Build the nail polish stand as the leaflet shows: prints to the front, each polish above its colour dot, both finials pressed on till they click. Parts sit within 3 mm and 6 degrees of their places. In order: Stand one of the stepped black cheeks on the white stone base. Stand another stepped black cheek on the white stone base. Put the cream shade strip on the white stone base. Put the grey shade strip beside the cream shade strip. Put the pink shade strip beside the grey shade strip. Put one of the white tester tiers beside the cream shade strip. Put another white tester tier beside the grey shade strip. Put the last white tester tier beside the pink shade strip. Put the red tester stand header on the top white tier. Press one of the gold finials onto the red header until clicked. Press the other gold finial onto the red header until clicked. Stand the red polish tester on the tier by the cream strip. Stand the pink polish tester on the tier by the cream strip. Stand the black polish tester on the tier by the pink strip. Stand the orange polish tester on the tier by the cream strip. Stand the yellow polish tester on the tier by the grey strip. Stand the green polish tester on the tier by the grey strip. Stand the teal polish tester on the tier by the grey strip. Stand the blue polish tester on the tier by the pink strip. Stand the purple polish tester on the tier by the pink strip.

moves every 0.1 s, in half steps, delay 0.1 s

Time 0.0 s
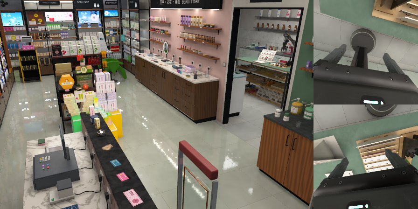C521 R999757999500600500546500411110e999658999 L999757999500600500454500589110e999661999

hold
R500496500 L500496500
R500486500e500486500 L500486500e500486500
R502472500e498472500 L500472500e500472500
R502460500e500460500 L502460500e500460500
R502452500e502456500 L502452500e502456500
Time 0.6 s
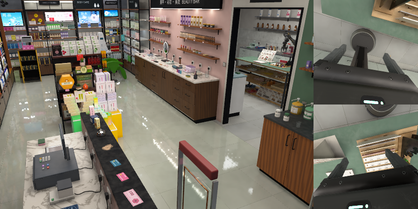C521 R999752999500600500546500411110e999654999 L999752999500600500454500589110e999657999

R500446500e506452500 L500446500e506452498
R500450500e504454500 L500452500e504454500
R500458500e500460500 L502458500e500458500
R500460498e498460500 L500460500e500460500
R500464500e498462498 L500464500e498462500
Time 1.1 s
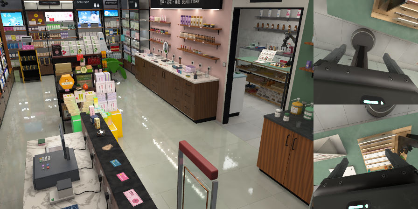C521 R999740999500600500546500411110e999642999 L999739999500600500454500589110e999645999

R500462500e498460500 L500462500e498460500
R502458500e500458500 L500458500e500458500
R502456500e502456500 L500456500e502456500
R500458500e500458500 L502458500e500458500
R500458500e498460500 L502460500e498460500
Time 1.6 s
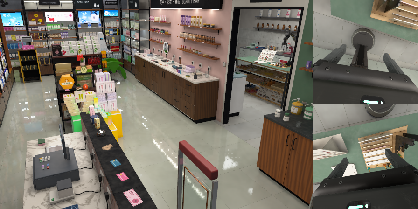C521 R999729999500600500546500411110e999631999 L999728999500600500454500589110e999634999

R500460500e498458500 L500460500e498460500
R500466500e496462498 L500466500e496462500
R500476500e494470498 L500476498e494472502
hold
L500498500
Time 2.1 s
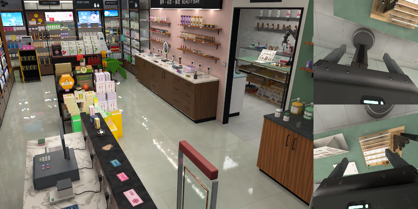C521 R999720999500600500546500411110e999621999 L999720999500600500454500589110e999624999

hold
hold
hold
hold
B500500497
B500500491
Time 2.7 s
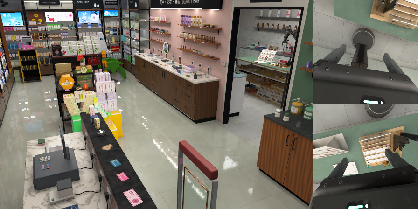C521 R999720999500600500546500411110e999621999 L999720999500600500454500589110e999624999

B500500484
B500500477
B500500471
B500500465
B500500460
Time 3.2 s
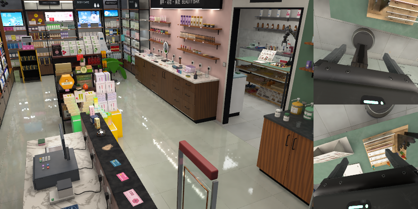C521 R999720999500600500539500408110e999621999 L999720999500600500461500592110e999624999

B500500453
R502500502 B500500448
L500500502 B500500444
B500500439
B500500434
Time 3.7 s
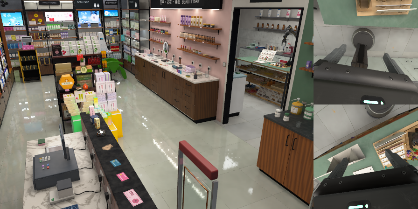C521 R999720999500600500520500402110e999621999 L999720999500600500480500598110e999624999

R502498502 L502498502 B500500431
B500500426
B500500424
B500500423
L500500500 B500500420
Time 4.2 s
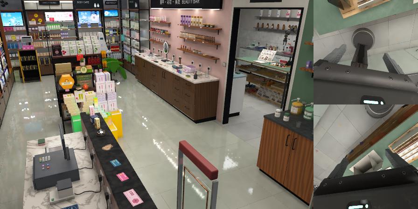C521 R999720999500600500493500400110e999621999 L999720999500600500507500600110e999624999

B500500417
B500500416
B500500417
B500500416
B500500417
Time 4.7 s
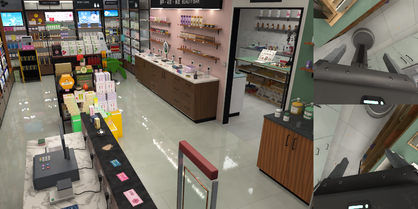C521 R999720999500600500462500408110e999621999 L999720999500600500538500592110e999624999

B500500418
B500500419
B500500421
B500500422
B500500426
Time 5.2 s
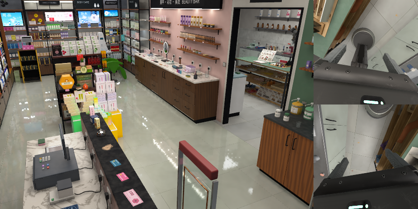C521 R999720999500600500435500424110e999621999 L999720999500600500565500576110e999624999

B500500430
B500500435
B500500438
B500500441
B500500448
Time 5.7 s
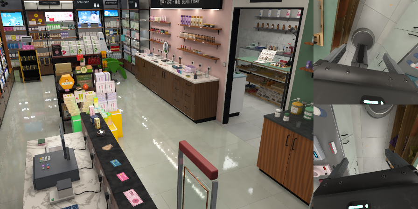C521 R999720999500600500418500443110e999621999 L999720999500600500582500557110e999624999

R498500500 B500500452
B500500458
L498500498 B500500464
B500500471
B500500476
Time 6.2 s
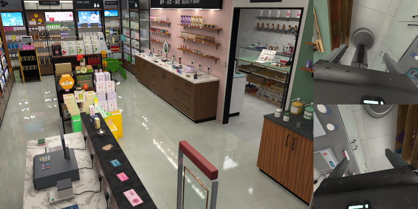C521 R999720999500600500410500457110e999621999 L999720999500600500590500543110e999624999

R496498498 B500500482
R496500500 B500500489
L498500500 B500500495
hold
hold
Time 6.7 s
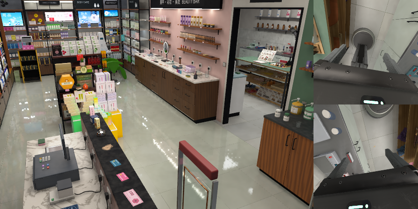C521 R999720999500600500408500462110e999621999 L999720999500600500592500538110e999624999

hold
hold
hold
hold
B503500500
B506500500
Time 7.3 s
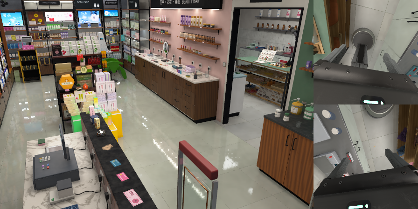C521 R999720999500600500408500462110e999621999 L999720999500600500592500538110e999624999

B510500499
B513500499
B516500499
B519500500
B523500499
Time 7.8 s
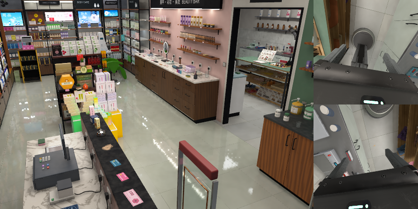C521 R999720999500600500408500462110e999621999 L999720999500600500592500538110e999624999

B526500499
B529500499
B532500499
B535500499
B539500499
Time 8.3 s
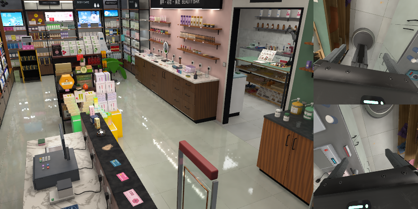C521 R999720999500600500407500462110e999621999 L999720999500600500593500538110e999624999

B541500498
B544500498
B547500498
B549500498
B552500498
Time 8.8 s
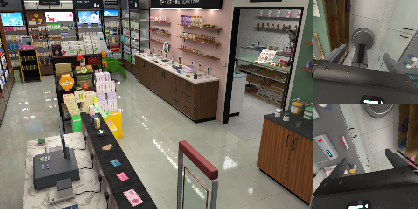C521 R999720999500600500407500463110e999621999 L999720999500600500593500537110e999624999

B554500498
B557500498
B558500498
B560500498
B563500498
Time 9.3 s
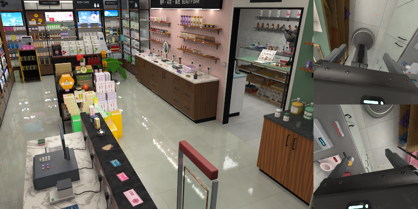C521 R999720999500600500407500463110e999621999 L999720999500600500593500537110e999624999

B565500498
B566500498
B568500497
B568500497
B570500497
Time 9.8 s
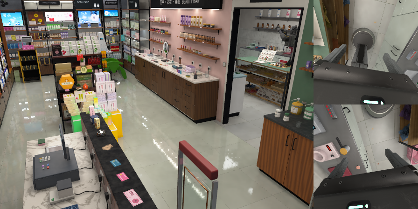C521 R999720999500600500407500464110e999621999 L999720999500600500593500536110e999624999

B570500498
B573500498
B574500497
B573500497
B575500497
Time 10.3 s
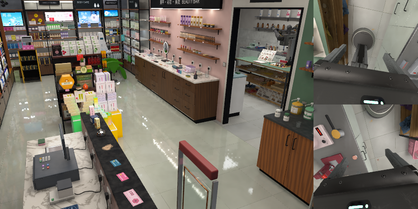C521 R999720999500600500406500465110e999621999 L999720999500600500594500535110e999624999

B575500497
B574500497
B576500497
B576499497
B575499497
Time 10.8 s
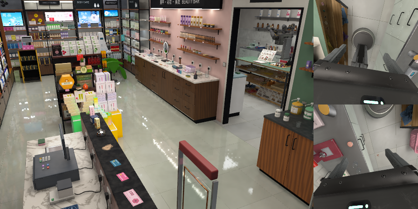C521 R999720999500600500406500466110e999621999 L999720999500600500594500534110e999624999

B574500499
B574500500
B574500498
B573500497
B572500497
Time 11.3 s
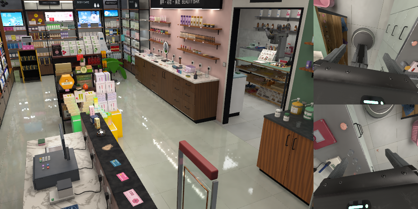C521 R999720999500600500406500467110e999621999 L999720999500600500594500533110e999624999

B570500497
B570500498
B568500498
B567500497
B564500497
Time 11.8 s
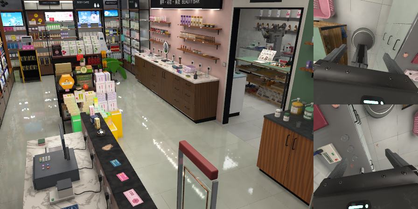C521 R999720999500600500405500468110e999621999 L999720999500600500595500532110e999624999

B562500498
B560500498
B558500498
B556500498
B555500498
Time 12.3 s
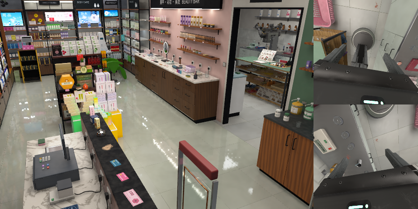C521 R999720999500600500405500468110e999621999 L999720999500600500595500532110e999624999

B553500498
B550500498
B546500498
B544500498
B542500499
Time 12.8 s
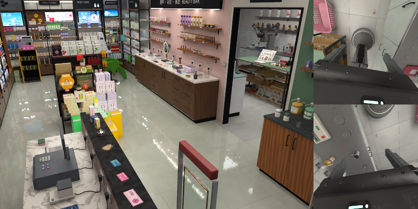C521 R999720999500600500405500469110e999621999 L999720999500600500595500531110e999624999

B538500499
B535500499
B533500499
B530500499
B526500499
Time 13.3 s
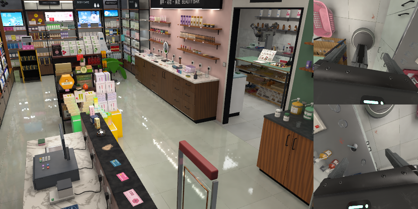C521 R999720999500600500405500469110e999621999 L999720999500600500595500531110e999624999

B523500499
B520500499
B517500499
B513500500
B510500500
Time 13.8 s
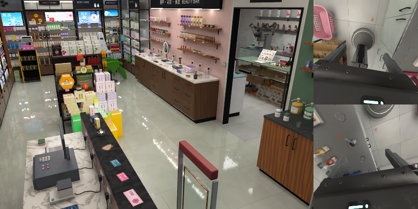C521 R999720999500600500405500470110e999621999 L999720999500600500595500530110e999624999

B507500500
hold
hold
hold
hold
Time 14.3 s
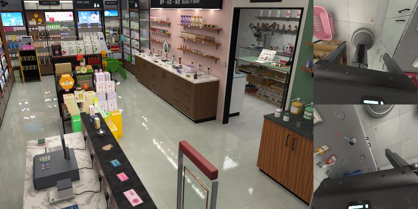C521 R999720999500600500405500470110e999621999 L999720999500600500595500530110e999624999

B502500501
B505500503
B509500505
B512500508
B515500510
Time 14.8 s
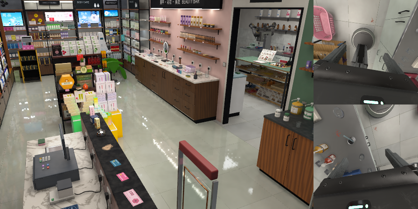C521 R999720999500600500405500469110e999621999 L999720999500600500595500531110e999624999

B518500512
B522500513
B525500515
B528500518
B532501521
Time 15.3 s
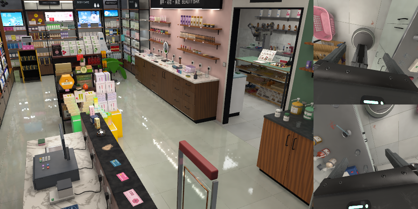C521 R999720999500600500407500464110e999621999 L999720999500600500593500536110e999624999

B535501522
B537501522
R496500502 B540501524
B543501527
B545501528
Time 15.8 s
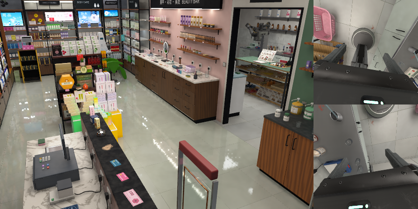C521 R999720999500600500410500456110e999621999 L999720999500600500590500544110e999624999

L498500500 B548501530
B551502532
B553502534
B556502534
B558502535
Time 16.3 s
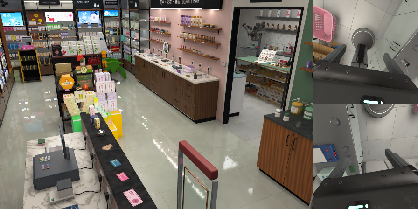C521 R999720999500600500416500445110e999621999 L999720999500600500584500555110e999624999

B561502538
B562502539
B564503540
B565503541
B568503541
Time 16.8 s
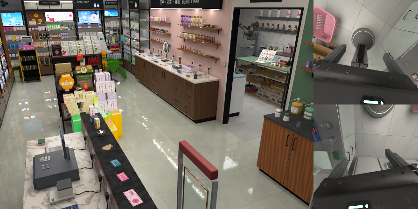C521 R999720999500600500426500433110e999621999 L999720999500600500574500567110e999624999

B569503542
B570503543
B571503543
B572503544
B572503545
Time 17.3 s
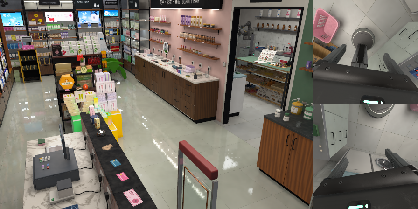C521 R999720999500600500438500422110e999621999 L999720999500600500562500578110e999624999

B572503545
B574504547
B574504546
B575504545
B574503544
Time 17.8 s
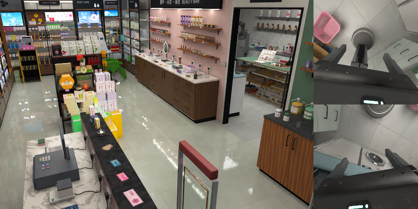C521 R999720999500600500453500412110e999621999 L999720999499600500547500588110e999624999

R498500498 B574503545
B574504547
B574504547
B575504545
B573503543
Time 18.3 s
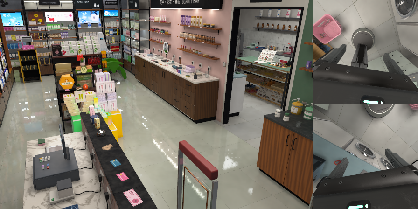C521 R999720999500600500470500405110e999621999 L999720999499600500530500595110e999624999

B572503543
B571503544
B571503544
B568503541
B568503541
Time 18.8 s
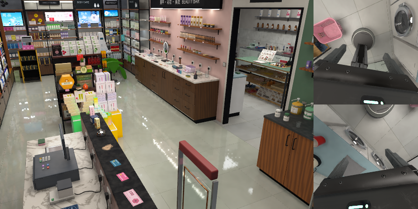C521 R984720999500600500485500401110e999621999 L999720999500600500515500599110e980624999

B565503539
B565503538
B562502536
B560502535
B557502535
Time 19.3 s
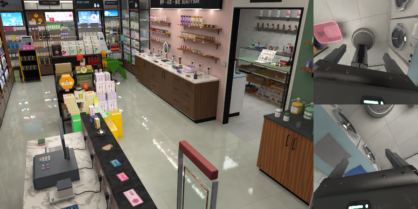C521 R928720999500600500503500400110e977621999 L961720999500600500497500600110e952624999

B557502534
R502498498 B554502531
B551502530
B549501529
B547501527
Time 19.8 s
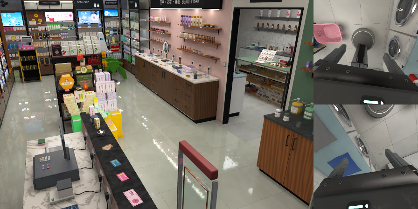C521 R888720999500600500516500401110e931621999 L932720999500600500484500599110e931624999

B544501526
B541501524
B538501522
B535501521
B533500519
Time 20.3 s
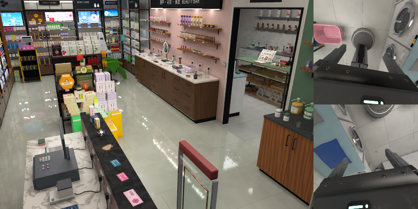C521 R859720999500600500526500403110e897621999 L912720999500600500474500597110e915624999

R504498502 B529500516
B526500516
B523500515
B520500512
B516500510
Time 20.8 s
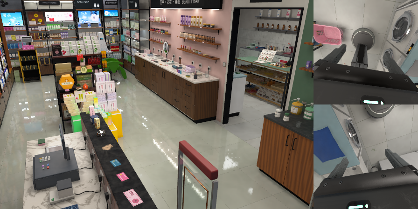C521 R842720999500600500532500405110e876621999 L899720999500600500468500595110e905624999

B513500509
B509500508
B506500506
B503500504
B503500503
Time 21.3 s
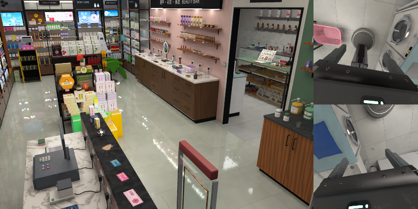C521 R835720999500600500534500406110e867621999 L894720999500600500466500594110e902624999

R502500500 B505500505
B509500508
B513500511
B518500514
B522500517
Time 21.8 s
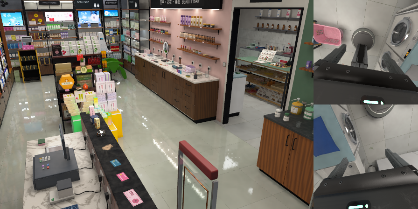C521 R832720999500600500536500407110e861621999 L892720999499600500464500593110e900624999

B526500520
B530501524
B534501527
B539501529
B542501532
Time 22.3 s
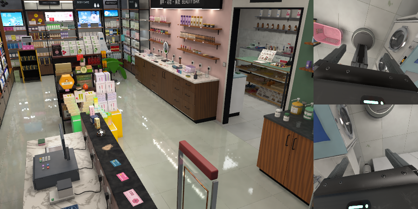C521 R814720999500600500544500410110e840621999 L881720999500600500456500590110e894624999

B545501537
R498500496 B549502540
B552502542
B555502543
B558502546
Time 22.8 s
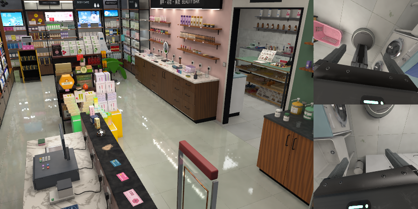C521 R786720999500600500558500418110e807621999 L863720999500600500442500582110e886624999

B561503550
B563503552
B564503551
B566503552
B568504554
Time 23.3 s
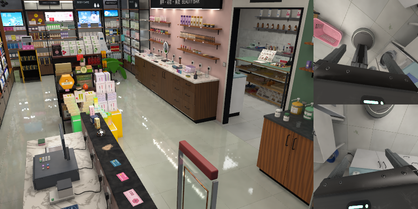C521 R761720999500600500573500431110e771621999 L847720999500600500427500569110e880624999

B570504557
B571504556
B573504557
R502500496 L502500496 B574504558
B573504558
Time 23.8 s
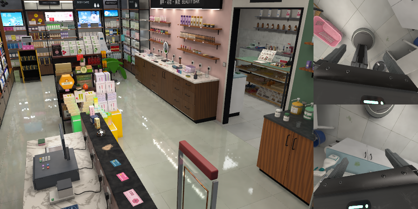C521 R745720999500600500586500449110e742621999 L838720999500600500414500551110e879624999

B574505559
B573505558
B573504557
B573504557
B570504556
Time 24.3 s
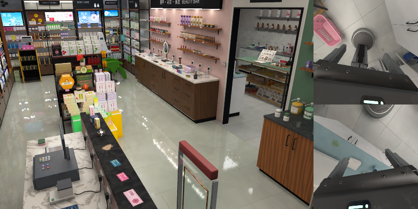C521 R743720999500600500595500468110e726621999 L838720999500600500405500532110e887624999

B571505556
B571504556
B568504553
B566504552
B563504549
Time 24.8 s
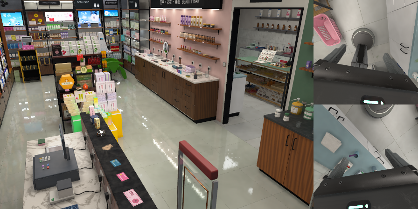C521 R756720999500600500600500492110e726621999 L848720999500600500400500508110e901624999

B561503546
B559503543
R500498506 B556503542
B552502539
B551502537
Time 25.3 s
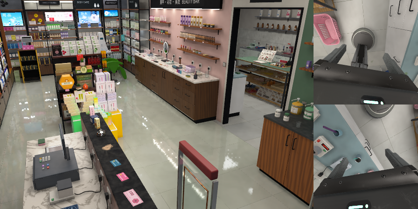C521 R777720999500600500599500510110e738621999 L863720999500600500401500490110e918624999

B547502535
B543502532
B540501528
B535501524
B532501522
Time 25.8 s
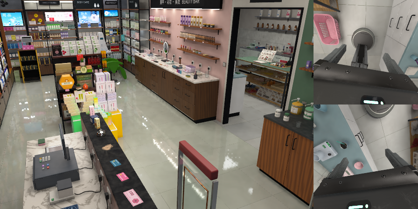C521 R799720999500600500597500524110e754621999 L878720999500600500403500476110e934624999

B528501519
B524500515
R498498504 L498500502 B519500512
R496498504 B515500511
B511500509
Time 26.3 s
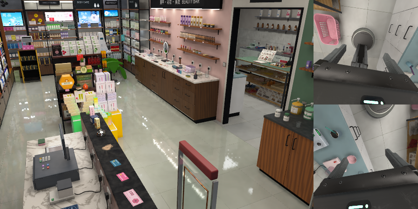C521 R811720999500600500595500531110e765621999 L887720999500600500405500469110e943624999

B507500506
hold
hold
hold
B501500500
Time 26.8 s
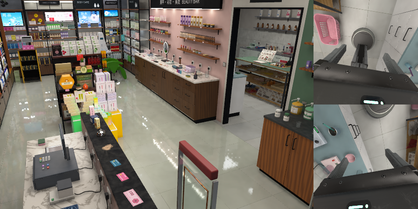C521 R813720999500600500595500532110e767621999 L888720999500600500405500468110e945624999

B504500500
B509500500
B513500501
B517500500
B522500500
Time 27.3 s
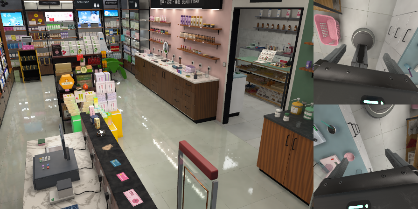C521 R815720999500600500595500532110e768621999 L890720999500600500405500468110e947624999

B527500500
B531500500
B535500500
B538500501
B541500502
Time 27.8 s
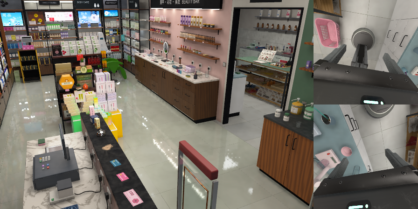C521 R822720999500600500594500533110e774621999 L896720999500600500406500467110e952624999

B546500503
B549500503
B554500504
B555500504
B559500505
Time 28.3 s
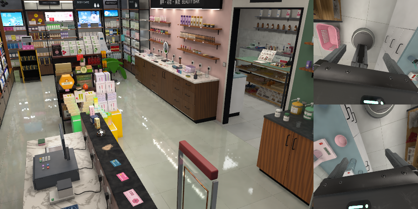C521 R833720999500600500594500534110e784621999 L906720999500600500406500466110e962624999

B561500505
B564500506
B567500506
B569500507
B569500507
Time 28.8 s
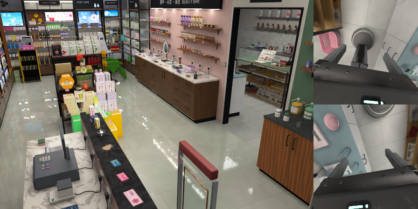C521 R846720999500600500593500536110e798621999 L918720999500600500407500464110e975624999

B570500507
B572500507
B574500507
B573500507
B573500507
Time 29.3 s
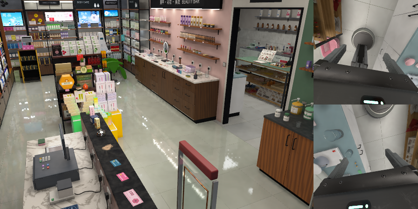C521 R866720999500600500592500538110e816621999 L936720999500600500408500462110e991624999

B573501507
B573501508
B574500506
B572500505
B571500507
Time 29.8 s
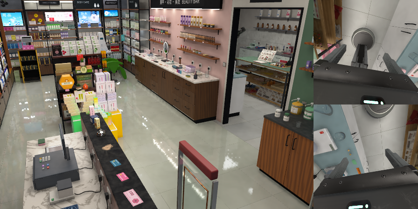C521 R883720999500600500591500540110e834621999 L953720999500600500409500459110e999624999

B570501507
B567501506
B566500505
B564500504
B561500506
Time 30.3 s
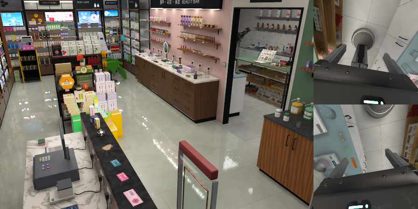C521 R904720999500600500590500543110e853621999 L972720999500600500410500457110e999624999

B560500506
B557500506
B553501506
B549500505
B546500502
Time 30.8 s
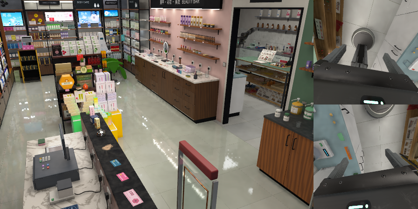C521 R922720999500600500589500545110e870621999 L988720999500600500411500455110e999624999

B543500503
B539500504
B535500503
B531500503
B527500503
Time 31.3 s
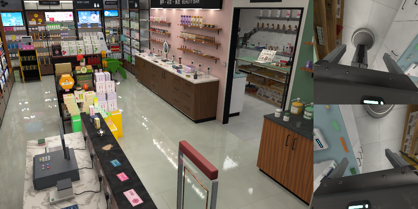C521 R932720999500600500589500546110e881621999 L997720999500600500411500454110e999624999

B523500503
B518500502
B514500501
B510500501
hold
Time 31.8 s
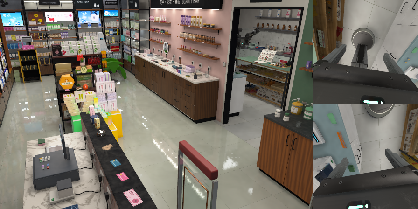C521 R939720999500600500589500546110e887621999 L999720999500600500411500454110e999624999

hold
hold
B501500501
B504500505
B512500513
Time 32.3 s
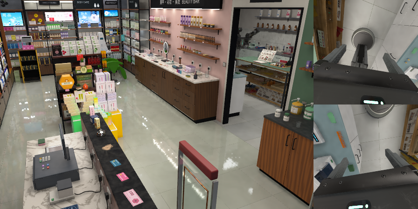C521 R939720999500600500588500547110e888621999 L999720999500600500412500453110e999624999

B521500522
B529501531
R510502492 B536501540
L508502498 B544502547
B550502553
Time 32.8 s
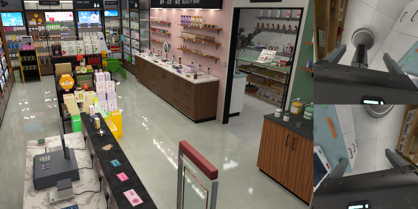C521 R962720999500600500583500556110e906621999 L999720999501600500417500444110e999624999

R506500500 B555503560
B560504565
B564504569
B567504570
B568505573
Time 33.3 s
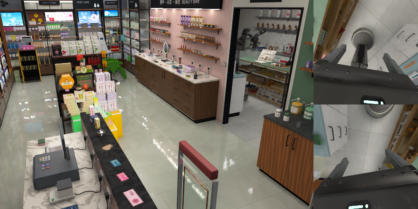C521 R999720999500600500566500575110e956621999 L999720999501600500434500425110e999624999

B569505574
B567505571
R500498506 B565504569
B562504565
B559504563
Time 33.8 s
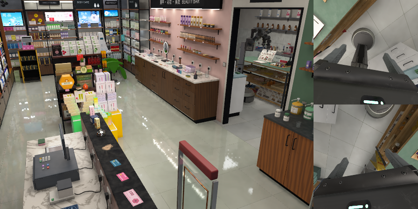C521 R999720999500600500543500590110e999621999 L999720999500600500457500410110e999624999

B553503557
B547503549
B541502543
B533502534
R490496500 B525501526
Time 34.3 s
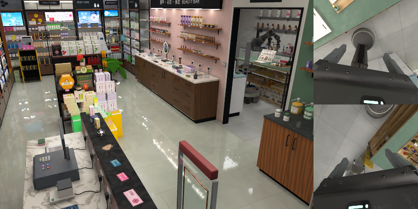C521 R999720999499600500524500597110e999621999 L999720999500600500476500403110e999624999

B517501518
R490498498 L492498498 B508501509
B502501506
B500501509
B500501517
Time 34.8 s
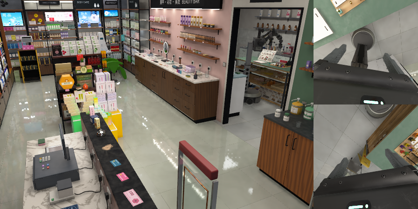C521 R999720999500600500520500598110e999621999 L999720999500600500480500402110e999624999

B500501524
B500501531
R506500506 B500501536
B499501543
L498498502 B499501548
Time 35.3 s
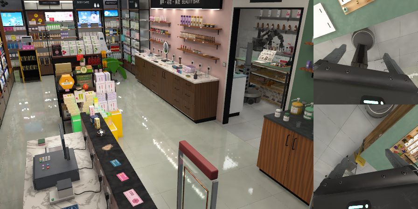C521 R999720999500600500509500600110e999621999 L999720999500600500491500400110e999624999

L496498502 B499501555
B500501559
B500501564
R504500504 B499501568
B499501572
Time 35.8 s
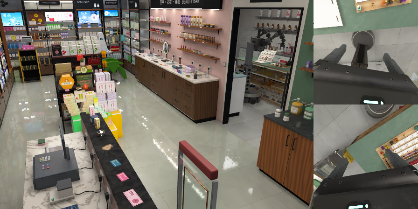C521 R999720999500600500487500599110e999621999 L999720999500600500513500401110e999624999

B499501576
B499501579
B499501581
B499501581
L500500502 B499501582
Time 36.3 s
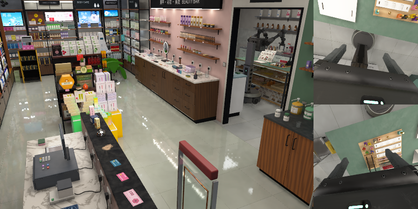C521 R999720999500600500458500591110e999621999 L999720999500600500542500409110e999624999

R500500500 B499501584
B499501583
B499501580
B498501579
B498501577
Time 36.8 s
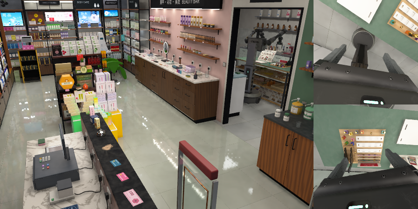C521 R999720999500600500432500573110e999621999 L999720999500600500568500427110e999624999

B499502575
B499502570
B499502567
B499502562
B499502556
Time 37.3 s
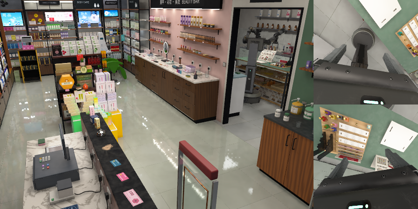C521 R999720999500600500415500552110e999621999 L999720999500600500585500448110e999624999

R500500496 B499502551
B499502545
L502500498 B499502539
L502500498 B499502532
B499502525
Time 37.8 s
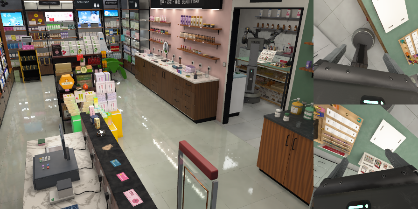C521 R999720999500600500407500536110e999621999 L999720999500600500593500464110e999624999

B500502519
B500502511
R502500498 L502500500
hold
hold
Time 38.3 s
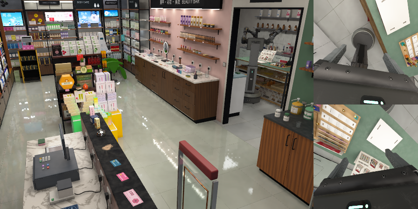C521 R999720999500600500405500532110e999621999 L999720999500600500595500468110e999624999

hold
hold
hold
L490500524500492500500 B500500500
L482500550500484500500
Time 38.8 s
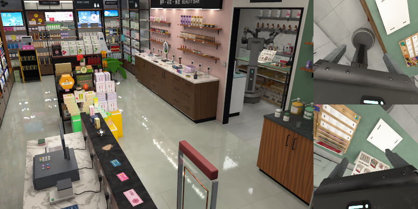C521 R999720999500600500405500532110e999621999 L999720999500600500595500469110e999624999

L472500574500476500500
L463500588500472500500
L459500594500468500500
L453500594500468500500
L447500588502470500500
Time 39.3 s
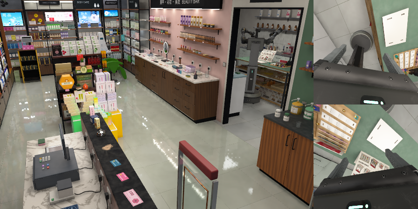C521 R999720999500600500405500532110e999621999 L999720999500600500600500493110e999628999

L443500584502470500500e430508512
L439500580502470500500e432506508
L435500578500470500500e432510506
L430500574500470500500
L426500570502472500500
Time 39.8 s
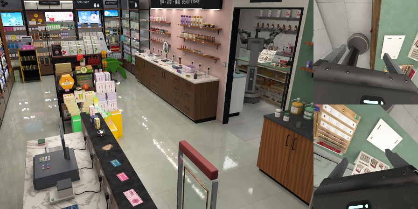C521 R999720999500600500405500532110e999621999 L999720999500600500598500521110e995631999

L424500564502472502500
L426500558500474502500
L440498546500480500500
L458498534502486500500
L478500518502492502500
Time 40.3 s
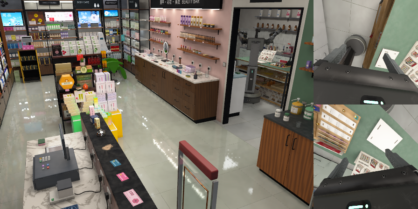C521 R999720999500600500405500532110e999621999 L999720999500600500591500543110e978635999

L494500504
hold
L502498500500500500500
L500500500
hold
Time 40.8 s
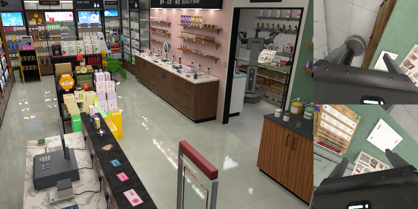C521 R999720999500600500405500532110e999621999 L999720999500600500590500545110e976635999

R500498500
R508496498502500500500
R516494498
R526490496504500500500
R534486494506502498500e504494470
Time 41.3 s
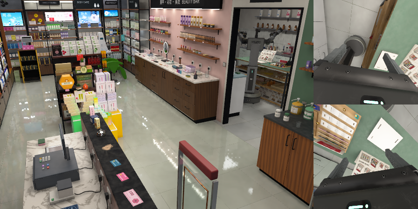C521 R999719999500600501405500532110e999621999 L999720999500600500590500545110e976635999

R540482492508502498500e504490462
R544480490508500500500e508494456
R552478486510500500500e510498448
R560478480510500498500e512500442
R566478478512500498500e512504438
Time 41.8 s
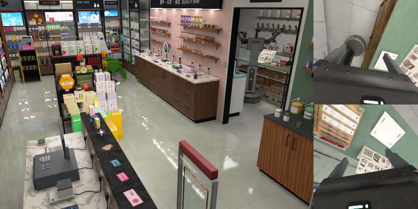C521 R999714999500600509405497532110e999620999 L999720999500600500590500545110e976635999

R568478474512500500500e514508432
R570480468514500500500e514514426
R572484462516500500500e515518422
R570490458516498500500e517526422
R568496458516496502500e516534424
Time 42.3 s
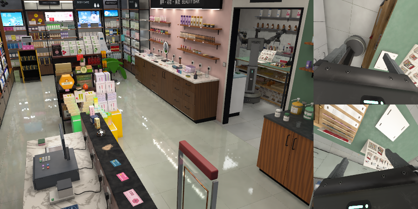C521 R999709999500597522405493531110e999623999 L999720999500600500590500545110e976635999

R566506456516494502500e516542426
R562516456516492502500e516550428
R558524458518490502500e518558432
R550534462518486502500e518564438
R542544468518484500500e520572446
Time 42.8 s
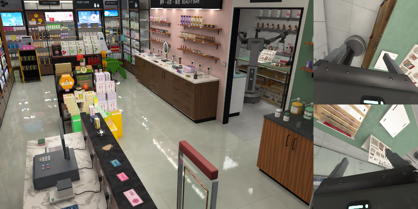C521 R999713999494592538403485522110e999636999 L999720999500600500590500544110e976635999

R534552476518482500500e520578454
R526558486520480500500e520582466
R516566498520476500500e520584478
R508568512518474498500e522584494
R500570524518470496500e522582506
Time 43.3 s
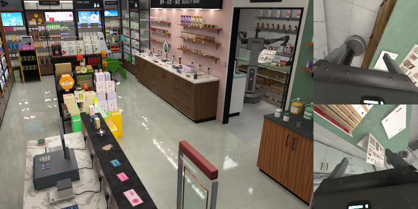C521 R999728999485584552402483499110e999657999 L999720999500600500590500545110e976635999

R492568536518468494500e522580518
R484566546518464492500e522576530
R480558554518462490500e522566540
R474552560518462486500e518558550
R472544568518460484500
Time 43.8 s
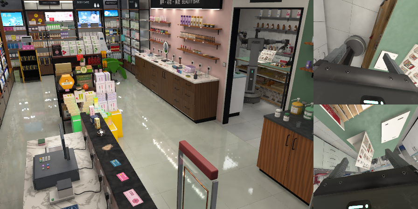C521 R999746999471576558407492464110e999678999 L999720999500600500590500545110e976635999

R472536570518460482500
R472530570516458478500e514526566 Le502500500
R474518572516458474500e512512568
R477508578516454470500e507500578
R482504570514456470500e508492576
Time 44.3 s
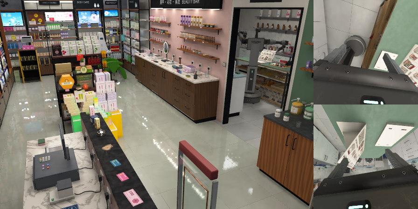C521 R999754999463573557429517432110e999687999 L999720999499600500590500545110e976635999

R488496560512460470500e502482566
R492494548506464470500e504476564
R498496528498468470500e502470556
R506500506490472470500e498464548
R514502486482476470500
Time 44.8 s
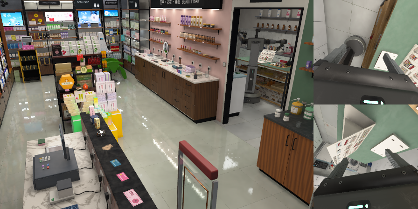C521 R999753999465580548463536414110e999682999 L999720999500600500590500545110e976635999

R520502470474480472500
R526498458470484472500e492458538
R530488454472488474500e492456528
R532482454472488476500e492456522
R530480454474490478500e490460524
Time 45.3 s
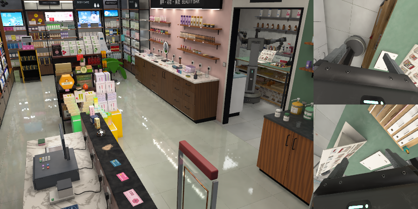C521 R999752999482596523486521403110e999672999 L999720999500600500590500545110e976635999

R528476458478492482500e490464520
R528476462480494484500
R524476466482496486500
R520480472486496488500
R514484480490496490500
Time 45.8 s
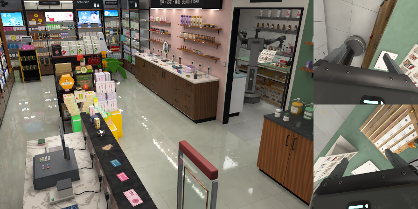C521 R999746999496600505495504400110e999663999 L999720999500600500590500545110e976635999

R510488486492498494500
R504492492
R502498496
hold
hold
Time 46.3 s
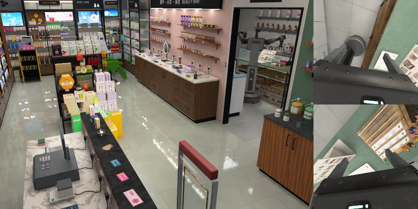C521 R999743999500600500496500400110e999661999 L999720999500600500590500545110e976635999

hold
R518510482500496498500
R536522464500492498460
R554530444500486500460e508510468
R564532432500480500460e508512462 L502498498
R569528422500478500460e510524456
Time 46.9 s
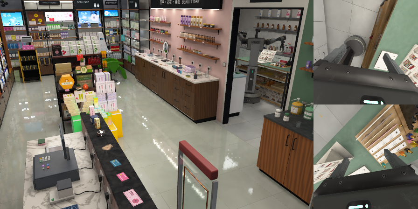C521 R999748999500600500502500400096e999663999 L999720999500600500590500545110e976635999

R565524418500478500460e510530452
R561518414500478500460e508526452
R557512412500478498500e506522452
R555510406500478498500e506528452
R549510404500478500500
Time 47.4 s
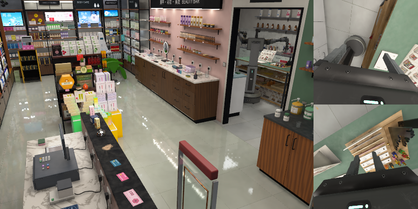C521 R999753999500600500523500403031e999669999 L999720999500600500590500545110e976635999

R541512402500478500500
R535514402500478498500
R527520406498480498500e498530450
R517524418498484500500e498530460
R508530436500488500500e496528466
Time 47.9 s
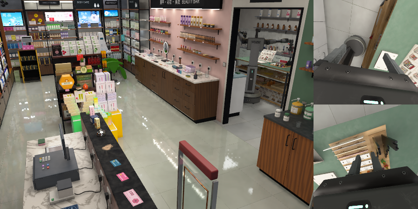C521 R999757999500600501540501408030e999676999 L999720999500600500590500545110e976635999

R504530458e496520474
R502520480e498512488
R502506494
hold
hold
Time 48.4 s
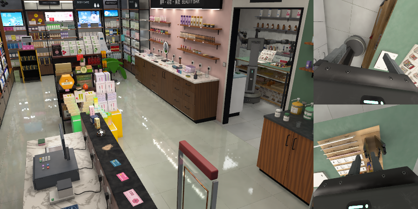C521 R999763999500600501547500412030e999681999 L999720999500600500590500545110e976635999

hold
hold
R498520500
R498540500
R498550500498498500500
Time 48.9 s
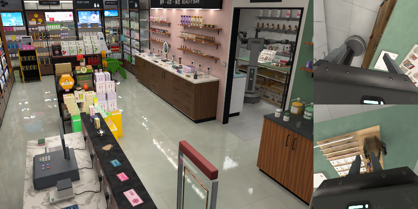C521 R999766999500600500546500411030e999681999 L999720999500600500590500545110e976635999

R500552502
R500554502
R500554500e498522512
R500548498e500522510
R498538498e500518506
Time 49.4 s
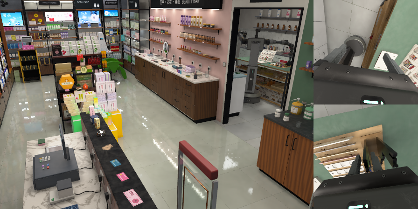C521 R999781999500600499547499412030e999685999 L999720999500600500590500545110e976635999

R498520500
hold
hold
R500498500500500500470
R500500500
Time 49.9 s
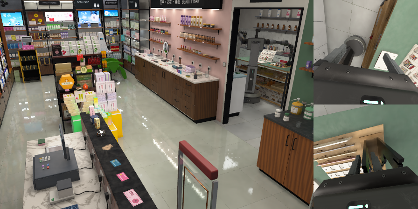C521 R999784999500600500547500412030e999687999 L999720999500600500590500545110e976635999

hold
hold
hold
hold
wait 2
R498482502
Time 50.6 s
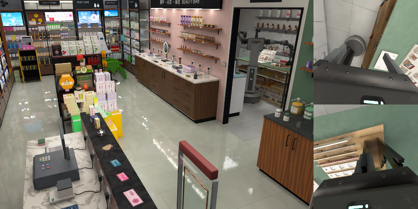C521 R999784999500600500547500412008e999687999 L999720999500600500590500545110e976635999

R496462506
R484452524
R470452548
R456460568500502500500
R445472582
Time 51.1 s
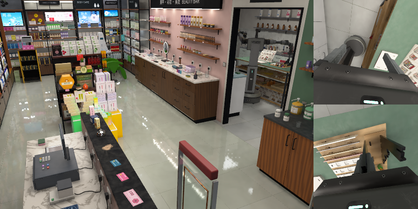C521 R999775999501600500547499412008e999685999 L999720999499600500590500545110e976635999

R439484584
R435490584
R433494582500502502500
R431496582
R429496580
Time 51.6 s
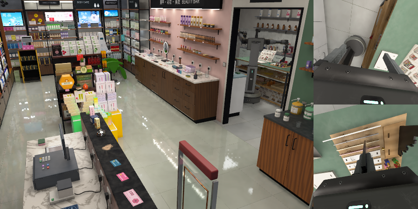C521 R999771999501600499546499411008e999683999 L999720999499600500590500545110e976635999

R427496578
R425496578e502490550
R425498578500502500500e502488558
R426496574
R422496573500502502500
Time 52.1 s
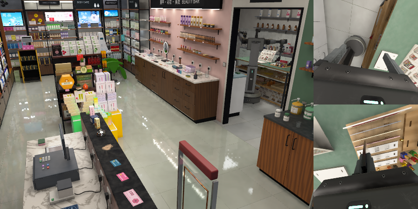C521 R999771999501600500545499411008e999681999 L999720999500600500590500545110e976635999

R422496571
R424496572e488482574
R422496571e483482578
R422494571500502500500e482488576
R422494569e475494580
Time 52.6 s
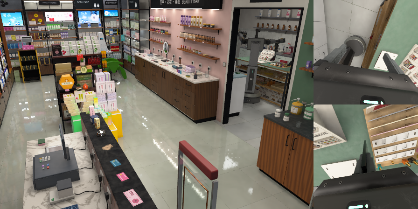C521 R999770999500600500544500410008e999679999 L999720999499600500590500545110e976635999

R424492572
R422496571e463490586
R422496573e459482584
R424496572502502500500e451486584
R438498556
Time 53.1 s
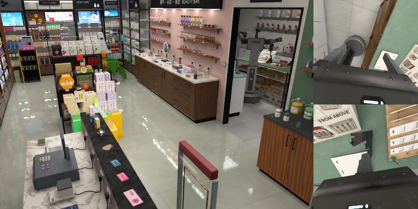C521 R999769999500600500543499410000e999676999 L999720999499600500590500545110e976635999

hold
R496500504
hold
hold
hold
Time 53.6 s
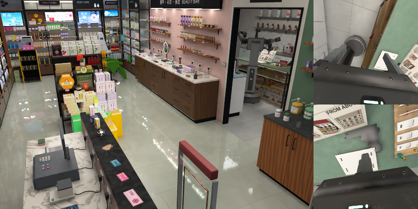C521 R999769999500600500542500409000e999675999 L999720999500600500590500545110e976635999

hold
R496518488498500502540
R494540470498500504540
R496562458498498508540
R500576454496498510540
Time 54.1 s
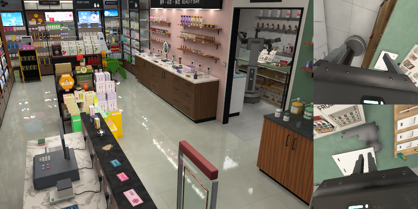C521 R999773999499600499542500409013e999678999 L999720999500600500590500545110e976635999

R502586460496498512540
R504590472496498510540
R504584484496496510534
R504572494496498508500
R504556500498500506500e488530512
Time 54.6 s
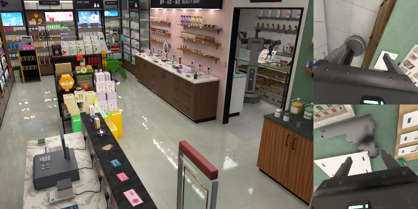C521 R999797999489599494545500411090e999692999 L999720999500600500590500545110e976635999

R502544500
R500524500
hold
hold
hold
hold
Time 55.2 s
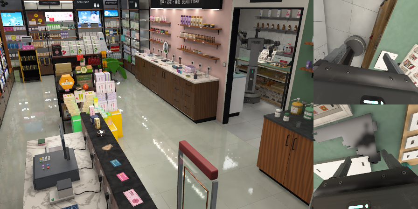C521 R999805999487599494545500411090e999698999 L999720999500600500590500545110e976635999

R500516498
R498534496500498502500
R496542496
R496538496500500500500
R494536498
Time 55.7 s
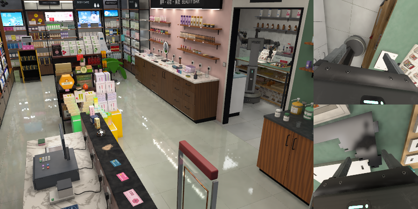C521 R999812999486599494545501411090e999702999 L999720999500600500590500545110e976635999

R496532498
R496520498
hold
hold
R500498500500500500460
R500498500500500500460
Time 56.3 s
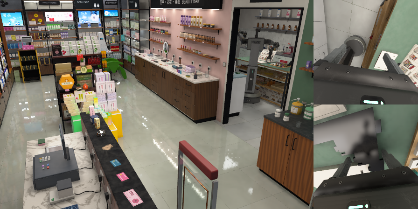C521 R999817999486599494545501411090e999706999 L999720999500600500590500545110e976635999

R500500500500500500460
R500500500500500500460
R500500500500500500490
R500500500500500500490
R500500500500500500490
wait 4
R500484500
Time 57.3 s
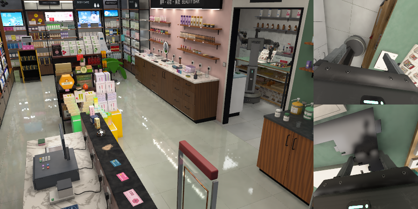C521 R999817999486599494545501411074e999706999 L999720999500600500590500545110e976635999

R498466500
R486454504502500498500
R468452506502502496500
R442458514502502494500
R422466517502502492500e480480536
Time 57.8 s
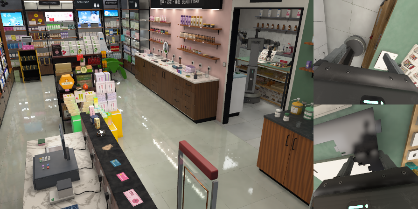C521 R999808999488599495544501410074e999701999 L999720999500600500590500545110e976635999

R412476523504502492500
R412490521504502492500
R408502521504502492500
R414512517504502492500
R426520514504502494500
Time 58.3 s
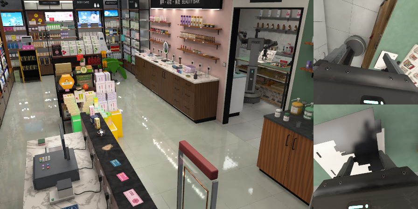C521 R999804999496600498543500409074e999700999 L999720999500600500590500545110e976635999

R444526510502502494500
R458528508
R470528506502500498500
R484518504
hold
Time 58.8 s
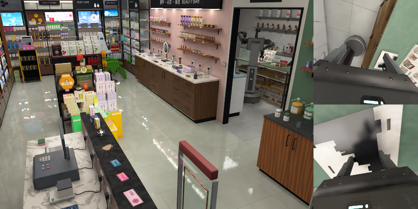C521 R999812999499600500542500409074e999707999 L999720999500600500590500545110e976635999

hold
hold
R500506500500502500500
R500516500
R500518500
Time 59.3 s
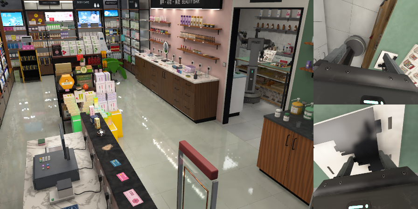C521 R999813999499600500541500409074e999709999 L999720999500600500590500545110e976635999

R500514500502500500500
R500508500
hold
hold
hold
R500500500500500500516
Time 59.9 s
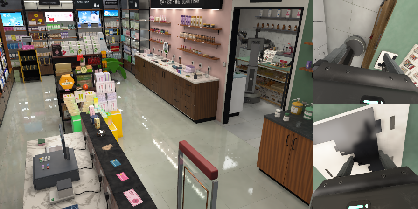C521 R999816999499600500541501409074e999711999 L999720999500600500590500545110e976635999

hold
hold
hold
R500496498
R500472498
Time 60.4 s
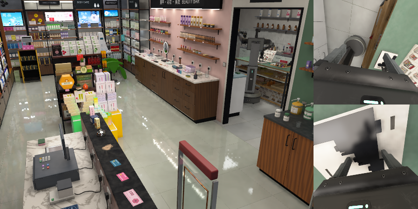C521 R999816999499600500541501409090e999711999 L999720999500600500590500545110e976635999

R502446502500498500500e514456504
R504438508500492500500
R508442516500484500463
R508460522498474500500
R510480524498466500500
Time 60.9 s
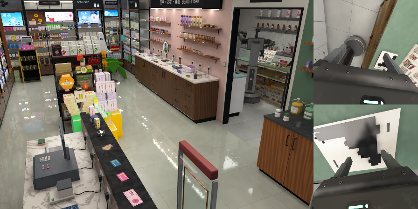C521 R999802999499600501548501413079e999701999 L999720999500600500590500545110e976635999

R510488524500462500500
R510488524500462500500
R510488524500462500500
R508488524500464500500
R506488524500464500500
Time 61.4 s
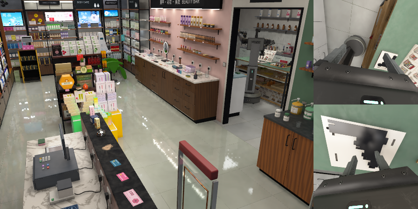C521 R999799999499600500576500435053e999696999 L999720999500600500590500545110e976635999

R506488526500464500500
R506490526500462498500
R506492526502462498500
R504492526502464500500
R506494528500462500500
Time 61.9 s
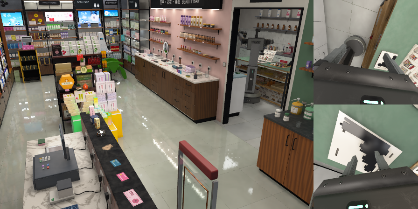C521 R999797999500600500592500461053e999693999 L999720999500600500590500545110e976635999

R504496528500462500500e476484518
R504498528500462500500
R502498528500464500500
R504500528502464500500
R504502526502464500500
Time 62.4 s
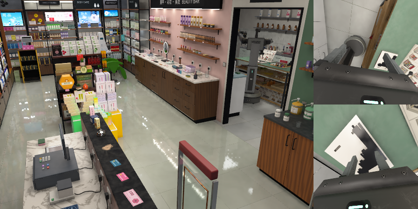C521 R999796999500600499600500495053e999689999 L999720999500600500590500545110e976635999

R504506524500466500500
R502506522500470500500
R502508518500474500500
R502508516502476500500e490514506
R504510516502476500500e490518506
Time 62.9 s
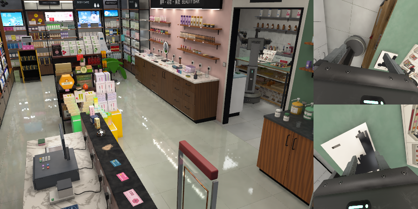C521 R999797999500600500596500527053e999690999 L999720999500600500590500545110e976635999

R504516516500480500500e482522508
R502518516500484500500e482522504
R500514508e490516502
Re498504500
R500500500
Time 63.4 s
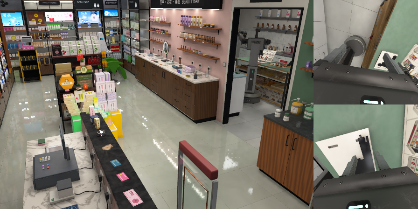C521 R999801999500600500591500540053e999695999 L999720999500600500590500545110e976635999

hold
R500502500500498500500
R500520500e496524498
R500540500e490544496
R500550500
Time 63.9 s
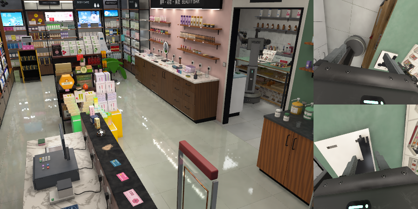C521 R999804999500600500591500541053e999697999 L999720999500600500590500545110e976635999

R500546502
R500544500
R500538500502500498500
R500524500
hold
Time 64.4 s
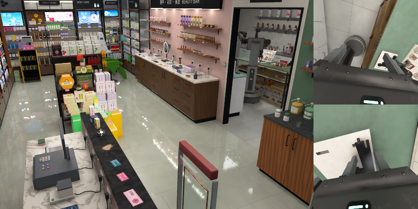C521 R999815999500600500591500541053e999707999 L999720999500600500590500545110e976635999

hold
R500498500500500500497
R500500500500500500496
hold
R500500498500500500497
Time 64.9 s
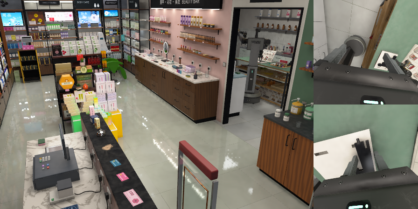C521 R999816999500600500591500541049e999708999 L999720999500600500590500545110e976635999

hold
R500498500500500500497
hold
R500500500500500500497
hold
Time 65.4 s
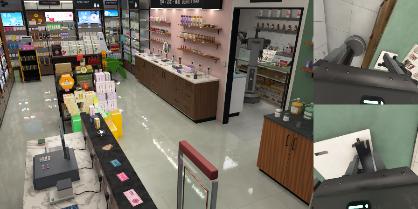C521 R999815999500600500591500541040e999708999 L999720999500600500590500545110e976635999

R500500500500500500497
hold
R500500500500500500497
hold
hold
R500500500500500500496
R500500500500500500509
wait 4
R500478498
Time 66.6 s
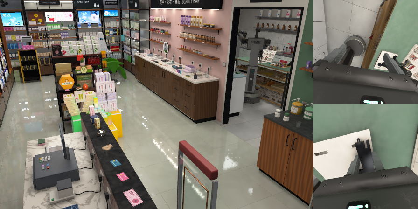C521 R999816999500600500591500541036e999708999 L999720999500600500590500545110e976635999

R502454496
R504442492
R506442486
R508442482
R510444478
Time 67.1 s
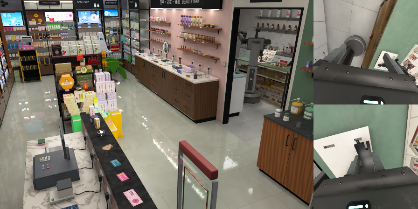C521 R999803999500600501591499541036e999699999 L999720999500600500590500545110e976635999

R510446474
R512448472
R514452468
R514454464
R518460460
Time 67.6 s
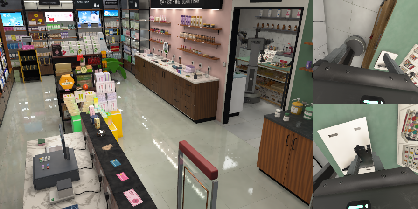C521 R999789999500600501591499541036e999688999 L999720999500600500590500545110e976635999

R518462458
R520466456
R518466458
R512464470
R506460486
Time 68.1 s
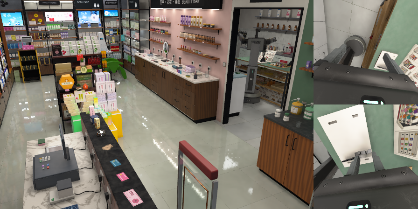C521 R999780999500600501591499541036e999680999 L999720999500600500590500545110e976635999

R502472496
hold
hold
hold
R500500500500500500490
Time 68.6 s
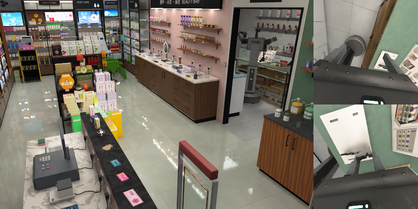C521 R999775999500600500591500541036e999676999 L999720999500600500590500545110e976635999

R500498500
R500492500
R500484500
R498476500
R498474500
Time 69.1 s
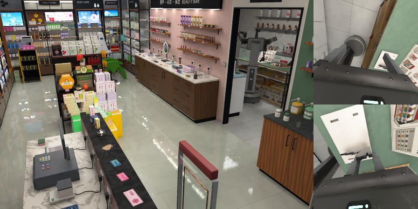C521 R999773999501600500591499541036e999675999 L999720999500600500590500545110e976635999

R500482500
hold
hold
hold
R492486522504500504500
R482474546510502506500
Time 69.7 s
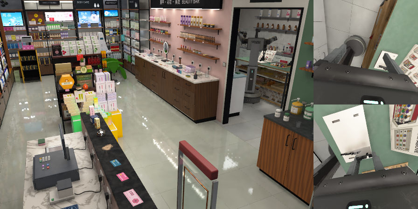C521 R999770999500600500591499541036e999673999 L999720999500600500590500545110e976635999

R470478570516504508500
R459494584520504508500
R457508584520504508500
R462516574518502508500e476520522
R472518558514502506500e480520518
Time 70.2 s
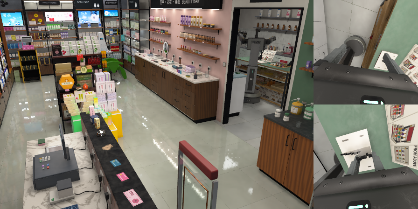C521 R999768999494599514592500538036e999674999 L999720999500600500590500545110e976635999

R480516542510502504500e484518514
R488510522e488514510
Re498504502
hold
hold
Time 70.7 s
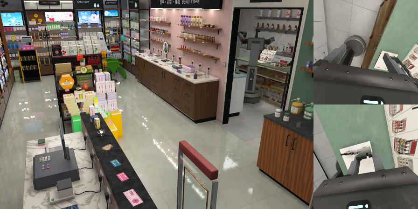C521 R999771999491597522593500537036e999678999 L999720999500600500590500545110e976635999

hold
hold
R498506500
R496514502
R496516500
R498514500
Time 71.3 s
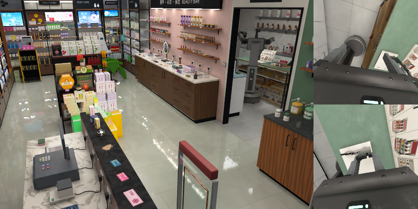C521 R999773999491597522593500538036e999679999 L999720999500600500590500545110e976635999

R500512500502500502500
R500512498
R500516498
R500516500
R500510500
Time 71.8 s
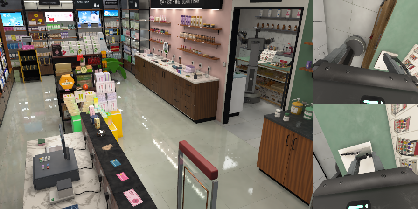C521 R999777999491597523593500537036e999682999 L999720999500600500590500545110e976635999

hold
hold
hold
R498502500500500500516
hold
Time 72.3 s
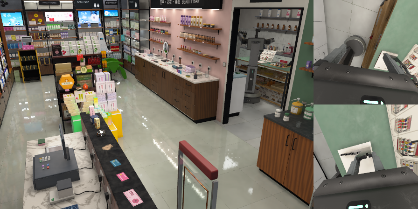C521 R999778999490597523593500537036e999683999 L999720999500600500590500545110e976635999

hold
hold
R502494498
R504470492
R508442486
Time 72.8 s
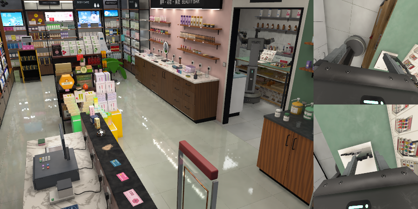C521 R999778999490597522593500538052e999683999 L999720999500600500590500545110e976635999

R516420478
R530412468498502500478
R552426452496510498500e544442454
R572448438496520498500e554458442
R582472431496524500500e560474432
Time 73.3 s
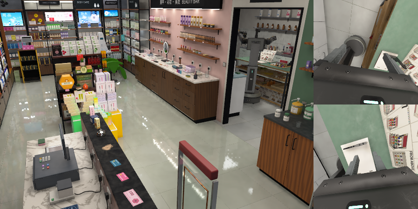C521 R999759999492597522594500535034e999670999 L999720999500600500590500545110e976635999

R586488427496526500500e560490428
R588496425494526500500
R584502427494526500500
R582506427496526498500
R584510427496524498500
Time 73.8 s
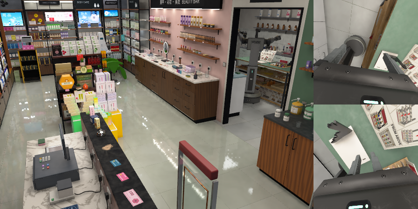C521 R999755999497598520599501511030e999667999 L999720999500600500590500545110e976635999

R586510427494524500500
R586512427494526500500e532506426
R586514425496526500500e528506424
R584512427496526500500
R584512427494526500500
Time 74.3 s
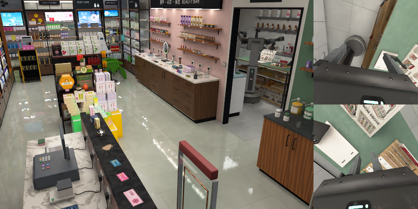C521 R999758999502599516599500488030e999669999 L999720999500600500590500545110e976635999

R584510431496524500500
R586510431496524500500
R586510429496526502500
R586510427496526502500
R584510429496526500500
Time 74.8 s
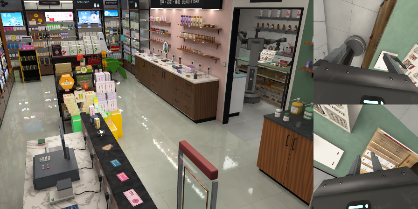C521 R999761999504599512594501465030e999674999 L999720999500600500590500545110e976635999

R582508427494526500500e502506454
R582506425494526502500e500502460
R582504425496526502500
R578502425496524500500
R577500420496524500500
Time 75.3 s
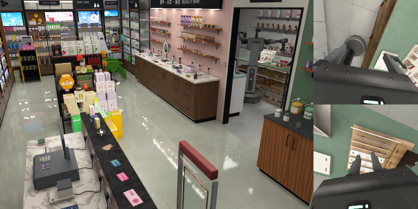C521 R999763999504600507582501443030e999677999 L999720999500600500590500545110e976635999

R575498418496526502500
R573496414496526502500
R569492410496526502500
R561488406496526502500
R553484406496524502500
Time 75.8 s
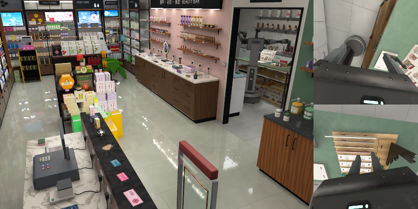C521 R999762999502600503567501425030e999679999 L999720999500600500590500545110e976635999

R547484402496524502500
R541486400496524502500
R533494410498520500500
R524506424498512500500
R518518440
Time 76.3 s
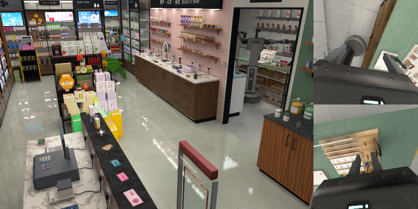C521 R999759999500600501549501413030e999680999 L999720999500600500590500545110e976635999

R512524456
R506516476
hold
hold
hold
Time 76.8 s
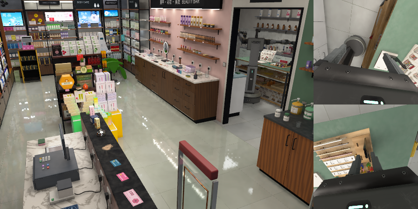C521 R999763999500600500547500412030e999682999 L999720999500600500590500545110e976635999

R500500500
R500504500
R500520500
R500538500
R500548498
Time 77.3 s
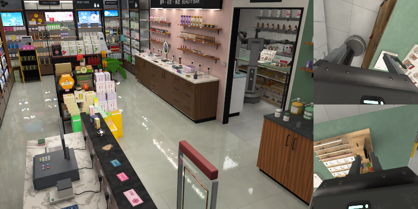C521 R999765999500600500547500412030e999683999 L999720999500600500590500545110e976635999

R500552500
R498554500500502500500
R498552500
R498548500
R500540500
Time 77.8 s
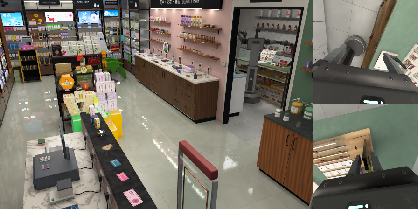C521 R999779999500600500546500411030e999688999 L999720999500600500590500545110e976635999

R500522500
hold
hold
R500498498500500500470
hold
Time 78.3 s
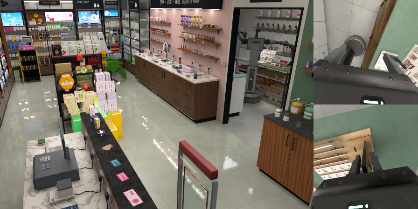C521 R999784999500600500546500411030e999690999 L999720999500600500590500545110e976635999

R500500500
hold
hold
hold
R500482502
R498464508
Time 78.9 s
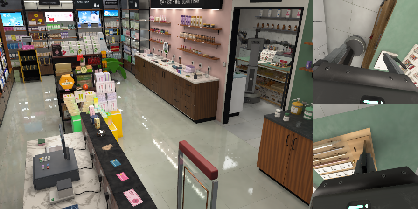C521 R999784999500600500546500411008e999690999 L999720999500600500590500545110e976635999

R492452528
R484450552
R472458574
R461472588
R451484592
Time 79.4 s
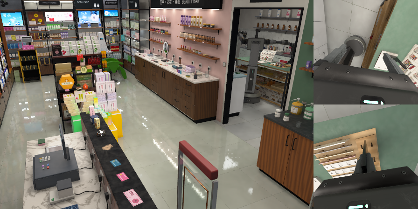C521 R999773999500600500546500411008e999685999 L999720999500600500590500545110e976635999

R445492590502502502500
R437494586
R429496582500502500500
R426496574
R422496569500502502500
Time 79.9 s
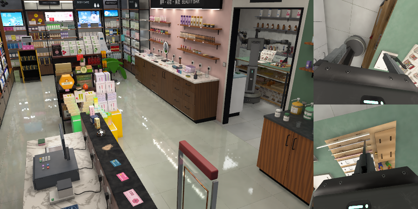C521 R999771999501600500545500411008e999683999 L999720999499600500590500545110e976635999

R418496569
R416498565
R412498563
R412498559500502502500
R410496559
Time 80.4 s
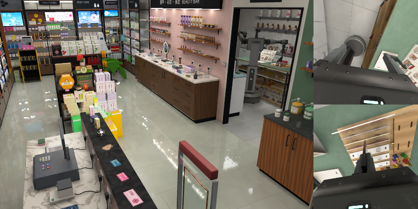C521 R999771999501600500544500410008e999683999 L999720999499600500590500545110e976635999

R412496557
R412496555
R412496555500502500500e496488560
R410496555e494480568
R408494555e490480576
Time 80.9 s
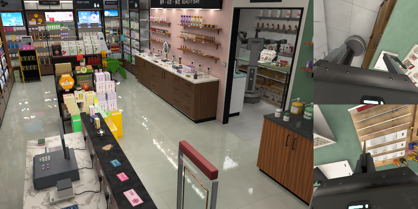C521 R999770999501600500543500410008e999682999 L999720999499600500590500545110e976635999

R408494555500500502500e485484578
R408494557500502502500e479480586
R410498553e475484586
R410500553
R414508551
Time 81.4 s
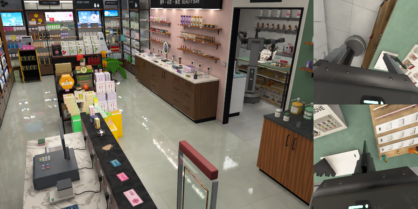C521 R999769999501600500542500409008e999677999 L999720999500600500590500545110e976635999

R420514549500502502500
R436520538
R454524528
R466530520
R476530514
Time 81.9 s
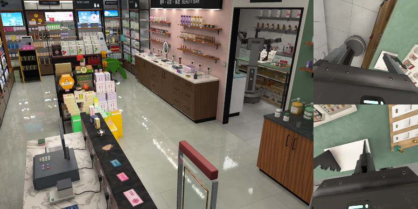C521 R999774999500600500541500409008e999680999 L999720999500600500590500545110e976635999

R486518508
hold
hold
hold
hold
R502506498
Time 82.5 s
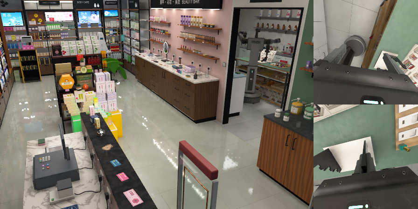C521 R999778999500600500541500409008e999683999 L999720999500600500590500545110e976635999

R502514496
R500516496
R500514498
R500514500
R500514500e496504506
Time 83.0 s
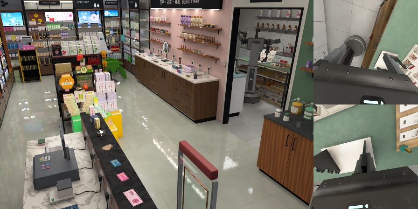C521 R999782999500600500541500409008e999685999 L999720999500600500590500545110e976635999

R500514498
R500512498
R500508498
hold
hold
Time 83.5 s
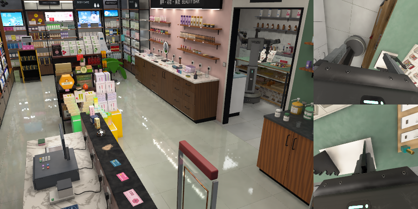C521 R999785999500600500541501409008e999687999 L999720999500600500590500545110e976635999

R500502500498500500522
hold
hold
R500500498500500500500
hold
hold
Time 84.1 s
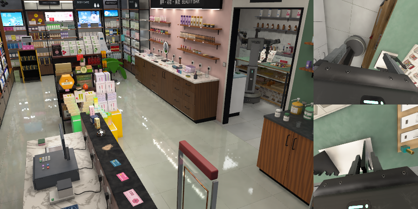C521 R999785999500600500541500409030e999687999 L999720999500600500590500545110e976635999

R498484500
R498458500
R500430500
R502408500e504438490
R512406494500494500500e506420482
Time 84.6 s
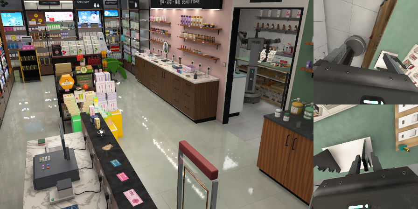C521 R999777999500600500541500409030e999682999 L999720999500600500590500545110e976635999

R532424484500482500500e512428466
R550452476498472500494e520458454
R562480472498466500500
R566500474500464500500
R564512474500462500500
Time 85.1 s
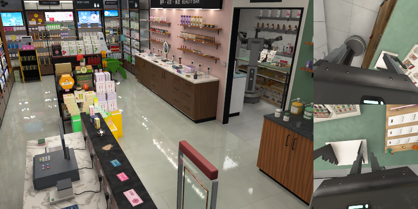C521 R999760999500600500557500418024e999668999 L999720999500600500590500545110e976635999

R562518474500462500500
R560522474500464498500
R558528474500464498500
R558532472500462500500
R556534474500462500500
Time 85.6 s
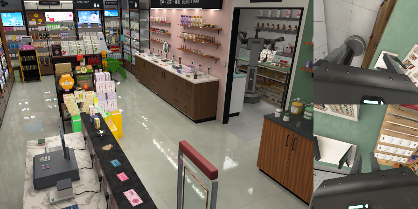C521 R999765999500600500581500442024e999672999 L999720999500600500590500545110e976635999

R556538476500462500500e510512472
R554540476500462500500
R550540476502464500500
R548540476502464498500e508528472
R550540474500462498500e508530474
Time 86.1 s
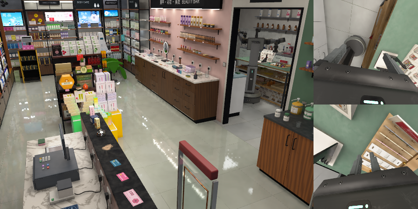C521 R999775999499600500596501473024e999676999 L999720999500600500590500545110e976635999

R552540474500462500500e506524480
R552540476500464500500e504520486
R550542476500464500500e502524484 Le500502502
R548542474502462500500e504524486
R546542474502462498500e502520490
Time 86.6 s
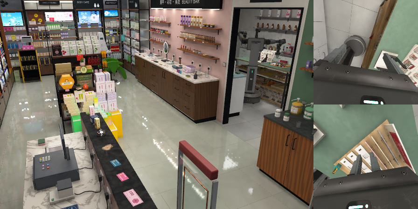C521 R999786999500600500600500504024e999683999 L999720999500600500590500545110e976635999

R546546476500462498500e498522498
R542548478500464500500e498532500
R536548482500468500500e496532502
R532548484500474500500
R524546488500484498500
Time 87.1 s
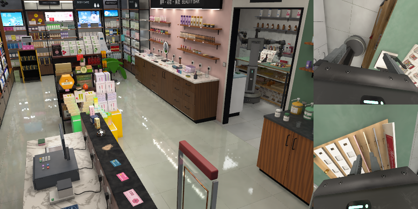C521 R999798999499600500593501538024e999691999 L999720999500600500590500545110e976635999

R514534492
R506516496
R502502500502500500500
hold
hold
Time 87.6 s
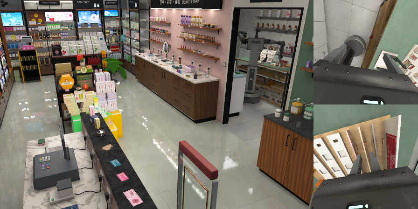C521 R999807999500600500588500547024e999695999 L999720999500600500590500545110e976635999

R508510484
R516520466
R522528454
R524530452
R520532460
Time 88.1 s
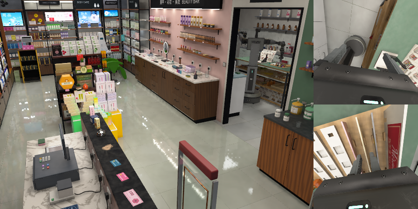C521 R999810999500600500588500547024e999697999 L999720999500600500590500545110e976635999

R514530474
R506516488
hold
hold
R500500500500500500476
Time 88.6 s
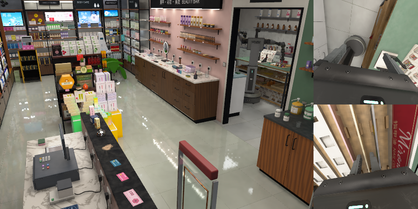C521 R999816999500600500588500547024e999700999 L999720999500600500590500545110e976635999

hold
hold
hold
hold
hold
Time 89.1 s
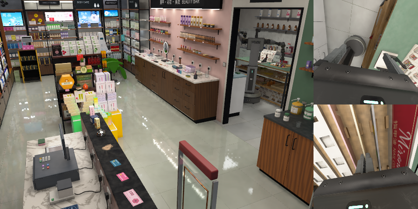C521 R999816999500600500588500547003e999700999 L999720999500600500590500545110e976635999

R498480500
R496460504
R486438512
R474426518
R462418528
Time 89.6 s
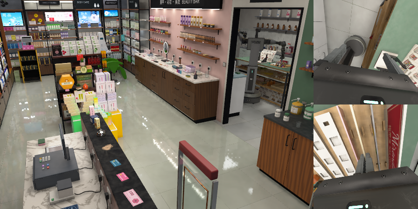C521 R999806999500600500588500547003e999695999 L999720999499600500590500545110e976635999

R452416534498502500500
R442420538
R434426540
R428432540
R422436541500502502500
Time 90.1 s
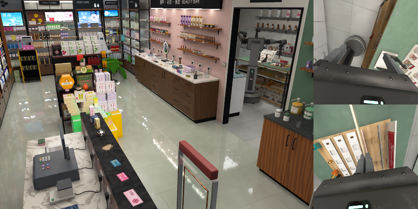C521 R999787999501600500589499546003e999685999 L999720999500600500590500545110e976635999

R418440543
R416444543
R412448545
R412454543498502500500e490474558
R410458543e486464566
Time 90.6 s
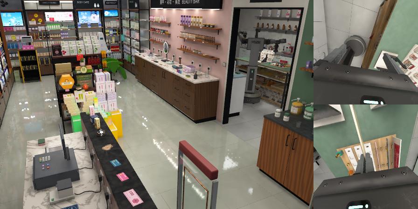C521 R999770999500600500589500545003e999680999 L999720999500600500590500545110e976635999

R408460543500502502500e480460570
R406464541e476464572
R404470541e467460580
R404476541500502500500e461462584
R402484539e457474584
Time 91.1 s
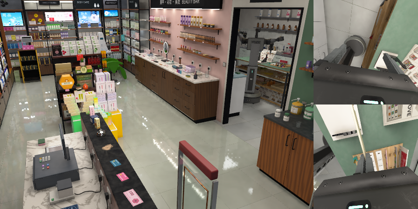C521 R999761999500600500590500544003e999670999 L999720999500600500590500545110e976635999

R400496539
R400508535
R404528531
R410548527500502502500
R416564523
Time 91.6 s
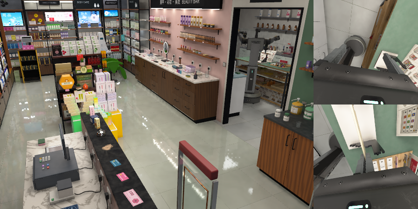C521 R999762999501600500590500543003e999668999 L999720999500600500590500545110e976635999

R424570524502502500500
R430574528e442550562
R432576530e438564556
R440576530
R452574528
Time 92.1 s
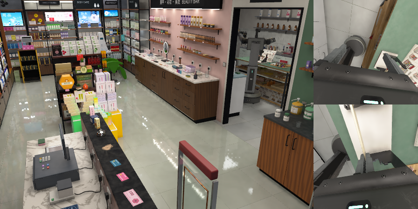C521 R999783999500600500591500542003e999683999 L999720999500600500590500545110e976635999

R468562524502502500500
R480554516
R488546512
R490540510
R496524506
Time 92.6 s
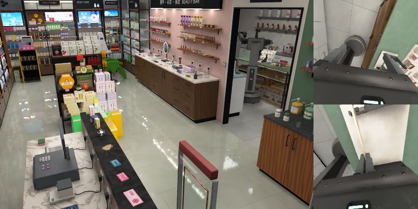C521 R999798999500600500591500541003e999696999 L999720999500600500590500545110e976635999

R498508502
hold
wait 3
R500510500
R500522498
R498526498
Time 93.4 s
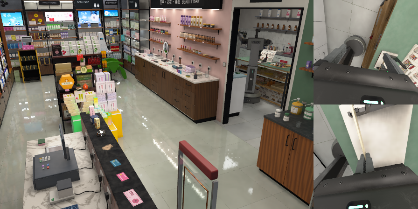C521 R999801999500600500591499541003e999699999 L999720999500600500590500545110e976635999

R498524498
R494514498
R490508496
R490512496
R494520496
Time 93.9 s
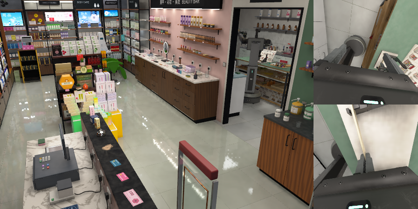C521 R999806999500600500591499541003e999703999 L999720999500600500590500545110e976635999

R498516498
R500508500
R498502498
R496504498
R494504498
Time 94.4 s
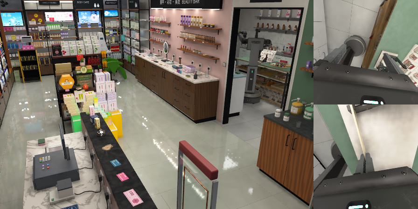C521 R999809999500600500591499541003e999705999 L999720999500600500590500545110e976635999

R494502498
R496506498
R500510500
R500512500
R502514500
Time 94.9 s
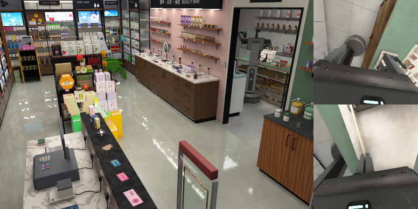C521 R999811999501600500591499541003e999706999 L999720999500600500590500545110e976636999

R502510500
hold
hold
hold
R500500500500500502521
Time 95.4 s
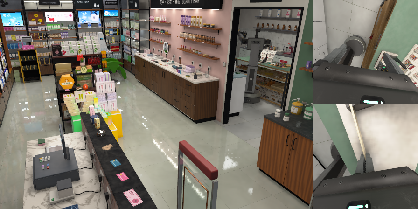C521 R999812999500600500591500541003e999708999 L999720999500600500590500545110e976635999

hold
R500500500500500500500
hold
hold
hold
R500484500
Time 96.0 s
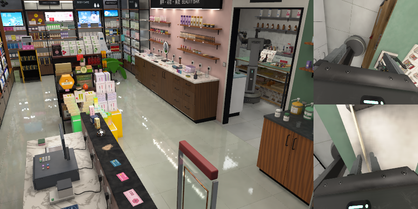C521 R999813999500600500591500541024e999708999 L999720999500600500590500545110e976636999

R502458498
R514434490
R530418476
R546416464e560432474
R560426452500498500500e568434462
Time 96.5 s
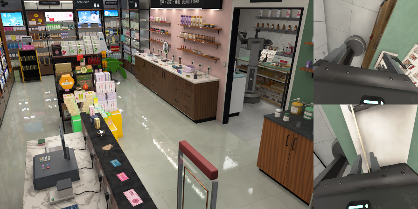C521 R999800999500600500591500541024e999699999 L999720999500600500590500545110e976636999

R570442444
R578454441498498500500
R584466443
R590478445
R596488449498498500500
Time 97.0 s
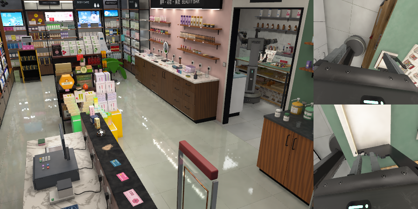C521 R999785999500600501591500542024e999686999 L999720999500600500590500545110e976635999

R598496455
R600504463500498500500e555490410
R604510467
R602514473
R604518477
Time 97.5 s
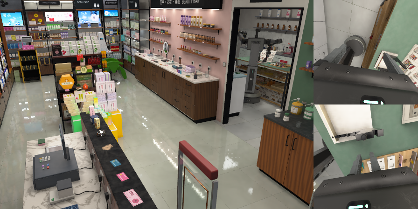C521 R999784999500600500590500544024e999683999 L999720999500600500590500545110e976635999

R606520479500498500500
R606518481
R606518483500498498500e512500454
R604516485e508500468
R606516485
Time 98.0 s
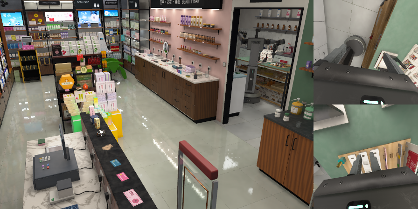C521 R999789999499600500589501545024e999685999 L999720999500600500590500545110e976635999

R604520485500498500500e504516478
R606524487e502524490
R604530487e498524502
R592536489e494522514
R580542491500498498500
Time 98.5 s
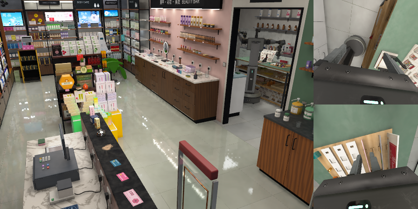C521 R999794999499600500589501546024e999689999 L999720999500600500590500545110e976635999

R564546494
R544544496
R526532498
R510514498
hold
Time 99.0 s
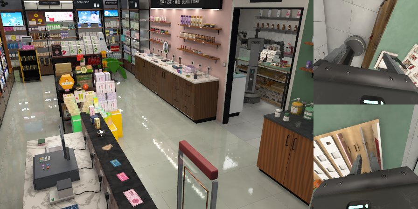C521 R999806999499600499588501547024e999697999 L999720999500600500590500545110e976635999

hold
hold
R500500502
R502502500
R508510484
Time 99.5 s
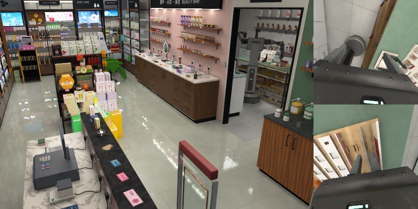C521 R999806999500600500588500547024e999698999 L999720999500600500590500545110e976635999

R516518466
R524528454
R524532454
R520532462
R514528474
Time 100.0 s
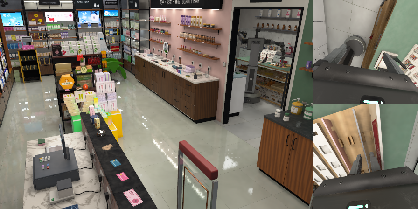C521 R999812999500600500588500547024e999701999 L999720999500600500590500545110e976635999

R506518488
hold
hold
R500498500502500500476
hold
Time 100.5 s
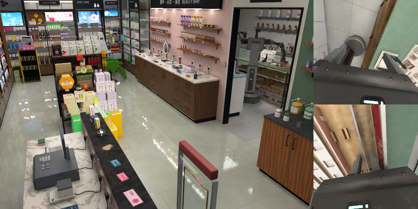C521 R999816999500600500588500547024e999704999 L999720999500600500590500545110e976635999

R500500498500500500500
hold
hold
hold
R498482500
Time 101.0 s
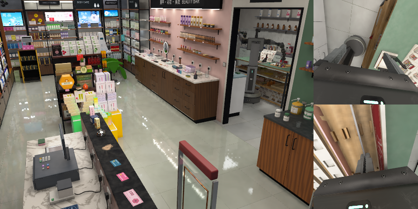C521 R999816999500600500588500547003e999704999 L999720999500600500590500545110e976635999

R494460502
R480440510
R462430516
R444424526500502500500
R428426532
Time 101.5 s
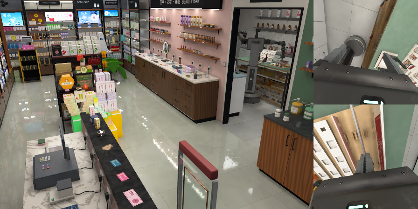C521 R999803999500600500588500547003e999695999 L999720999499600500590500545110e976635999

R420436535
R414442539498502502500
R412446541
R412448539e498472518
R408448539
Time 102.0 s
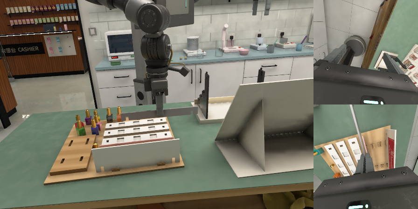C523 R502576415500600500509500400003e455475439 L642510562500600500508500400110e644425622

R568448570500502500500
R565446569
R567444566502502499500
R565444567
R568444570e562466495
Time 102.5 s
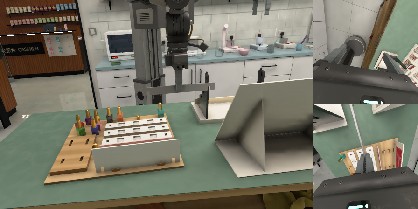C523 R520561433500600500508500400003e463469437 L642510562500600500508500400110e644425622

R568450570e572452498
R571456571500502500500e580456501
R572464575e583464504
R575474576e594462511
R577492575503502501500e603472516
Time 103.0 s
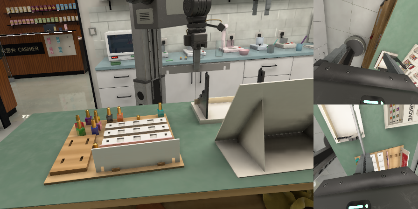C523 R539549452500600499507499400003e482459437 L643510562500600500508500400110e644425622

R578506573e604490520
R579526570
R577540565
R570558554499502498500
R565568546
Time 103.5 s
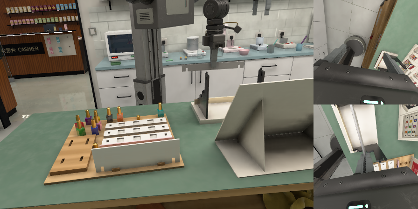C523 R560555471499600500506500400003e510458442 L643510562500600500508500400110e644425622

R558578538
R550578528
R537568518
R528556511
R520548507
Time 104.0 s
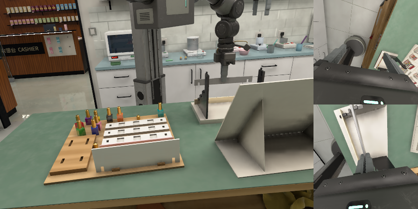C523 R573574479500600500505500400003e528473450 L643510562500600500508500400110e644425622

R515540505
R510524503
R503508501500502500500
hold
R500498500500500500500
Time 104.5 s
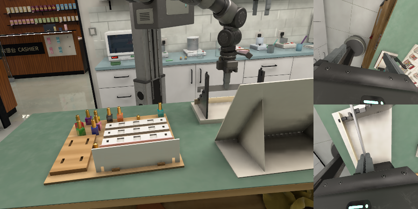C523 R576581480500600500504500400003e532480453 L643510562500600500508500400110e644425622

R500502500
R498510501
R496520501
R496524501
R498524501
R500514506
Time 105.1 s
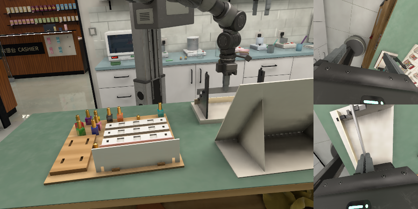C523 R575585480500600500504500400003e532482453 L643510562500600500508500400110e644425622

R499508513
R498512511
R500518504
R501516502
hold
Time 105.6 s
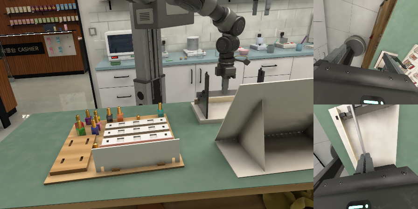C523 R575589482500600500504500400003e533485454 L643510563500600500508500400110e644425622

R499504503
R498506505
R499506509
R499506509
R499508503
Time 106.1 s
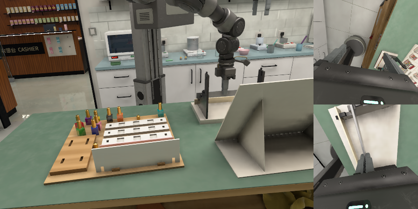C523 R575590483500600500504500400003e533486455 L642510562500600500508500400110e644425622

R500508500
R500512500
R500514500
R500510500
hold
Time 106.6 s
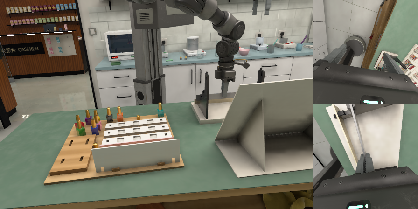C523 R575593483500600500504500400003e534488455 L642510563500600500508500400110e644425622

hold
R499502498500500500521
hold
hold
hold
R500500500
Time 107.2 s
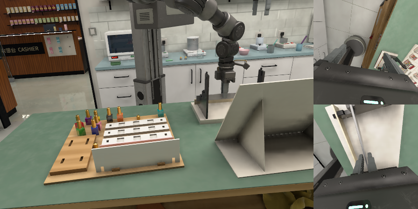C523 R575593482500600500504500400020e533489455 L643510563500600500508500400110e644425622

hold
R498484501
R494458500
R476438499
R446430493500498500500
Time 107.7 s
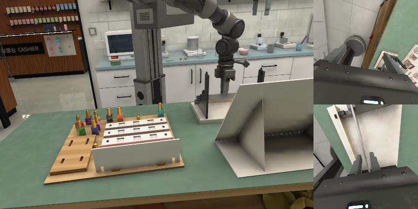C523 R575591482500600500504500400024e533486454 L643510562500600500508500400110e644425622

R421436486
R405446481
R399462473501498502500
R401474461e405474460
R403486450501498502500e396482465
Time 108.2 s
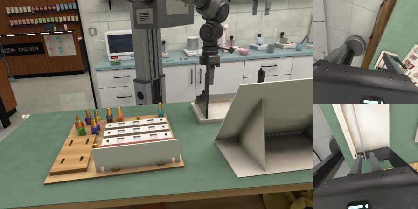C523 R555574478501600500506500400024e515475443 L642510562500600500508500400110e644425622

R410496440e389490468
R417506431500498500500e388496477
R421512423e389500485
R428518419e398502492
R431520415501498502500
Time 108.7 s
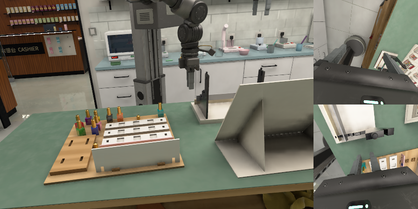C523 R531573462501600500508500400024e486472436 L642510562500600500508500400110e644425622

R435520416
R436522418500498500500
R435524416e429520510
R435524416
R432528415498498501500
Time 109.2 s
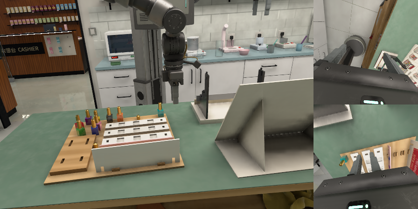C523 R513579439500600501509501400024e463475437 L643510562500600500508500400110e644425622

R435532416
R440538423
R446544433
R456546448497498499500
R469544465
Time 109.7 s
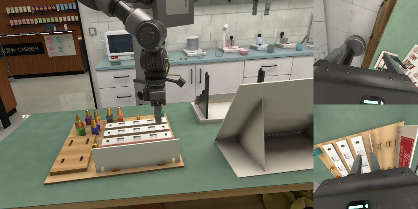C523 R496589418500600501510501401024e455479439 L642510562500600500508500400110e644425622

R481534479
R493516492500500500500
hold
hold
hold
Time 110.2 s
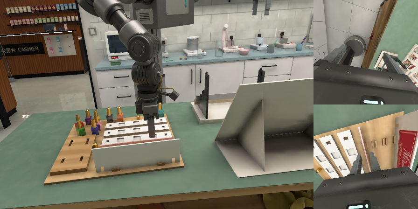C523 R492596412500600500511500401024e456483439 L642510562500600500508500400110e644425622

hold
R480508499
R462520496
R448528494
R447530495
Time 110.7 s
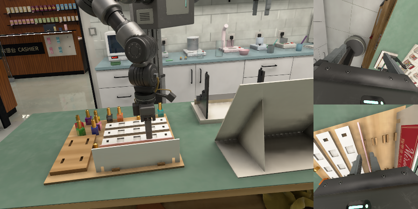C523 R488598412500600500511500401024e454484440 L643510562500600500508500400110e644425622

R458530497
R471528496
R487518499
hold
hold
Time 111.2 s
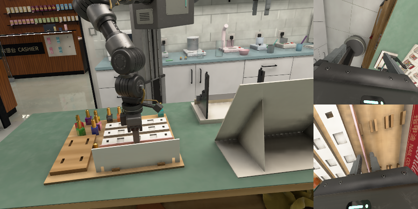C523 R478605411500600500511500401024e452487441 L642510562500600500508500400110e644425622

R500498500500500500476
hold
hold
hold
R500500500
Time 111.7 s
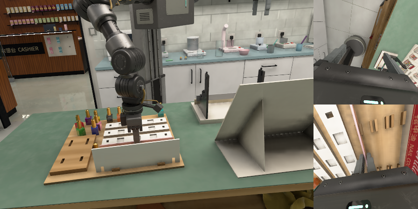C523 R478605411500600500511500401004e452487441 L642510562500600500508500400110e644425622

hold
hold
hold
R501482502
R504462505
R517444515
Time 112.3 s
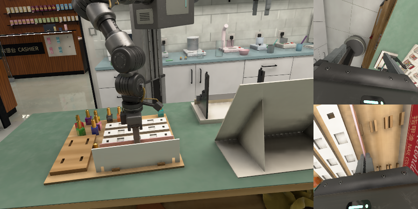C523 R479603411500600500511500401004e451487441 L643510562500600500508500400110e644425622

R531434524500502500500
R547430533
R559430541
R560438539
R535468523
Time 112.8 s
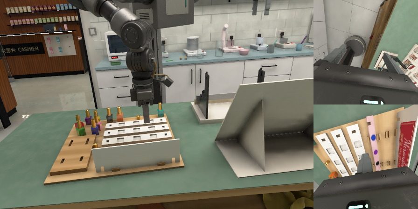C523 R490585419501600499510499401000e446479442 L642510562500600500508500400110e644425622

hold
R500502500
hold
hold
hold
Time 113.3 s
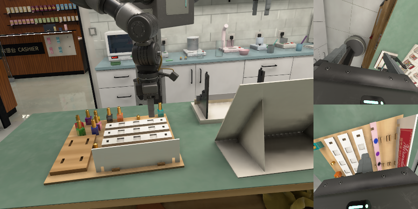C523 R492583421500600500510500401000e447477441 L642510562500600500508500400110e644425622

R489514487500500500536
R476532473
R467544464
R465546460
R465546460
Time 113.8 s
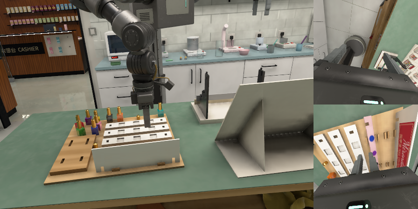C523 R488588416500600500510500401019e448480441 L643510563500600500508500400110e644425622

R468546463498498501500
R480542476
R491536488
R497520497
R498506501
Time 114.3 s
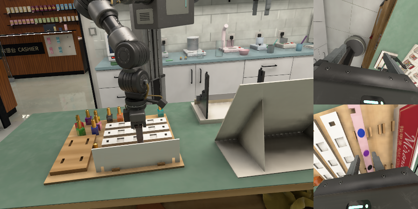C523 R481601408500600500511500401036e453486440 L643510562500600500508500400110e644425622

R500500500
hold
R501502502
R501514502
R500524500
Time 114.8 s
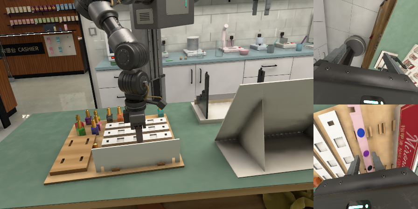C523 R481602408500600500511500401036e453487441 L642510562500600500508500400110e644425622

R499526498
R499520498
R498516501
R500512500
R501508502
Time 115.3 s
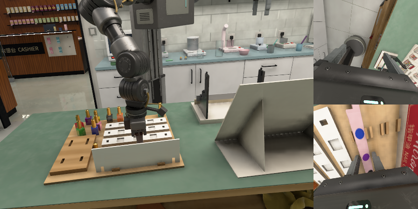C523 R481608408500600500511500401036e456490440 L642510562500600500508500400110e644425622

hold
hold
R500500500500500500497
hold
hold
R500500500500500500497
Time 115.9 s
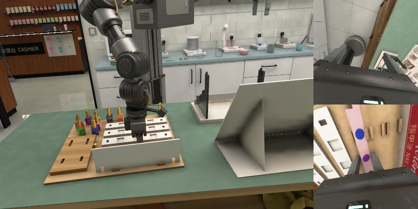C523 R481608408500600500511500401033e456491440 L642510562500600500508500400110e644425622

hold
R500500500500500500497
hold
R500500500500500500497
hold
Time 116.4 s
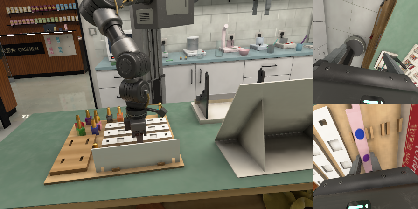C523 R481608408500600500511500401025e456491440 L642510562500600500508500400110e644425622

R500500500500500500497
hold
R500500500500500500497
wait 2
R500496500
R500490500
R500486500
R500486500
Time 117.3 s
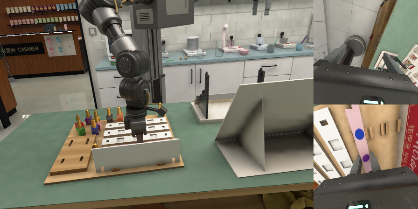C523 R481607408500600500511500401024e456490440 L642510562500600500508500400110e644425622

R500488496
R501490491
R502494484
R504498481
R502502482
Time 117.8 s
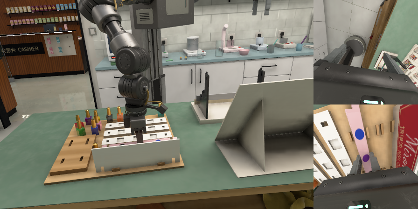C523 R482604405500600500511500401024e456489440 L642510562500600500508500400110e644425622

R501504485
R501506491
R500506496
hold
hold
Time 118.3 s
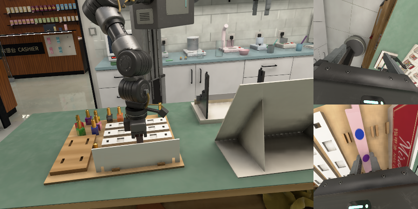C523 R482606403500600500511500401024e459491440 L642510562500600500508500400110e644425622

R500500500
hold
R500500500500500500512
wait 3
R499500503
R500502504
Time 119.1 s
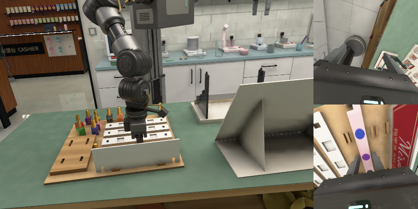C523 R482606403500600500511500401036e459491440 L642510562500600500508500400110e644425622

R500504506
R499506509
R497506510
R497506510
R499504509
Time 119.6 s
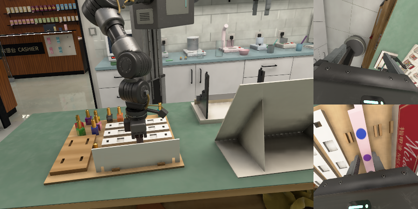C523 R482607405500600500511500401036e459491440 L642510562500600500508500400110e644425622

R499502509
R500502506
hold
R501500502
hold
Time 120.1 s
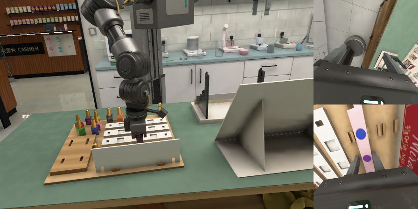C523 R482608406500600500511500401036e458492440 L642510562500600500508500400110e644425622

R501498497
hold
hold
hold
R499502498
R500502496500500500497
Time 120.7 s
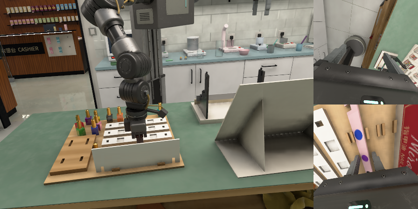C523 R482608406500600500511500401036e458492440 L642510562500600500508500400110e644425622

R502502493
R501500491
R499500492500500500492
R500500494
hold
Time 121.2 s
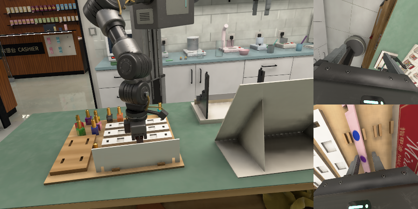C523 R482608404500600500511500401037e459492440 L643510562500600500508500400110e644425622

hold
hold
R500500500500500500495
hold
hold
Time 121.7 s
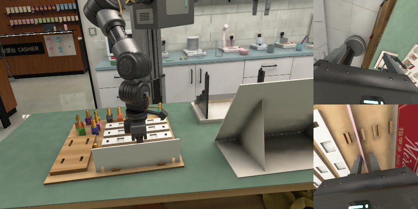C523 R482608403500600500511500401023e460493440 L642510562500600500508500400110e644425622

hold
R501500502500500500495
hold
hold
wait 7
R500498504
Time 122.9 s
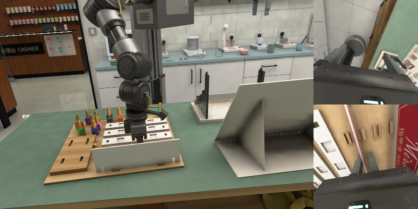C523 R482608404500600500511500401018e460492440 L642510562500600500508500400110e644425622

R499494509
R498490507
R498488505
R500488504
R501490502
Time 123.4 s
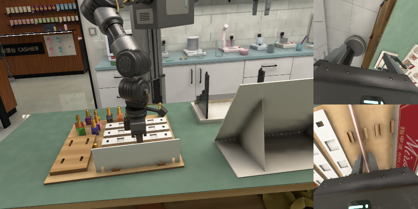C523 R482606405500600500511500401018e458491440 L642510562500600500508500400110e644425622

R500494500
hold
hold
R500500500500502500482
hold
hold
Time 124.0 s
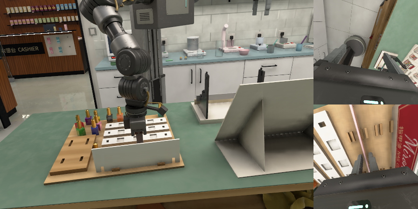C523 R482605405500600500511500401018e457490440 L642510562500600500508500400110e644425622

hold
hold
hold
R501480502
R506460504
R518444512
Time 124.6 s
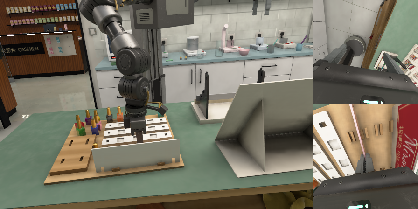C523 R482604405500600500510500401003e456489440 L643510562500600500508500400110e644425622

R532434522e486460497
R547430533e490462497
R562432543e500468496
R568438549e510474494
R575440550500502500500e521478492
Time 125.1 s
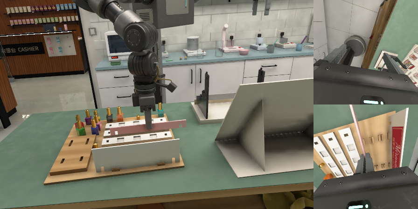C523 R492587412500600500510500401003e452479440 L642510562500600500508500400110e644425622

R573442551e527478492
R573442551502502499500
R572440552
R569440550503502501500
R572438553
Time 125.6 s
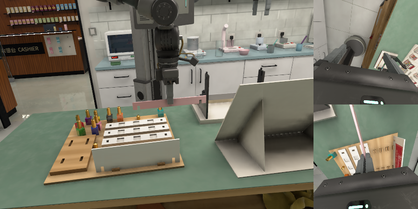C523 R511571425500600500509500400003e459473438 L642510562500600500508500400110e644425622

R572440552500502500500
R573444555e564458494
R572448558e572452498
R574454559e578450502
R576460563501502502500e588454506
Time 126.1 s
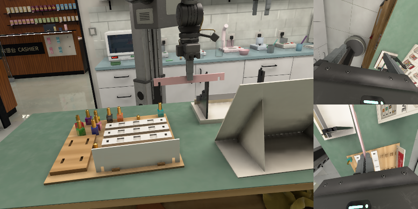C523 R531555440500600500507499400003e474464436 L642510562500600500508500400110e644425622

R579468564e594466511
R582478567e591478514
R584492566502502499500e593492518
R583502564e597498524
R583522560
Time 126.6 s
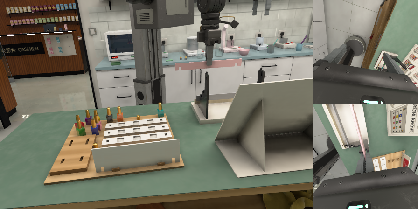C523 R552548457499600500506500400003e499456439 L643510562500600500508500400110e644425622

R580540552
R568558536499502498500
R556570521
R539568511
R524560501
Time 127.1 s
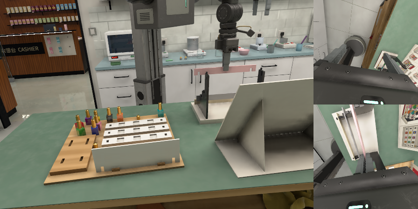C523 R572560469499600500505500400003e522464447 L643510563500600500508500400110e644425622

R516550496
R511540496
R506522498
hold
R500500500
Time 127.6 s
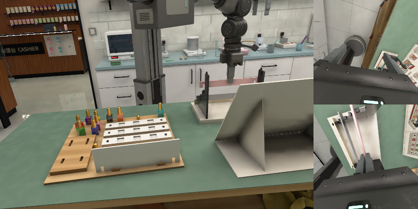C523 R576572469500600500505500400003e527473449 L642510562500600500508500400110e644425622

hold
R498502501
R498512501
R498522501
R498526501
R499522503
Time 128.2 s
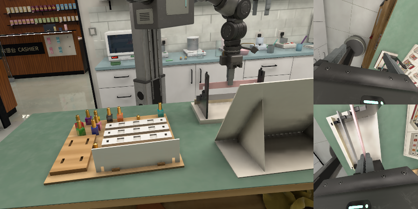C523 R576575469500600500505500400003e527475449 L642510562500600500508500400110e644425622

R498514507
R499508513
R500512511
R500518504
R500516500
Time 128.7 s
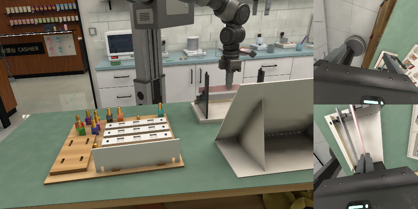C523 R576579471500600500505500400003e528478450 L642510562500600500508500400110e644425622

R501508502
R499506503
R498506507
R499506509
hold
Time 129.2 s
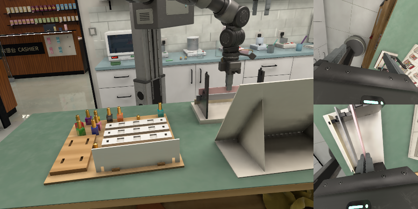C523 R576581471500600499505499400003e529479451 L642510562500600500508500400110e644425622

R500506504
R499508503
R498512501
R500514500
R500510500
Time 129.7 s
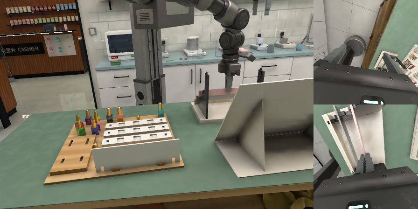C523 R576583472500600500505500400003e529481451 L642510562500600500508500400110e644425622

hold
hold
R500502500500500500521
hold
hold
hold
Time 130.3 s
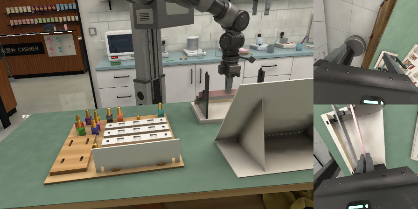C523 R576584472500600500505500400011e529482451 L642510562500600500508500400110e644425622

R500500500
hold
R497484499
R497456499
R489428494500508500540
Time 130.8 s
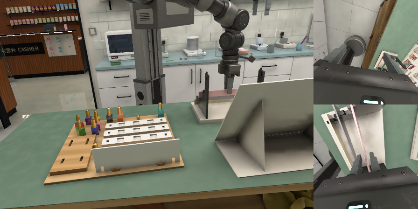C523 R576584472500600500505500400024e529482451 L643510562500600500508500400110e644425622

R475410486500520500540
R460406479501530502540
R445410474501536502540
R431426471500538500540e426436471
R417448470500538500540e419444474
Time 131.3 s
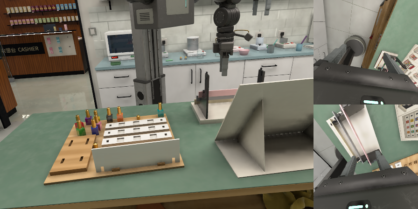C523 R566559467500600500481500402064e518467444 L643510562500600500508500400110e644425622

R406470468501538502536
R398496469503538501500
R398518469503540501500
R401536472501538502500
R404546473500538500500
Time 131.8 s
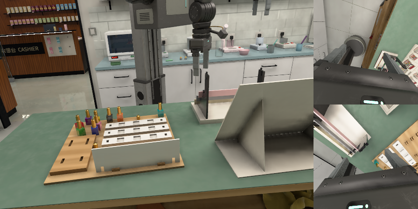C523 R541556459500600500448501415107e492462437 L642510562500600500508500400110e644425622

R410552477500538500500
R410556484500538500500
R408558489499536503500
R408554491500536500500
R407552493500538500500
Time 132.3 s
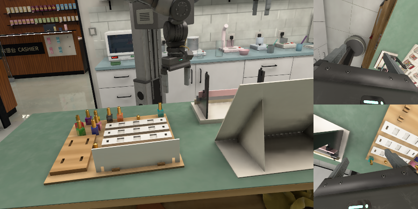C523 R516571454500600500422500438107e467472436 L642510562500600500508500400110e644425622

R402552497500538500500
R404550501500538500500
R405550505500538500500
R406554507500538500500
R414556505500534500500
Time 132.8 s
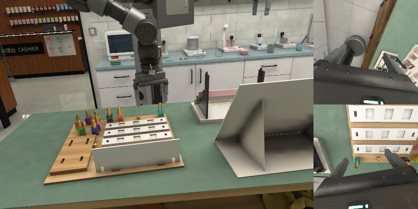C523 R490585453500600500405500469107e443479443 L642510562500600500508500400110e644425622

R425560506500530500500
R443558503497522499500
R460552501498512501500
R478536500
R492516501
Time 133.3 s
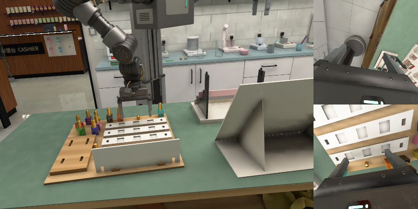C523 R474600454500600500401500490107e433483448 L642509562500600500508500400110e644425622

hold
hold
hold
R501512502
R501524502
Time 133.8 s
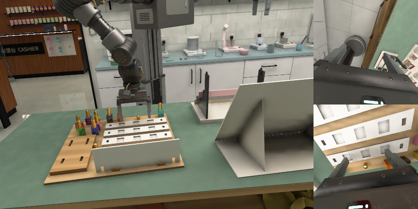C523 R473601454500600500401500489107e434483448 L642510562500600500508500400110e644425622

R501528502
R500524500
R500512500499500498500
hold
hold
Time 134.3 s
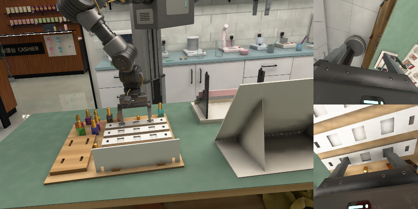C523 R473607455500600500401500489107e437487447 L643510562500600500508500400110e644425622

R500500500500500500460
R502500499500500500460
R502500499500500500460
R500500500500500500460
R500500500500500500490
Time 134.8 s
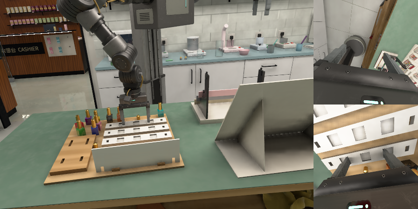C523 R473607455500600500401500489096e437487447 L643510562500600500508500400110e644425622

R500500500500500500490
R500500500500500500490
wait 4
R510478498
R522456496
R542436497
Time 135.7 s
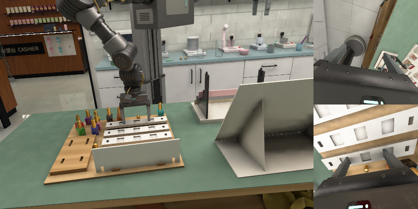C523 R475604454501600500401501489096e436486447 L642510562500600500508500400110e644425622

R559428503
R574428519500502500500
R579440538
R578456558501502502500
R576470574
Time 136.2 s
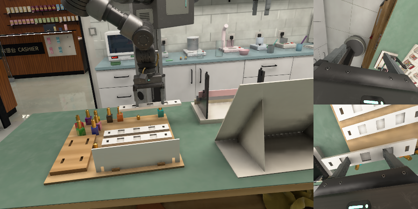C523 R492587459501600499400501491096e442482444 L642510562500600500508500400110e644425622

R570478580
R569478583502502499500
R572472579
R575466576500502500500e653500492
R580464568e664482503
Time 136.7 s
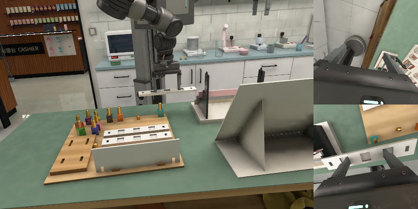C523 R511580480501600500400501492096e472486437 L642510562500600500508500400110e644425622

R585464559e662460514
R594470547501502502500e648454526
R596480538
R603494527502502499500
R605506517501502497500
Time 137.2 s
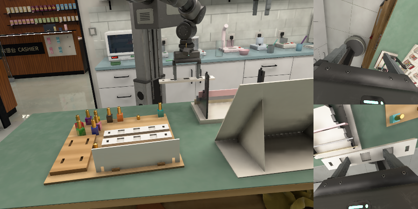C523 R536573494499600500400499493096e512479442 L643510563500600500508500400110e644425622

R604520507
R603530501499502498500
R599542496
R591548492499502498500e545528532
R573550489e532536528
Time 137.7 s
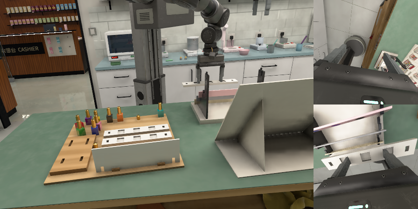C523 R563581494500600500400500495096e529483451 L643510562500600500508500400110e644425622

R551544487e519538521
R532542488
R523538487
R510522492
R504508499
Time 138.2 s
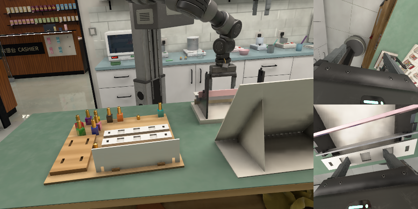C523 R575592491500600500400500496096e535491457 L642510562500600500508500400110e644425622

hold
hold
hold
hold
R497504493
R498510488
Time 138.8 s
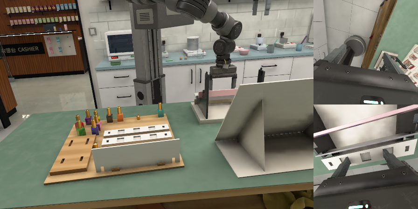C523 R575592492501600500400501496096e535492457 L643510562500600500508500400110e644425622

R497514493
R499512498
R500512500
R500514500
R500510500
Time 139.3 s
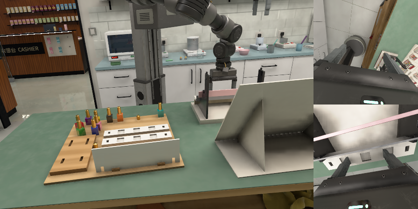C523 R575596490500600500400500496096e534494457 L643510562500600500508500400110e644425622

hold
hold
R500504500500500500511
hold
hold
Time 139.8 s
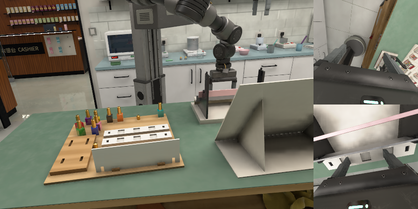C523 R575596490500600500400500496097e534495458 L642510563500600500508500400110e644425622

hold
R496488500
R488462496
R472436489
R448426482
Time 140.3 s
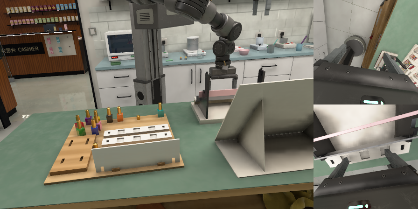C523 R573591489500600500400500495107e533493456 L643510562500600500508500400110e644425622

R428430474e444444455
R414442467501498502500
R408456461
R402470459501498502500
R401480455500498500500
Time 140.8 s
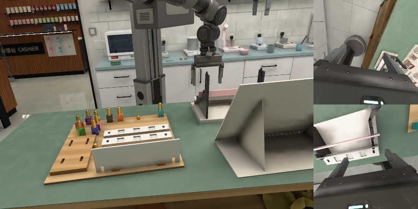C523 R555576483500600500400500495107e517480444 L643510563500600500508500400110e644425622

R399490451
R401500449501498502500
R404508445e385496485
R408518446500498500500e384502494
R408526441500498500500e378506500
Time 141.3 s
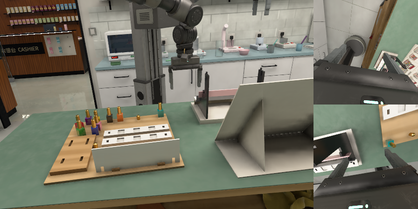C523 R526575468500600500400500493107e486478436 L642509562500600500508500400110e644425622

R413532442500498500500e385510508
R413536442e396508515
R411538442500498500500
R410534445
R409532449
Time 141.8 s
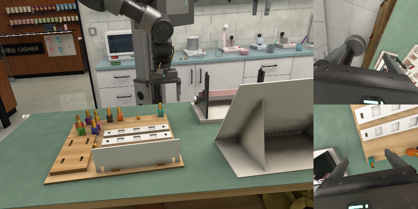C523 R502584452500600501400500491107e456480439 L642510562500600500508500400110e644425622

R408536452498498501500
R413540459
R422548464
R438550473
R457546483
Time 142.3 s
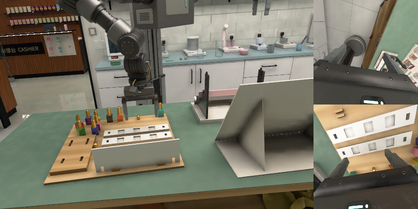C523 R480595441500600500401500490107e438481446 L642509562500600500508500400110e644425622

R475534490
R490514497
hold
R501498502500498500500
hold
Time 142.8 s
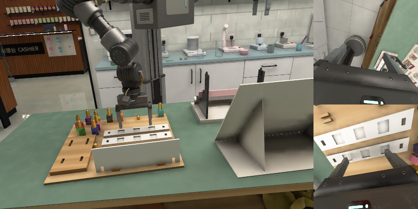C523 R475601439500600500401500490107e436483446 L643510562500600500508500400110e644425622

hold
R502512499
R503526501
R501528502
R500522500
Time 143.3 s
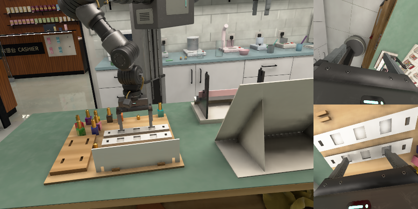C523 R475605439500600500401500489107e438485446 L642510562500600500508500400110e644425622

R498512501
R500504500
hold
R500500500500500500460
R500500500500500500460
R500500500500500500460
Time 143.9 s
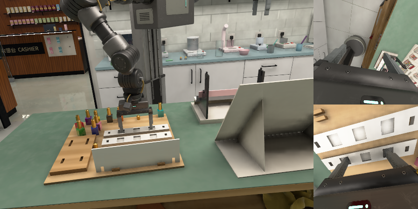C523 R475607439500600500401500489105e440486445 L642510562500600500508500400110e644425622

R501500502500500500490
R501500502500500500490
R500500500500500500490
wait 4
R507478506
R515454516
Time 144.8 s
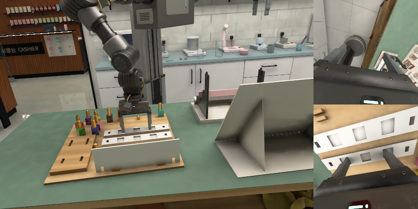C523 R475607439500600500401500489096e440486445 L642510562500600500508500400110e644425622

R528438534
R541432555500502500500
R549436571
R555444580
R556454583
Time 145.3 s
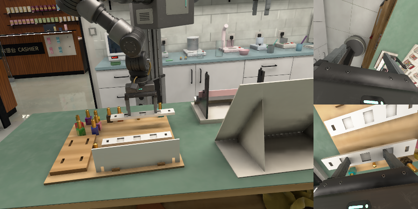C523 R482593448500600500401500490096e437482446 L642510562500600500508500400110e644425622

R559460586502502499500
R561466586e587508470
R563468585501502502500e617508465
R568470581501502502500e639510472
R576472574e654506481
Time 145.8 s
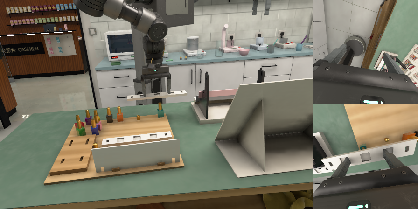C523 R499581473500600500400500491096e457483439 L642510562500600500508500400110e644425622

R588472556500502500500
R596476538
R602482514
R606486495500502500500
R609490488
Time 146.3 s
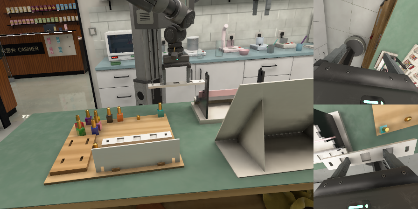C523 R523575485500600500400500492096e495482438 L643510562500600500508500400110e644425622

R609494488502502499500e572484519
R610498490e571488522
R609502494499502498500e573498527
R609510498e575508533
R603518499499502498500e572512536
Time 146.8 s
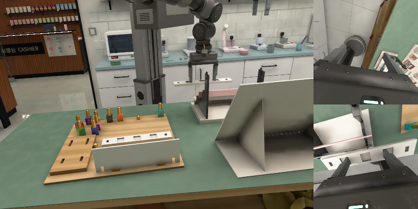C523 R553574482500600500400500494096e515479443 L642510562500600500508500400110e644425622

R584524495e555512530
R564530492
R541534490
R528532489
R514520492
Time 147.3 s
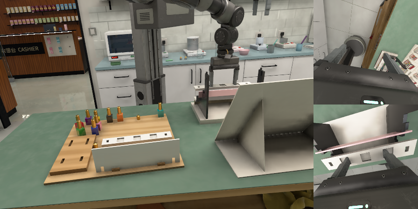C523 R574581481500600500400500495096e529483451 L643510562500600500508500400110e644425622

hold
hold
hold
hold
R498506494
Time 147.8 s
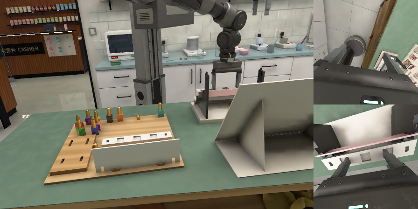C523 R576583480500600500400500495096e530485452 L643510562500600500508500400110e644425622

R498512490
R497514493
R499512496
R500514500
R500514500
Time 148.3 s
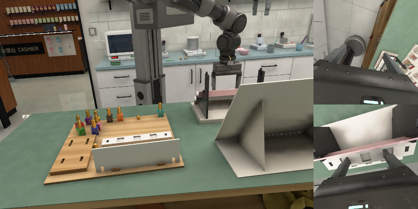C523 R575586479500600500400500495096e529487452 L643510562500600500508500400110e644425622

hold
R498504501
hold
hold
R498504501500502500511
hold
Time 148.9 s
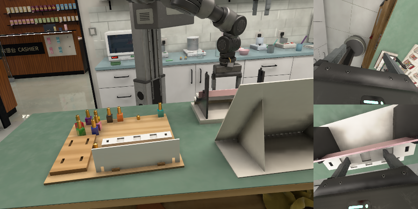C523 R575588479500600500400500495096e530488453 L642510562500600500508500400110e644425622

R500504500500500500500
hold
R497490499
R493464498
R477442496
R449434496
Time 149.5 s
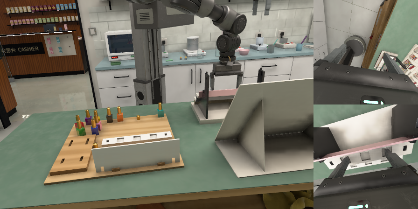C523 R575586479500600500400500496107e529486452 L643510562500600500508500400110e644425622

R423444496500498500500
R406460491
R400476485e419476463
R400488479501498502500
R403496471
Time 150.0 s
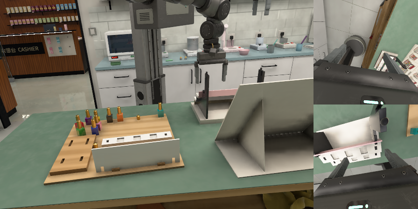C523 R557572477501600500400501495107e512478442 L642510563500600500508500400110e644425622

R405504464501498502500
R406510457
R408512450500498500500
R410516445
R415520443500498500500e398498503
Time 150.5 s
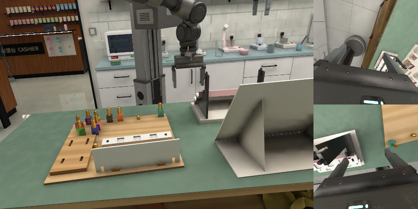C523 R529573466500600500400500493107e484478436 L643510562500600500508500400110e644425622

R418522439
R422524438500498500500
R425528439
R423530435
R425532435498498501500
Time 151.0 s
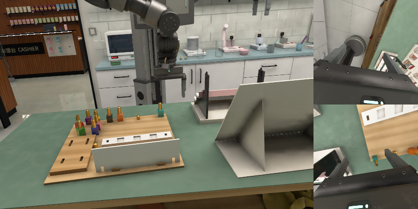C523 R508579450500600500400500491107e457478439 L643510562500600500508500400110e644425622

R429536438
R431538439
R431542439500498500500
R434546442
R444548449
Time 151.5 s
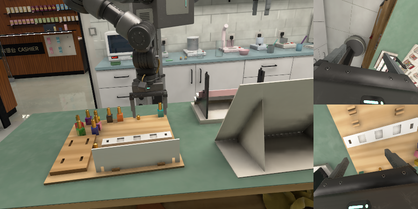C523 R488590433500600500401500489107e443480443 L642510562500600500508500400110e644425622

R452546461e504508499
R466540474e509510496
R481528484
hold
hold
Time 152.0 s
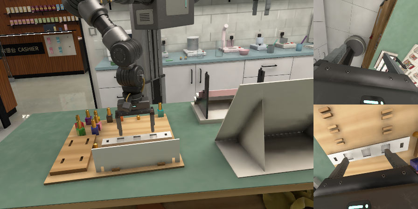C523 R477601424500600500401500489107e443484443 L642510562500600500508500400110e644425622

hold
hold
R500512500
R500524500
R501528502
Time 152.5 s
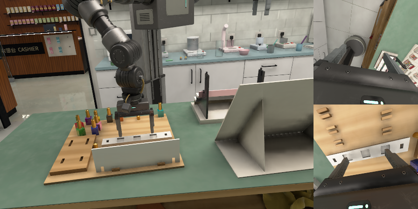C523 R477602424500600500401500489107e443484443 L642510562500600500508500400110e644425622

R500524500
hold
hold
R501500502
R501500502500500500460
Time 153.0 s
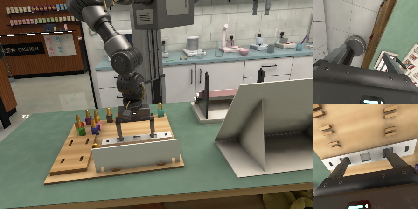C523 R477607424500600500401500489107e446487443 L643510562500600500508500400110e644425622

R500500500500500500460
R500500500500500500460
R500500500500500500490
R500500500500500500490
R500500500500500500490
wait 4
R503478503
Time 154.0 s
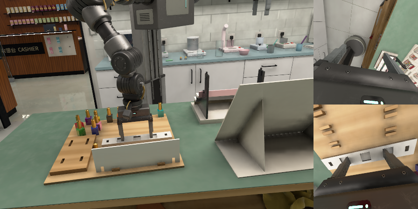C523 R477607424500600500401500489096e446487443 L642510562500600500508500400110e644425622

R507454508
R517434521
R526424539
R534426555500502500500
R541432568
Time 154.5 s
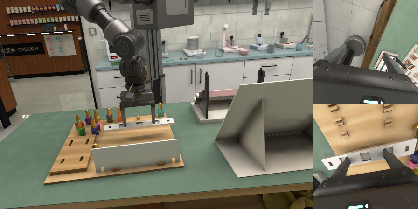C523 R481592430500600500401500490096e440481445 L642510562500600500508500400110e644425622

R544444575
R548452580
R553460582502502499500e537488484
R555466581e554492479
R560470582501502502500
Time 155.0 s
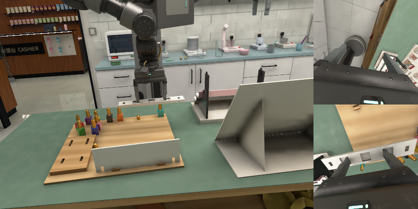C523 R494579450501600500400500491096e441478444 L642509562500600500508500400110e644425622

R563476580
R574480570
R583486560502502499500
R594492543
R601494527e624496494
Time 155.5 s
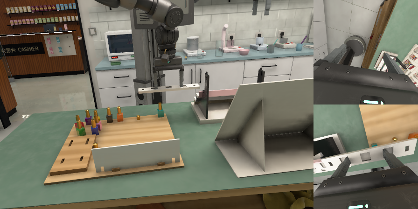C523 R511574467500600499400500493096e466478437 L642510562500600500508500400110e644425622

R602494514e611488500
R603492505500502500500
R602488503
R605484504499502498500
R605482504
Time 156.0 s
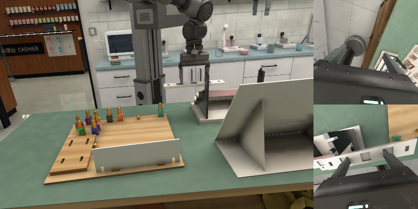C523 R541571471499600500400499494096e496476438 L643510562500600500508500400110e644425622

R603484505
R600490502500502500500
R594496500
R580508495
R559518492
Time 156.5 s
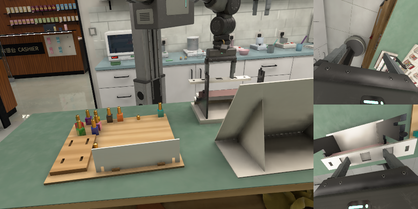C523 R568569472499600500400499495096e518475445 L643510562500600500508500400110e644425622

R539526489e533510517
R525526488
R513518490
hold
hold
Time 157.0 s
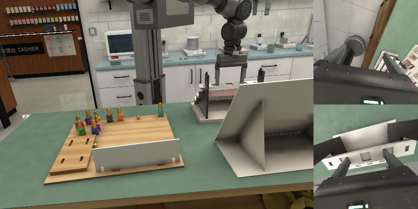C523 R576575469499600500400500495096e526478449 L643510562500600500508500400110e644425622

hold
hold
R498502494
R498508490
R499512492
R499512498
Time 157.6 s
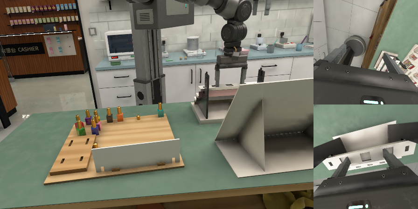C523 R576576468500600500400500495096e526479449 L643510562500600500508500400110e644425622

R500514500
R500514500
R498510501
hold
R498500501500500500500
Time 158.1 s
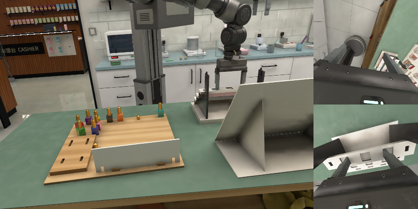C523 R576579468500600500400500496096e526481449 L643510563500600500508500400110e644425622

hold
R500502500500500500511
hold
hold
hold
R498496501
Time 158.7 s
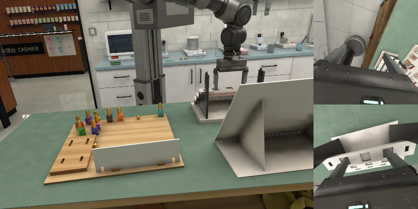C523 R576579468500600500400500496107e526481449 L643510562500600500508500400110e644425622

R491474504
R479452506500496500460
R453444512500484500460
R427450516500470500460
R409462510500464500460
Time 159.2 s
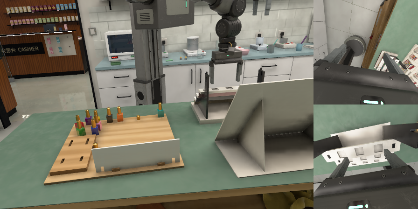C523 R569570470500600500401500487096e521476446 L643510562500600500508500400110e644425622

R405478498500462500460
R404490486501462502460
R407496472501464502460e411490475
R412502457501464502471e406490479
R417504446501462502500e401496483
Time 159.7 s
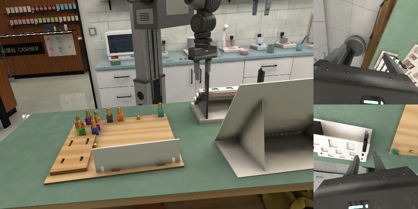C523 R546565468500600500409500458039e500471438 L642510562500600500508500400110e644425622

R424506437500462500500e401496489
R430508431500462500500
R437510426500464500500
R442508422500464500500
R445508419500462500500
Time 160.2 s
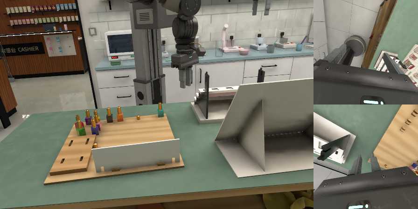C523 R525567448501600500432500427024e474470436 L642510562500600500508500400110e644425622

R447510418500462500500
R450510414498462501500
R454508415498462501500e467496504
R458508413500462500500e479492502
R459508411500464500500
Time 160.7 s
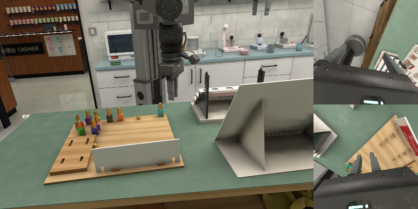C523 R511570426500600500461500408024e460471438 L642510562500600500508500400110e644425622

R461510410498464501500
R463512411498462501500
R465516411498462501500
R468522412500462500500e532524494
R473530420500468500500e541530495 Le500500500
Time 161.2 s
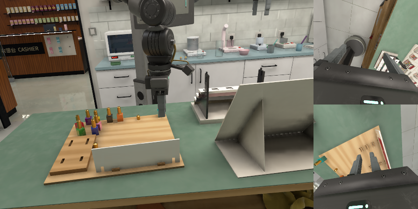C523 R501573402500600501494501400024e462472437 L642510562500600500508500400110e644425622

R477534430498474501500e548536496
R483538446497484499500e542540499
R489540466498492501500
R495524482
hold
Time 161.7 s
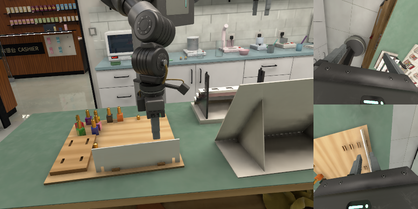C523 R496583387500600501511501401024e473481436 L642510562500600500508500400110e644425622

hold
hold
R500522500
R500546500
R500560500
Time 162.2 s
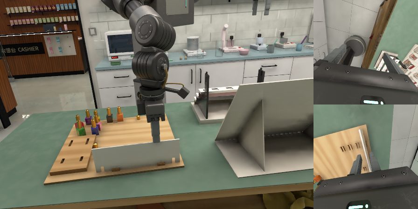C523 R496586387500600500511500401024e475484437 L642510563500600500508500400110e644425622

R500560500500502500500
R500556500
R500546500
R500526500
hold
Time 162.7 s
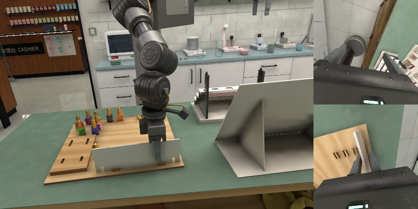C523 R496600387500600501511501401024e483496439 L642510562500600500508500400110e644425622

hold
R501500502499500498476
hold
hold
hold
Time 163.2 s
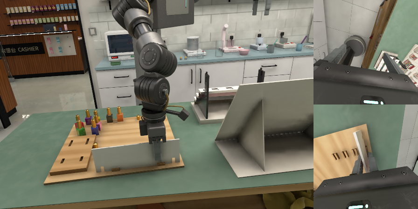C523 R496601387500600500510500401009e482497439 L642510562500600500508500400110e644425622

R500498500
hold
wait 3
R500480500
R503460503
R517444515
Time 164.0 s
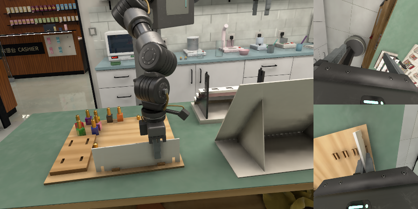C523 R496599387501600500511500401004e481496439 L643510562500600500508500400110e644425622

R534438527
R551434538
R566436547501502502500
R570444552
R576448556
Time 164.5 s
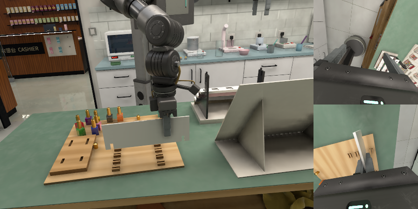C523 R506584394500600499510499400004e474482436 L642510562500600500508500400110e644425622

R577452556502502499500
R577454556
R578454558
R578454558500502500500
R578454558
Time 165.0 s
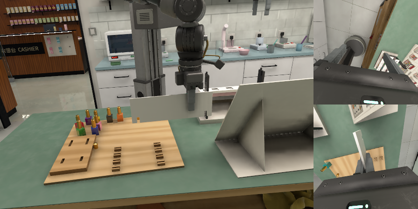C523 R527571409501600500508500400004e479475436 L642510562500600500508500400110e644425622

R578454558
R577454556e558466505
R576454556501502502500e566456509
R576454558e567460513
R578456558e567458517
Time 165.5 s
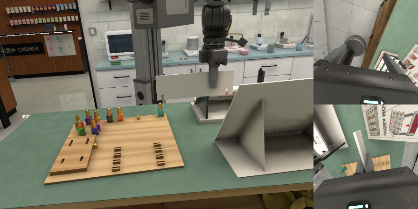C523 R548558424500600500507500400004e493467437 L643510562500600500508500400110e644424622

R578458558e568462521
R580456557500502500500e572462526
R581460559e574460531
R578466558e576470535
R579472559500502500500e575480537
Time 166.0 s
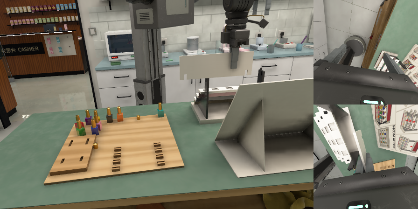C523 R569547439500600500505500400004e512456443 L642510562500600500508500400110e644425622

R578482558
R566494549
R551506538
R539516528
R528522521
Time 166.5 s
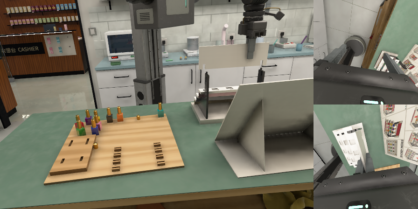C523 R588544453500600500504500400004e530455453 L643510563500600500508500400110e644425622

R515516511
hold
hold
hold
hold
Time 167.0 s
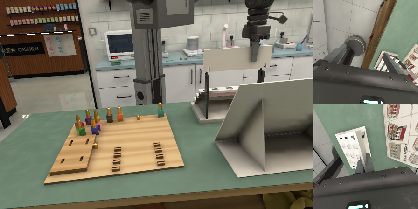C523 R592547456500600500504500400004e534457455 L643510562500600500508500400110e644425622

R500506500
R499512498
R497514499
R498514501
R499516503
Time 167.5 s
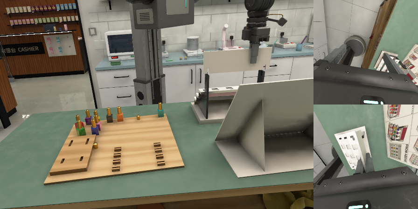C523 R592549456500600500504500400004e534459455 L643510562500600500508500400110e644425622

R501516502
hold
R500502500
hold
hold
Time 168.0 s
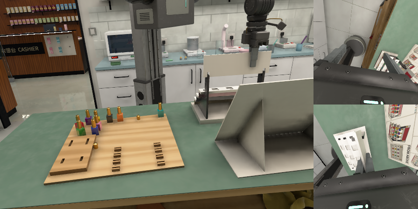C523 R592552456500600500504500400004e535461455 L643510562500600500508500400110e644425622

R498506501
R499514503
R499516503
R500512500
R499506503
R498502507
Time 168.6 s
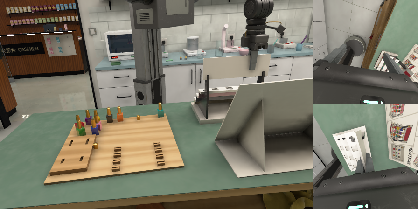C523 R592555456500600500504500400004e535463455 L643510562500600500508500400110e644425622

R498502507
R500504506
R501506502
R500508500
R499510498
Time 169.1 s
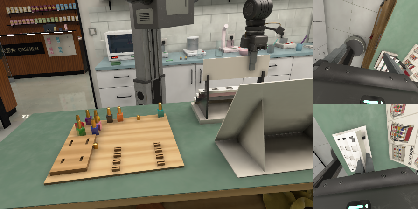C523 R592556457500600499504499400004e535463455 L642510562500600500508500400110e644425622

R499512498
R500514500
R500514500
R500508500
hold
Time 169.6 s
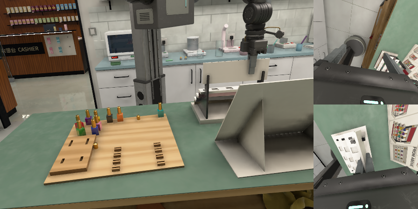C523 R592560457500600500504500400004e536466455 L642510562500600500508500400110e644425622

hold
R498500501500500500520
hold
hold
hold
hold
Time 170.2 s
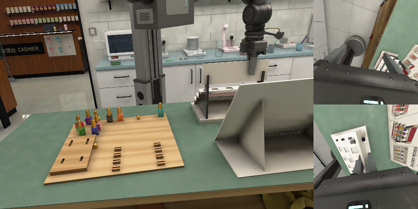C523 R591560457500600500504500400021e535466455 L642510562500600500508500400110e644425622

hold
R500494500
R500472500
R497444499
R489420494
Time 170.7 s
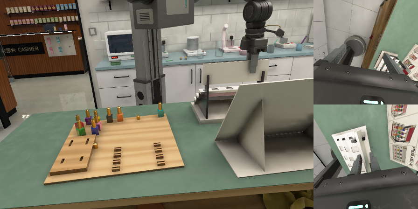C523 R592556457500600500504500400024e535464455 L643510562500600500508500400110e644425622

R472414489500500500508
R444434477e442448473
R417464464e424454465
R402492459e415468462
R398508458503498501500e409492460
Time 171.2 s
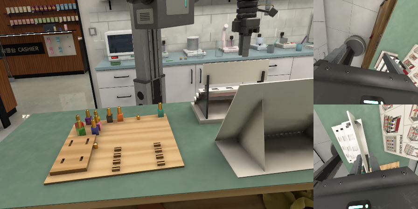C523 R578540451501600499504499400024e522451449 L643510563500600500508500400110e644425622

R399520460e408508463
R402524463
R403528465
R405532466500498500500
R405536466
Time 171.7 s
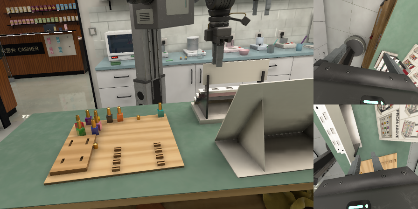C523 R551546440500600500505500400032e497452440 L643510562500600500508500400110e644425622

R403540465
R405540466
R406542468499498503500
R407544470
R407544472500498500500
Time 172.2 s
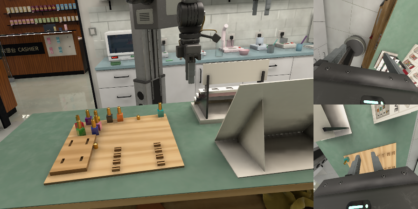C523 R526557431500600500507500400032e474459437 L642510562500600500508500400110e644425622

R406546472e411544509
R407544472e415550514
R404544473e419536517
R405542477500498500500e429528521
R403542476e431526527
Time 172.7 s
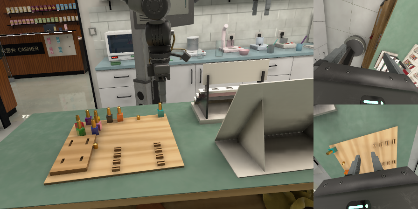C523 R500570424500600501508500400032e452470440 L642509562500600500508500400110e644425622

R403540478
R401536478498498501500
R398536482
R398534482
R399534483
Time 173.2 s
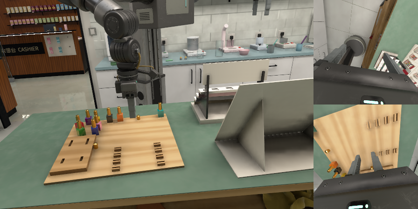C523 R473580418500600500510500400032e435475447 L643510562500600500508500400110e644425622

R400534485500498500500
R401536487
R415536490
R429536493
R444536498
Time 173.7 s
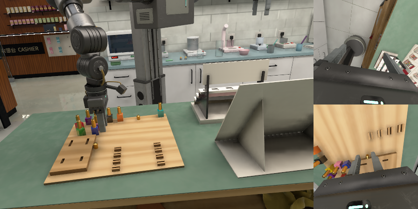C523 R448590415500600501511501401032e425477452 L642510562500600500508500400110e644425622

R459532499
R478520500
hold
R501500502
hold
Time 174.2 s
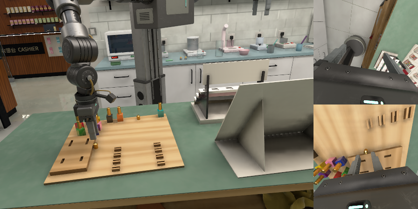C523 R441596414500600500510500401032e426478452 L642510562500600500508500400110e644425622

hold
hold
R500526500
R499548498e525530488
R502556499
R500550500
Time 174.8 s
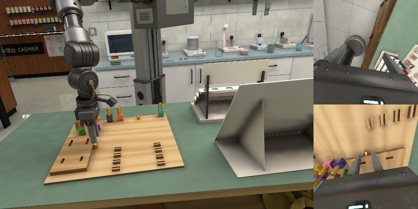C523 R441601414500600500510500401032e429481450 L642510563500600500508500400110e644425622

R502528499
hold
hold
R498498501499498498468
hold
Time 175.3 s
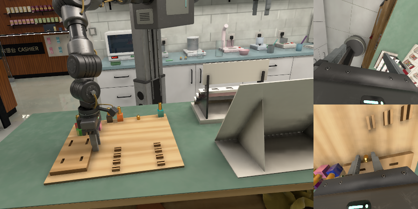C523 R441608414500600500510500401032e432486449 L642510562500600500508500400110e644425622

R500500500500500500500
hold
hold
hold
hold
hold
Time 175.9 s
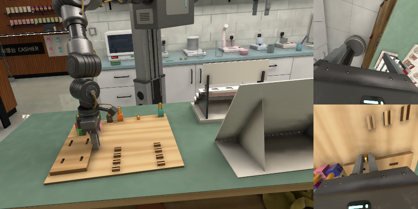C523 R441607414500600500511500401015e432486449 L642510562500600500508500400110e644425622

R508478503
R519454505500498500500
R543438511500492500500
R567436519500484500500
R588438522500478500500
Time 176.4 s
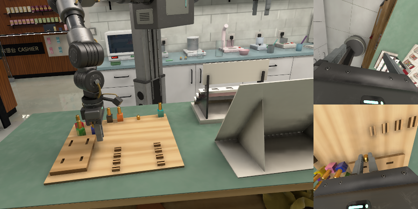C523 R445600416500600500513500401015e428481451 L642510562500600500508500400110e644425622

R594446521501476502500
R600450521503476501500
R600456519502476499500
R602456520500476500500
R600458521500476500500
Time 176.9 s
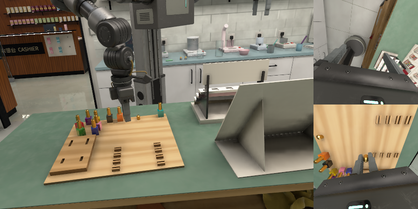C523 R470585421500600500534500406015e430478449 L643510562500600500508500400110e644425622

R600458521500476500500e560492468
R602456520500476500500
R600454519500476500500
R599456522503476501500
R600454521502476499500
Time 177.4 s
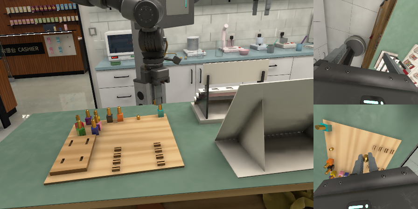C523 R500572427500600499556499417015e445476442 L643510562500600500508500400110e644425622

R597454522500476500500
R597452522500476500500e585472482 Le502500499
R597452524500476500500e593454485 Le501500497
R598452526500476500500e593448492
R597454529500476500500e596446499
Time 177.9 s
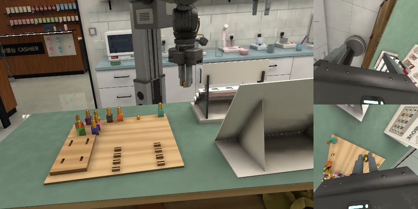C523 R527559433500600500574499432015e468469436 L642510562500600500508500400110e644425622

R598454531500476500500e601450506
R596454531500476500500e594460511
R595458534502476499500e595466517
R596460538502476499500e596454525
R596462542500476500500
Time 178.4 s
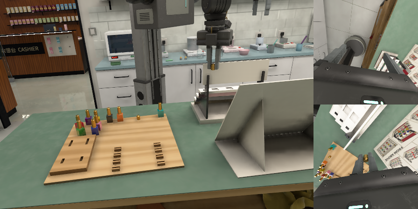C523 R553547442500600501587500450015e494457438 L642510562500600500508500400110e644425622

R597464546500476500500
R596470548499476498500
R596476548499476498500
R596486548500476500500
R596496548500476500500
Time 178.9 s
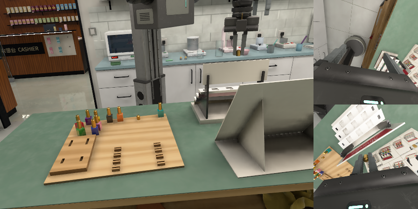C523 R579539454500600500596500471015e519450448 L643510562500600500508500400110e644425622

R589510542499478498500
R579522532499480498500
R561532519499488498500
R543536507500494500500
R529540497
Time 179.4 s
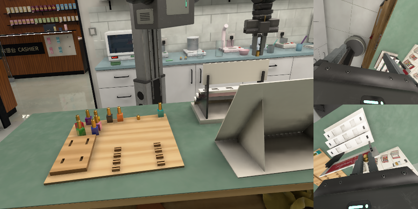C523 R600544463500600500599500487015e540453461 L643510563500600500508500400110e644425622

R521538494
R511524496499500498500
hold
hold
hold
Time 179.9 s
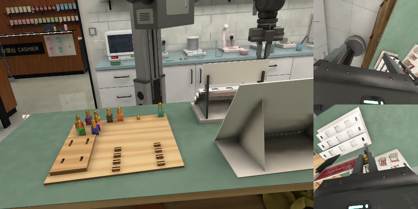C523 R604551462500600500599500488015e546459465 L643510562500600500508500400110e644425622

hold
R501510497
R501520497
R500520500
R500514500
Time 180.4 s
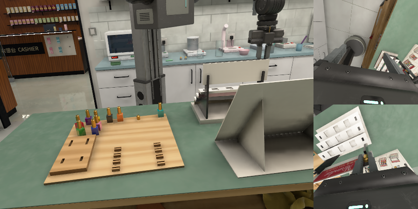C523 R604552462500600500599500488015e546460465 L642510562500600500508500400110e644425622

R498512501
R498510501
hold
R500502500
hold
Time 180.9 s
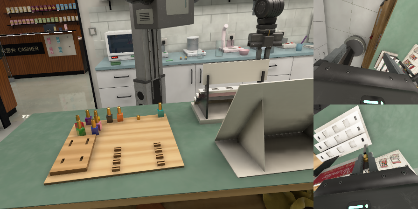C523 R604555462500600500599500488015e546462465 L642510562500600500508500400110e644425622

hold
R500504500
R500508500
R500512500
R500514500
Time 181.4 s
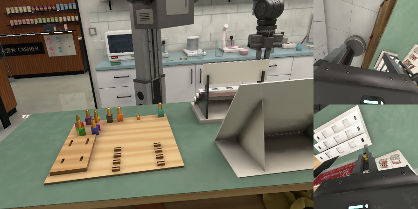C523 R604557462500600500599500488015e547463465 L642510562500600500508500400110e644425622

R498518501
R498524501
hold
hold
R500508500
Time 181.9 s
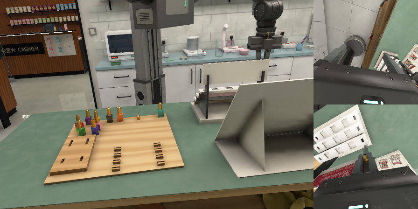C523 R604558462501600500599499488016e547464465 L642510563500600500508500400110e644425622

R497502499
R497500499
hold
hold
R500500500501500502509
R500498500
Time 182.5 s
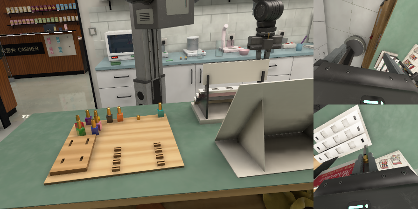C523 R604558462501600500599499488015e546464465 L643510563500600500508500400110e644425622

R500496500500500500509
R500492500500500500509
R500488500
R500488500500500500509
R500490500
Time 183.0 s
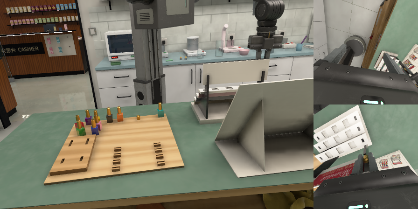C523 R604557462500600501599500488017e547463466 L643510562500600500508500400110e644425622

hold
hold
hold
R500500500500500500510
hold
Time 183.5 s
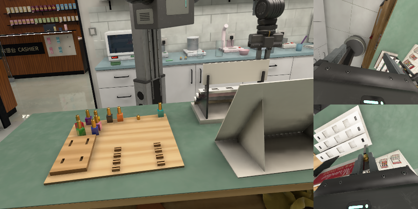C523 R604556462500600501599500488023e547463466 L643510562500600500508500400110e644425622

R498500501
hold
R500488500
R500466500
R500444500
R498428501
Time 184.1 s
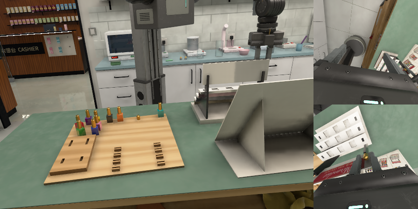C523 R604553461500600500599500488027e546461465 L643510562500600500508500400110e644425622

R498430501
R498444501
R500464500
R500484500
hold
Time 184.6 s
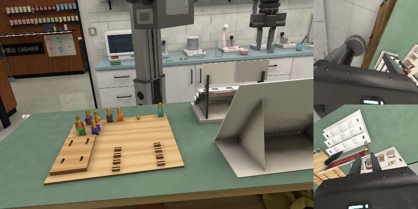C523 R604537462500600500599500488027e544450466 L642510563500600500508500400110e644425622

hold
hold
B500500496
B500500483
B500500466
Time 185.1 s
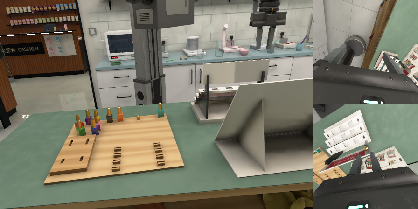C523 R603537461500600501599500488027e544450466 L642510562500600500508500400110e644425622

R495502493 L498500494 B500500451
L494498490 B500500441
B500500435
B500500434
R499498503 B500500441
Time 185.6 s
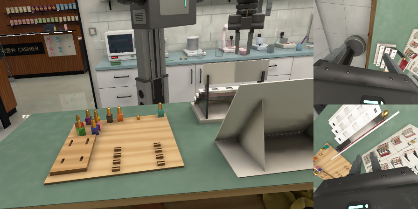C523 R573537443500600501594500467027e520450461 L633510533500600500487500401110e648425595

B500500452
R504498505498500501500 B500500465
L504500505 B500500483
R505498502
R506498504 L506502504
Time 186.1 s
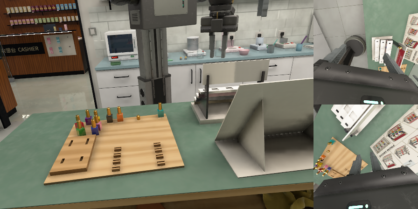C523 R552537436500600500589500455027e499450461 L623509517501600500474501404110e646425573

hold
hold
hold
hold
hold
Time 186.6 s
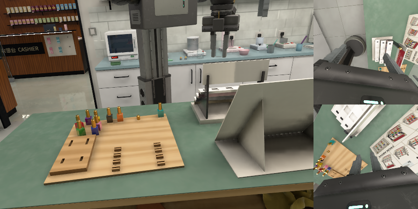C523 R553537436500600500589500455027e499450461 L624510518500600500474500404110e647425573

hold
hold
R478514511
R453530518500502500505
R430544523500504500500
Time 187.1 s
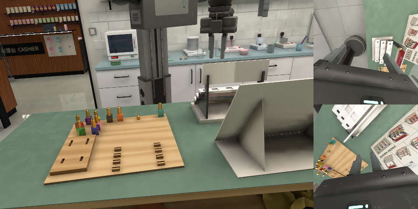C523 R551539438500600500589500455027e497450460 L625510518500600500474500404110e647425573

R417550530500506500500
R411556535500508500500
R415554535502508499500
R415554535502506499500
R413556536500506500500
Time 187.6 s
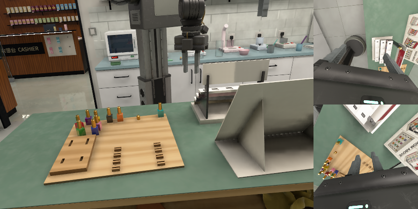C523 R529553446500600500586500449032e476457452 L624510518500600500474500404110e647425573

R414556533500506500500
R412556534500506500500
R411556535501506502500
R413554536500506500500
R415554535500508500500
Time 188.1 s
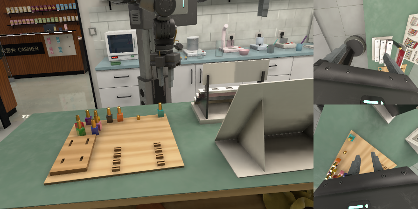C523 R505568455500600500583500445032e456467449 L624510518500600500474500404110e647425573

R415556535502508499500e428534509
R419560534502506499500
R421564533500506500500
R431564527500506500500
R446560521500504500500e448554520
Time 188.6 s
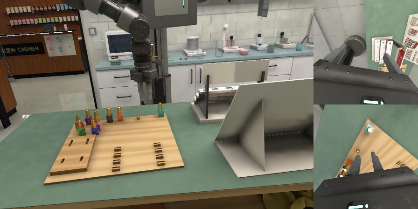C523 R483585464500600500579500439032e437477452 L624510518500600500474500404110e647425573

R463554515e462548517
R475546512500502500500e479536512
R487526505
hold
hold
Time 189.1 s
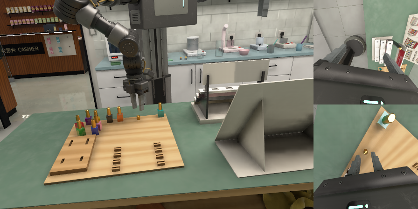C523 R476596467500600500578500438032e429488456 L624510518500600500474500404110e647425573

hold
R500524500
R500548500
R498556501
R498548501
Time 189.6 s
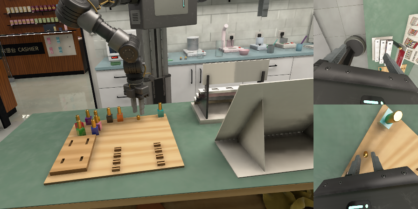C523 R476602467500600500578500438032e430491456 L624510518500600500474500404110e647425573

R501530502
hold
hold
R500498500500500500468
hold
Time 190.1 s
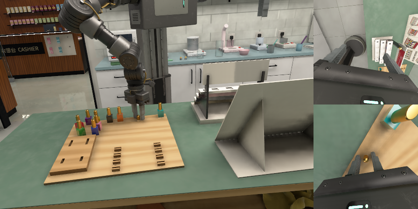C523 R476607468500600500578500438032e431495457 L624510518500600500474500404110e647425573

hold
hold
hold
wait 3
R504476500
R513450499500498500500
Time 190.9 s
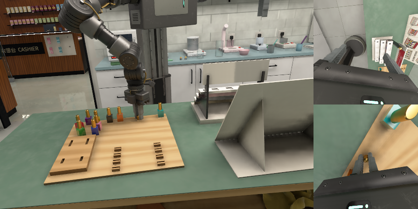C523 R476607467500600500578500438015e431495457 L624510518500600500474500404110e647425573

R531430497500492500500
R552420495501486502500
R569416495501484502500
R576420496501482502500e572444476
R580422497500482500500
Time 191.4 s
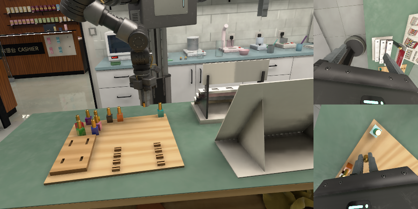C523 R486589466500600500583500444015e437485453 L624510518500600500474500404110e647425573

R582424496500482500500
R583426498500482500500
R582428496500484500500
R588428494500484500500
R588432494501482502500
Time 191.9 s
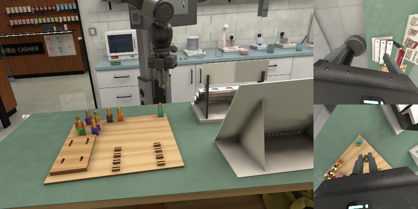C523 R508569465500600500591499459015e457471449 L624510518500600500474500404110e647425573

R589436491501482502500
R592438488500482500500
R592444488499482498500e576454518
R590452489499484498500e581442526
R577470487500488500500e572458526
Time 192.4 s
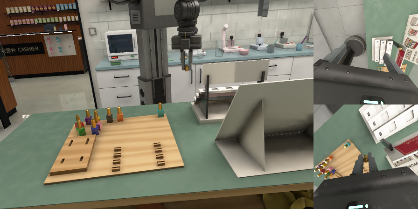C523 R532552463500600500597500475015e477458452 L624510518500600500474500404110e647425573

R564488488500490500500
R552506490
R539516491
R521512494
hold
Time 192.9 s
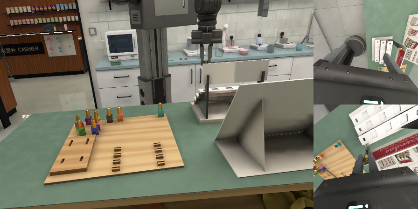C523 R548549460499600500598501482015e493455457 L625510518500600500474500404110e647425573

hold
R498500501
R498502501
R497512499
R496520500
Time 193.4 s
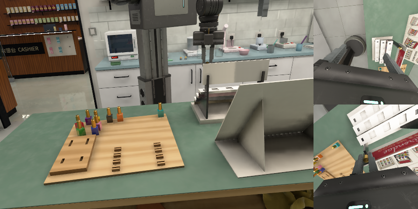C523 R549550460500600500598500482015e494455457 L624510518500600500474500404110e647425573

R496520500
R498516501
R498512501
R501510502
R500506500
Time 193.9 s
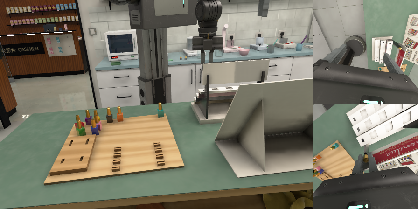C523 R548555460500600500598500482015e494458457 L624510518500600500474500404110e647425573

hold
hold
hold
R500504500
R500508500
R501512502
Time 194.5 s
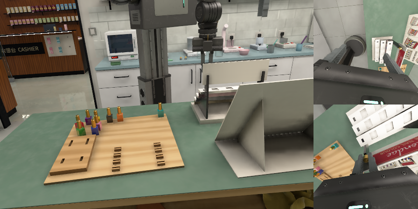C523 R548556460500600500598500482015e494459457 L624510518500600500474500404110e647425573

R500516500
R498522501500498500500
R498524501
R498522501
hold
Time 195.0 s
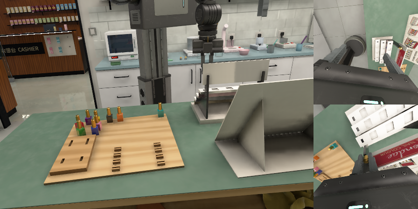C523 R549558460500600499598499482016e494461457 L624510518500600500474500404110e647425573

R496508501
R496500501
R498498501
hold
hold
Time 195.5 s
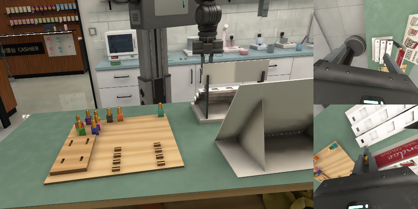C523 R549558460500600500598500482015e494461457 L624510517500600500474500404110e647425573

R498498501500500500509
hold
R500494500
R500492500
R500488500500500500509
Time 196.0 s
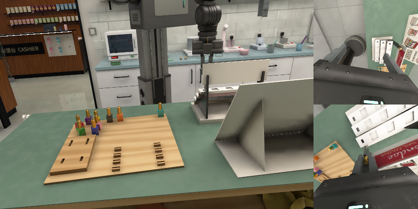C523 R548558460500600500598500482016e494461457 L624510518500600500474500404110e647425573

R500488500500500500509
R499490503
hold
R500498500
hold
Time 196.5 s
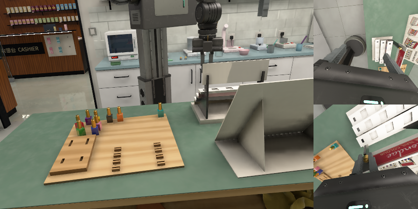C523 R548556460500600500598500482017e494459457 L624510518500600500474500404110e647425573

hold
R500500500500500500510
hold
hold
hold
R498494501
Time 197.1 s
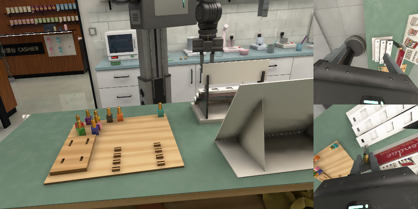C523 R549556460500600500598500482027e494459457 L624510518500600500474500404110e647425573

R498472501
R496446500498502501500
R478428498498506501500
R454428497500512500503
R433452494502522499500
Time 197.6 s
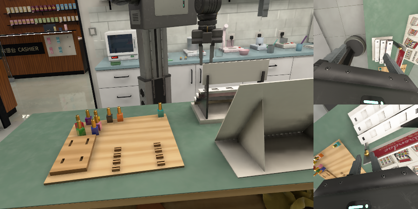C523 R547547459500600499598500481027e491453457 L625510518500600500474500404110e647425573

R419480491502532499500
R415504490501536502500
R417512490501538502500
R420518493501538502500
R422522492500536500500
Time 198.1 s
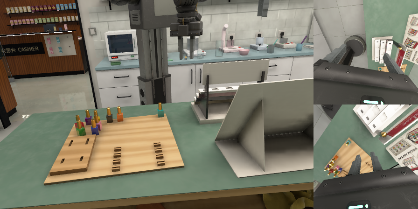C523 R526541457500600500589500454030e470450452 L624510517500600500474500404110e647425573

R422524492500536500500e425514495
R420526493500538500500
R421528490500538500500
R422530492500536500500
R422532492501536502500
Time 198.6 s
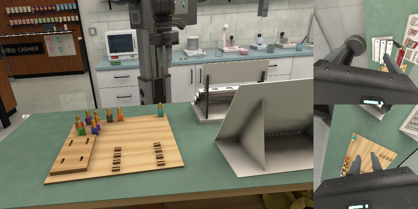C523 R505548455500600500567499426030e450455451 L624510518500600500474500404110e647425573

R424532493501536502500
R424530493500538500500
R424532493500538500500
R422534494500536500500
R424532493500536500500e432518524
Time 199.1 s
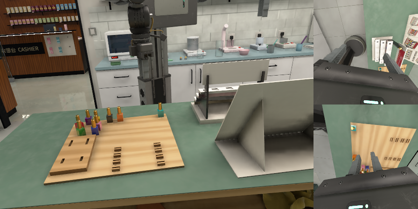C523 R484557453500600500538500407030e429462455 L624510518500600500474500404110e647425573

R422532494500538500500e434516528
R423530496498538501500
R421530496498536501500
R423530496500536500500
R421530496500538500500
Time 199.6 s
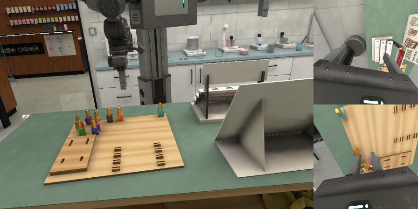C523 R464565451500600500505500400030e411468462 L624510518500600500474500404110e647425573

R422528498500536500500
R421526496500536500500
R422526498500536500500
R423526500500536500500
R421526501498536501500
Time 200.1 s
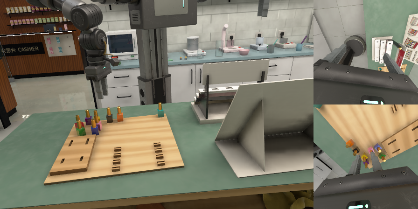C523 R442573450500600500470500405030e395473474 L624510518500600500474500404110e647425573

R419528501499538503500
R423530500500536500500
R430534502500532500500
R436536501500526500500
R449536501500516500500
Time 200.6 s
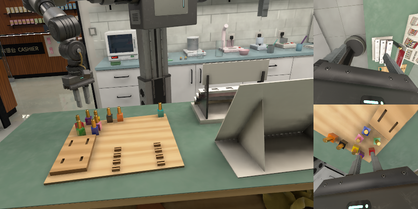C523 R422581451500600500441500420030e386476484 L624510518500600500474500404110e647425573

R462534502
R479522502
hold
hold
hold
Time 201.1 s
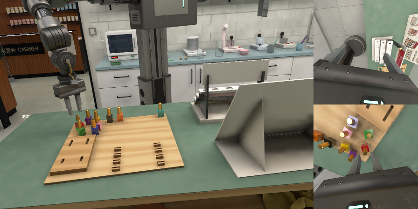C523 R413588451500600500435500424030e385477486 L624510518500600500474500404110e647425573

hold
R502514499
R504530499500502500500
R504534499
R503528501498502501500e510516492
R501516502
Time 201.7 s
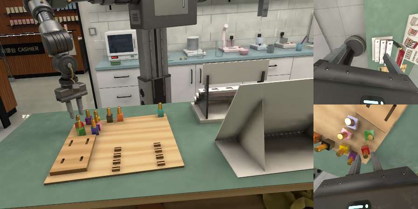C523 R414593450500600500434500425030e387479483 L624510518500600500474500404110e647425573

hold
hold
R500500500500500500471
R500500500
hold
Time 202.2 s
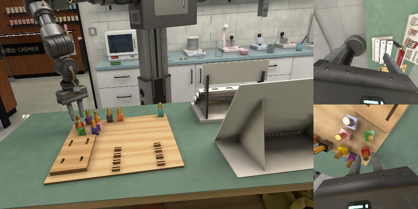C523 R414595451500600500434499425030e387480483 L624510518500600500474500404110e647425573

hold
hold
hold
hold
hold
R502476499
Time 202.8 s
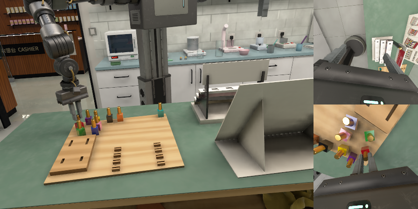C523 R414595451500600500434500425014e387480483 L624510518500600500474500404110e647425573

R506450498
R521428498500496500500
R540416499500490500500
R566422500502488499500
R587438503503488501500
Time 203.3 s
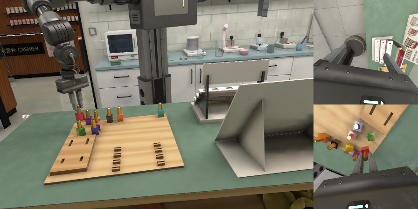C523 R418581450500600499437499423015e384476487 L624510518500600500474500404110e647425573

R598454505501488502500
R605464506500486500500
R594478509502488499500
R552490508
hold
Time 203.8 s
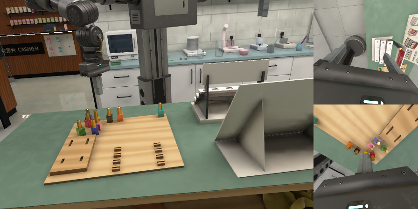C523 R441570451500600499445499416000e393475476 L624510517500600500474500404110e647425573

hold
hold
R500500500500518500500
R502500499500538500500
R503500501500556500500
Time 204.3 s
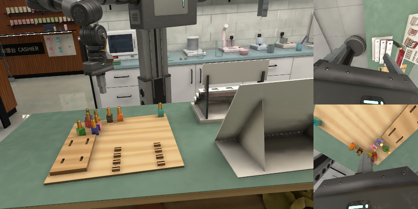C523 R444569452500600500442500419000e395476475 L624510518500600500474500404110e647425573

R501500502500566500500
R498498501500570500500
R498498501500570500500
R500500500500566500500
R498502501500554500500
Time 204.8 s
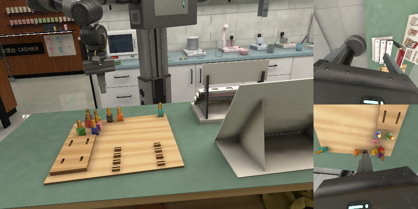C523 R445569452500600500406500465000e394476475 L624510518500600500474500404110e647425573

R489506500500538500500
R476512499500526500529
R466518500500526500500
R460524503500530500500
R460526503498532501500
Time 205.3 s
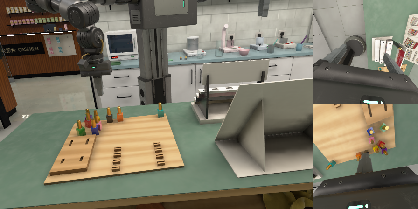C523 R441571452500600500400500498000e392477477 L625510518500600500474500404110e647425573

R461526504498532501500
R464526506500534500500
R464526507500534500500
R465528509500534500500
R468528510500532500500
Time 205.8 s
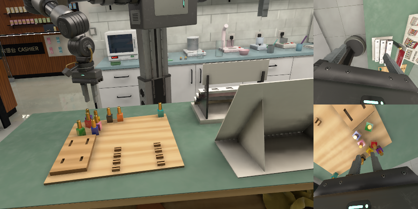C523 R430579453500600500405500532029e387478483 L624510518500600500474500404110e647425573

R474528510500528500500
R478526509500526500500
R482526509500520500500
R488524507499514498500
R493516505
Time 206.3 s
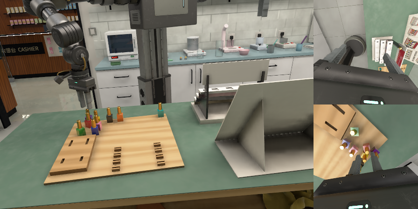C523 R423586456500600500416499555029e385479485 L624510518500600500474500404110e647425573

R496504501500502500500
hold
hold
R503516501
R503530501500502500500
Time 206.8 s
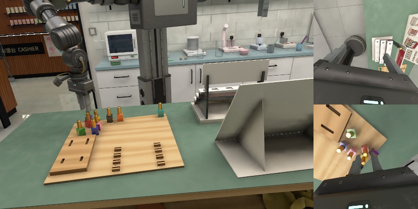C523 R422588456500600500418500557029e385479485 L624510518500600500474500404110e647425573

R502532499
R502528499e512508487
Re509502490
R500504500
hold
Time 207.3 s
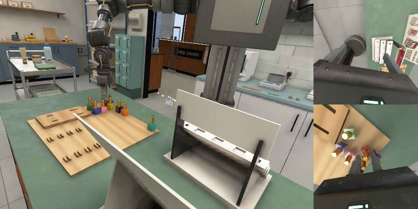C522 R439585466500600500489500599029e436472509 L619500355500600500410500456110e676415376

R501500503499500502471
hold
R500500500500500500500
hold
hold
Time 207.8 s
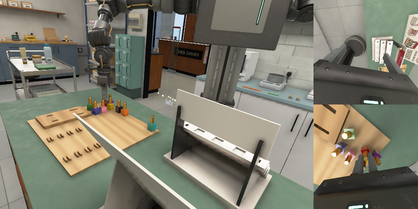C522 R440585466500600500489500599014e436472509 L620500356500600500410500456110e676415376

hold
R496478499
R493452497500498500500
R486428491500490500500
R488412481500478500500
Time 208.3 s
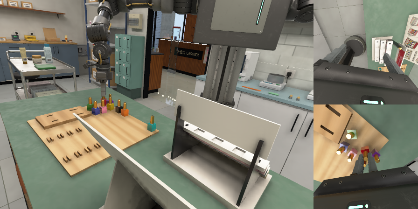C522 R438579465500600500488500599014e436470511 L619500355500600500410500456110e676415376

R500410460500470500500
R516420440502466501500
R533440423503464499500
R547458413501462498500
R559474411500462500500e493492410
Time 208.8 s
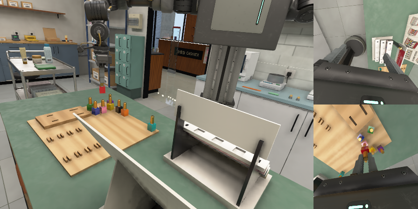C522 R442559451500600500460500592014e436466508 L620500356500600500410500456110e676415376

R564484415500464500500e499496399
R568488421500466500500e504496403
R575492423500464500500e510492399
R577492424500464500500e516488399
R580492429501464498500e521482397
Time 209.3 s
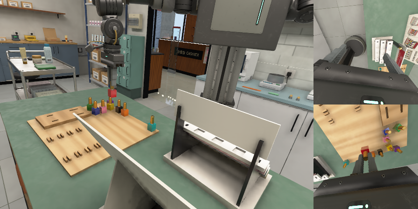C522 R460555429499600500431500573014e436465482 L619500356500600500410500456110e676415376

R584492435500464500500e529474398
R589488439498464499500
R589488444498466499500
R592486449500466500500e548474405
R595486452500464500500e557470404
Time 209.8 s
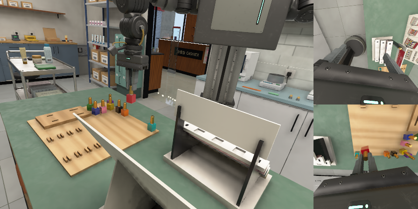C522 R483552412500600499412500547014e444460456 L620500355500600500410500455110e676415376

R598484453500464500500e561478410
R599486458501464498500e565488417
R598486460501464498500
R597488462498466499500
R597490462498466499500
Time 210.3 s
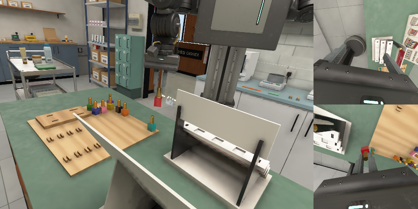C522 R509549400500600500401500514014e461455432 L620500355500600500410500456110e676415376

R597494462500464500500
R599496462500464500500
R599496462500464500500
R599498462500466500500e593492449
R598504460498466499500
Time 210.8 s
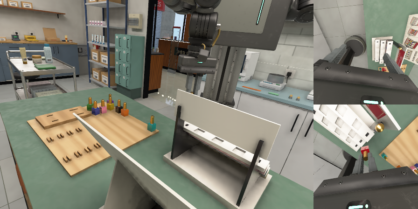C522 R536547390500600500402500481014e483455414 L620500355500600500410500456110e676415376

R599508458498464499500
R595512456500464500500
R596518455500464500500
R590528452498464499500
R582536452498466499500
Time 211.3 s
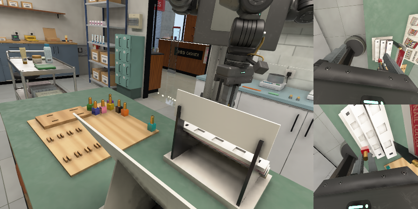C522 R562551378500600500413500450014e510456404 L620500355500600500410500456110e676415376

R564540453498472499500
R548542458498478499500
R530542466498486499500
R517542470498492499500
R507542475
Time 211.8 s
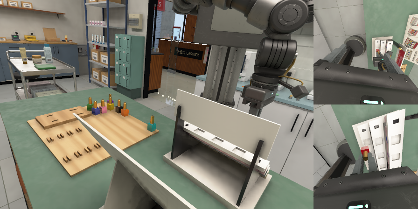C522 R576562367500600500426500433014e533464402 L620500355500600500410500456110e676415376

R501538479
R500524487
hold
hold
hold
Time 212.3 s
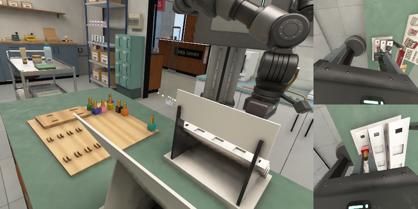C522 R577569363500600500426500432014e539470402 L620500355500600500410500456110e676415376

hold
R497508501
R497516503
R497518503
R497512501
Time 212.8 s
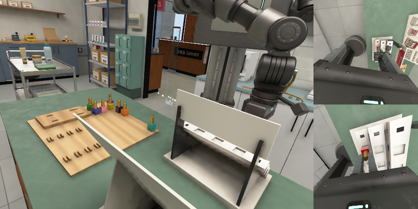C522 R576571363500600500426500432014e539472402 L620500355500600500410500456110e676415376

R500510500
R502510501
R502510501
R500508500
hold
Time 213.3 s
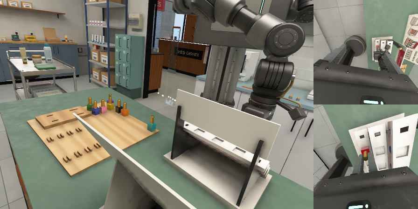C522 R577574363500600499426500432014e539474403 L620500355500600500410500456110e676415376

hold
hold
hold
R499502502502500501515
hold
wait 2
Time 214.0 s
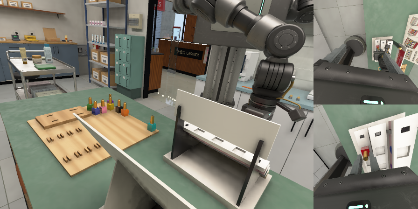C522 R576574363500600500426500432022e540474403 L620500355500600500410500456110e676415376

hold
hold
R497484501
R492460504
R475444516500504500500
R447444538500514500500
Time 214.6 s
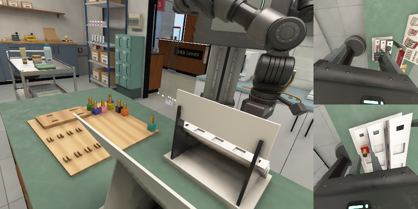C522 R576570363500600500426500432029e538471402 L620500355500600500410500456110e676415376

R425456551500524500500
R414474560500528500500
R411488563501532498500
R411496561501532498500
R411500561502532501500
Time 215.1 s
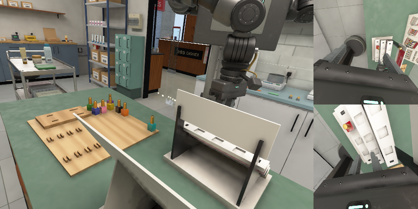C522 R555561378500600499412500452029e510464404 L619500356500600500410500456110e676415376

R411504563502532501500
R411506563502532501500
R409508562502532501500
R409508560502532501500
R409508560502532501500
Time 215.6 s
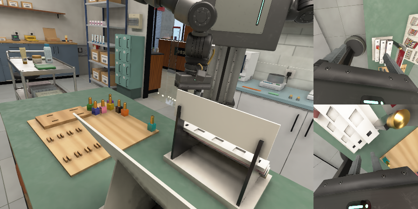C522 R533561393500600499403500477029e483465414 L620500355500600500410500456110e676415376

R410506558500530500500
R410506558500532500500e416498571
R410506558500532500500e423494574
R410506558500530500500
R410508558502530501500
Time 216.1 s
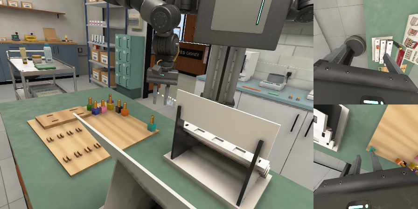C522 R506564410500600499400500510029e460466432 L620500355500600500410500456110e676415376

R408508558502532501500
R408508558500532500500
R408506558500532500500
R410506558500530500500
R410508558500532500500e465492600
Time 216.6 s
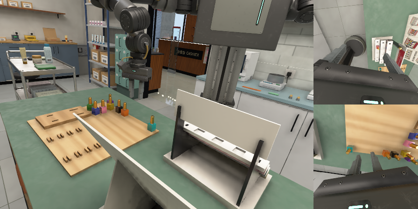C522 R482566426500600500408500538029e443467458 L619500355500600500410500456110e676415376

R410510558500532500500e471494602
R408510558500532500500e478496600
R410514558502532501500e484504594
R411518556500532500500e491506586
R416526554500528500500e495504571
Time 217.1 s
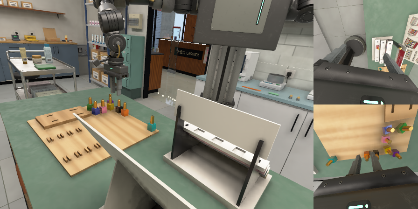C522 R457569441501600500423500564029e436466485 L620500356500600500410500456110e676415376

R428530546499522502500e499506555
R444534535499512502500
R461536526
R475530516502502501500
hold
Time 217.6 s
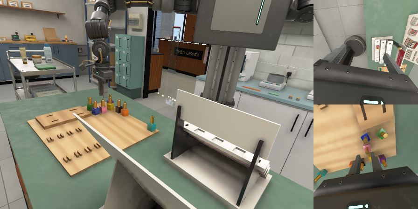C522 R442578452500600500432500574029e435468498 L619500356500600500410500456110e676415376

hold
hold
hold
hold
R500516500498502499500
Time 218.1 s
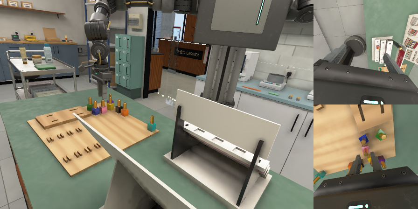C522 R441578452500600500433500574029e435469498 L620500356500600500410500456110e676415376

R500530500
R502534501500502500500
R500528500
R502518501499502502500
hold
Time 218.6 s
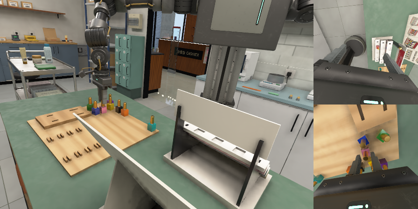C522 R441585452500600500434500575029e435472495 L619500355500600500410500456110e676415376

R502498501500500500500
R499498502500500500471
hold
hold
hold
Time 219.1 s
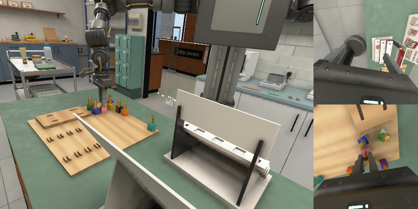C522 R441585452500600500434500575015e435472495 L620500356500600500410500456110e676415376

hold
hold
R508478496
R520456492500496500500
R545442483500486500500
R568442472501474498500
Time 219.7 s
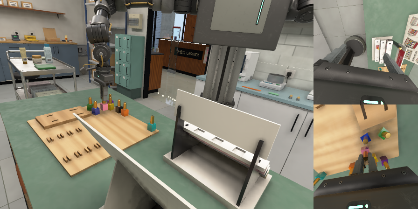C522 R444579451500600499432500574014e435470497 L619500355501600500410500456110e676415376

R582450458500468500500e502484449
R591462451502466501500e503484424
R594474443502464501500
R592480442501464498500
R591482440501464498500
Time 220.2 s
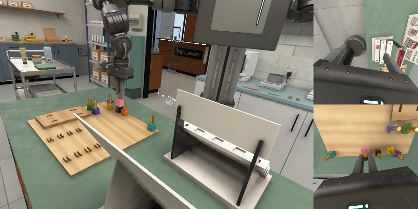C522 R467569438499600500413500550014e436467483 L620500355500600500410500456110e676415376

R593486439500464500500
R591488440500464500500
R592486436501464498500e547492390
R589486437501466498500e557490393
R591486438500464500500e562492397
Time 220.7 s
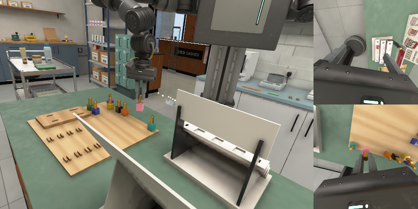C522 R491565422500600500402500518014e445467454 L619500356500600500410500456110e676415376

R594486443500464500500e568496404
R595484446498466499500e571496413
R596484448498466499500e578490416
R595486450500464500500
R598486449500464500500
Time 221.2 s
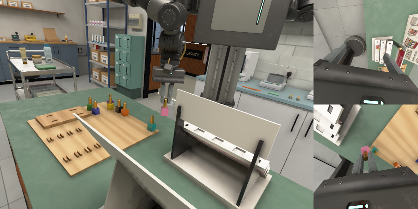C522 R516561407500600500401500486014e464464428 L619500356501600500410500456110e676415376

R598486449500464500500
R597488451500464500500
R598490449498464499500
R597496446498466499500
R594504448500466500500
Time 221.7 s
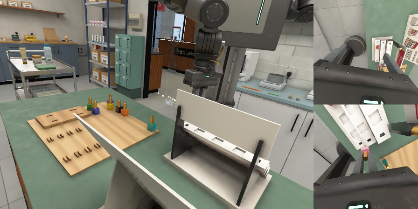C522 R543558393500600500411500454014e488463411 L620500355500600500410500456110e676415376

R591512444501466498500e600502467
R580520445498468499500
R561526450498476499500
R540532461498486499500
R523532466498492499500
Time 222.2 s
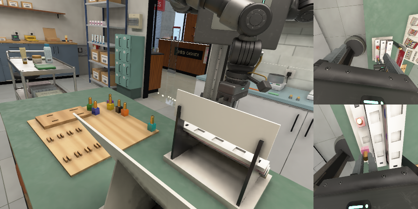C522 R563563379500600501427500432014e514465403 L620500355500600500410500455110e676415375

R512532473
R506520485
hold
R500500500
hold
hold
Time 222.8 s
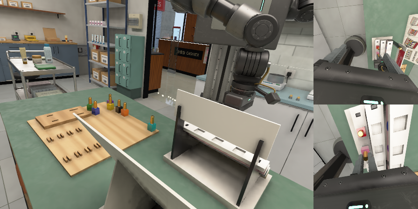C522 R566569374500600500429500430014e521470402 L620500355500600500410500456110e676415376

R497508501
R496518500
R496518500
R500512500
R500510500
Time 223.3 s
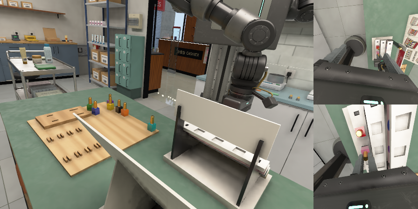C522 R565572374500600500428500430014e521472403 L620500355500600500410500456110e676415376

R500510500
R500508500
R500508500
R499506502
hold
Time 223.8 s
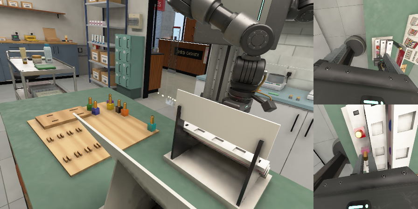C522 R565574374500600500428500430014e521473403 L620500355500600500410500456110e676415376

hold
hold
R500502500502500501515
hold
hold
hold
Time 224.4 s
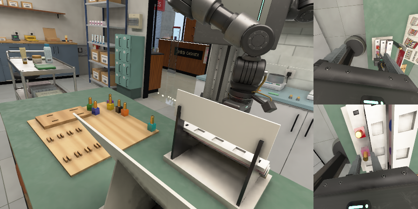C522 R565574374500600500428500430029e522474403 L620500355500600500410500456110e676415375

R499486504
R496462505
R477446515
R453446536
R431460553
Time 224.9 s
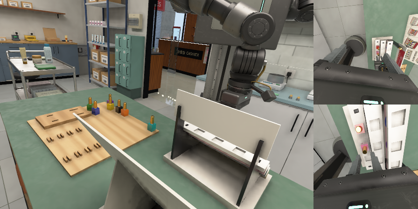C522 R562566376500600500428500430029e518469403 L620500355500600500410500456110e676415375

R419476562501498498500
R415490562
R414498564
R417504563502498501500
R417506563e417494540
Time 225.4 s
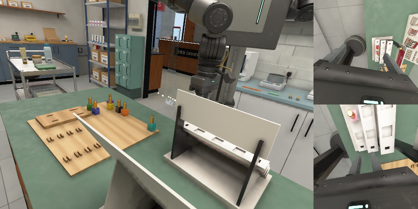C522 R541562393501600500429500429029e493464409 L619500355500600500410500456110e676415375

R417506563e422494544
R415506562500498500500e418500553
R418508561e419500557
R416512565
R417508563502498501500
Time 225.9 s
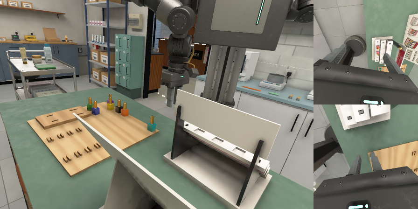C522 R519564409501600500430500428029e470463422 L620500356500600500410500456110e676415376

R417508563
R419510562
R417512563500498500500
R417512563
R418512566e443514609
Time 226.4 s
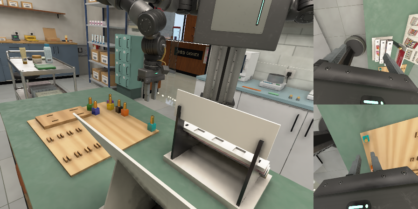C522 R496566426501600500432500427029e450465444 L620500355500600500410500456110e676415376

R421514564500498500500e449514613
R421518564e460512613
R425524559
R436530551
R447536544501498503500e488526572
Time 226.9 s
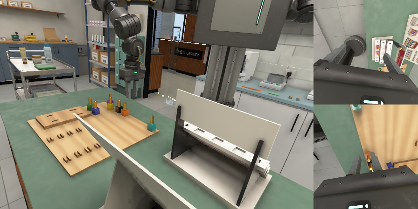C522 R475572443501600500433501426029e438468474 L619500356500600500410500456110e676415376

R463538531
R478530519500500500500
hold
hold
R501498498
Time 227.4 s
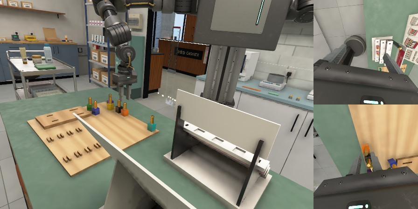C522 R468578449501600500433501426029e436472486 L619500356500600500410500456110e676415376

hold
R500508500
R500524500
R501532498500502500500
R501530498
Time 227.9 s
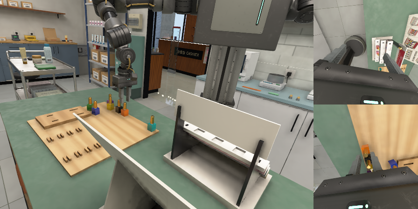C522 R469582449500600500433500426029e436473485 L620500356500600500410500456110e676415376

R502522501
hold
hold
hold
R500500500499500502471
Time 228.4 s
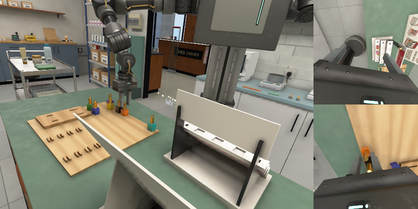C522 R469585449500600500432500426029e437476484 L620500356500600500410500456110e676415376

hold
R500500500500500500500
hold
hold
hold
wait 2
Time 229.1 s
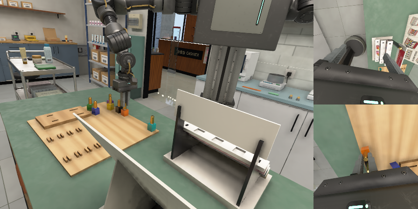C522 R469585449500600500432500426014e437476484 L620500356500600500410500456110e676415376

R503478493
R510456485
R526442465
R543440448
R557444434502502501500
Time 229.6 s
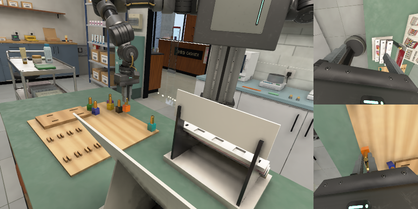C522 R471578445500600500432500426014e437473481 L619500356500600500410500456110e676415376

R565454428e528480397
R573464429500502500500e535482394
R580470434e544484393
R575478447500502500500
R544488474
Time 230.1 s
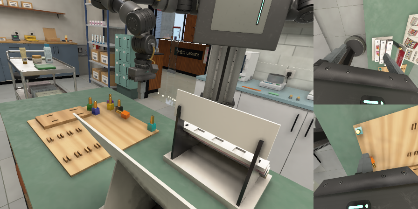C522 R491565425500600500431500428000e444468456 L620500355501600500410500456110e676415376

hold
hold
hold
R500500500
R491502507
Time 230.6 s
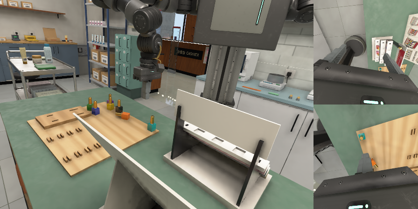C522 R494565424500600500431500428000e448467449 L619500356500600500410500456110e676415376

R473506522
R453508540500500500529
R436510553500498500500
R428512563
R426512568
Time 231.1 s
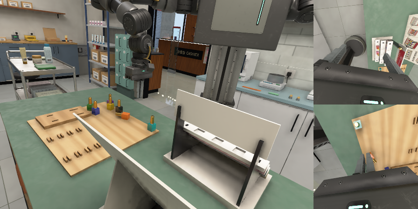C522 R483567432500600500431500427013e442468461 L620500355500600500410500456110e676415376

R429512570500498500500
R436516568
R439524567500498500500
R446532559
R457538546
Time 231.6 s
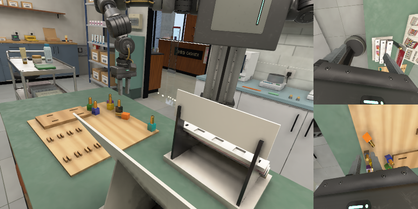C522 R465572451500600500432500426029e435469490 L620500355500600500410500456110e676415376

R472538530e499502525
R486528516e499500508
R494512504e500504504
Re500504504
hold
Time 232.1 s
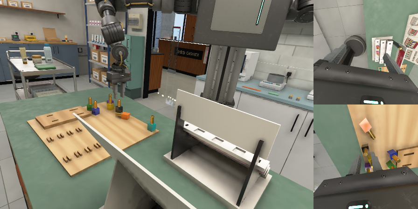C522 R460579456500600500432500426029e435471498 L620500355500600500410500456110e676415376

hold
R500516500
R502530501
R502534501
R500528500500502500500
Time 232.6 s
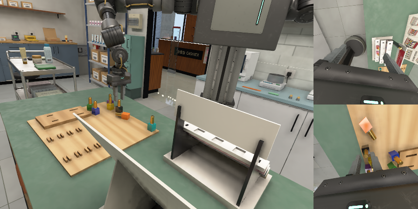C522 R460583457500600500432500426029e435472496 L619500356500600500410500456110e676415376

R500516500
hold
hold
R500498500500500500471
hold
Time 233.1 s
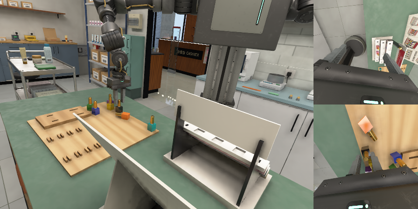C522 R460586457500600500432500427029e436474495 L620500356500600500410500456110e676415376

hold
hold
hold
hold
R504480495
R512458485
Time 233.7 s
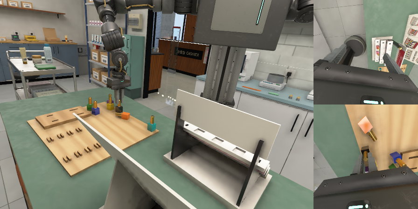C522 R460585457500600500432500427014e436474495 L619500356500600500410500456110e676415376

R526444465
R541442447e499476446
R551446431500502500500
R556452423
R562460420
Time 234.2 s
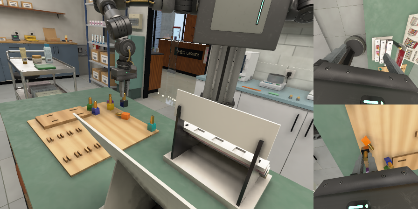C522 R468572446500600499431500427014e436469486 L619500356500600500410500456110e676415376

R567464423
R570468428500502500500
R571468428
R573468431e546480400
R576470432e551478402
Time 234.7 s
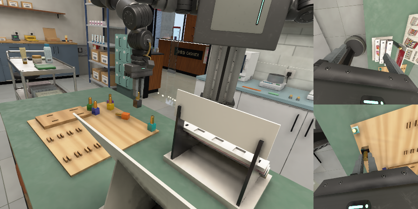C522 R486563425500600500430500428014e443466458 L619500356501600500410500456110e676415376

R578470433500502500500e556480406
R578470435
R577470437
R581470436e572478422
R580472434500502500500e575458425
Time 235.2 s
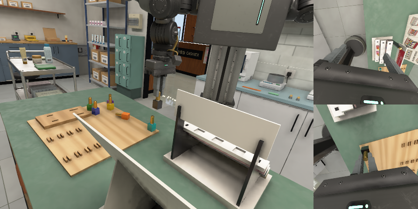C522 R508554406500600500430500429014e458461434 L620500355500600500410500456110e676415376

R579472431e581462432
R574474432e577474443
R571474428
R566480424498502499500
R561490427
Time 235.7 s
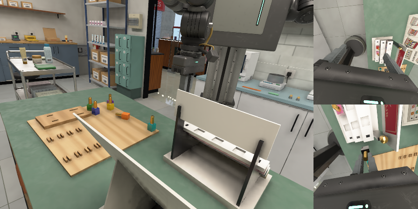C522 R529547387500600500429500430014e480453417 L620500355500600500410500456110e676415376

R550502435
R535514445
R520522456
R510524467
R504516482
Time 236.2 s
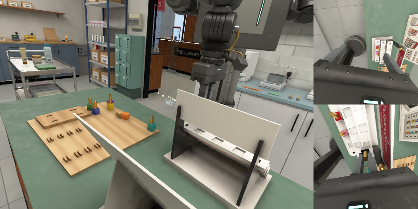C522 R539550371500600500428500430014e496455408 L620500355500600500410500456110e676415376

R500508496
hold
hold
R499508502
R499516502
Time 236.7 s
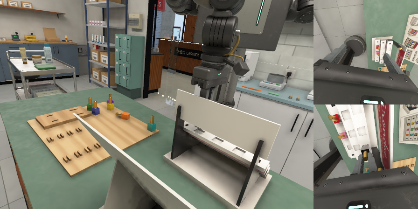C522 R539551370500600499428500430014e498457407 L620500356500600500410500456110e676415376

R500518500
R500512500
R500510500
R500510500500502500500
R500510500
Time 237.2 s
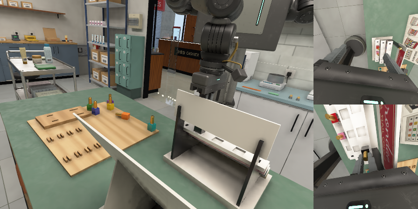C522 R539555370500600500428500430014e498460407 L620500355500600500410500456110e676415376

R500508500
hold
R499502502
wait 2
R500502500500500500515
hold
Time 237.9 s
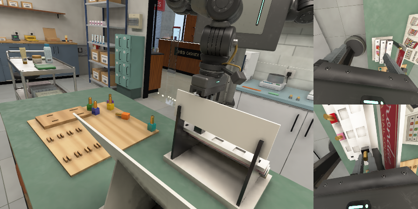C522 R539557370500600499428500431014e498461407 L620500356500600500410500456110e676415376

hold
R499502502
hold
hold
R500494500
R500474504
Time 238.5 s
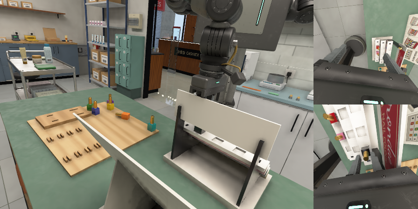C522 R539557370500600499428500431029e498461407 L620500355500600500410500456110e676415376

R501450513501498498513
R498444540496494494500
R491452569491492490500
R476476587488490487500
R460500590488488485500e399504559
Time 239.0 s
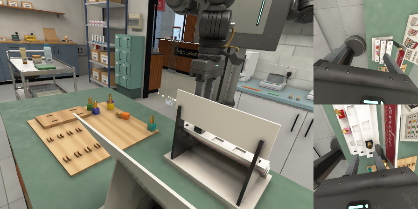C522 R539546378504600496430500428042e489454411 L620500355500600500410500456110e676415376

R447520585488486485500e393522571
R440530576489486483500e392534584
R434536569489486483500
R428536563489488483500
R425538559489488483500
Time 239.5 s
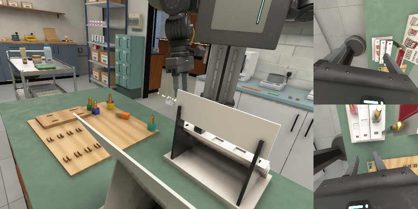C522 R525551399519597486440500420042e460460432 L620500355500600500410500456110e676415376

R422536554487486482500
R422536550489486483500
R420538549489488483500
R419538545490488481500
R419536547490486481500
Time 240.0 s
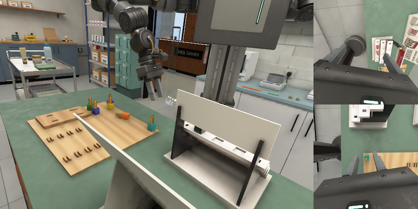C522 R506560413534592480448500414042e440471467 L619500356500600500410500456110e676415376

R421534547490486481500
R419536551492486482500
R420536554492486482500
R424536555492488482500
R426540556492488482500
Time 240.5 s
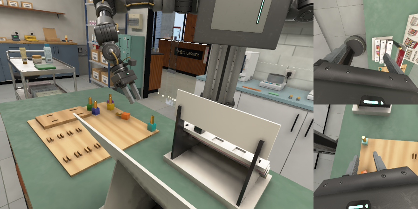C522 R482570427553582478461500408042e436474491 L619500356500600500410500456110e676415376

R433542554494488483500
R443544549495490485500
R456546539496492488500
R469546527498494493500
R480540518
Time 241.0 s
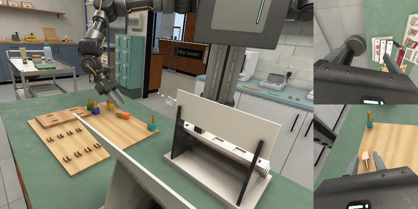C522 R465582441567571479470500405042e437479493 L619500356500600500410500456110e676415375

R490524509
hold
hold
R503500499
R503502499
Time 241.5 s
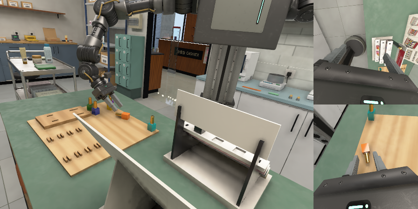C522 R463588443568571480471500404042e437483491 L619500355500600500410500456110e676415375

R513512494
R524524492e502512484
R529528490
R529526491
R528526493
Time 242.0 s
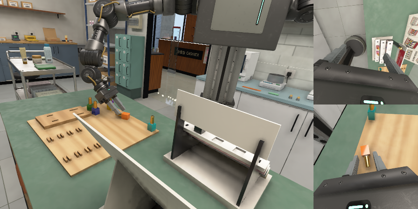C522 R467592442568571480471500404042e438485488 L619500356500600500410500456110e676415376

R524524494
R512514496
hold
hold
R500500500500500500460
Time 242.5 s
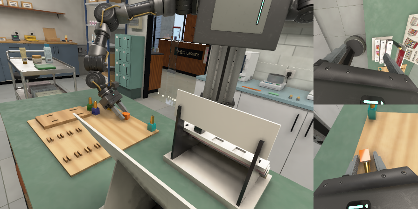C522 R471596440568571480471500404042e439489486 L619500355500600500410500456110e676415376

R502500501500500500460
R502500501500500500460
R499500502500500500472
hold
hold
hold
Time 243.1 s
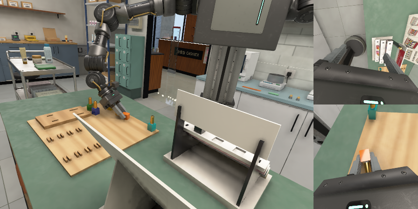C522 R471596440568571480471500404025e439489486 L620500355500600500410500456110e676415376

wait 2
R500480500
R500464500501502503500
R498468499504506508500
R496484500505512515500
R494492500509516522500
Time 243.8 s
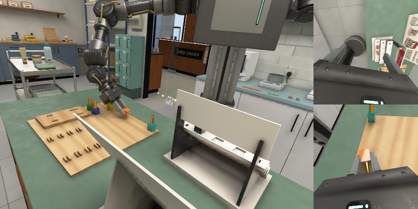C522 R471591440564574479468501405025e438485489 L619500356500600500410500456110e676415376

R494494498509520527500
R494494498511520528500
R494494500514520526500
R494492500516520527500
R494494500516520527500
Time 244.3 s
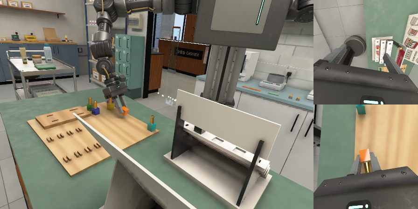C522 R469590440540589478451501413025e436479495 L619500356500600500410500456110e676415376

R494494498516522525500
R494494498517522523500
R496494499519520524500
R497496497519520524500
R497496497521520523500
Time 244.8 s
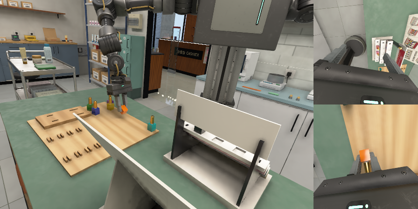C522 R468588440515598488435500424025e436478491 L619500356500600500410500456110e676415376

R497496497522522521500
R499498497522520521500
R499498497522520521500e521504414
R499500497523518519500
R501500498520516516500
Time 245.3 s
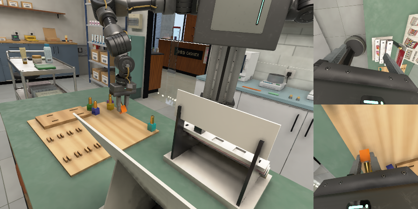C522 R467587439497600504423500437025e439479473 L619500356500600500410500456110e676415376

R502502501519516513500
R499502502519516511500
R499502502519516511500
R502502501519516511500
R502502501519514511500
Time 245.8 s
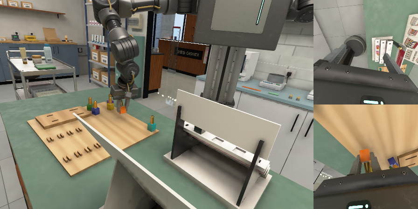C522 R467588439486596525413500450025e446481457 L619500356500600500410500456110e676415376

R501504503522514510500
R502504505520516510500e534510449
R503504503520516510500e537504446
R501502503521514508500
R501502503521514508500e538508454
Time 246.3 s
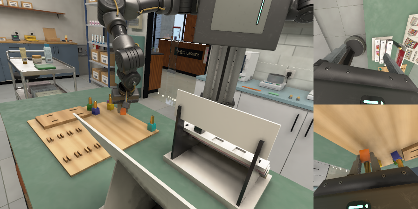C522 R467589440482588544407500463025e454484443 L620500355500600500410500456110e676415376

R500502504521514508500e541506453
R501502503521514508500e545506453
R501502503519514505500e543512458
R501502503519514505500
R502506505518512504500
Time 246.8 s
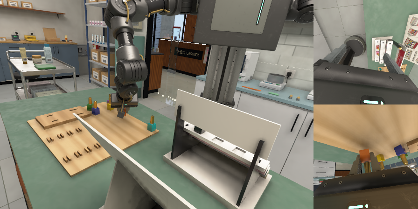C522 R467590441485576563403500476025e465487431 L620500355500600500410500456110e676415376

R502508505514510503500
R501504503507506503500
R500500500
hold
hold
R500510500499496497500
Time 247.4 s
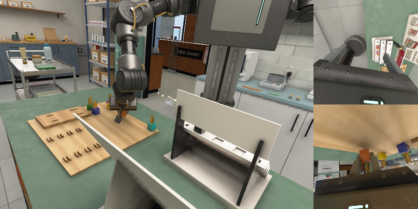C522 R468591441487571570402500482025e472492427 L620500355500600500410500456110e676415376

R500520500499494497500
R499522502
R500516500
R500510500
hold
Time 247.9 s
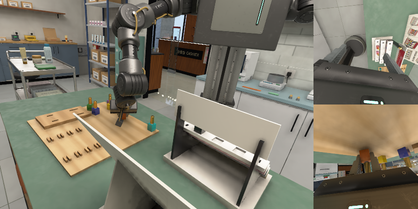C522 R468595441486571569402501480025e474495427 L620500355500600500410500456110e676415376

hold
R500504500499500497500
hold
R500504500498500499517
hold
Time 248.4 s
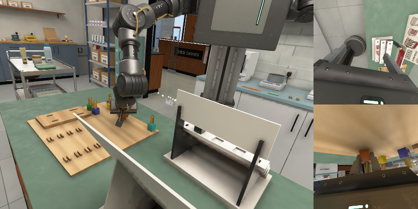C522 R468595441486571569402501480025e474495427 L620500356500600500410500456110e676415376

hold
hold
R501496498
R505478481
R507460464
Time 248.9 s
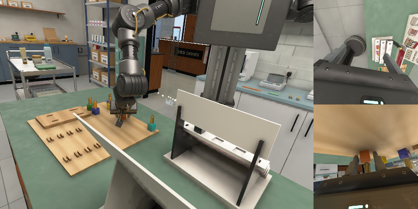C522 R468595441486571569402501480042e474495427 L619500355500600500410500456110e676415376

R510448457493500497500
R508444462484500496487e465430502
R503452475474500495500e442422525
R499462491469502493500e425430551
R497466501464502493500
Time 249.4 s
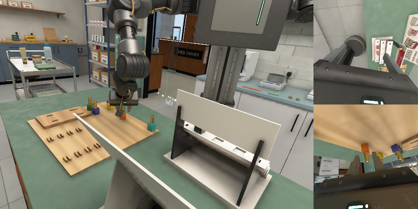C522 R470583432488579560402501479030e468481427 L620500355500600500410500456110e676415376

R498468506462502492500
R498472510462502492500
R498478516464502493500
R498488523467502492500
R497498526467502492500e448508611
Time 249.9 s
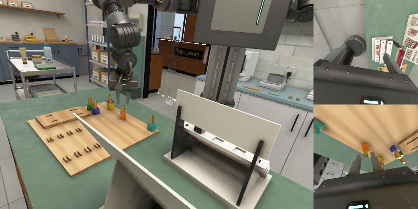C522 R469575434494595530402500480029e448468449 L619500355500600500410500456110e676415376

R495506524468502494500
R494514521472502494500
R497518514478500496500
R500520513484500498500
R500512506490502498500
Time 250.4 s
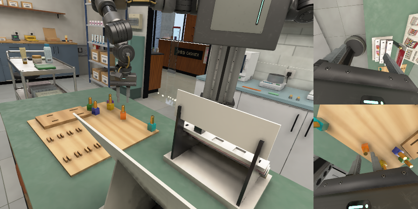C522 R468577439499600504402500481029e438470474 L619500356500600500410500456110e676415376

R501504503
hold
hold
R500514500
R500530500
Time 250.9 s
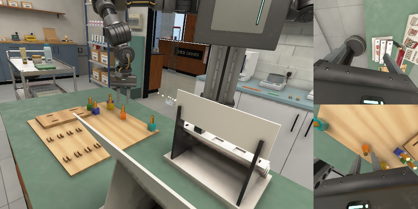C522 R468579440500600500402500482029e437471478 L620500355500600500410500456110e676415376

R500534500
R498528499
R500516500
hold
hold
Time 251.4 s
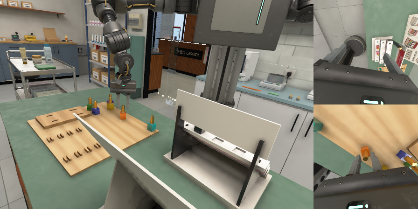C522 R468586440500600500402500482029e438475476 L619500355500600500410500456110e676415376

R499500502500498500471
R500500500
hold
hold
hold
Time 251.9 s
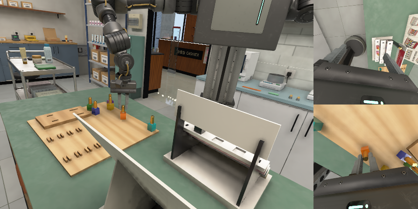C522 R468586440500600500402500481015e438475476 L620500356500600500410500456110e676415376

hold
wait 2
R506480496
R513458488
R531444475500494500500
R550438463502488501500
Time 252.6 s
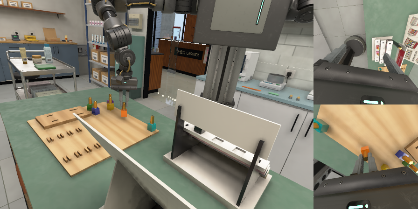C522 R469581439500600500402500482014e438473475 L619500355500600500410500456110e676415376

R565442452502484501500e520470424
R573452446502484501500e529474410
R578458444500484500500e536480409
R580464446501484498500e544482410
R583470450501484498500
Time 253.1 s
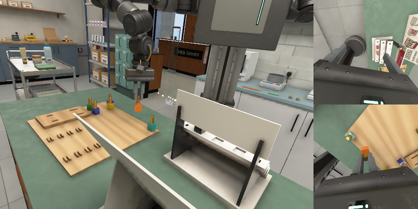C522 R486567426500600500405500469014e444467456 L620500355500600500410500456110e676415376

R586474451500484500500
R590478452500484500500
R592482453500484500500
R595486456500484500500e578488416
R595488456500484500500
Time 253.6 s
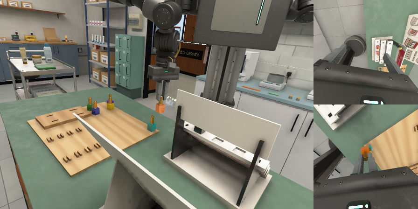C522 R512560412500600500412500453014e460464433 L620500355500600500410500456110e676415376

R594488458500484500500
R592490459498484499500
R594494458499484497500
R593500456500484500500
R589510450500484500500
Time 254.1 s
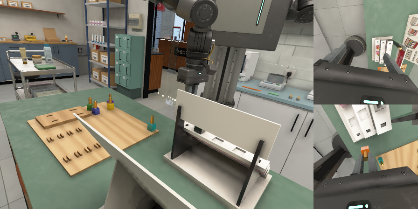C522 R537558400500600500419500441014e482463414 L620500356500600500410500456110e676415376

R580520446498484499500
R560528452498488499500
R541534460498490499500
R521536467
R509532476
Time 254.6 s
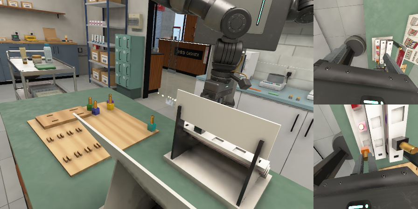C522 R554565388500600500427500432014e502468406 L620500355500600500410500456110e676415376

R503520486
hold
hold
hold
hold
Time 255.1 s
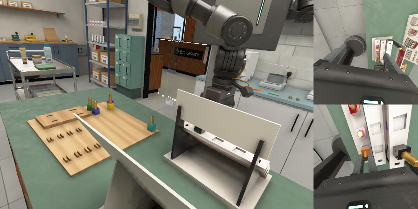C522 R555569385500600500427500432014e505471405 L620500355500600500410500456110e676415376

R497508501
R496518500
R497518501
R499512502
R500510500
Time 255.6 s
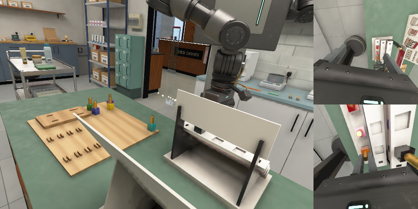C522 R555572385500600500427500432014e505473405 L620500355500600500410500456110e676415376

R500510500
R500510500
R499508502
R499504502
R500502500
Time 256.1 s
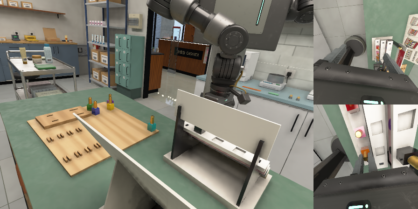C522 R555574385500600500427500432014e506475406 L620500355500600500410500456110e676415376

hold
hold
R500502500500500500515
hold
hold
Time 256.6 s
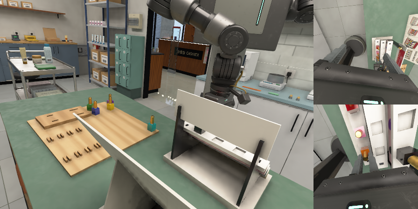C522 R555574385500600500427500432025e506475406 L620500356500600500410500456110e676415376

hold
R497484503e496482499
R493458506
R474444518500498500500
R442446536500496500500
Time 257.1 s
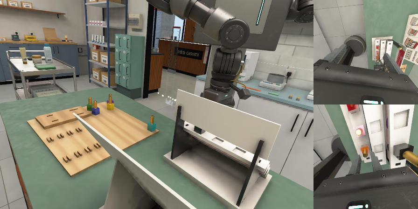C522 R554571386500600500427500432029e505472405 L620500355500600500410500456110e676415376

R419464551502494501500
R407482560502492501500
R404496563502492501500
R404504563500492500500
R409508562500492500500e410494558
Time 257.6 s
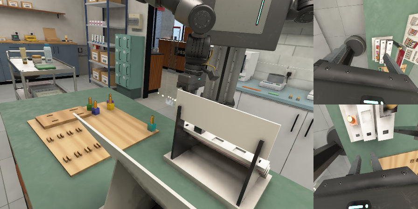C522 R531562400500600500432500427029e483464414 L619500356500600500410500456110e676415376

R409510562502492501500
R409510560502492501500
R411510563500494500500
R408512564500494500500
R409512562500492500500
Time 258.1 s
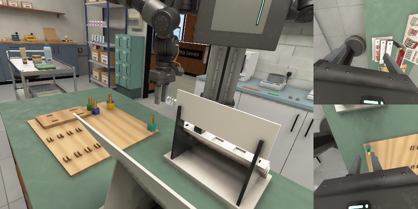C522 R507565417500600500437500423029e460465433 L620500355500600500410500456110e676415376

R411510563502492501500e431500598
R411508567502492501500e440494604
R412508563500492500500e445500614
R412508565500492500500e450514629
R411508567500494500500
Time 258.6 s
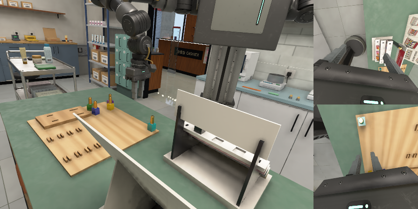C522 R482568434500600500443500418029e442465461 L620500355500600500410500456110e676415376

R413506568500494500500
R414508570500492500500
R417510569499492502500
R422518567501492503500
R428526561502494501500
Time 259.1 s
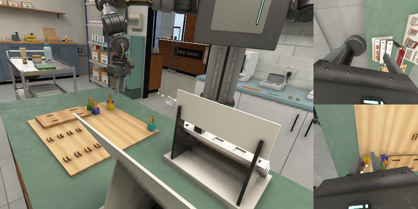C522 R459570453500600500449500414029e435467495 L619500356500600500410500456110e676415376

R443534549500496500500
R459538536
R475532521
hold
hold
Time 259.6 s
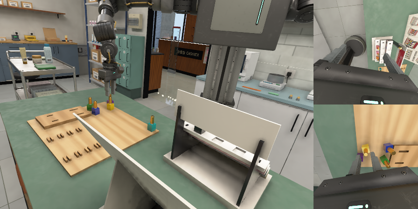C522 R448579463500600500451500413029e436468507 L619500356500600500410500456110e676415376

R503498499
hold
hold
R499516502500502500500
R497530501
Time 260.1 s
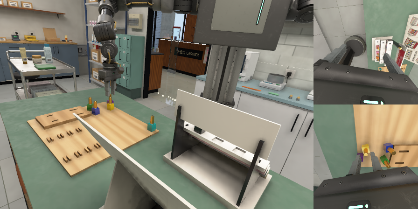C522 R448579463500600500451500413029e436468507 L620500356500600500410500456110e676415376

R498534499500504500500
R498528499
R499516502
hold
hold
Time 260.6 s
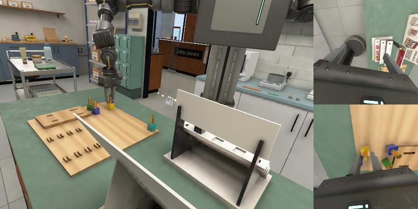C522 R447586463500600500449500414029e435471504 L619500355500600500410500456110e676415376

R502500501500500500471
hold
hold
hold
R500498500
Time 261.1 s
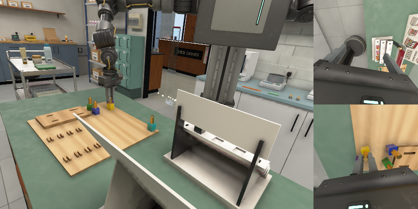C522 R447586463500600500449500414015e435471504 L620500355500600500410500456110e676415376

hold
hold
hold
R506478496
R514456486
R531446469500502500500
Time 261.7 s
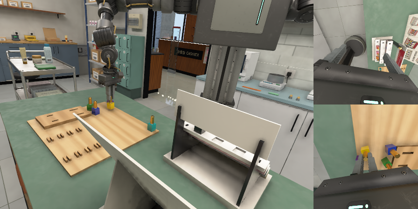C522 R448583462500600500449500414014e435470504 L619500355500600500410500456110e676415376

R550446450500504500500
R564454436502506501500
R570466428
R573474425500504500500
R574478427500506500500
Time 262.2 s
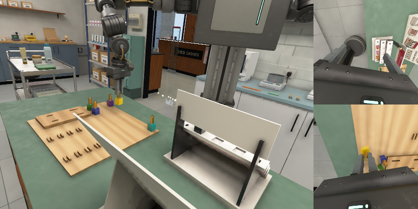C522 R461571449499600500446500416014e435468493 L620500356500600500410500456110e676415376

R576478428501506498500e520494388
R575480430501506498500
R578476429
R577474430500504500500
R578472429500506500500
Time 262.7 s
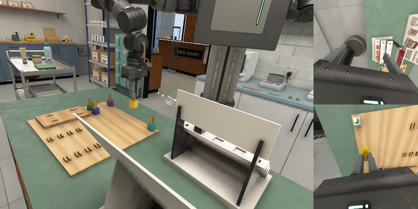C522 R481565430500600500442500419014e441467464 L619500356500600500410500456110e676415376

R576472432500506500500
R578470433500504500500e556478406
R579470436500504500500
R581470436500506500500
R581472436498506499500e572466422
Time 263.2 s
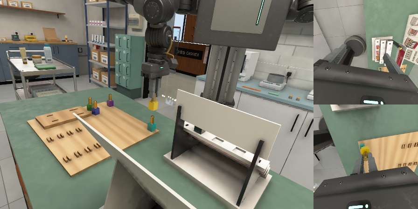C522 R504557409500600501438500422014e455463438 L619500355501600500410500456110e676415376

R582476439498504499500e579462425
R582478439500504500500e581476432
R584480440500506500500e578488439
R584484440500506500500e578494446
R584488440498506499500e585496450
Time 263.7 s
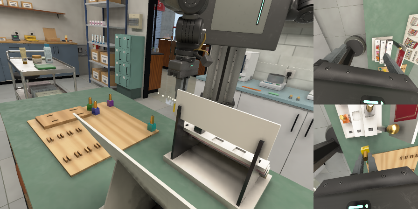C522 R527551393500600501434500425014e476457419 L620500355500600500410500456110e676415376

R586492440498504499500e590496454
R587494438498504499500e599482458
R586498436500506500500e604486462
R584504435500506500500e604502468
R582508434498504499500
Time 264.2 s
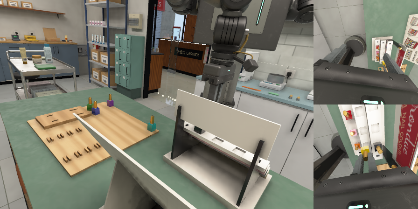C522 R548550378500600501430500428014e501454406 L620500355500600500410500456110e676415376

R573516435498504499500
R563522440498504499500
R547526449
R531526458497502501500
R517530466
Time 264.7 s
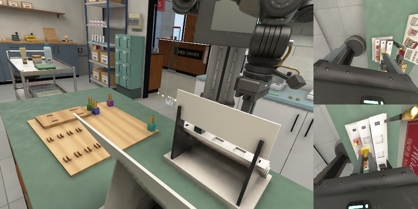C522 R567555360500600501428501431014e527460402 L620500355500600500410500456110e676415376

R509530471
R504520484
R500506496500500500500
hold
hold
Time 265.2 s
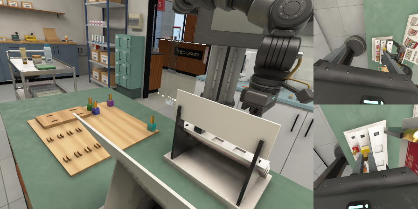C522 R569560355500600500427500431014e537466402 L620500355500600500410500456110e676415376

hold
R500500500
R500506500
R499514502
R497518501
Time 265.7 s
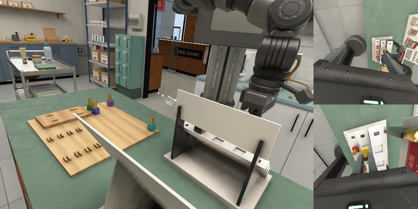C522 R569561355500600500427500431014e537466402 L620500355500600500410500456110e676415376

R498514499
R500510500
R500510500
R500510500
R499508502
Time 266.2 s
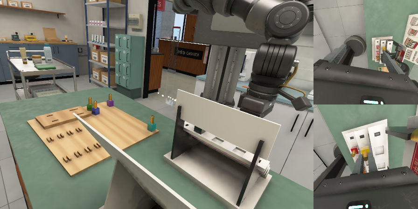C522 R568564355500600500427500431014e538469402 L620500355500600500410500456110e676415376

R499506502
hold
hold
R500502500500500500515
hold
hold
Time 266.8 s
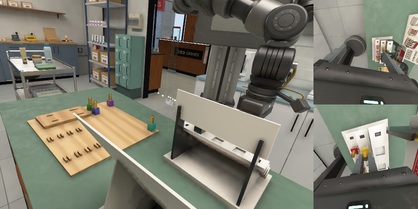C522 R568565355500600500427500431014e538470402 L620500356500600500410500456110e676415376

hold
hold
hold
R497484501
R494460504
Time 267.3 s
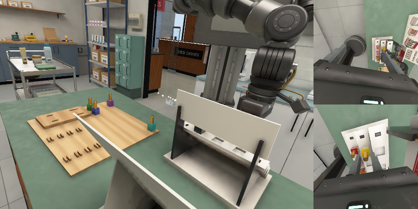C522 R568566355500600500427500431029e538470402 L620500355500600500410500456110e676415376

R479442516500502500500
R457438535500506500500
R437446554500510500500
R425458564501514498500
R419472568503516499500
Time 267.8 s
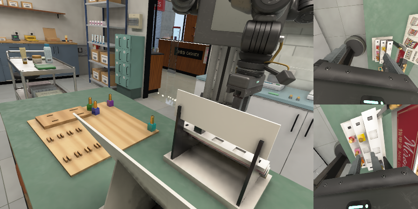C522 R559551364500600499424499435029e521459402 L620500355500600500410500456110e676415376

R419484568502516501500e401474525
R421494569502514501500e408478530
R421500569502514501500
R417504567502516501500
R416508565503516499500
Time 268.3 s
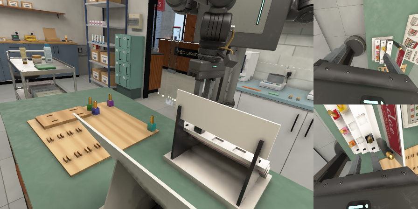C522 R537548382500600500416499446029e493453410 L620500355500600500410500456110e676415376

R412510565501516498500
R412512563500514500500
R416514560502514501500
R414514560502516501500e425504564
R415516558500516500500e430502568
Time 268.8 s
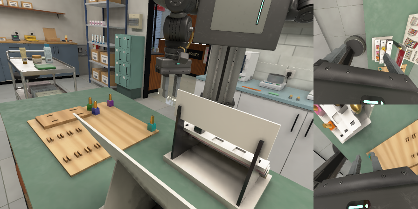C522 R516551397500600500409500458029e469455424 L619500356500600500410500456110e676415376

R413516557500514500500
R413518557502514501500e432520579
R413520557502516501500
R411520556500516500500
R411518555500514500500
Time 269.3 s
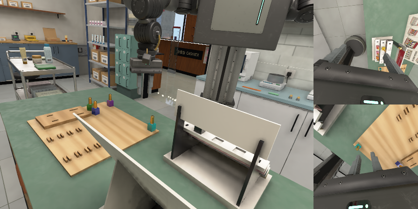C522 R490556414500600500404500473029e450458445 L619500355500600500410500456110e676415376

R414518553500514500500
R413518555500514500500
R413518555499516502500
R411518556499516502500
R413518557500514500500
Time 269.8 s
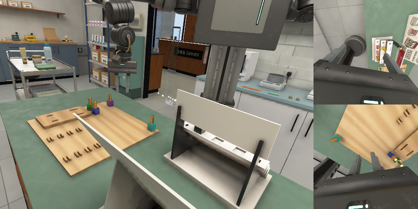C522 R467561429500600500401500486029e438462471 L620500355500600500410500456110e676415376

R415516556500514500500e485500580
R413518557502516501500
R413520555502516501500
R415524556500514500500
R418528555499514502500
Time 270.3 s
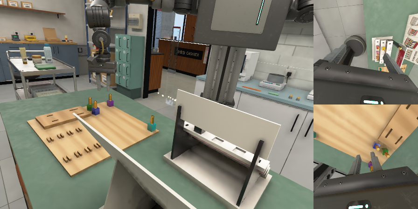C522 R445566442501600501400501499029e435464492 L620500356500600500410500456110e676415376

R424532551499514502500
R438534541499510502500
R452536531
R464538523
R476530512
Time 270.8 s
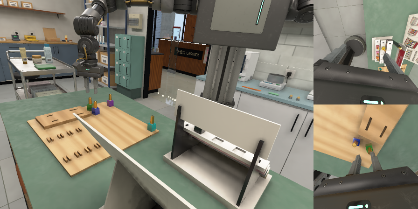C522 R426576455500600500400500509029e435467502 L619500356500600500410500456110e676415376

hold
R499502502
hold
hold
hold
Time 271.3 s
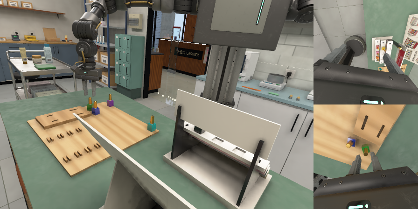C522 R424579457500600500400500508029e435468501 L620500356500600500410500456110e676415376

R501514498500502500500
R498528499
R500534500501502498500
R500528500500502500500
R500516500
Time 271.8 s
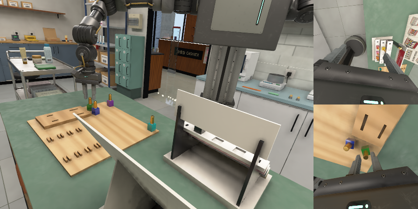C522 R424584456500600500401500510029e435470498 L619500355500600500410500456110e676415376

hold
hold
R499498502500500500471
hold
R500500500
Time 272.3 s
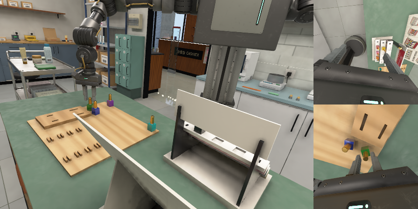C522 R424586456500600500401500510029e435471497 L620500356500600500410500456110e676415376

hold
hold
hold
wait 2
R504478501
R507452503
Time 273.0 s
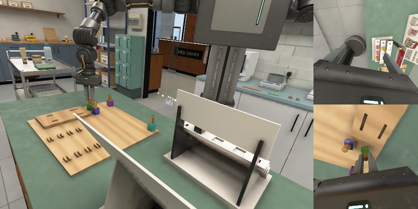C522 R424585457500600500401500510014e435471497 L620500355500600500410500456110e676415376

R516428504500496500500
R528416500500490500500
R547416488501486498500
R565426473501484498500
R577444458502484501500
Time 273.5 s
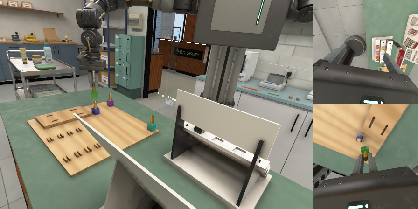C522 R432565455500600499400500503014e435465507 L620500356500600500410500456110e676415376

R583464450503484499500
R589478444501484498500
R592486442501484498500
R589490444500484500500e502492413
R589492444500484500500e508490405
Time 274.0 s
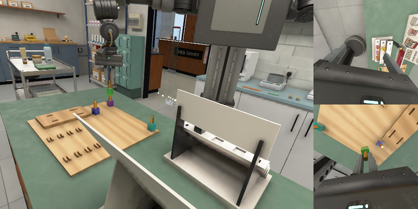C522 R455558441500600500401500488014e435463495 L619500355501600500410500456110e676415376

R590494442500484500500e514492400
R589494444501484498500e518498400
R590490442501484498500e528492397
R592490442500484500500
R589490444500484500500
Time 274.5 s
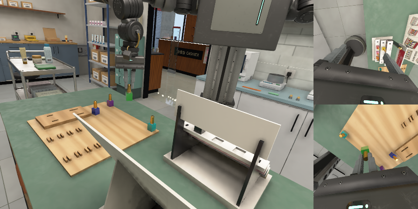C522 R478556426500600501404500473014e439462467 L619500355500600500410500456110e676415376

R589488445498484499500
R589486445498486499500
R589486445501484498500e563480406
R589488444501484498500e577466403
R589486444500484500500
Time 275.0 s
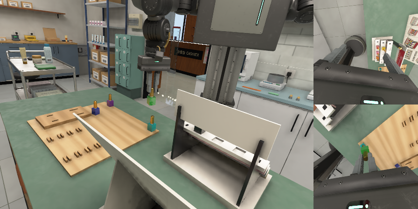C522 R502553411500600501409500459014e453459441 L619500356501600500410500456110e676415376

R589486444500484500500
R589486444500484500500
R588486441498484499500
R585488442498484499500
R585492442500484500500
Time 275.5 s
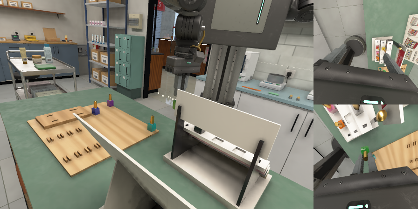C522 R526549395500600500416500446014e474455420 L620500355500600500410500456110e676415376

R584494440500486500500e590492452
R583500437498486499500
R581506436498484499500
R570516438498486499500
R557526444498488499500
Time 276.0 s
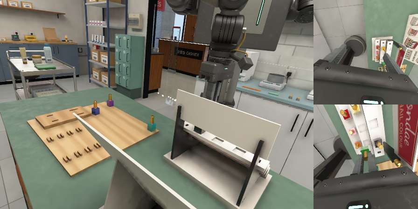C522 R549549378500600501424500435014e499455407 L620500355500600500410500456110e676415376

R540530455498492499500
R527532463498496499500
R516534470
R511532476
R505520487
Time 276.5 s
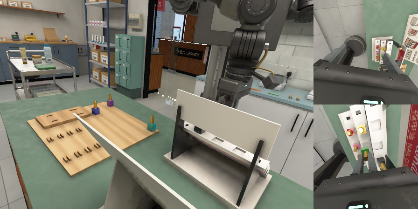C522 R557558367500600500428500431014e515462403 L620500355500600500410500456110e676415376

hold
hold
hold
hold
R498508499
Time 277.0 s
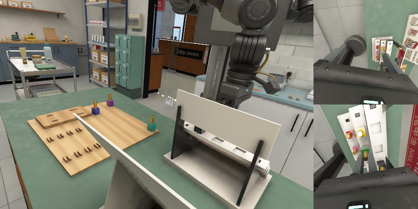C522 R558560366500600500428500431014e516464403 L620500356500600500410500456110e676415376

R496518500
R497520501
R497514501
R499510502
R500508500
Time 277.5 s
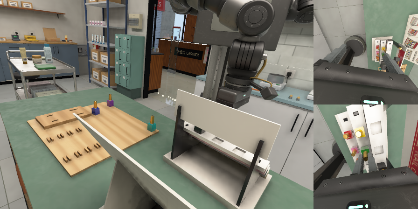C522 R557564366500600500428500431014e517466403 L620500355500600500410500456110e676415376

R500508500
R500508500
R500506500
hold
hold
R500502500500500500515
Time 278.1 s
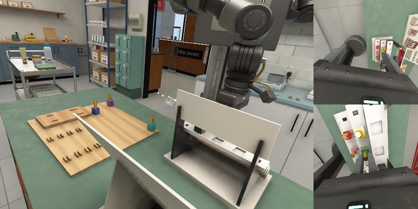C522 R557565366500600500428500431014e517468403 L620500356500600500410500456110e676415376

hold
hold
hold
hold
hold
R499486504
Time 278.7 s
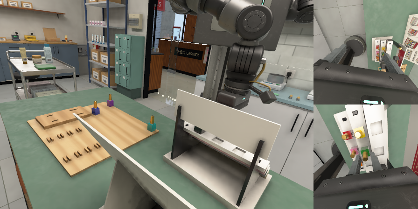C522 R557566366500600500428500431029e517468403 L620500355500600500410500456110e676415376

R497462507
R483448522
R462452550502498501500
R443468568
R431488577500498500500
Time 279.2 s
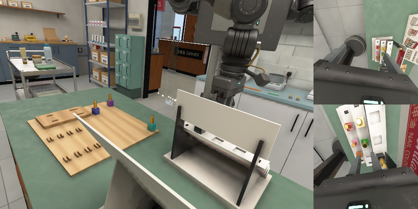C522 R552556373500600500428500430029e509461404 L620500355500600500410500456110e676415376

R428506573
R424518572e415504534
R424524568502498501500e420506537
R425528564e421512539
R425530564502498501500e425516542
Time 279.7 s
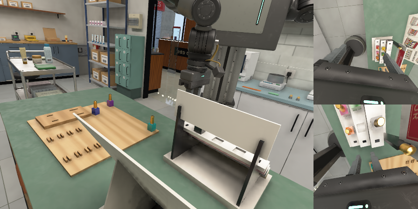C522 R532559392500600500429500429029e486460413 L620500355500600500410500456110e676415376

R422530565500498500500e426518549
R422534565500498500500
R427536565
R433540560502498501500
R443546551
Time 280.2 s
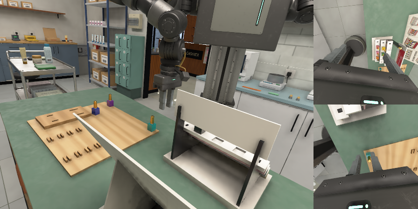C522 R512568410500600500430500428029e466466426 L619500356500600500410500456110e676415376

R456548539500498500500
R469544525
R480530514
R492514505
hold
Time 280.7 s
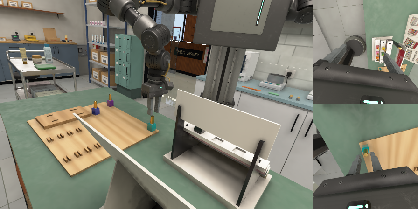C522 R503578417500600500431500427029e457474437 L619500356500600500410500456110e676415376

R502500501
hold
R499508502
R499522502500498500500
R499530502
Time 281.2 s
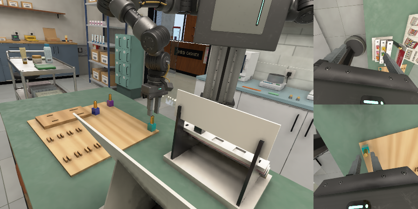C522 R503579418500600500431500427029e457475437 L620500355500600500410500456110e676415376

R497530501500498500500e505514498
R499522502
R500510500
hold
hold
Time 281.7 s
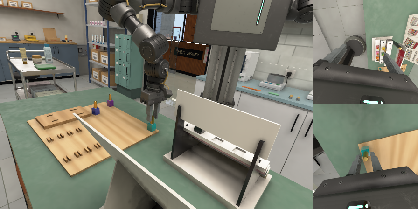C522 R503586418500600500432500426029e458478436 L620500355500600500410500456110e676415376

R500500500500500500471
R500500500
hold
hold
hold
hold
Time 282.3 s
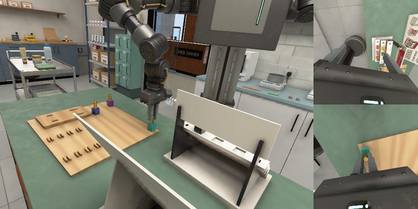C522 R503586418500600500432500426014e458478436 L620500355500600500410500456110e676415376

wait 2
R503478497
R512454492
R528436476
R543432465500502500500
R560434454500504500500
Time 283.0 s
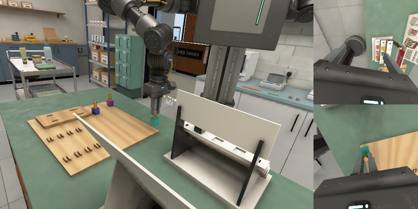C522 R507575415500600500432500427014e459473434 L619500356501600500410500456110e676415376

R572444450
R577454448502502501500
R580458446500504500500e574468440
R578464444
R576466439500504500500
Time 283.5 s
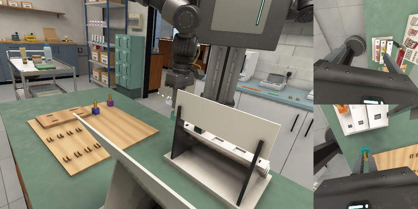C522 R526562401500600500430500429014e474463419 L620500355500600500410500456110e676415376

R574470434
R568476431498502499500
R556488435498502499500
R544502444
R529516455
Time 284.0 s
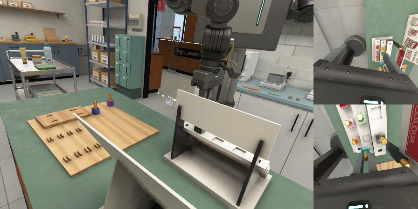C522 R544556383500600500428500431014e494460409 L620500355500600500410500456110e676415376

R518520468498502499500
R508514484
hold
hold
hold
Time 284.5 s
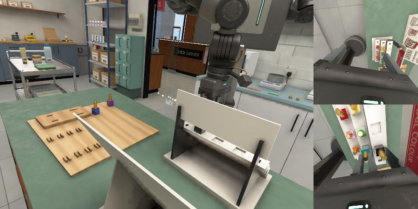C522 R547560377500600500427500431014e501463406 L620500355500600500410500456110e676415376

R498510499
R498520499
R497520501
R497512501
R499510502
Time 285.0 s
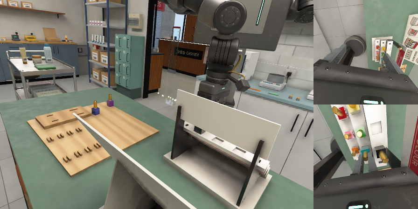C522 R547563377500600500427500431014e501465406 L620500355500600500410500456110e676415376

R500510500
R500510500
R500508500
R500504500
R500502500
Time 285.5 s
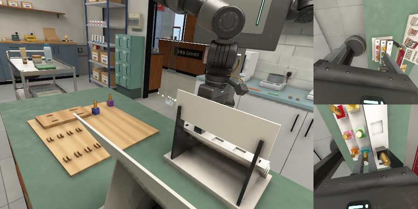C522 R547565378500600500427500431014e502467406 L620500355500600500410500456110e676415376

hold
hold
R500502500500500500515
hold
hold
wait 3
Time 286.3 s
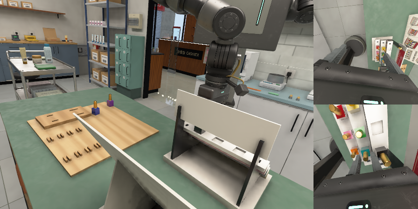C522 R547566377500600500427500431029e502467406 L620500355500600500410500456110e676415376

R499486502
R496462505
R480446520500498500500
R457446542502496501500
R434458557500496500500e422458533
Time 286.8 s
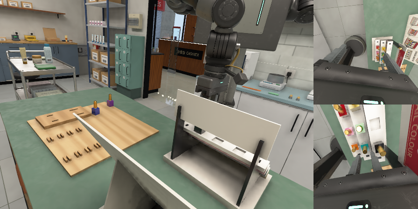C522 R544557380500600500428500431029e498462407 L620500355500600500410500456110e676415376

R419476562500494500500
R411492561503494499500
R410502558503494499500
R413510555502494501500
R413514555502494501500
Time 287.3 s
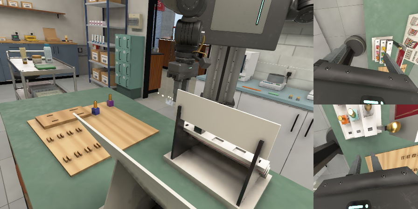C522 R522553396500600500432500427029e476456418 L619500356500600500410500456110e676415376

R413514555500494500500
R411516555500494500500e429500570
R410516554500494500500
R411516550500494500500
R409516549502494501500
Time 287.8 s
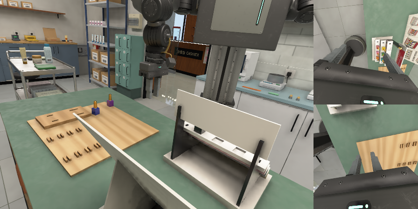C522 R498558410500600500436500423029e456457437 L620500356500600500410500456110e676415376

R409516549502494501500
R409518549499494502500
R409518549499494502500
R411518550500494500500
R411518550500494500500e468518593
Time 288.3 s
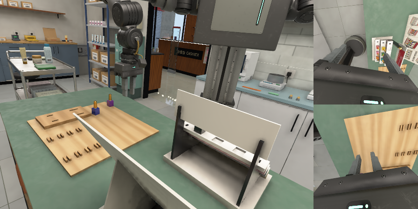C522 R474562424500600500441500420029e442460461 L620500355500600500410500456110e676415376

R409518549500494500500
R409518549500494500500
R411520550500494500500
R413524551499492502500
R419530545499494502500
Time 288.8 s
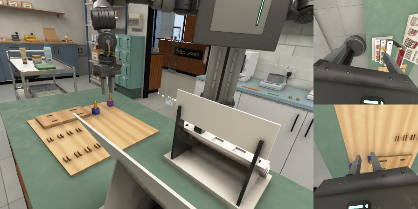C522 R452567436501600500445500417029e436464484 L619500356500600500410500456110e676415376

R430536540502496501500
R444540530
R460540521499498502500
R478530513
hold
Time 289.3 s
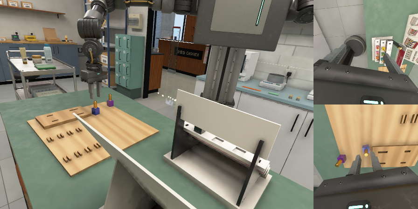C522 R434578446500600500448500414029e435468492 L619500355500600500410500456110e676416376

R499502502
hold
hold
R500514500
R498530499
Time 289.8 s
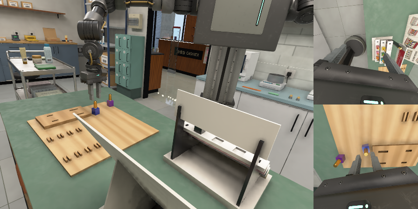C522 R434579446500600500448500414029e435469492 L620500356500600500410500456110e676416376

R499534497
R501528498
R502516501
hold
hold
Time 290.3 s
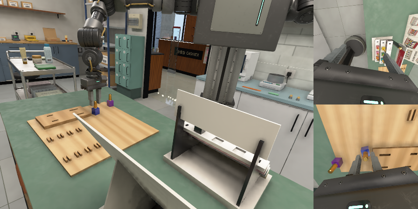C522 R434586446500600500448500414029e435472489 L619500355500600500410500456110e676416376

R499498502500500500471
hold
R500500500
hold
hold
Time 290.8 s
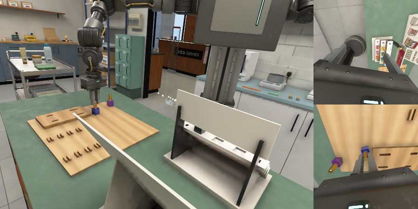C522 R434585446500600500448500414014e435472489 L620500356500600500410500456110e676415376

hold
R508478496
R517456489
R537440475500502500500
R558436464501504498500
R575440453501504498500
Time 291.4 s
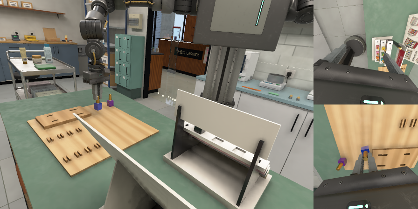C522 R439576443500600500447500415014e435469491 L619500356501600500410500456110e676416376

R583448448500504500500
R587456445502506501500
R587460445
R589462444501504498500
R588464447500506500500
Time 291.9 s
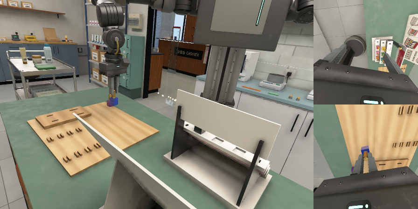C522 R462563428500600500444500417014e437465477 L619500355501600500410500456110e676415376

R590462448500506500500e528478414
R588460447500504500500e535474411
R589460445501504498500e542476411
R590462446501504498500
R589460445500506500500e554466411
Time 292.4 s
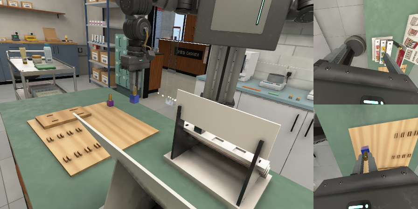C522 R486553414500600500440500420014e445459454 L620500356501600500410500456110e676415376

R587462445e562454412
R588462441498504499500e567460418
R585466442500506500500e565474428
R586468440e576468428
R587470438500504500500e585456431
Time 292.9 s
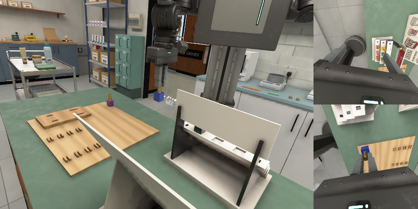C522 R509543398500600500436500423014e461450432 L620500356500600500410500456110e676415376

R585472433498506499500e584466440
R583476431e582484445
R582480428500504500500e585492448
R580484427500506500500e590494452
R579490425
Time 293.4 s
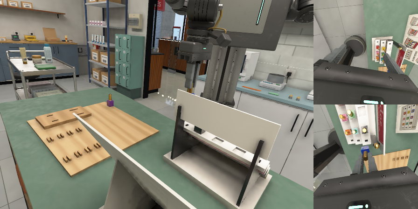C522 R531537380500600501433500426014e485443415 L620500356500600500410500456110e676415376

R578496422498504499500
R576506422498506499500
R572514420
R564526426498504499500
R554536435498504499500
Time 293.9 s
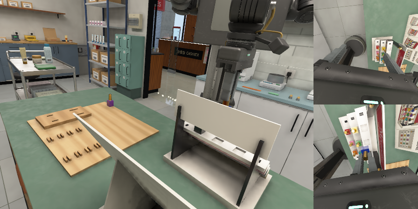C522 R552538359500600501430501429014e512447405 L620500355500600500410500456110e676415376

R540542451
R526540465
R515542476
R508540484
R503526493
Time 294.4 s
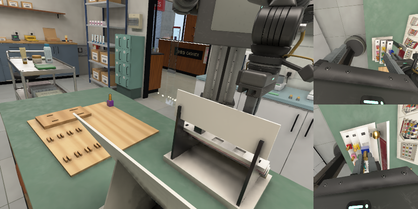C522 R560549348501600500429501430014e534458402 L620500355500600500410500456110e676415376

hold
R500500500
hold
hold
R497502501500496500500
R497506503500492500500
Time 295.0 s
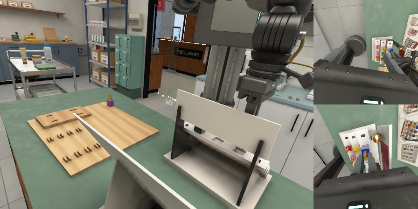C522 R561551348500600500429500430014e537461402 L620500355500600500410500456110e676415376

R497512503
R499516502
R500516500
R500512500
R500510500
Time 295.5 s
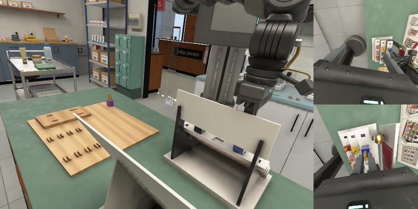C522 R560554348500600500431500427014e537463402 L620500355500600500410500456110e676415376

R500510500
R500510500
R500508500
hold
hold
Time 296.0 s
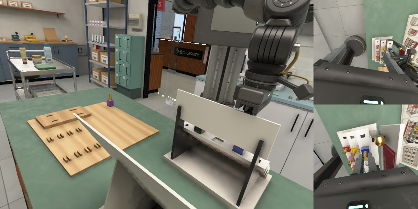C522 R560556348500600500431500427014e538465402 L620500356500600500410500456110e676415376

hold
R500504500500500500515
hold
hold
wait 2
R499500502
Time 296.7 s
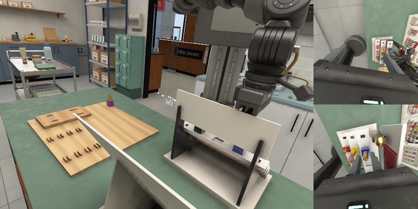C522 R561557348500600500431500427029e538465402 L620500355500600500410500456110e676415376

R499494502
R496472505
R491450514
R472446541502500501500
R455454569
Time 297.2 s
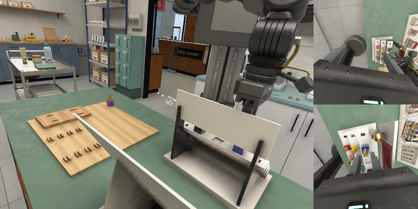C522 R560551349500600500431500427029e533460402 L620500355500600500410500456110e676415376

R442470583500500500500
R437488590
R436500591
R435508589
R434514586
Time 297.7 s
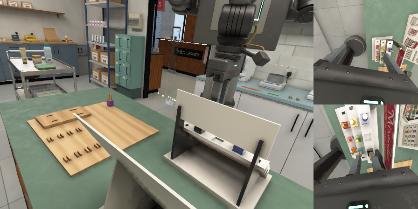C522 R545545370500600499431499427029e503451406 L619500356500600500410500456110e676415376

R431518583
R425518581
R424520578
R422522573
R420524571
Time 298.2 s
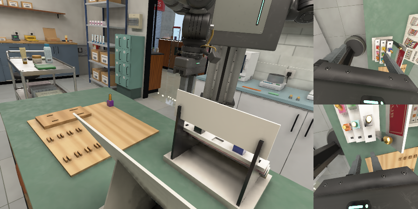C522 R526549392500600499431499427029e478453417 L620500355500600500410500456110e676415376

R420524566
R416526565500502500500
R414526564
R416524565
R416524565
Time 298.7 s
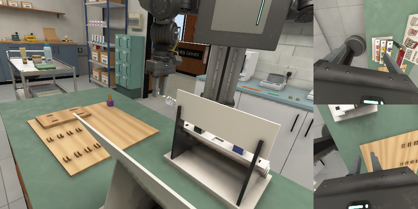C522 R507555408500600499431500428029e457458436 L620500355500600500410500456110e676415376

R418524566e444508588
R420522566e448508594
R419520570
R422520573502502501500
R425520577
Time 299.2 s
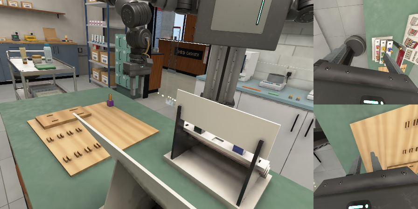C522 R482562428500600500431500428029e442462461 L620500355500600500410500456110e676415376

R428520580
R431520581e477520624
R433518582e486516623
R435520583
R436522585
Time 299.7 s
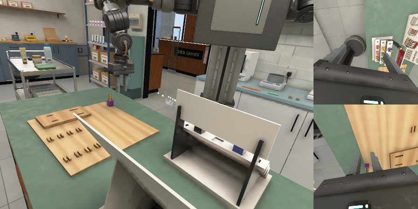C522 R465567447500600500430500428029e435466493 L619500355500600500410500456110e676415376

R441526585
R449528573
R457530563
R466530547
R475530533
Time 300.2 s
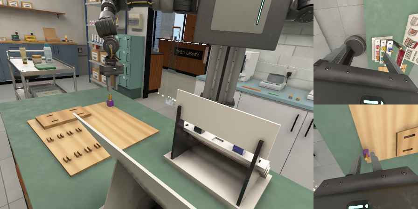C522 R449574468500600500430500428029e437467516 L619500356500600500410500456110e676415376

R485518518
hold
hold
R502500501
R502502501
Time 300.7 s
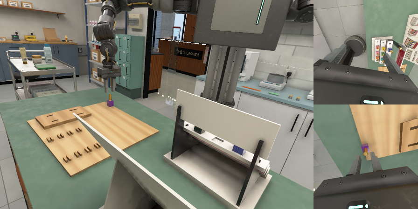C522 R444578474500600500430500428029e438467519 L619500355500600500410500456110e676415376

R502516501
R503528499
R501532498
R501528498498502499500
R501516498
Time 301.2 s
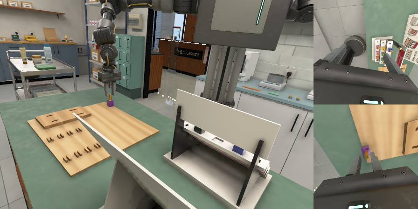C522 R444584474500600500430500429029e437469515 L619500355500600500410500456110e676415376

hold
hold
R501498503500500500471
R500500500
hold
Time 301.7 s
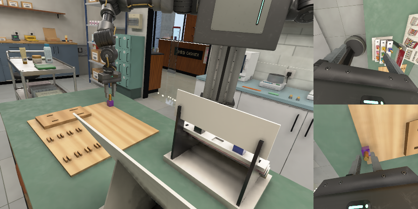C522 R445585474500600500430500429025e437469515 L620500356500600500410500456110e676415376

R500500500
hold
hold
R503478491
R510458478
R522446453
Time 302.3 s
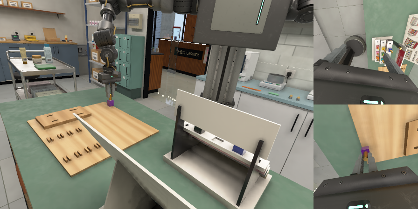C522 R445584474500600500430500429014e437469515 L619500356500600500410500456110e676415376

R534444432
R544450416
R551458410
R556464408
R561468412
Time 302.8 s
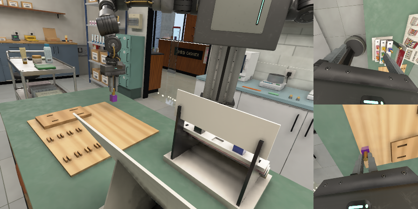C522 R454571455500600500429500429014e435468503 L620500356500600500410500456110e676415376

R566468416
R568466421
R569464423500502500500
R572462427
R575462430
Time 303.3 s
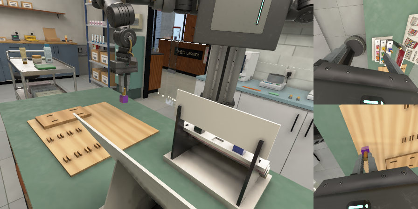C522 R471561433500600500429500430014e437466475 L619500356500600500410500456110e676415376

R577460430e540464393 Le502500501
R578460435e550452395
R580456434e553458402
R581458436e557456410
R581458438e566450414
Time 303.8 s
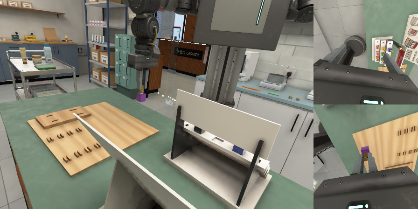C522 R492551414500600500429500430014e448457448 L619500355501600500410500456110e676415376

R579458436e570456419
R581460436e569466430
R582460434e574470434
R579464436500502500500e580456440
R578464433e585458444
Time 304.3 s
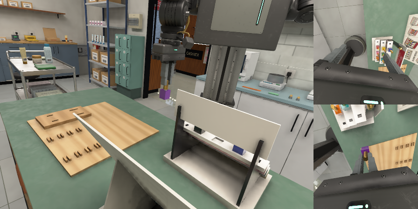C522 R514540397500600500429500430014e467447427 L620500355501600500410500456110e676415376

R579468431e585472448
R578474427e586486451
R577482424e590494454
R575498423e593504458
R569514423
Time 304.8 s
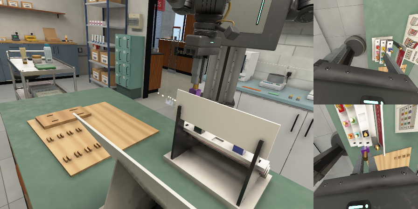C522 R533533380500600501428500430014e491440413 L620500356500600500410500456110e676415376

R557536432
R544554444
R527558463
R513552477
R506550485
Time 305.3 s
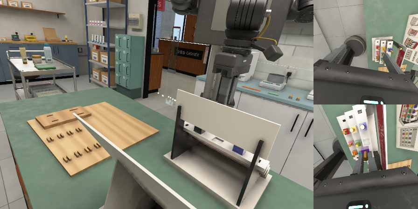C522 R550542361500600501428501430014e512449404 L620500355500600500410500456110e676415376

R502544490498502499500
R500526494e505530498
R501508498e498514499
hold
hold
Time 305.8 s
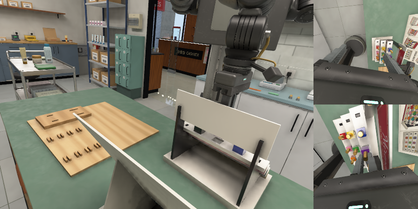C522 R550551358500600500428500431014e515457403 L620500355500600500410500456110e676415376

hold
hold
R499510502
R497520501
R498518499
R498512499
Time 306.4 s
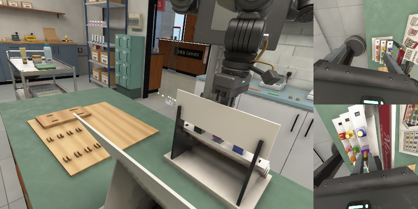C522 R550553359500600500428500431014e515458403 L620500355500600500410500456110e676415376

R499510502
R499510502
R500510500
R500508500
R500504500
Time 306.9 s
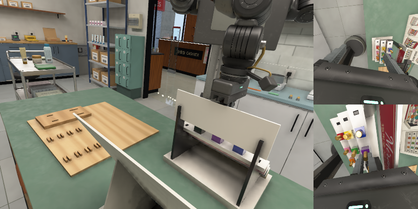C522 R550556359500600500428500431014e516460403 L620500355500600500410500456110e676415376

hold
hold
R500504500500500500515
hold
hold
hold
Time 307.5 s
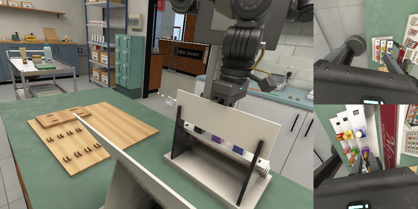C522 R550557359500600500428500431028e516461403 L620500356500600500410500456110e676415376

R500498500
hold
R501486503
R503466503
R514448514
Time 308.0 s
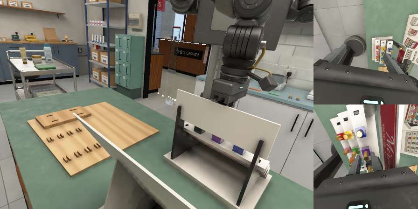C522 R550555359500600500428500431029e516460403 L620500355500600500410500456110e676415376

R531438531
R542434541
R545436545
R539446538e509456505
R529458530e515454506
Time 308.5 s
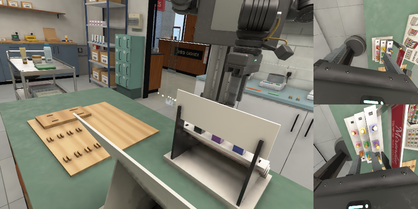C522 R559539368500600499428500431029e514449404 L620500356500600500410500456110e676415376

R518474520e513464505
R507488509
hold
hold
hold
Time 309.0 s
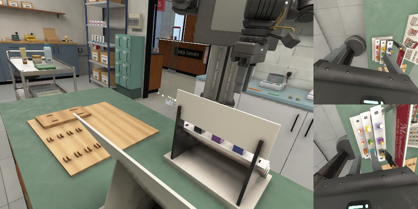C522 R563534371500600500428500431029e516442405 L620500355500600500410500456110e676415376

hold
hold
hold
hold
R500500500
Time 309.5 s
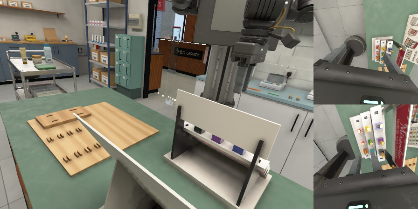C522 R563534371500600500428500431029e516442405 L620500355500600500410500456110e676415376

hold
hold
hold
hold
hold
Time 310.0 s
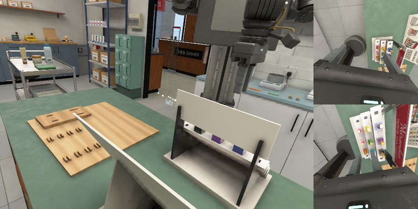C522 R563534371500600500428500431029e516442405 L620500355500600500410500456110e676415376

done
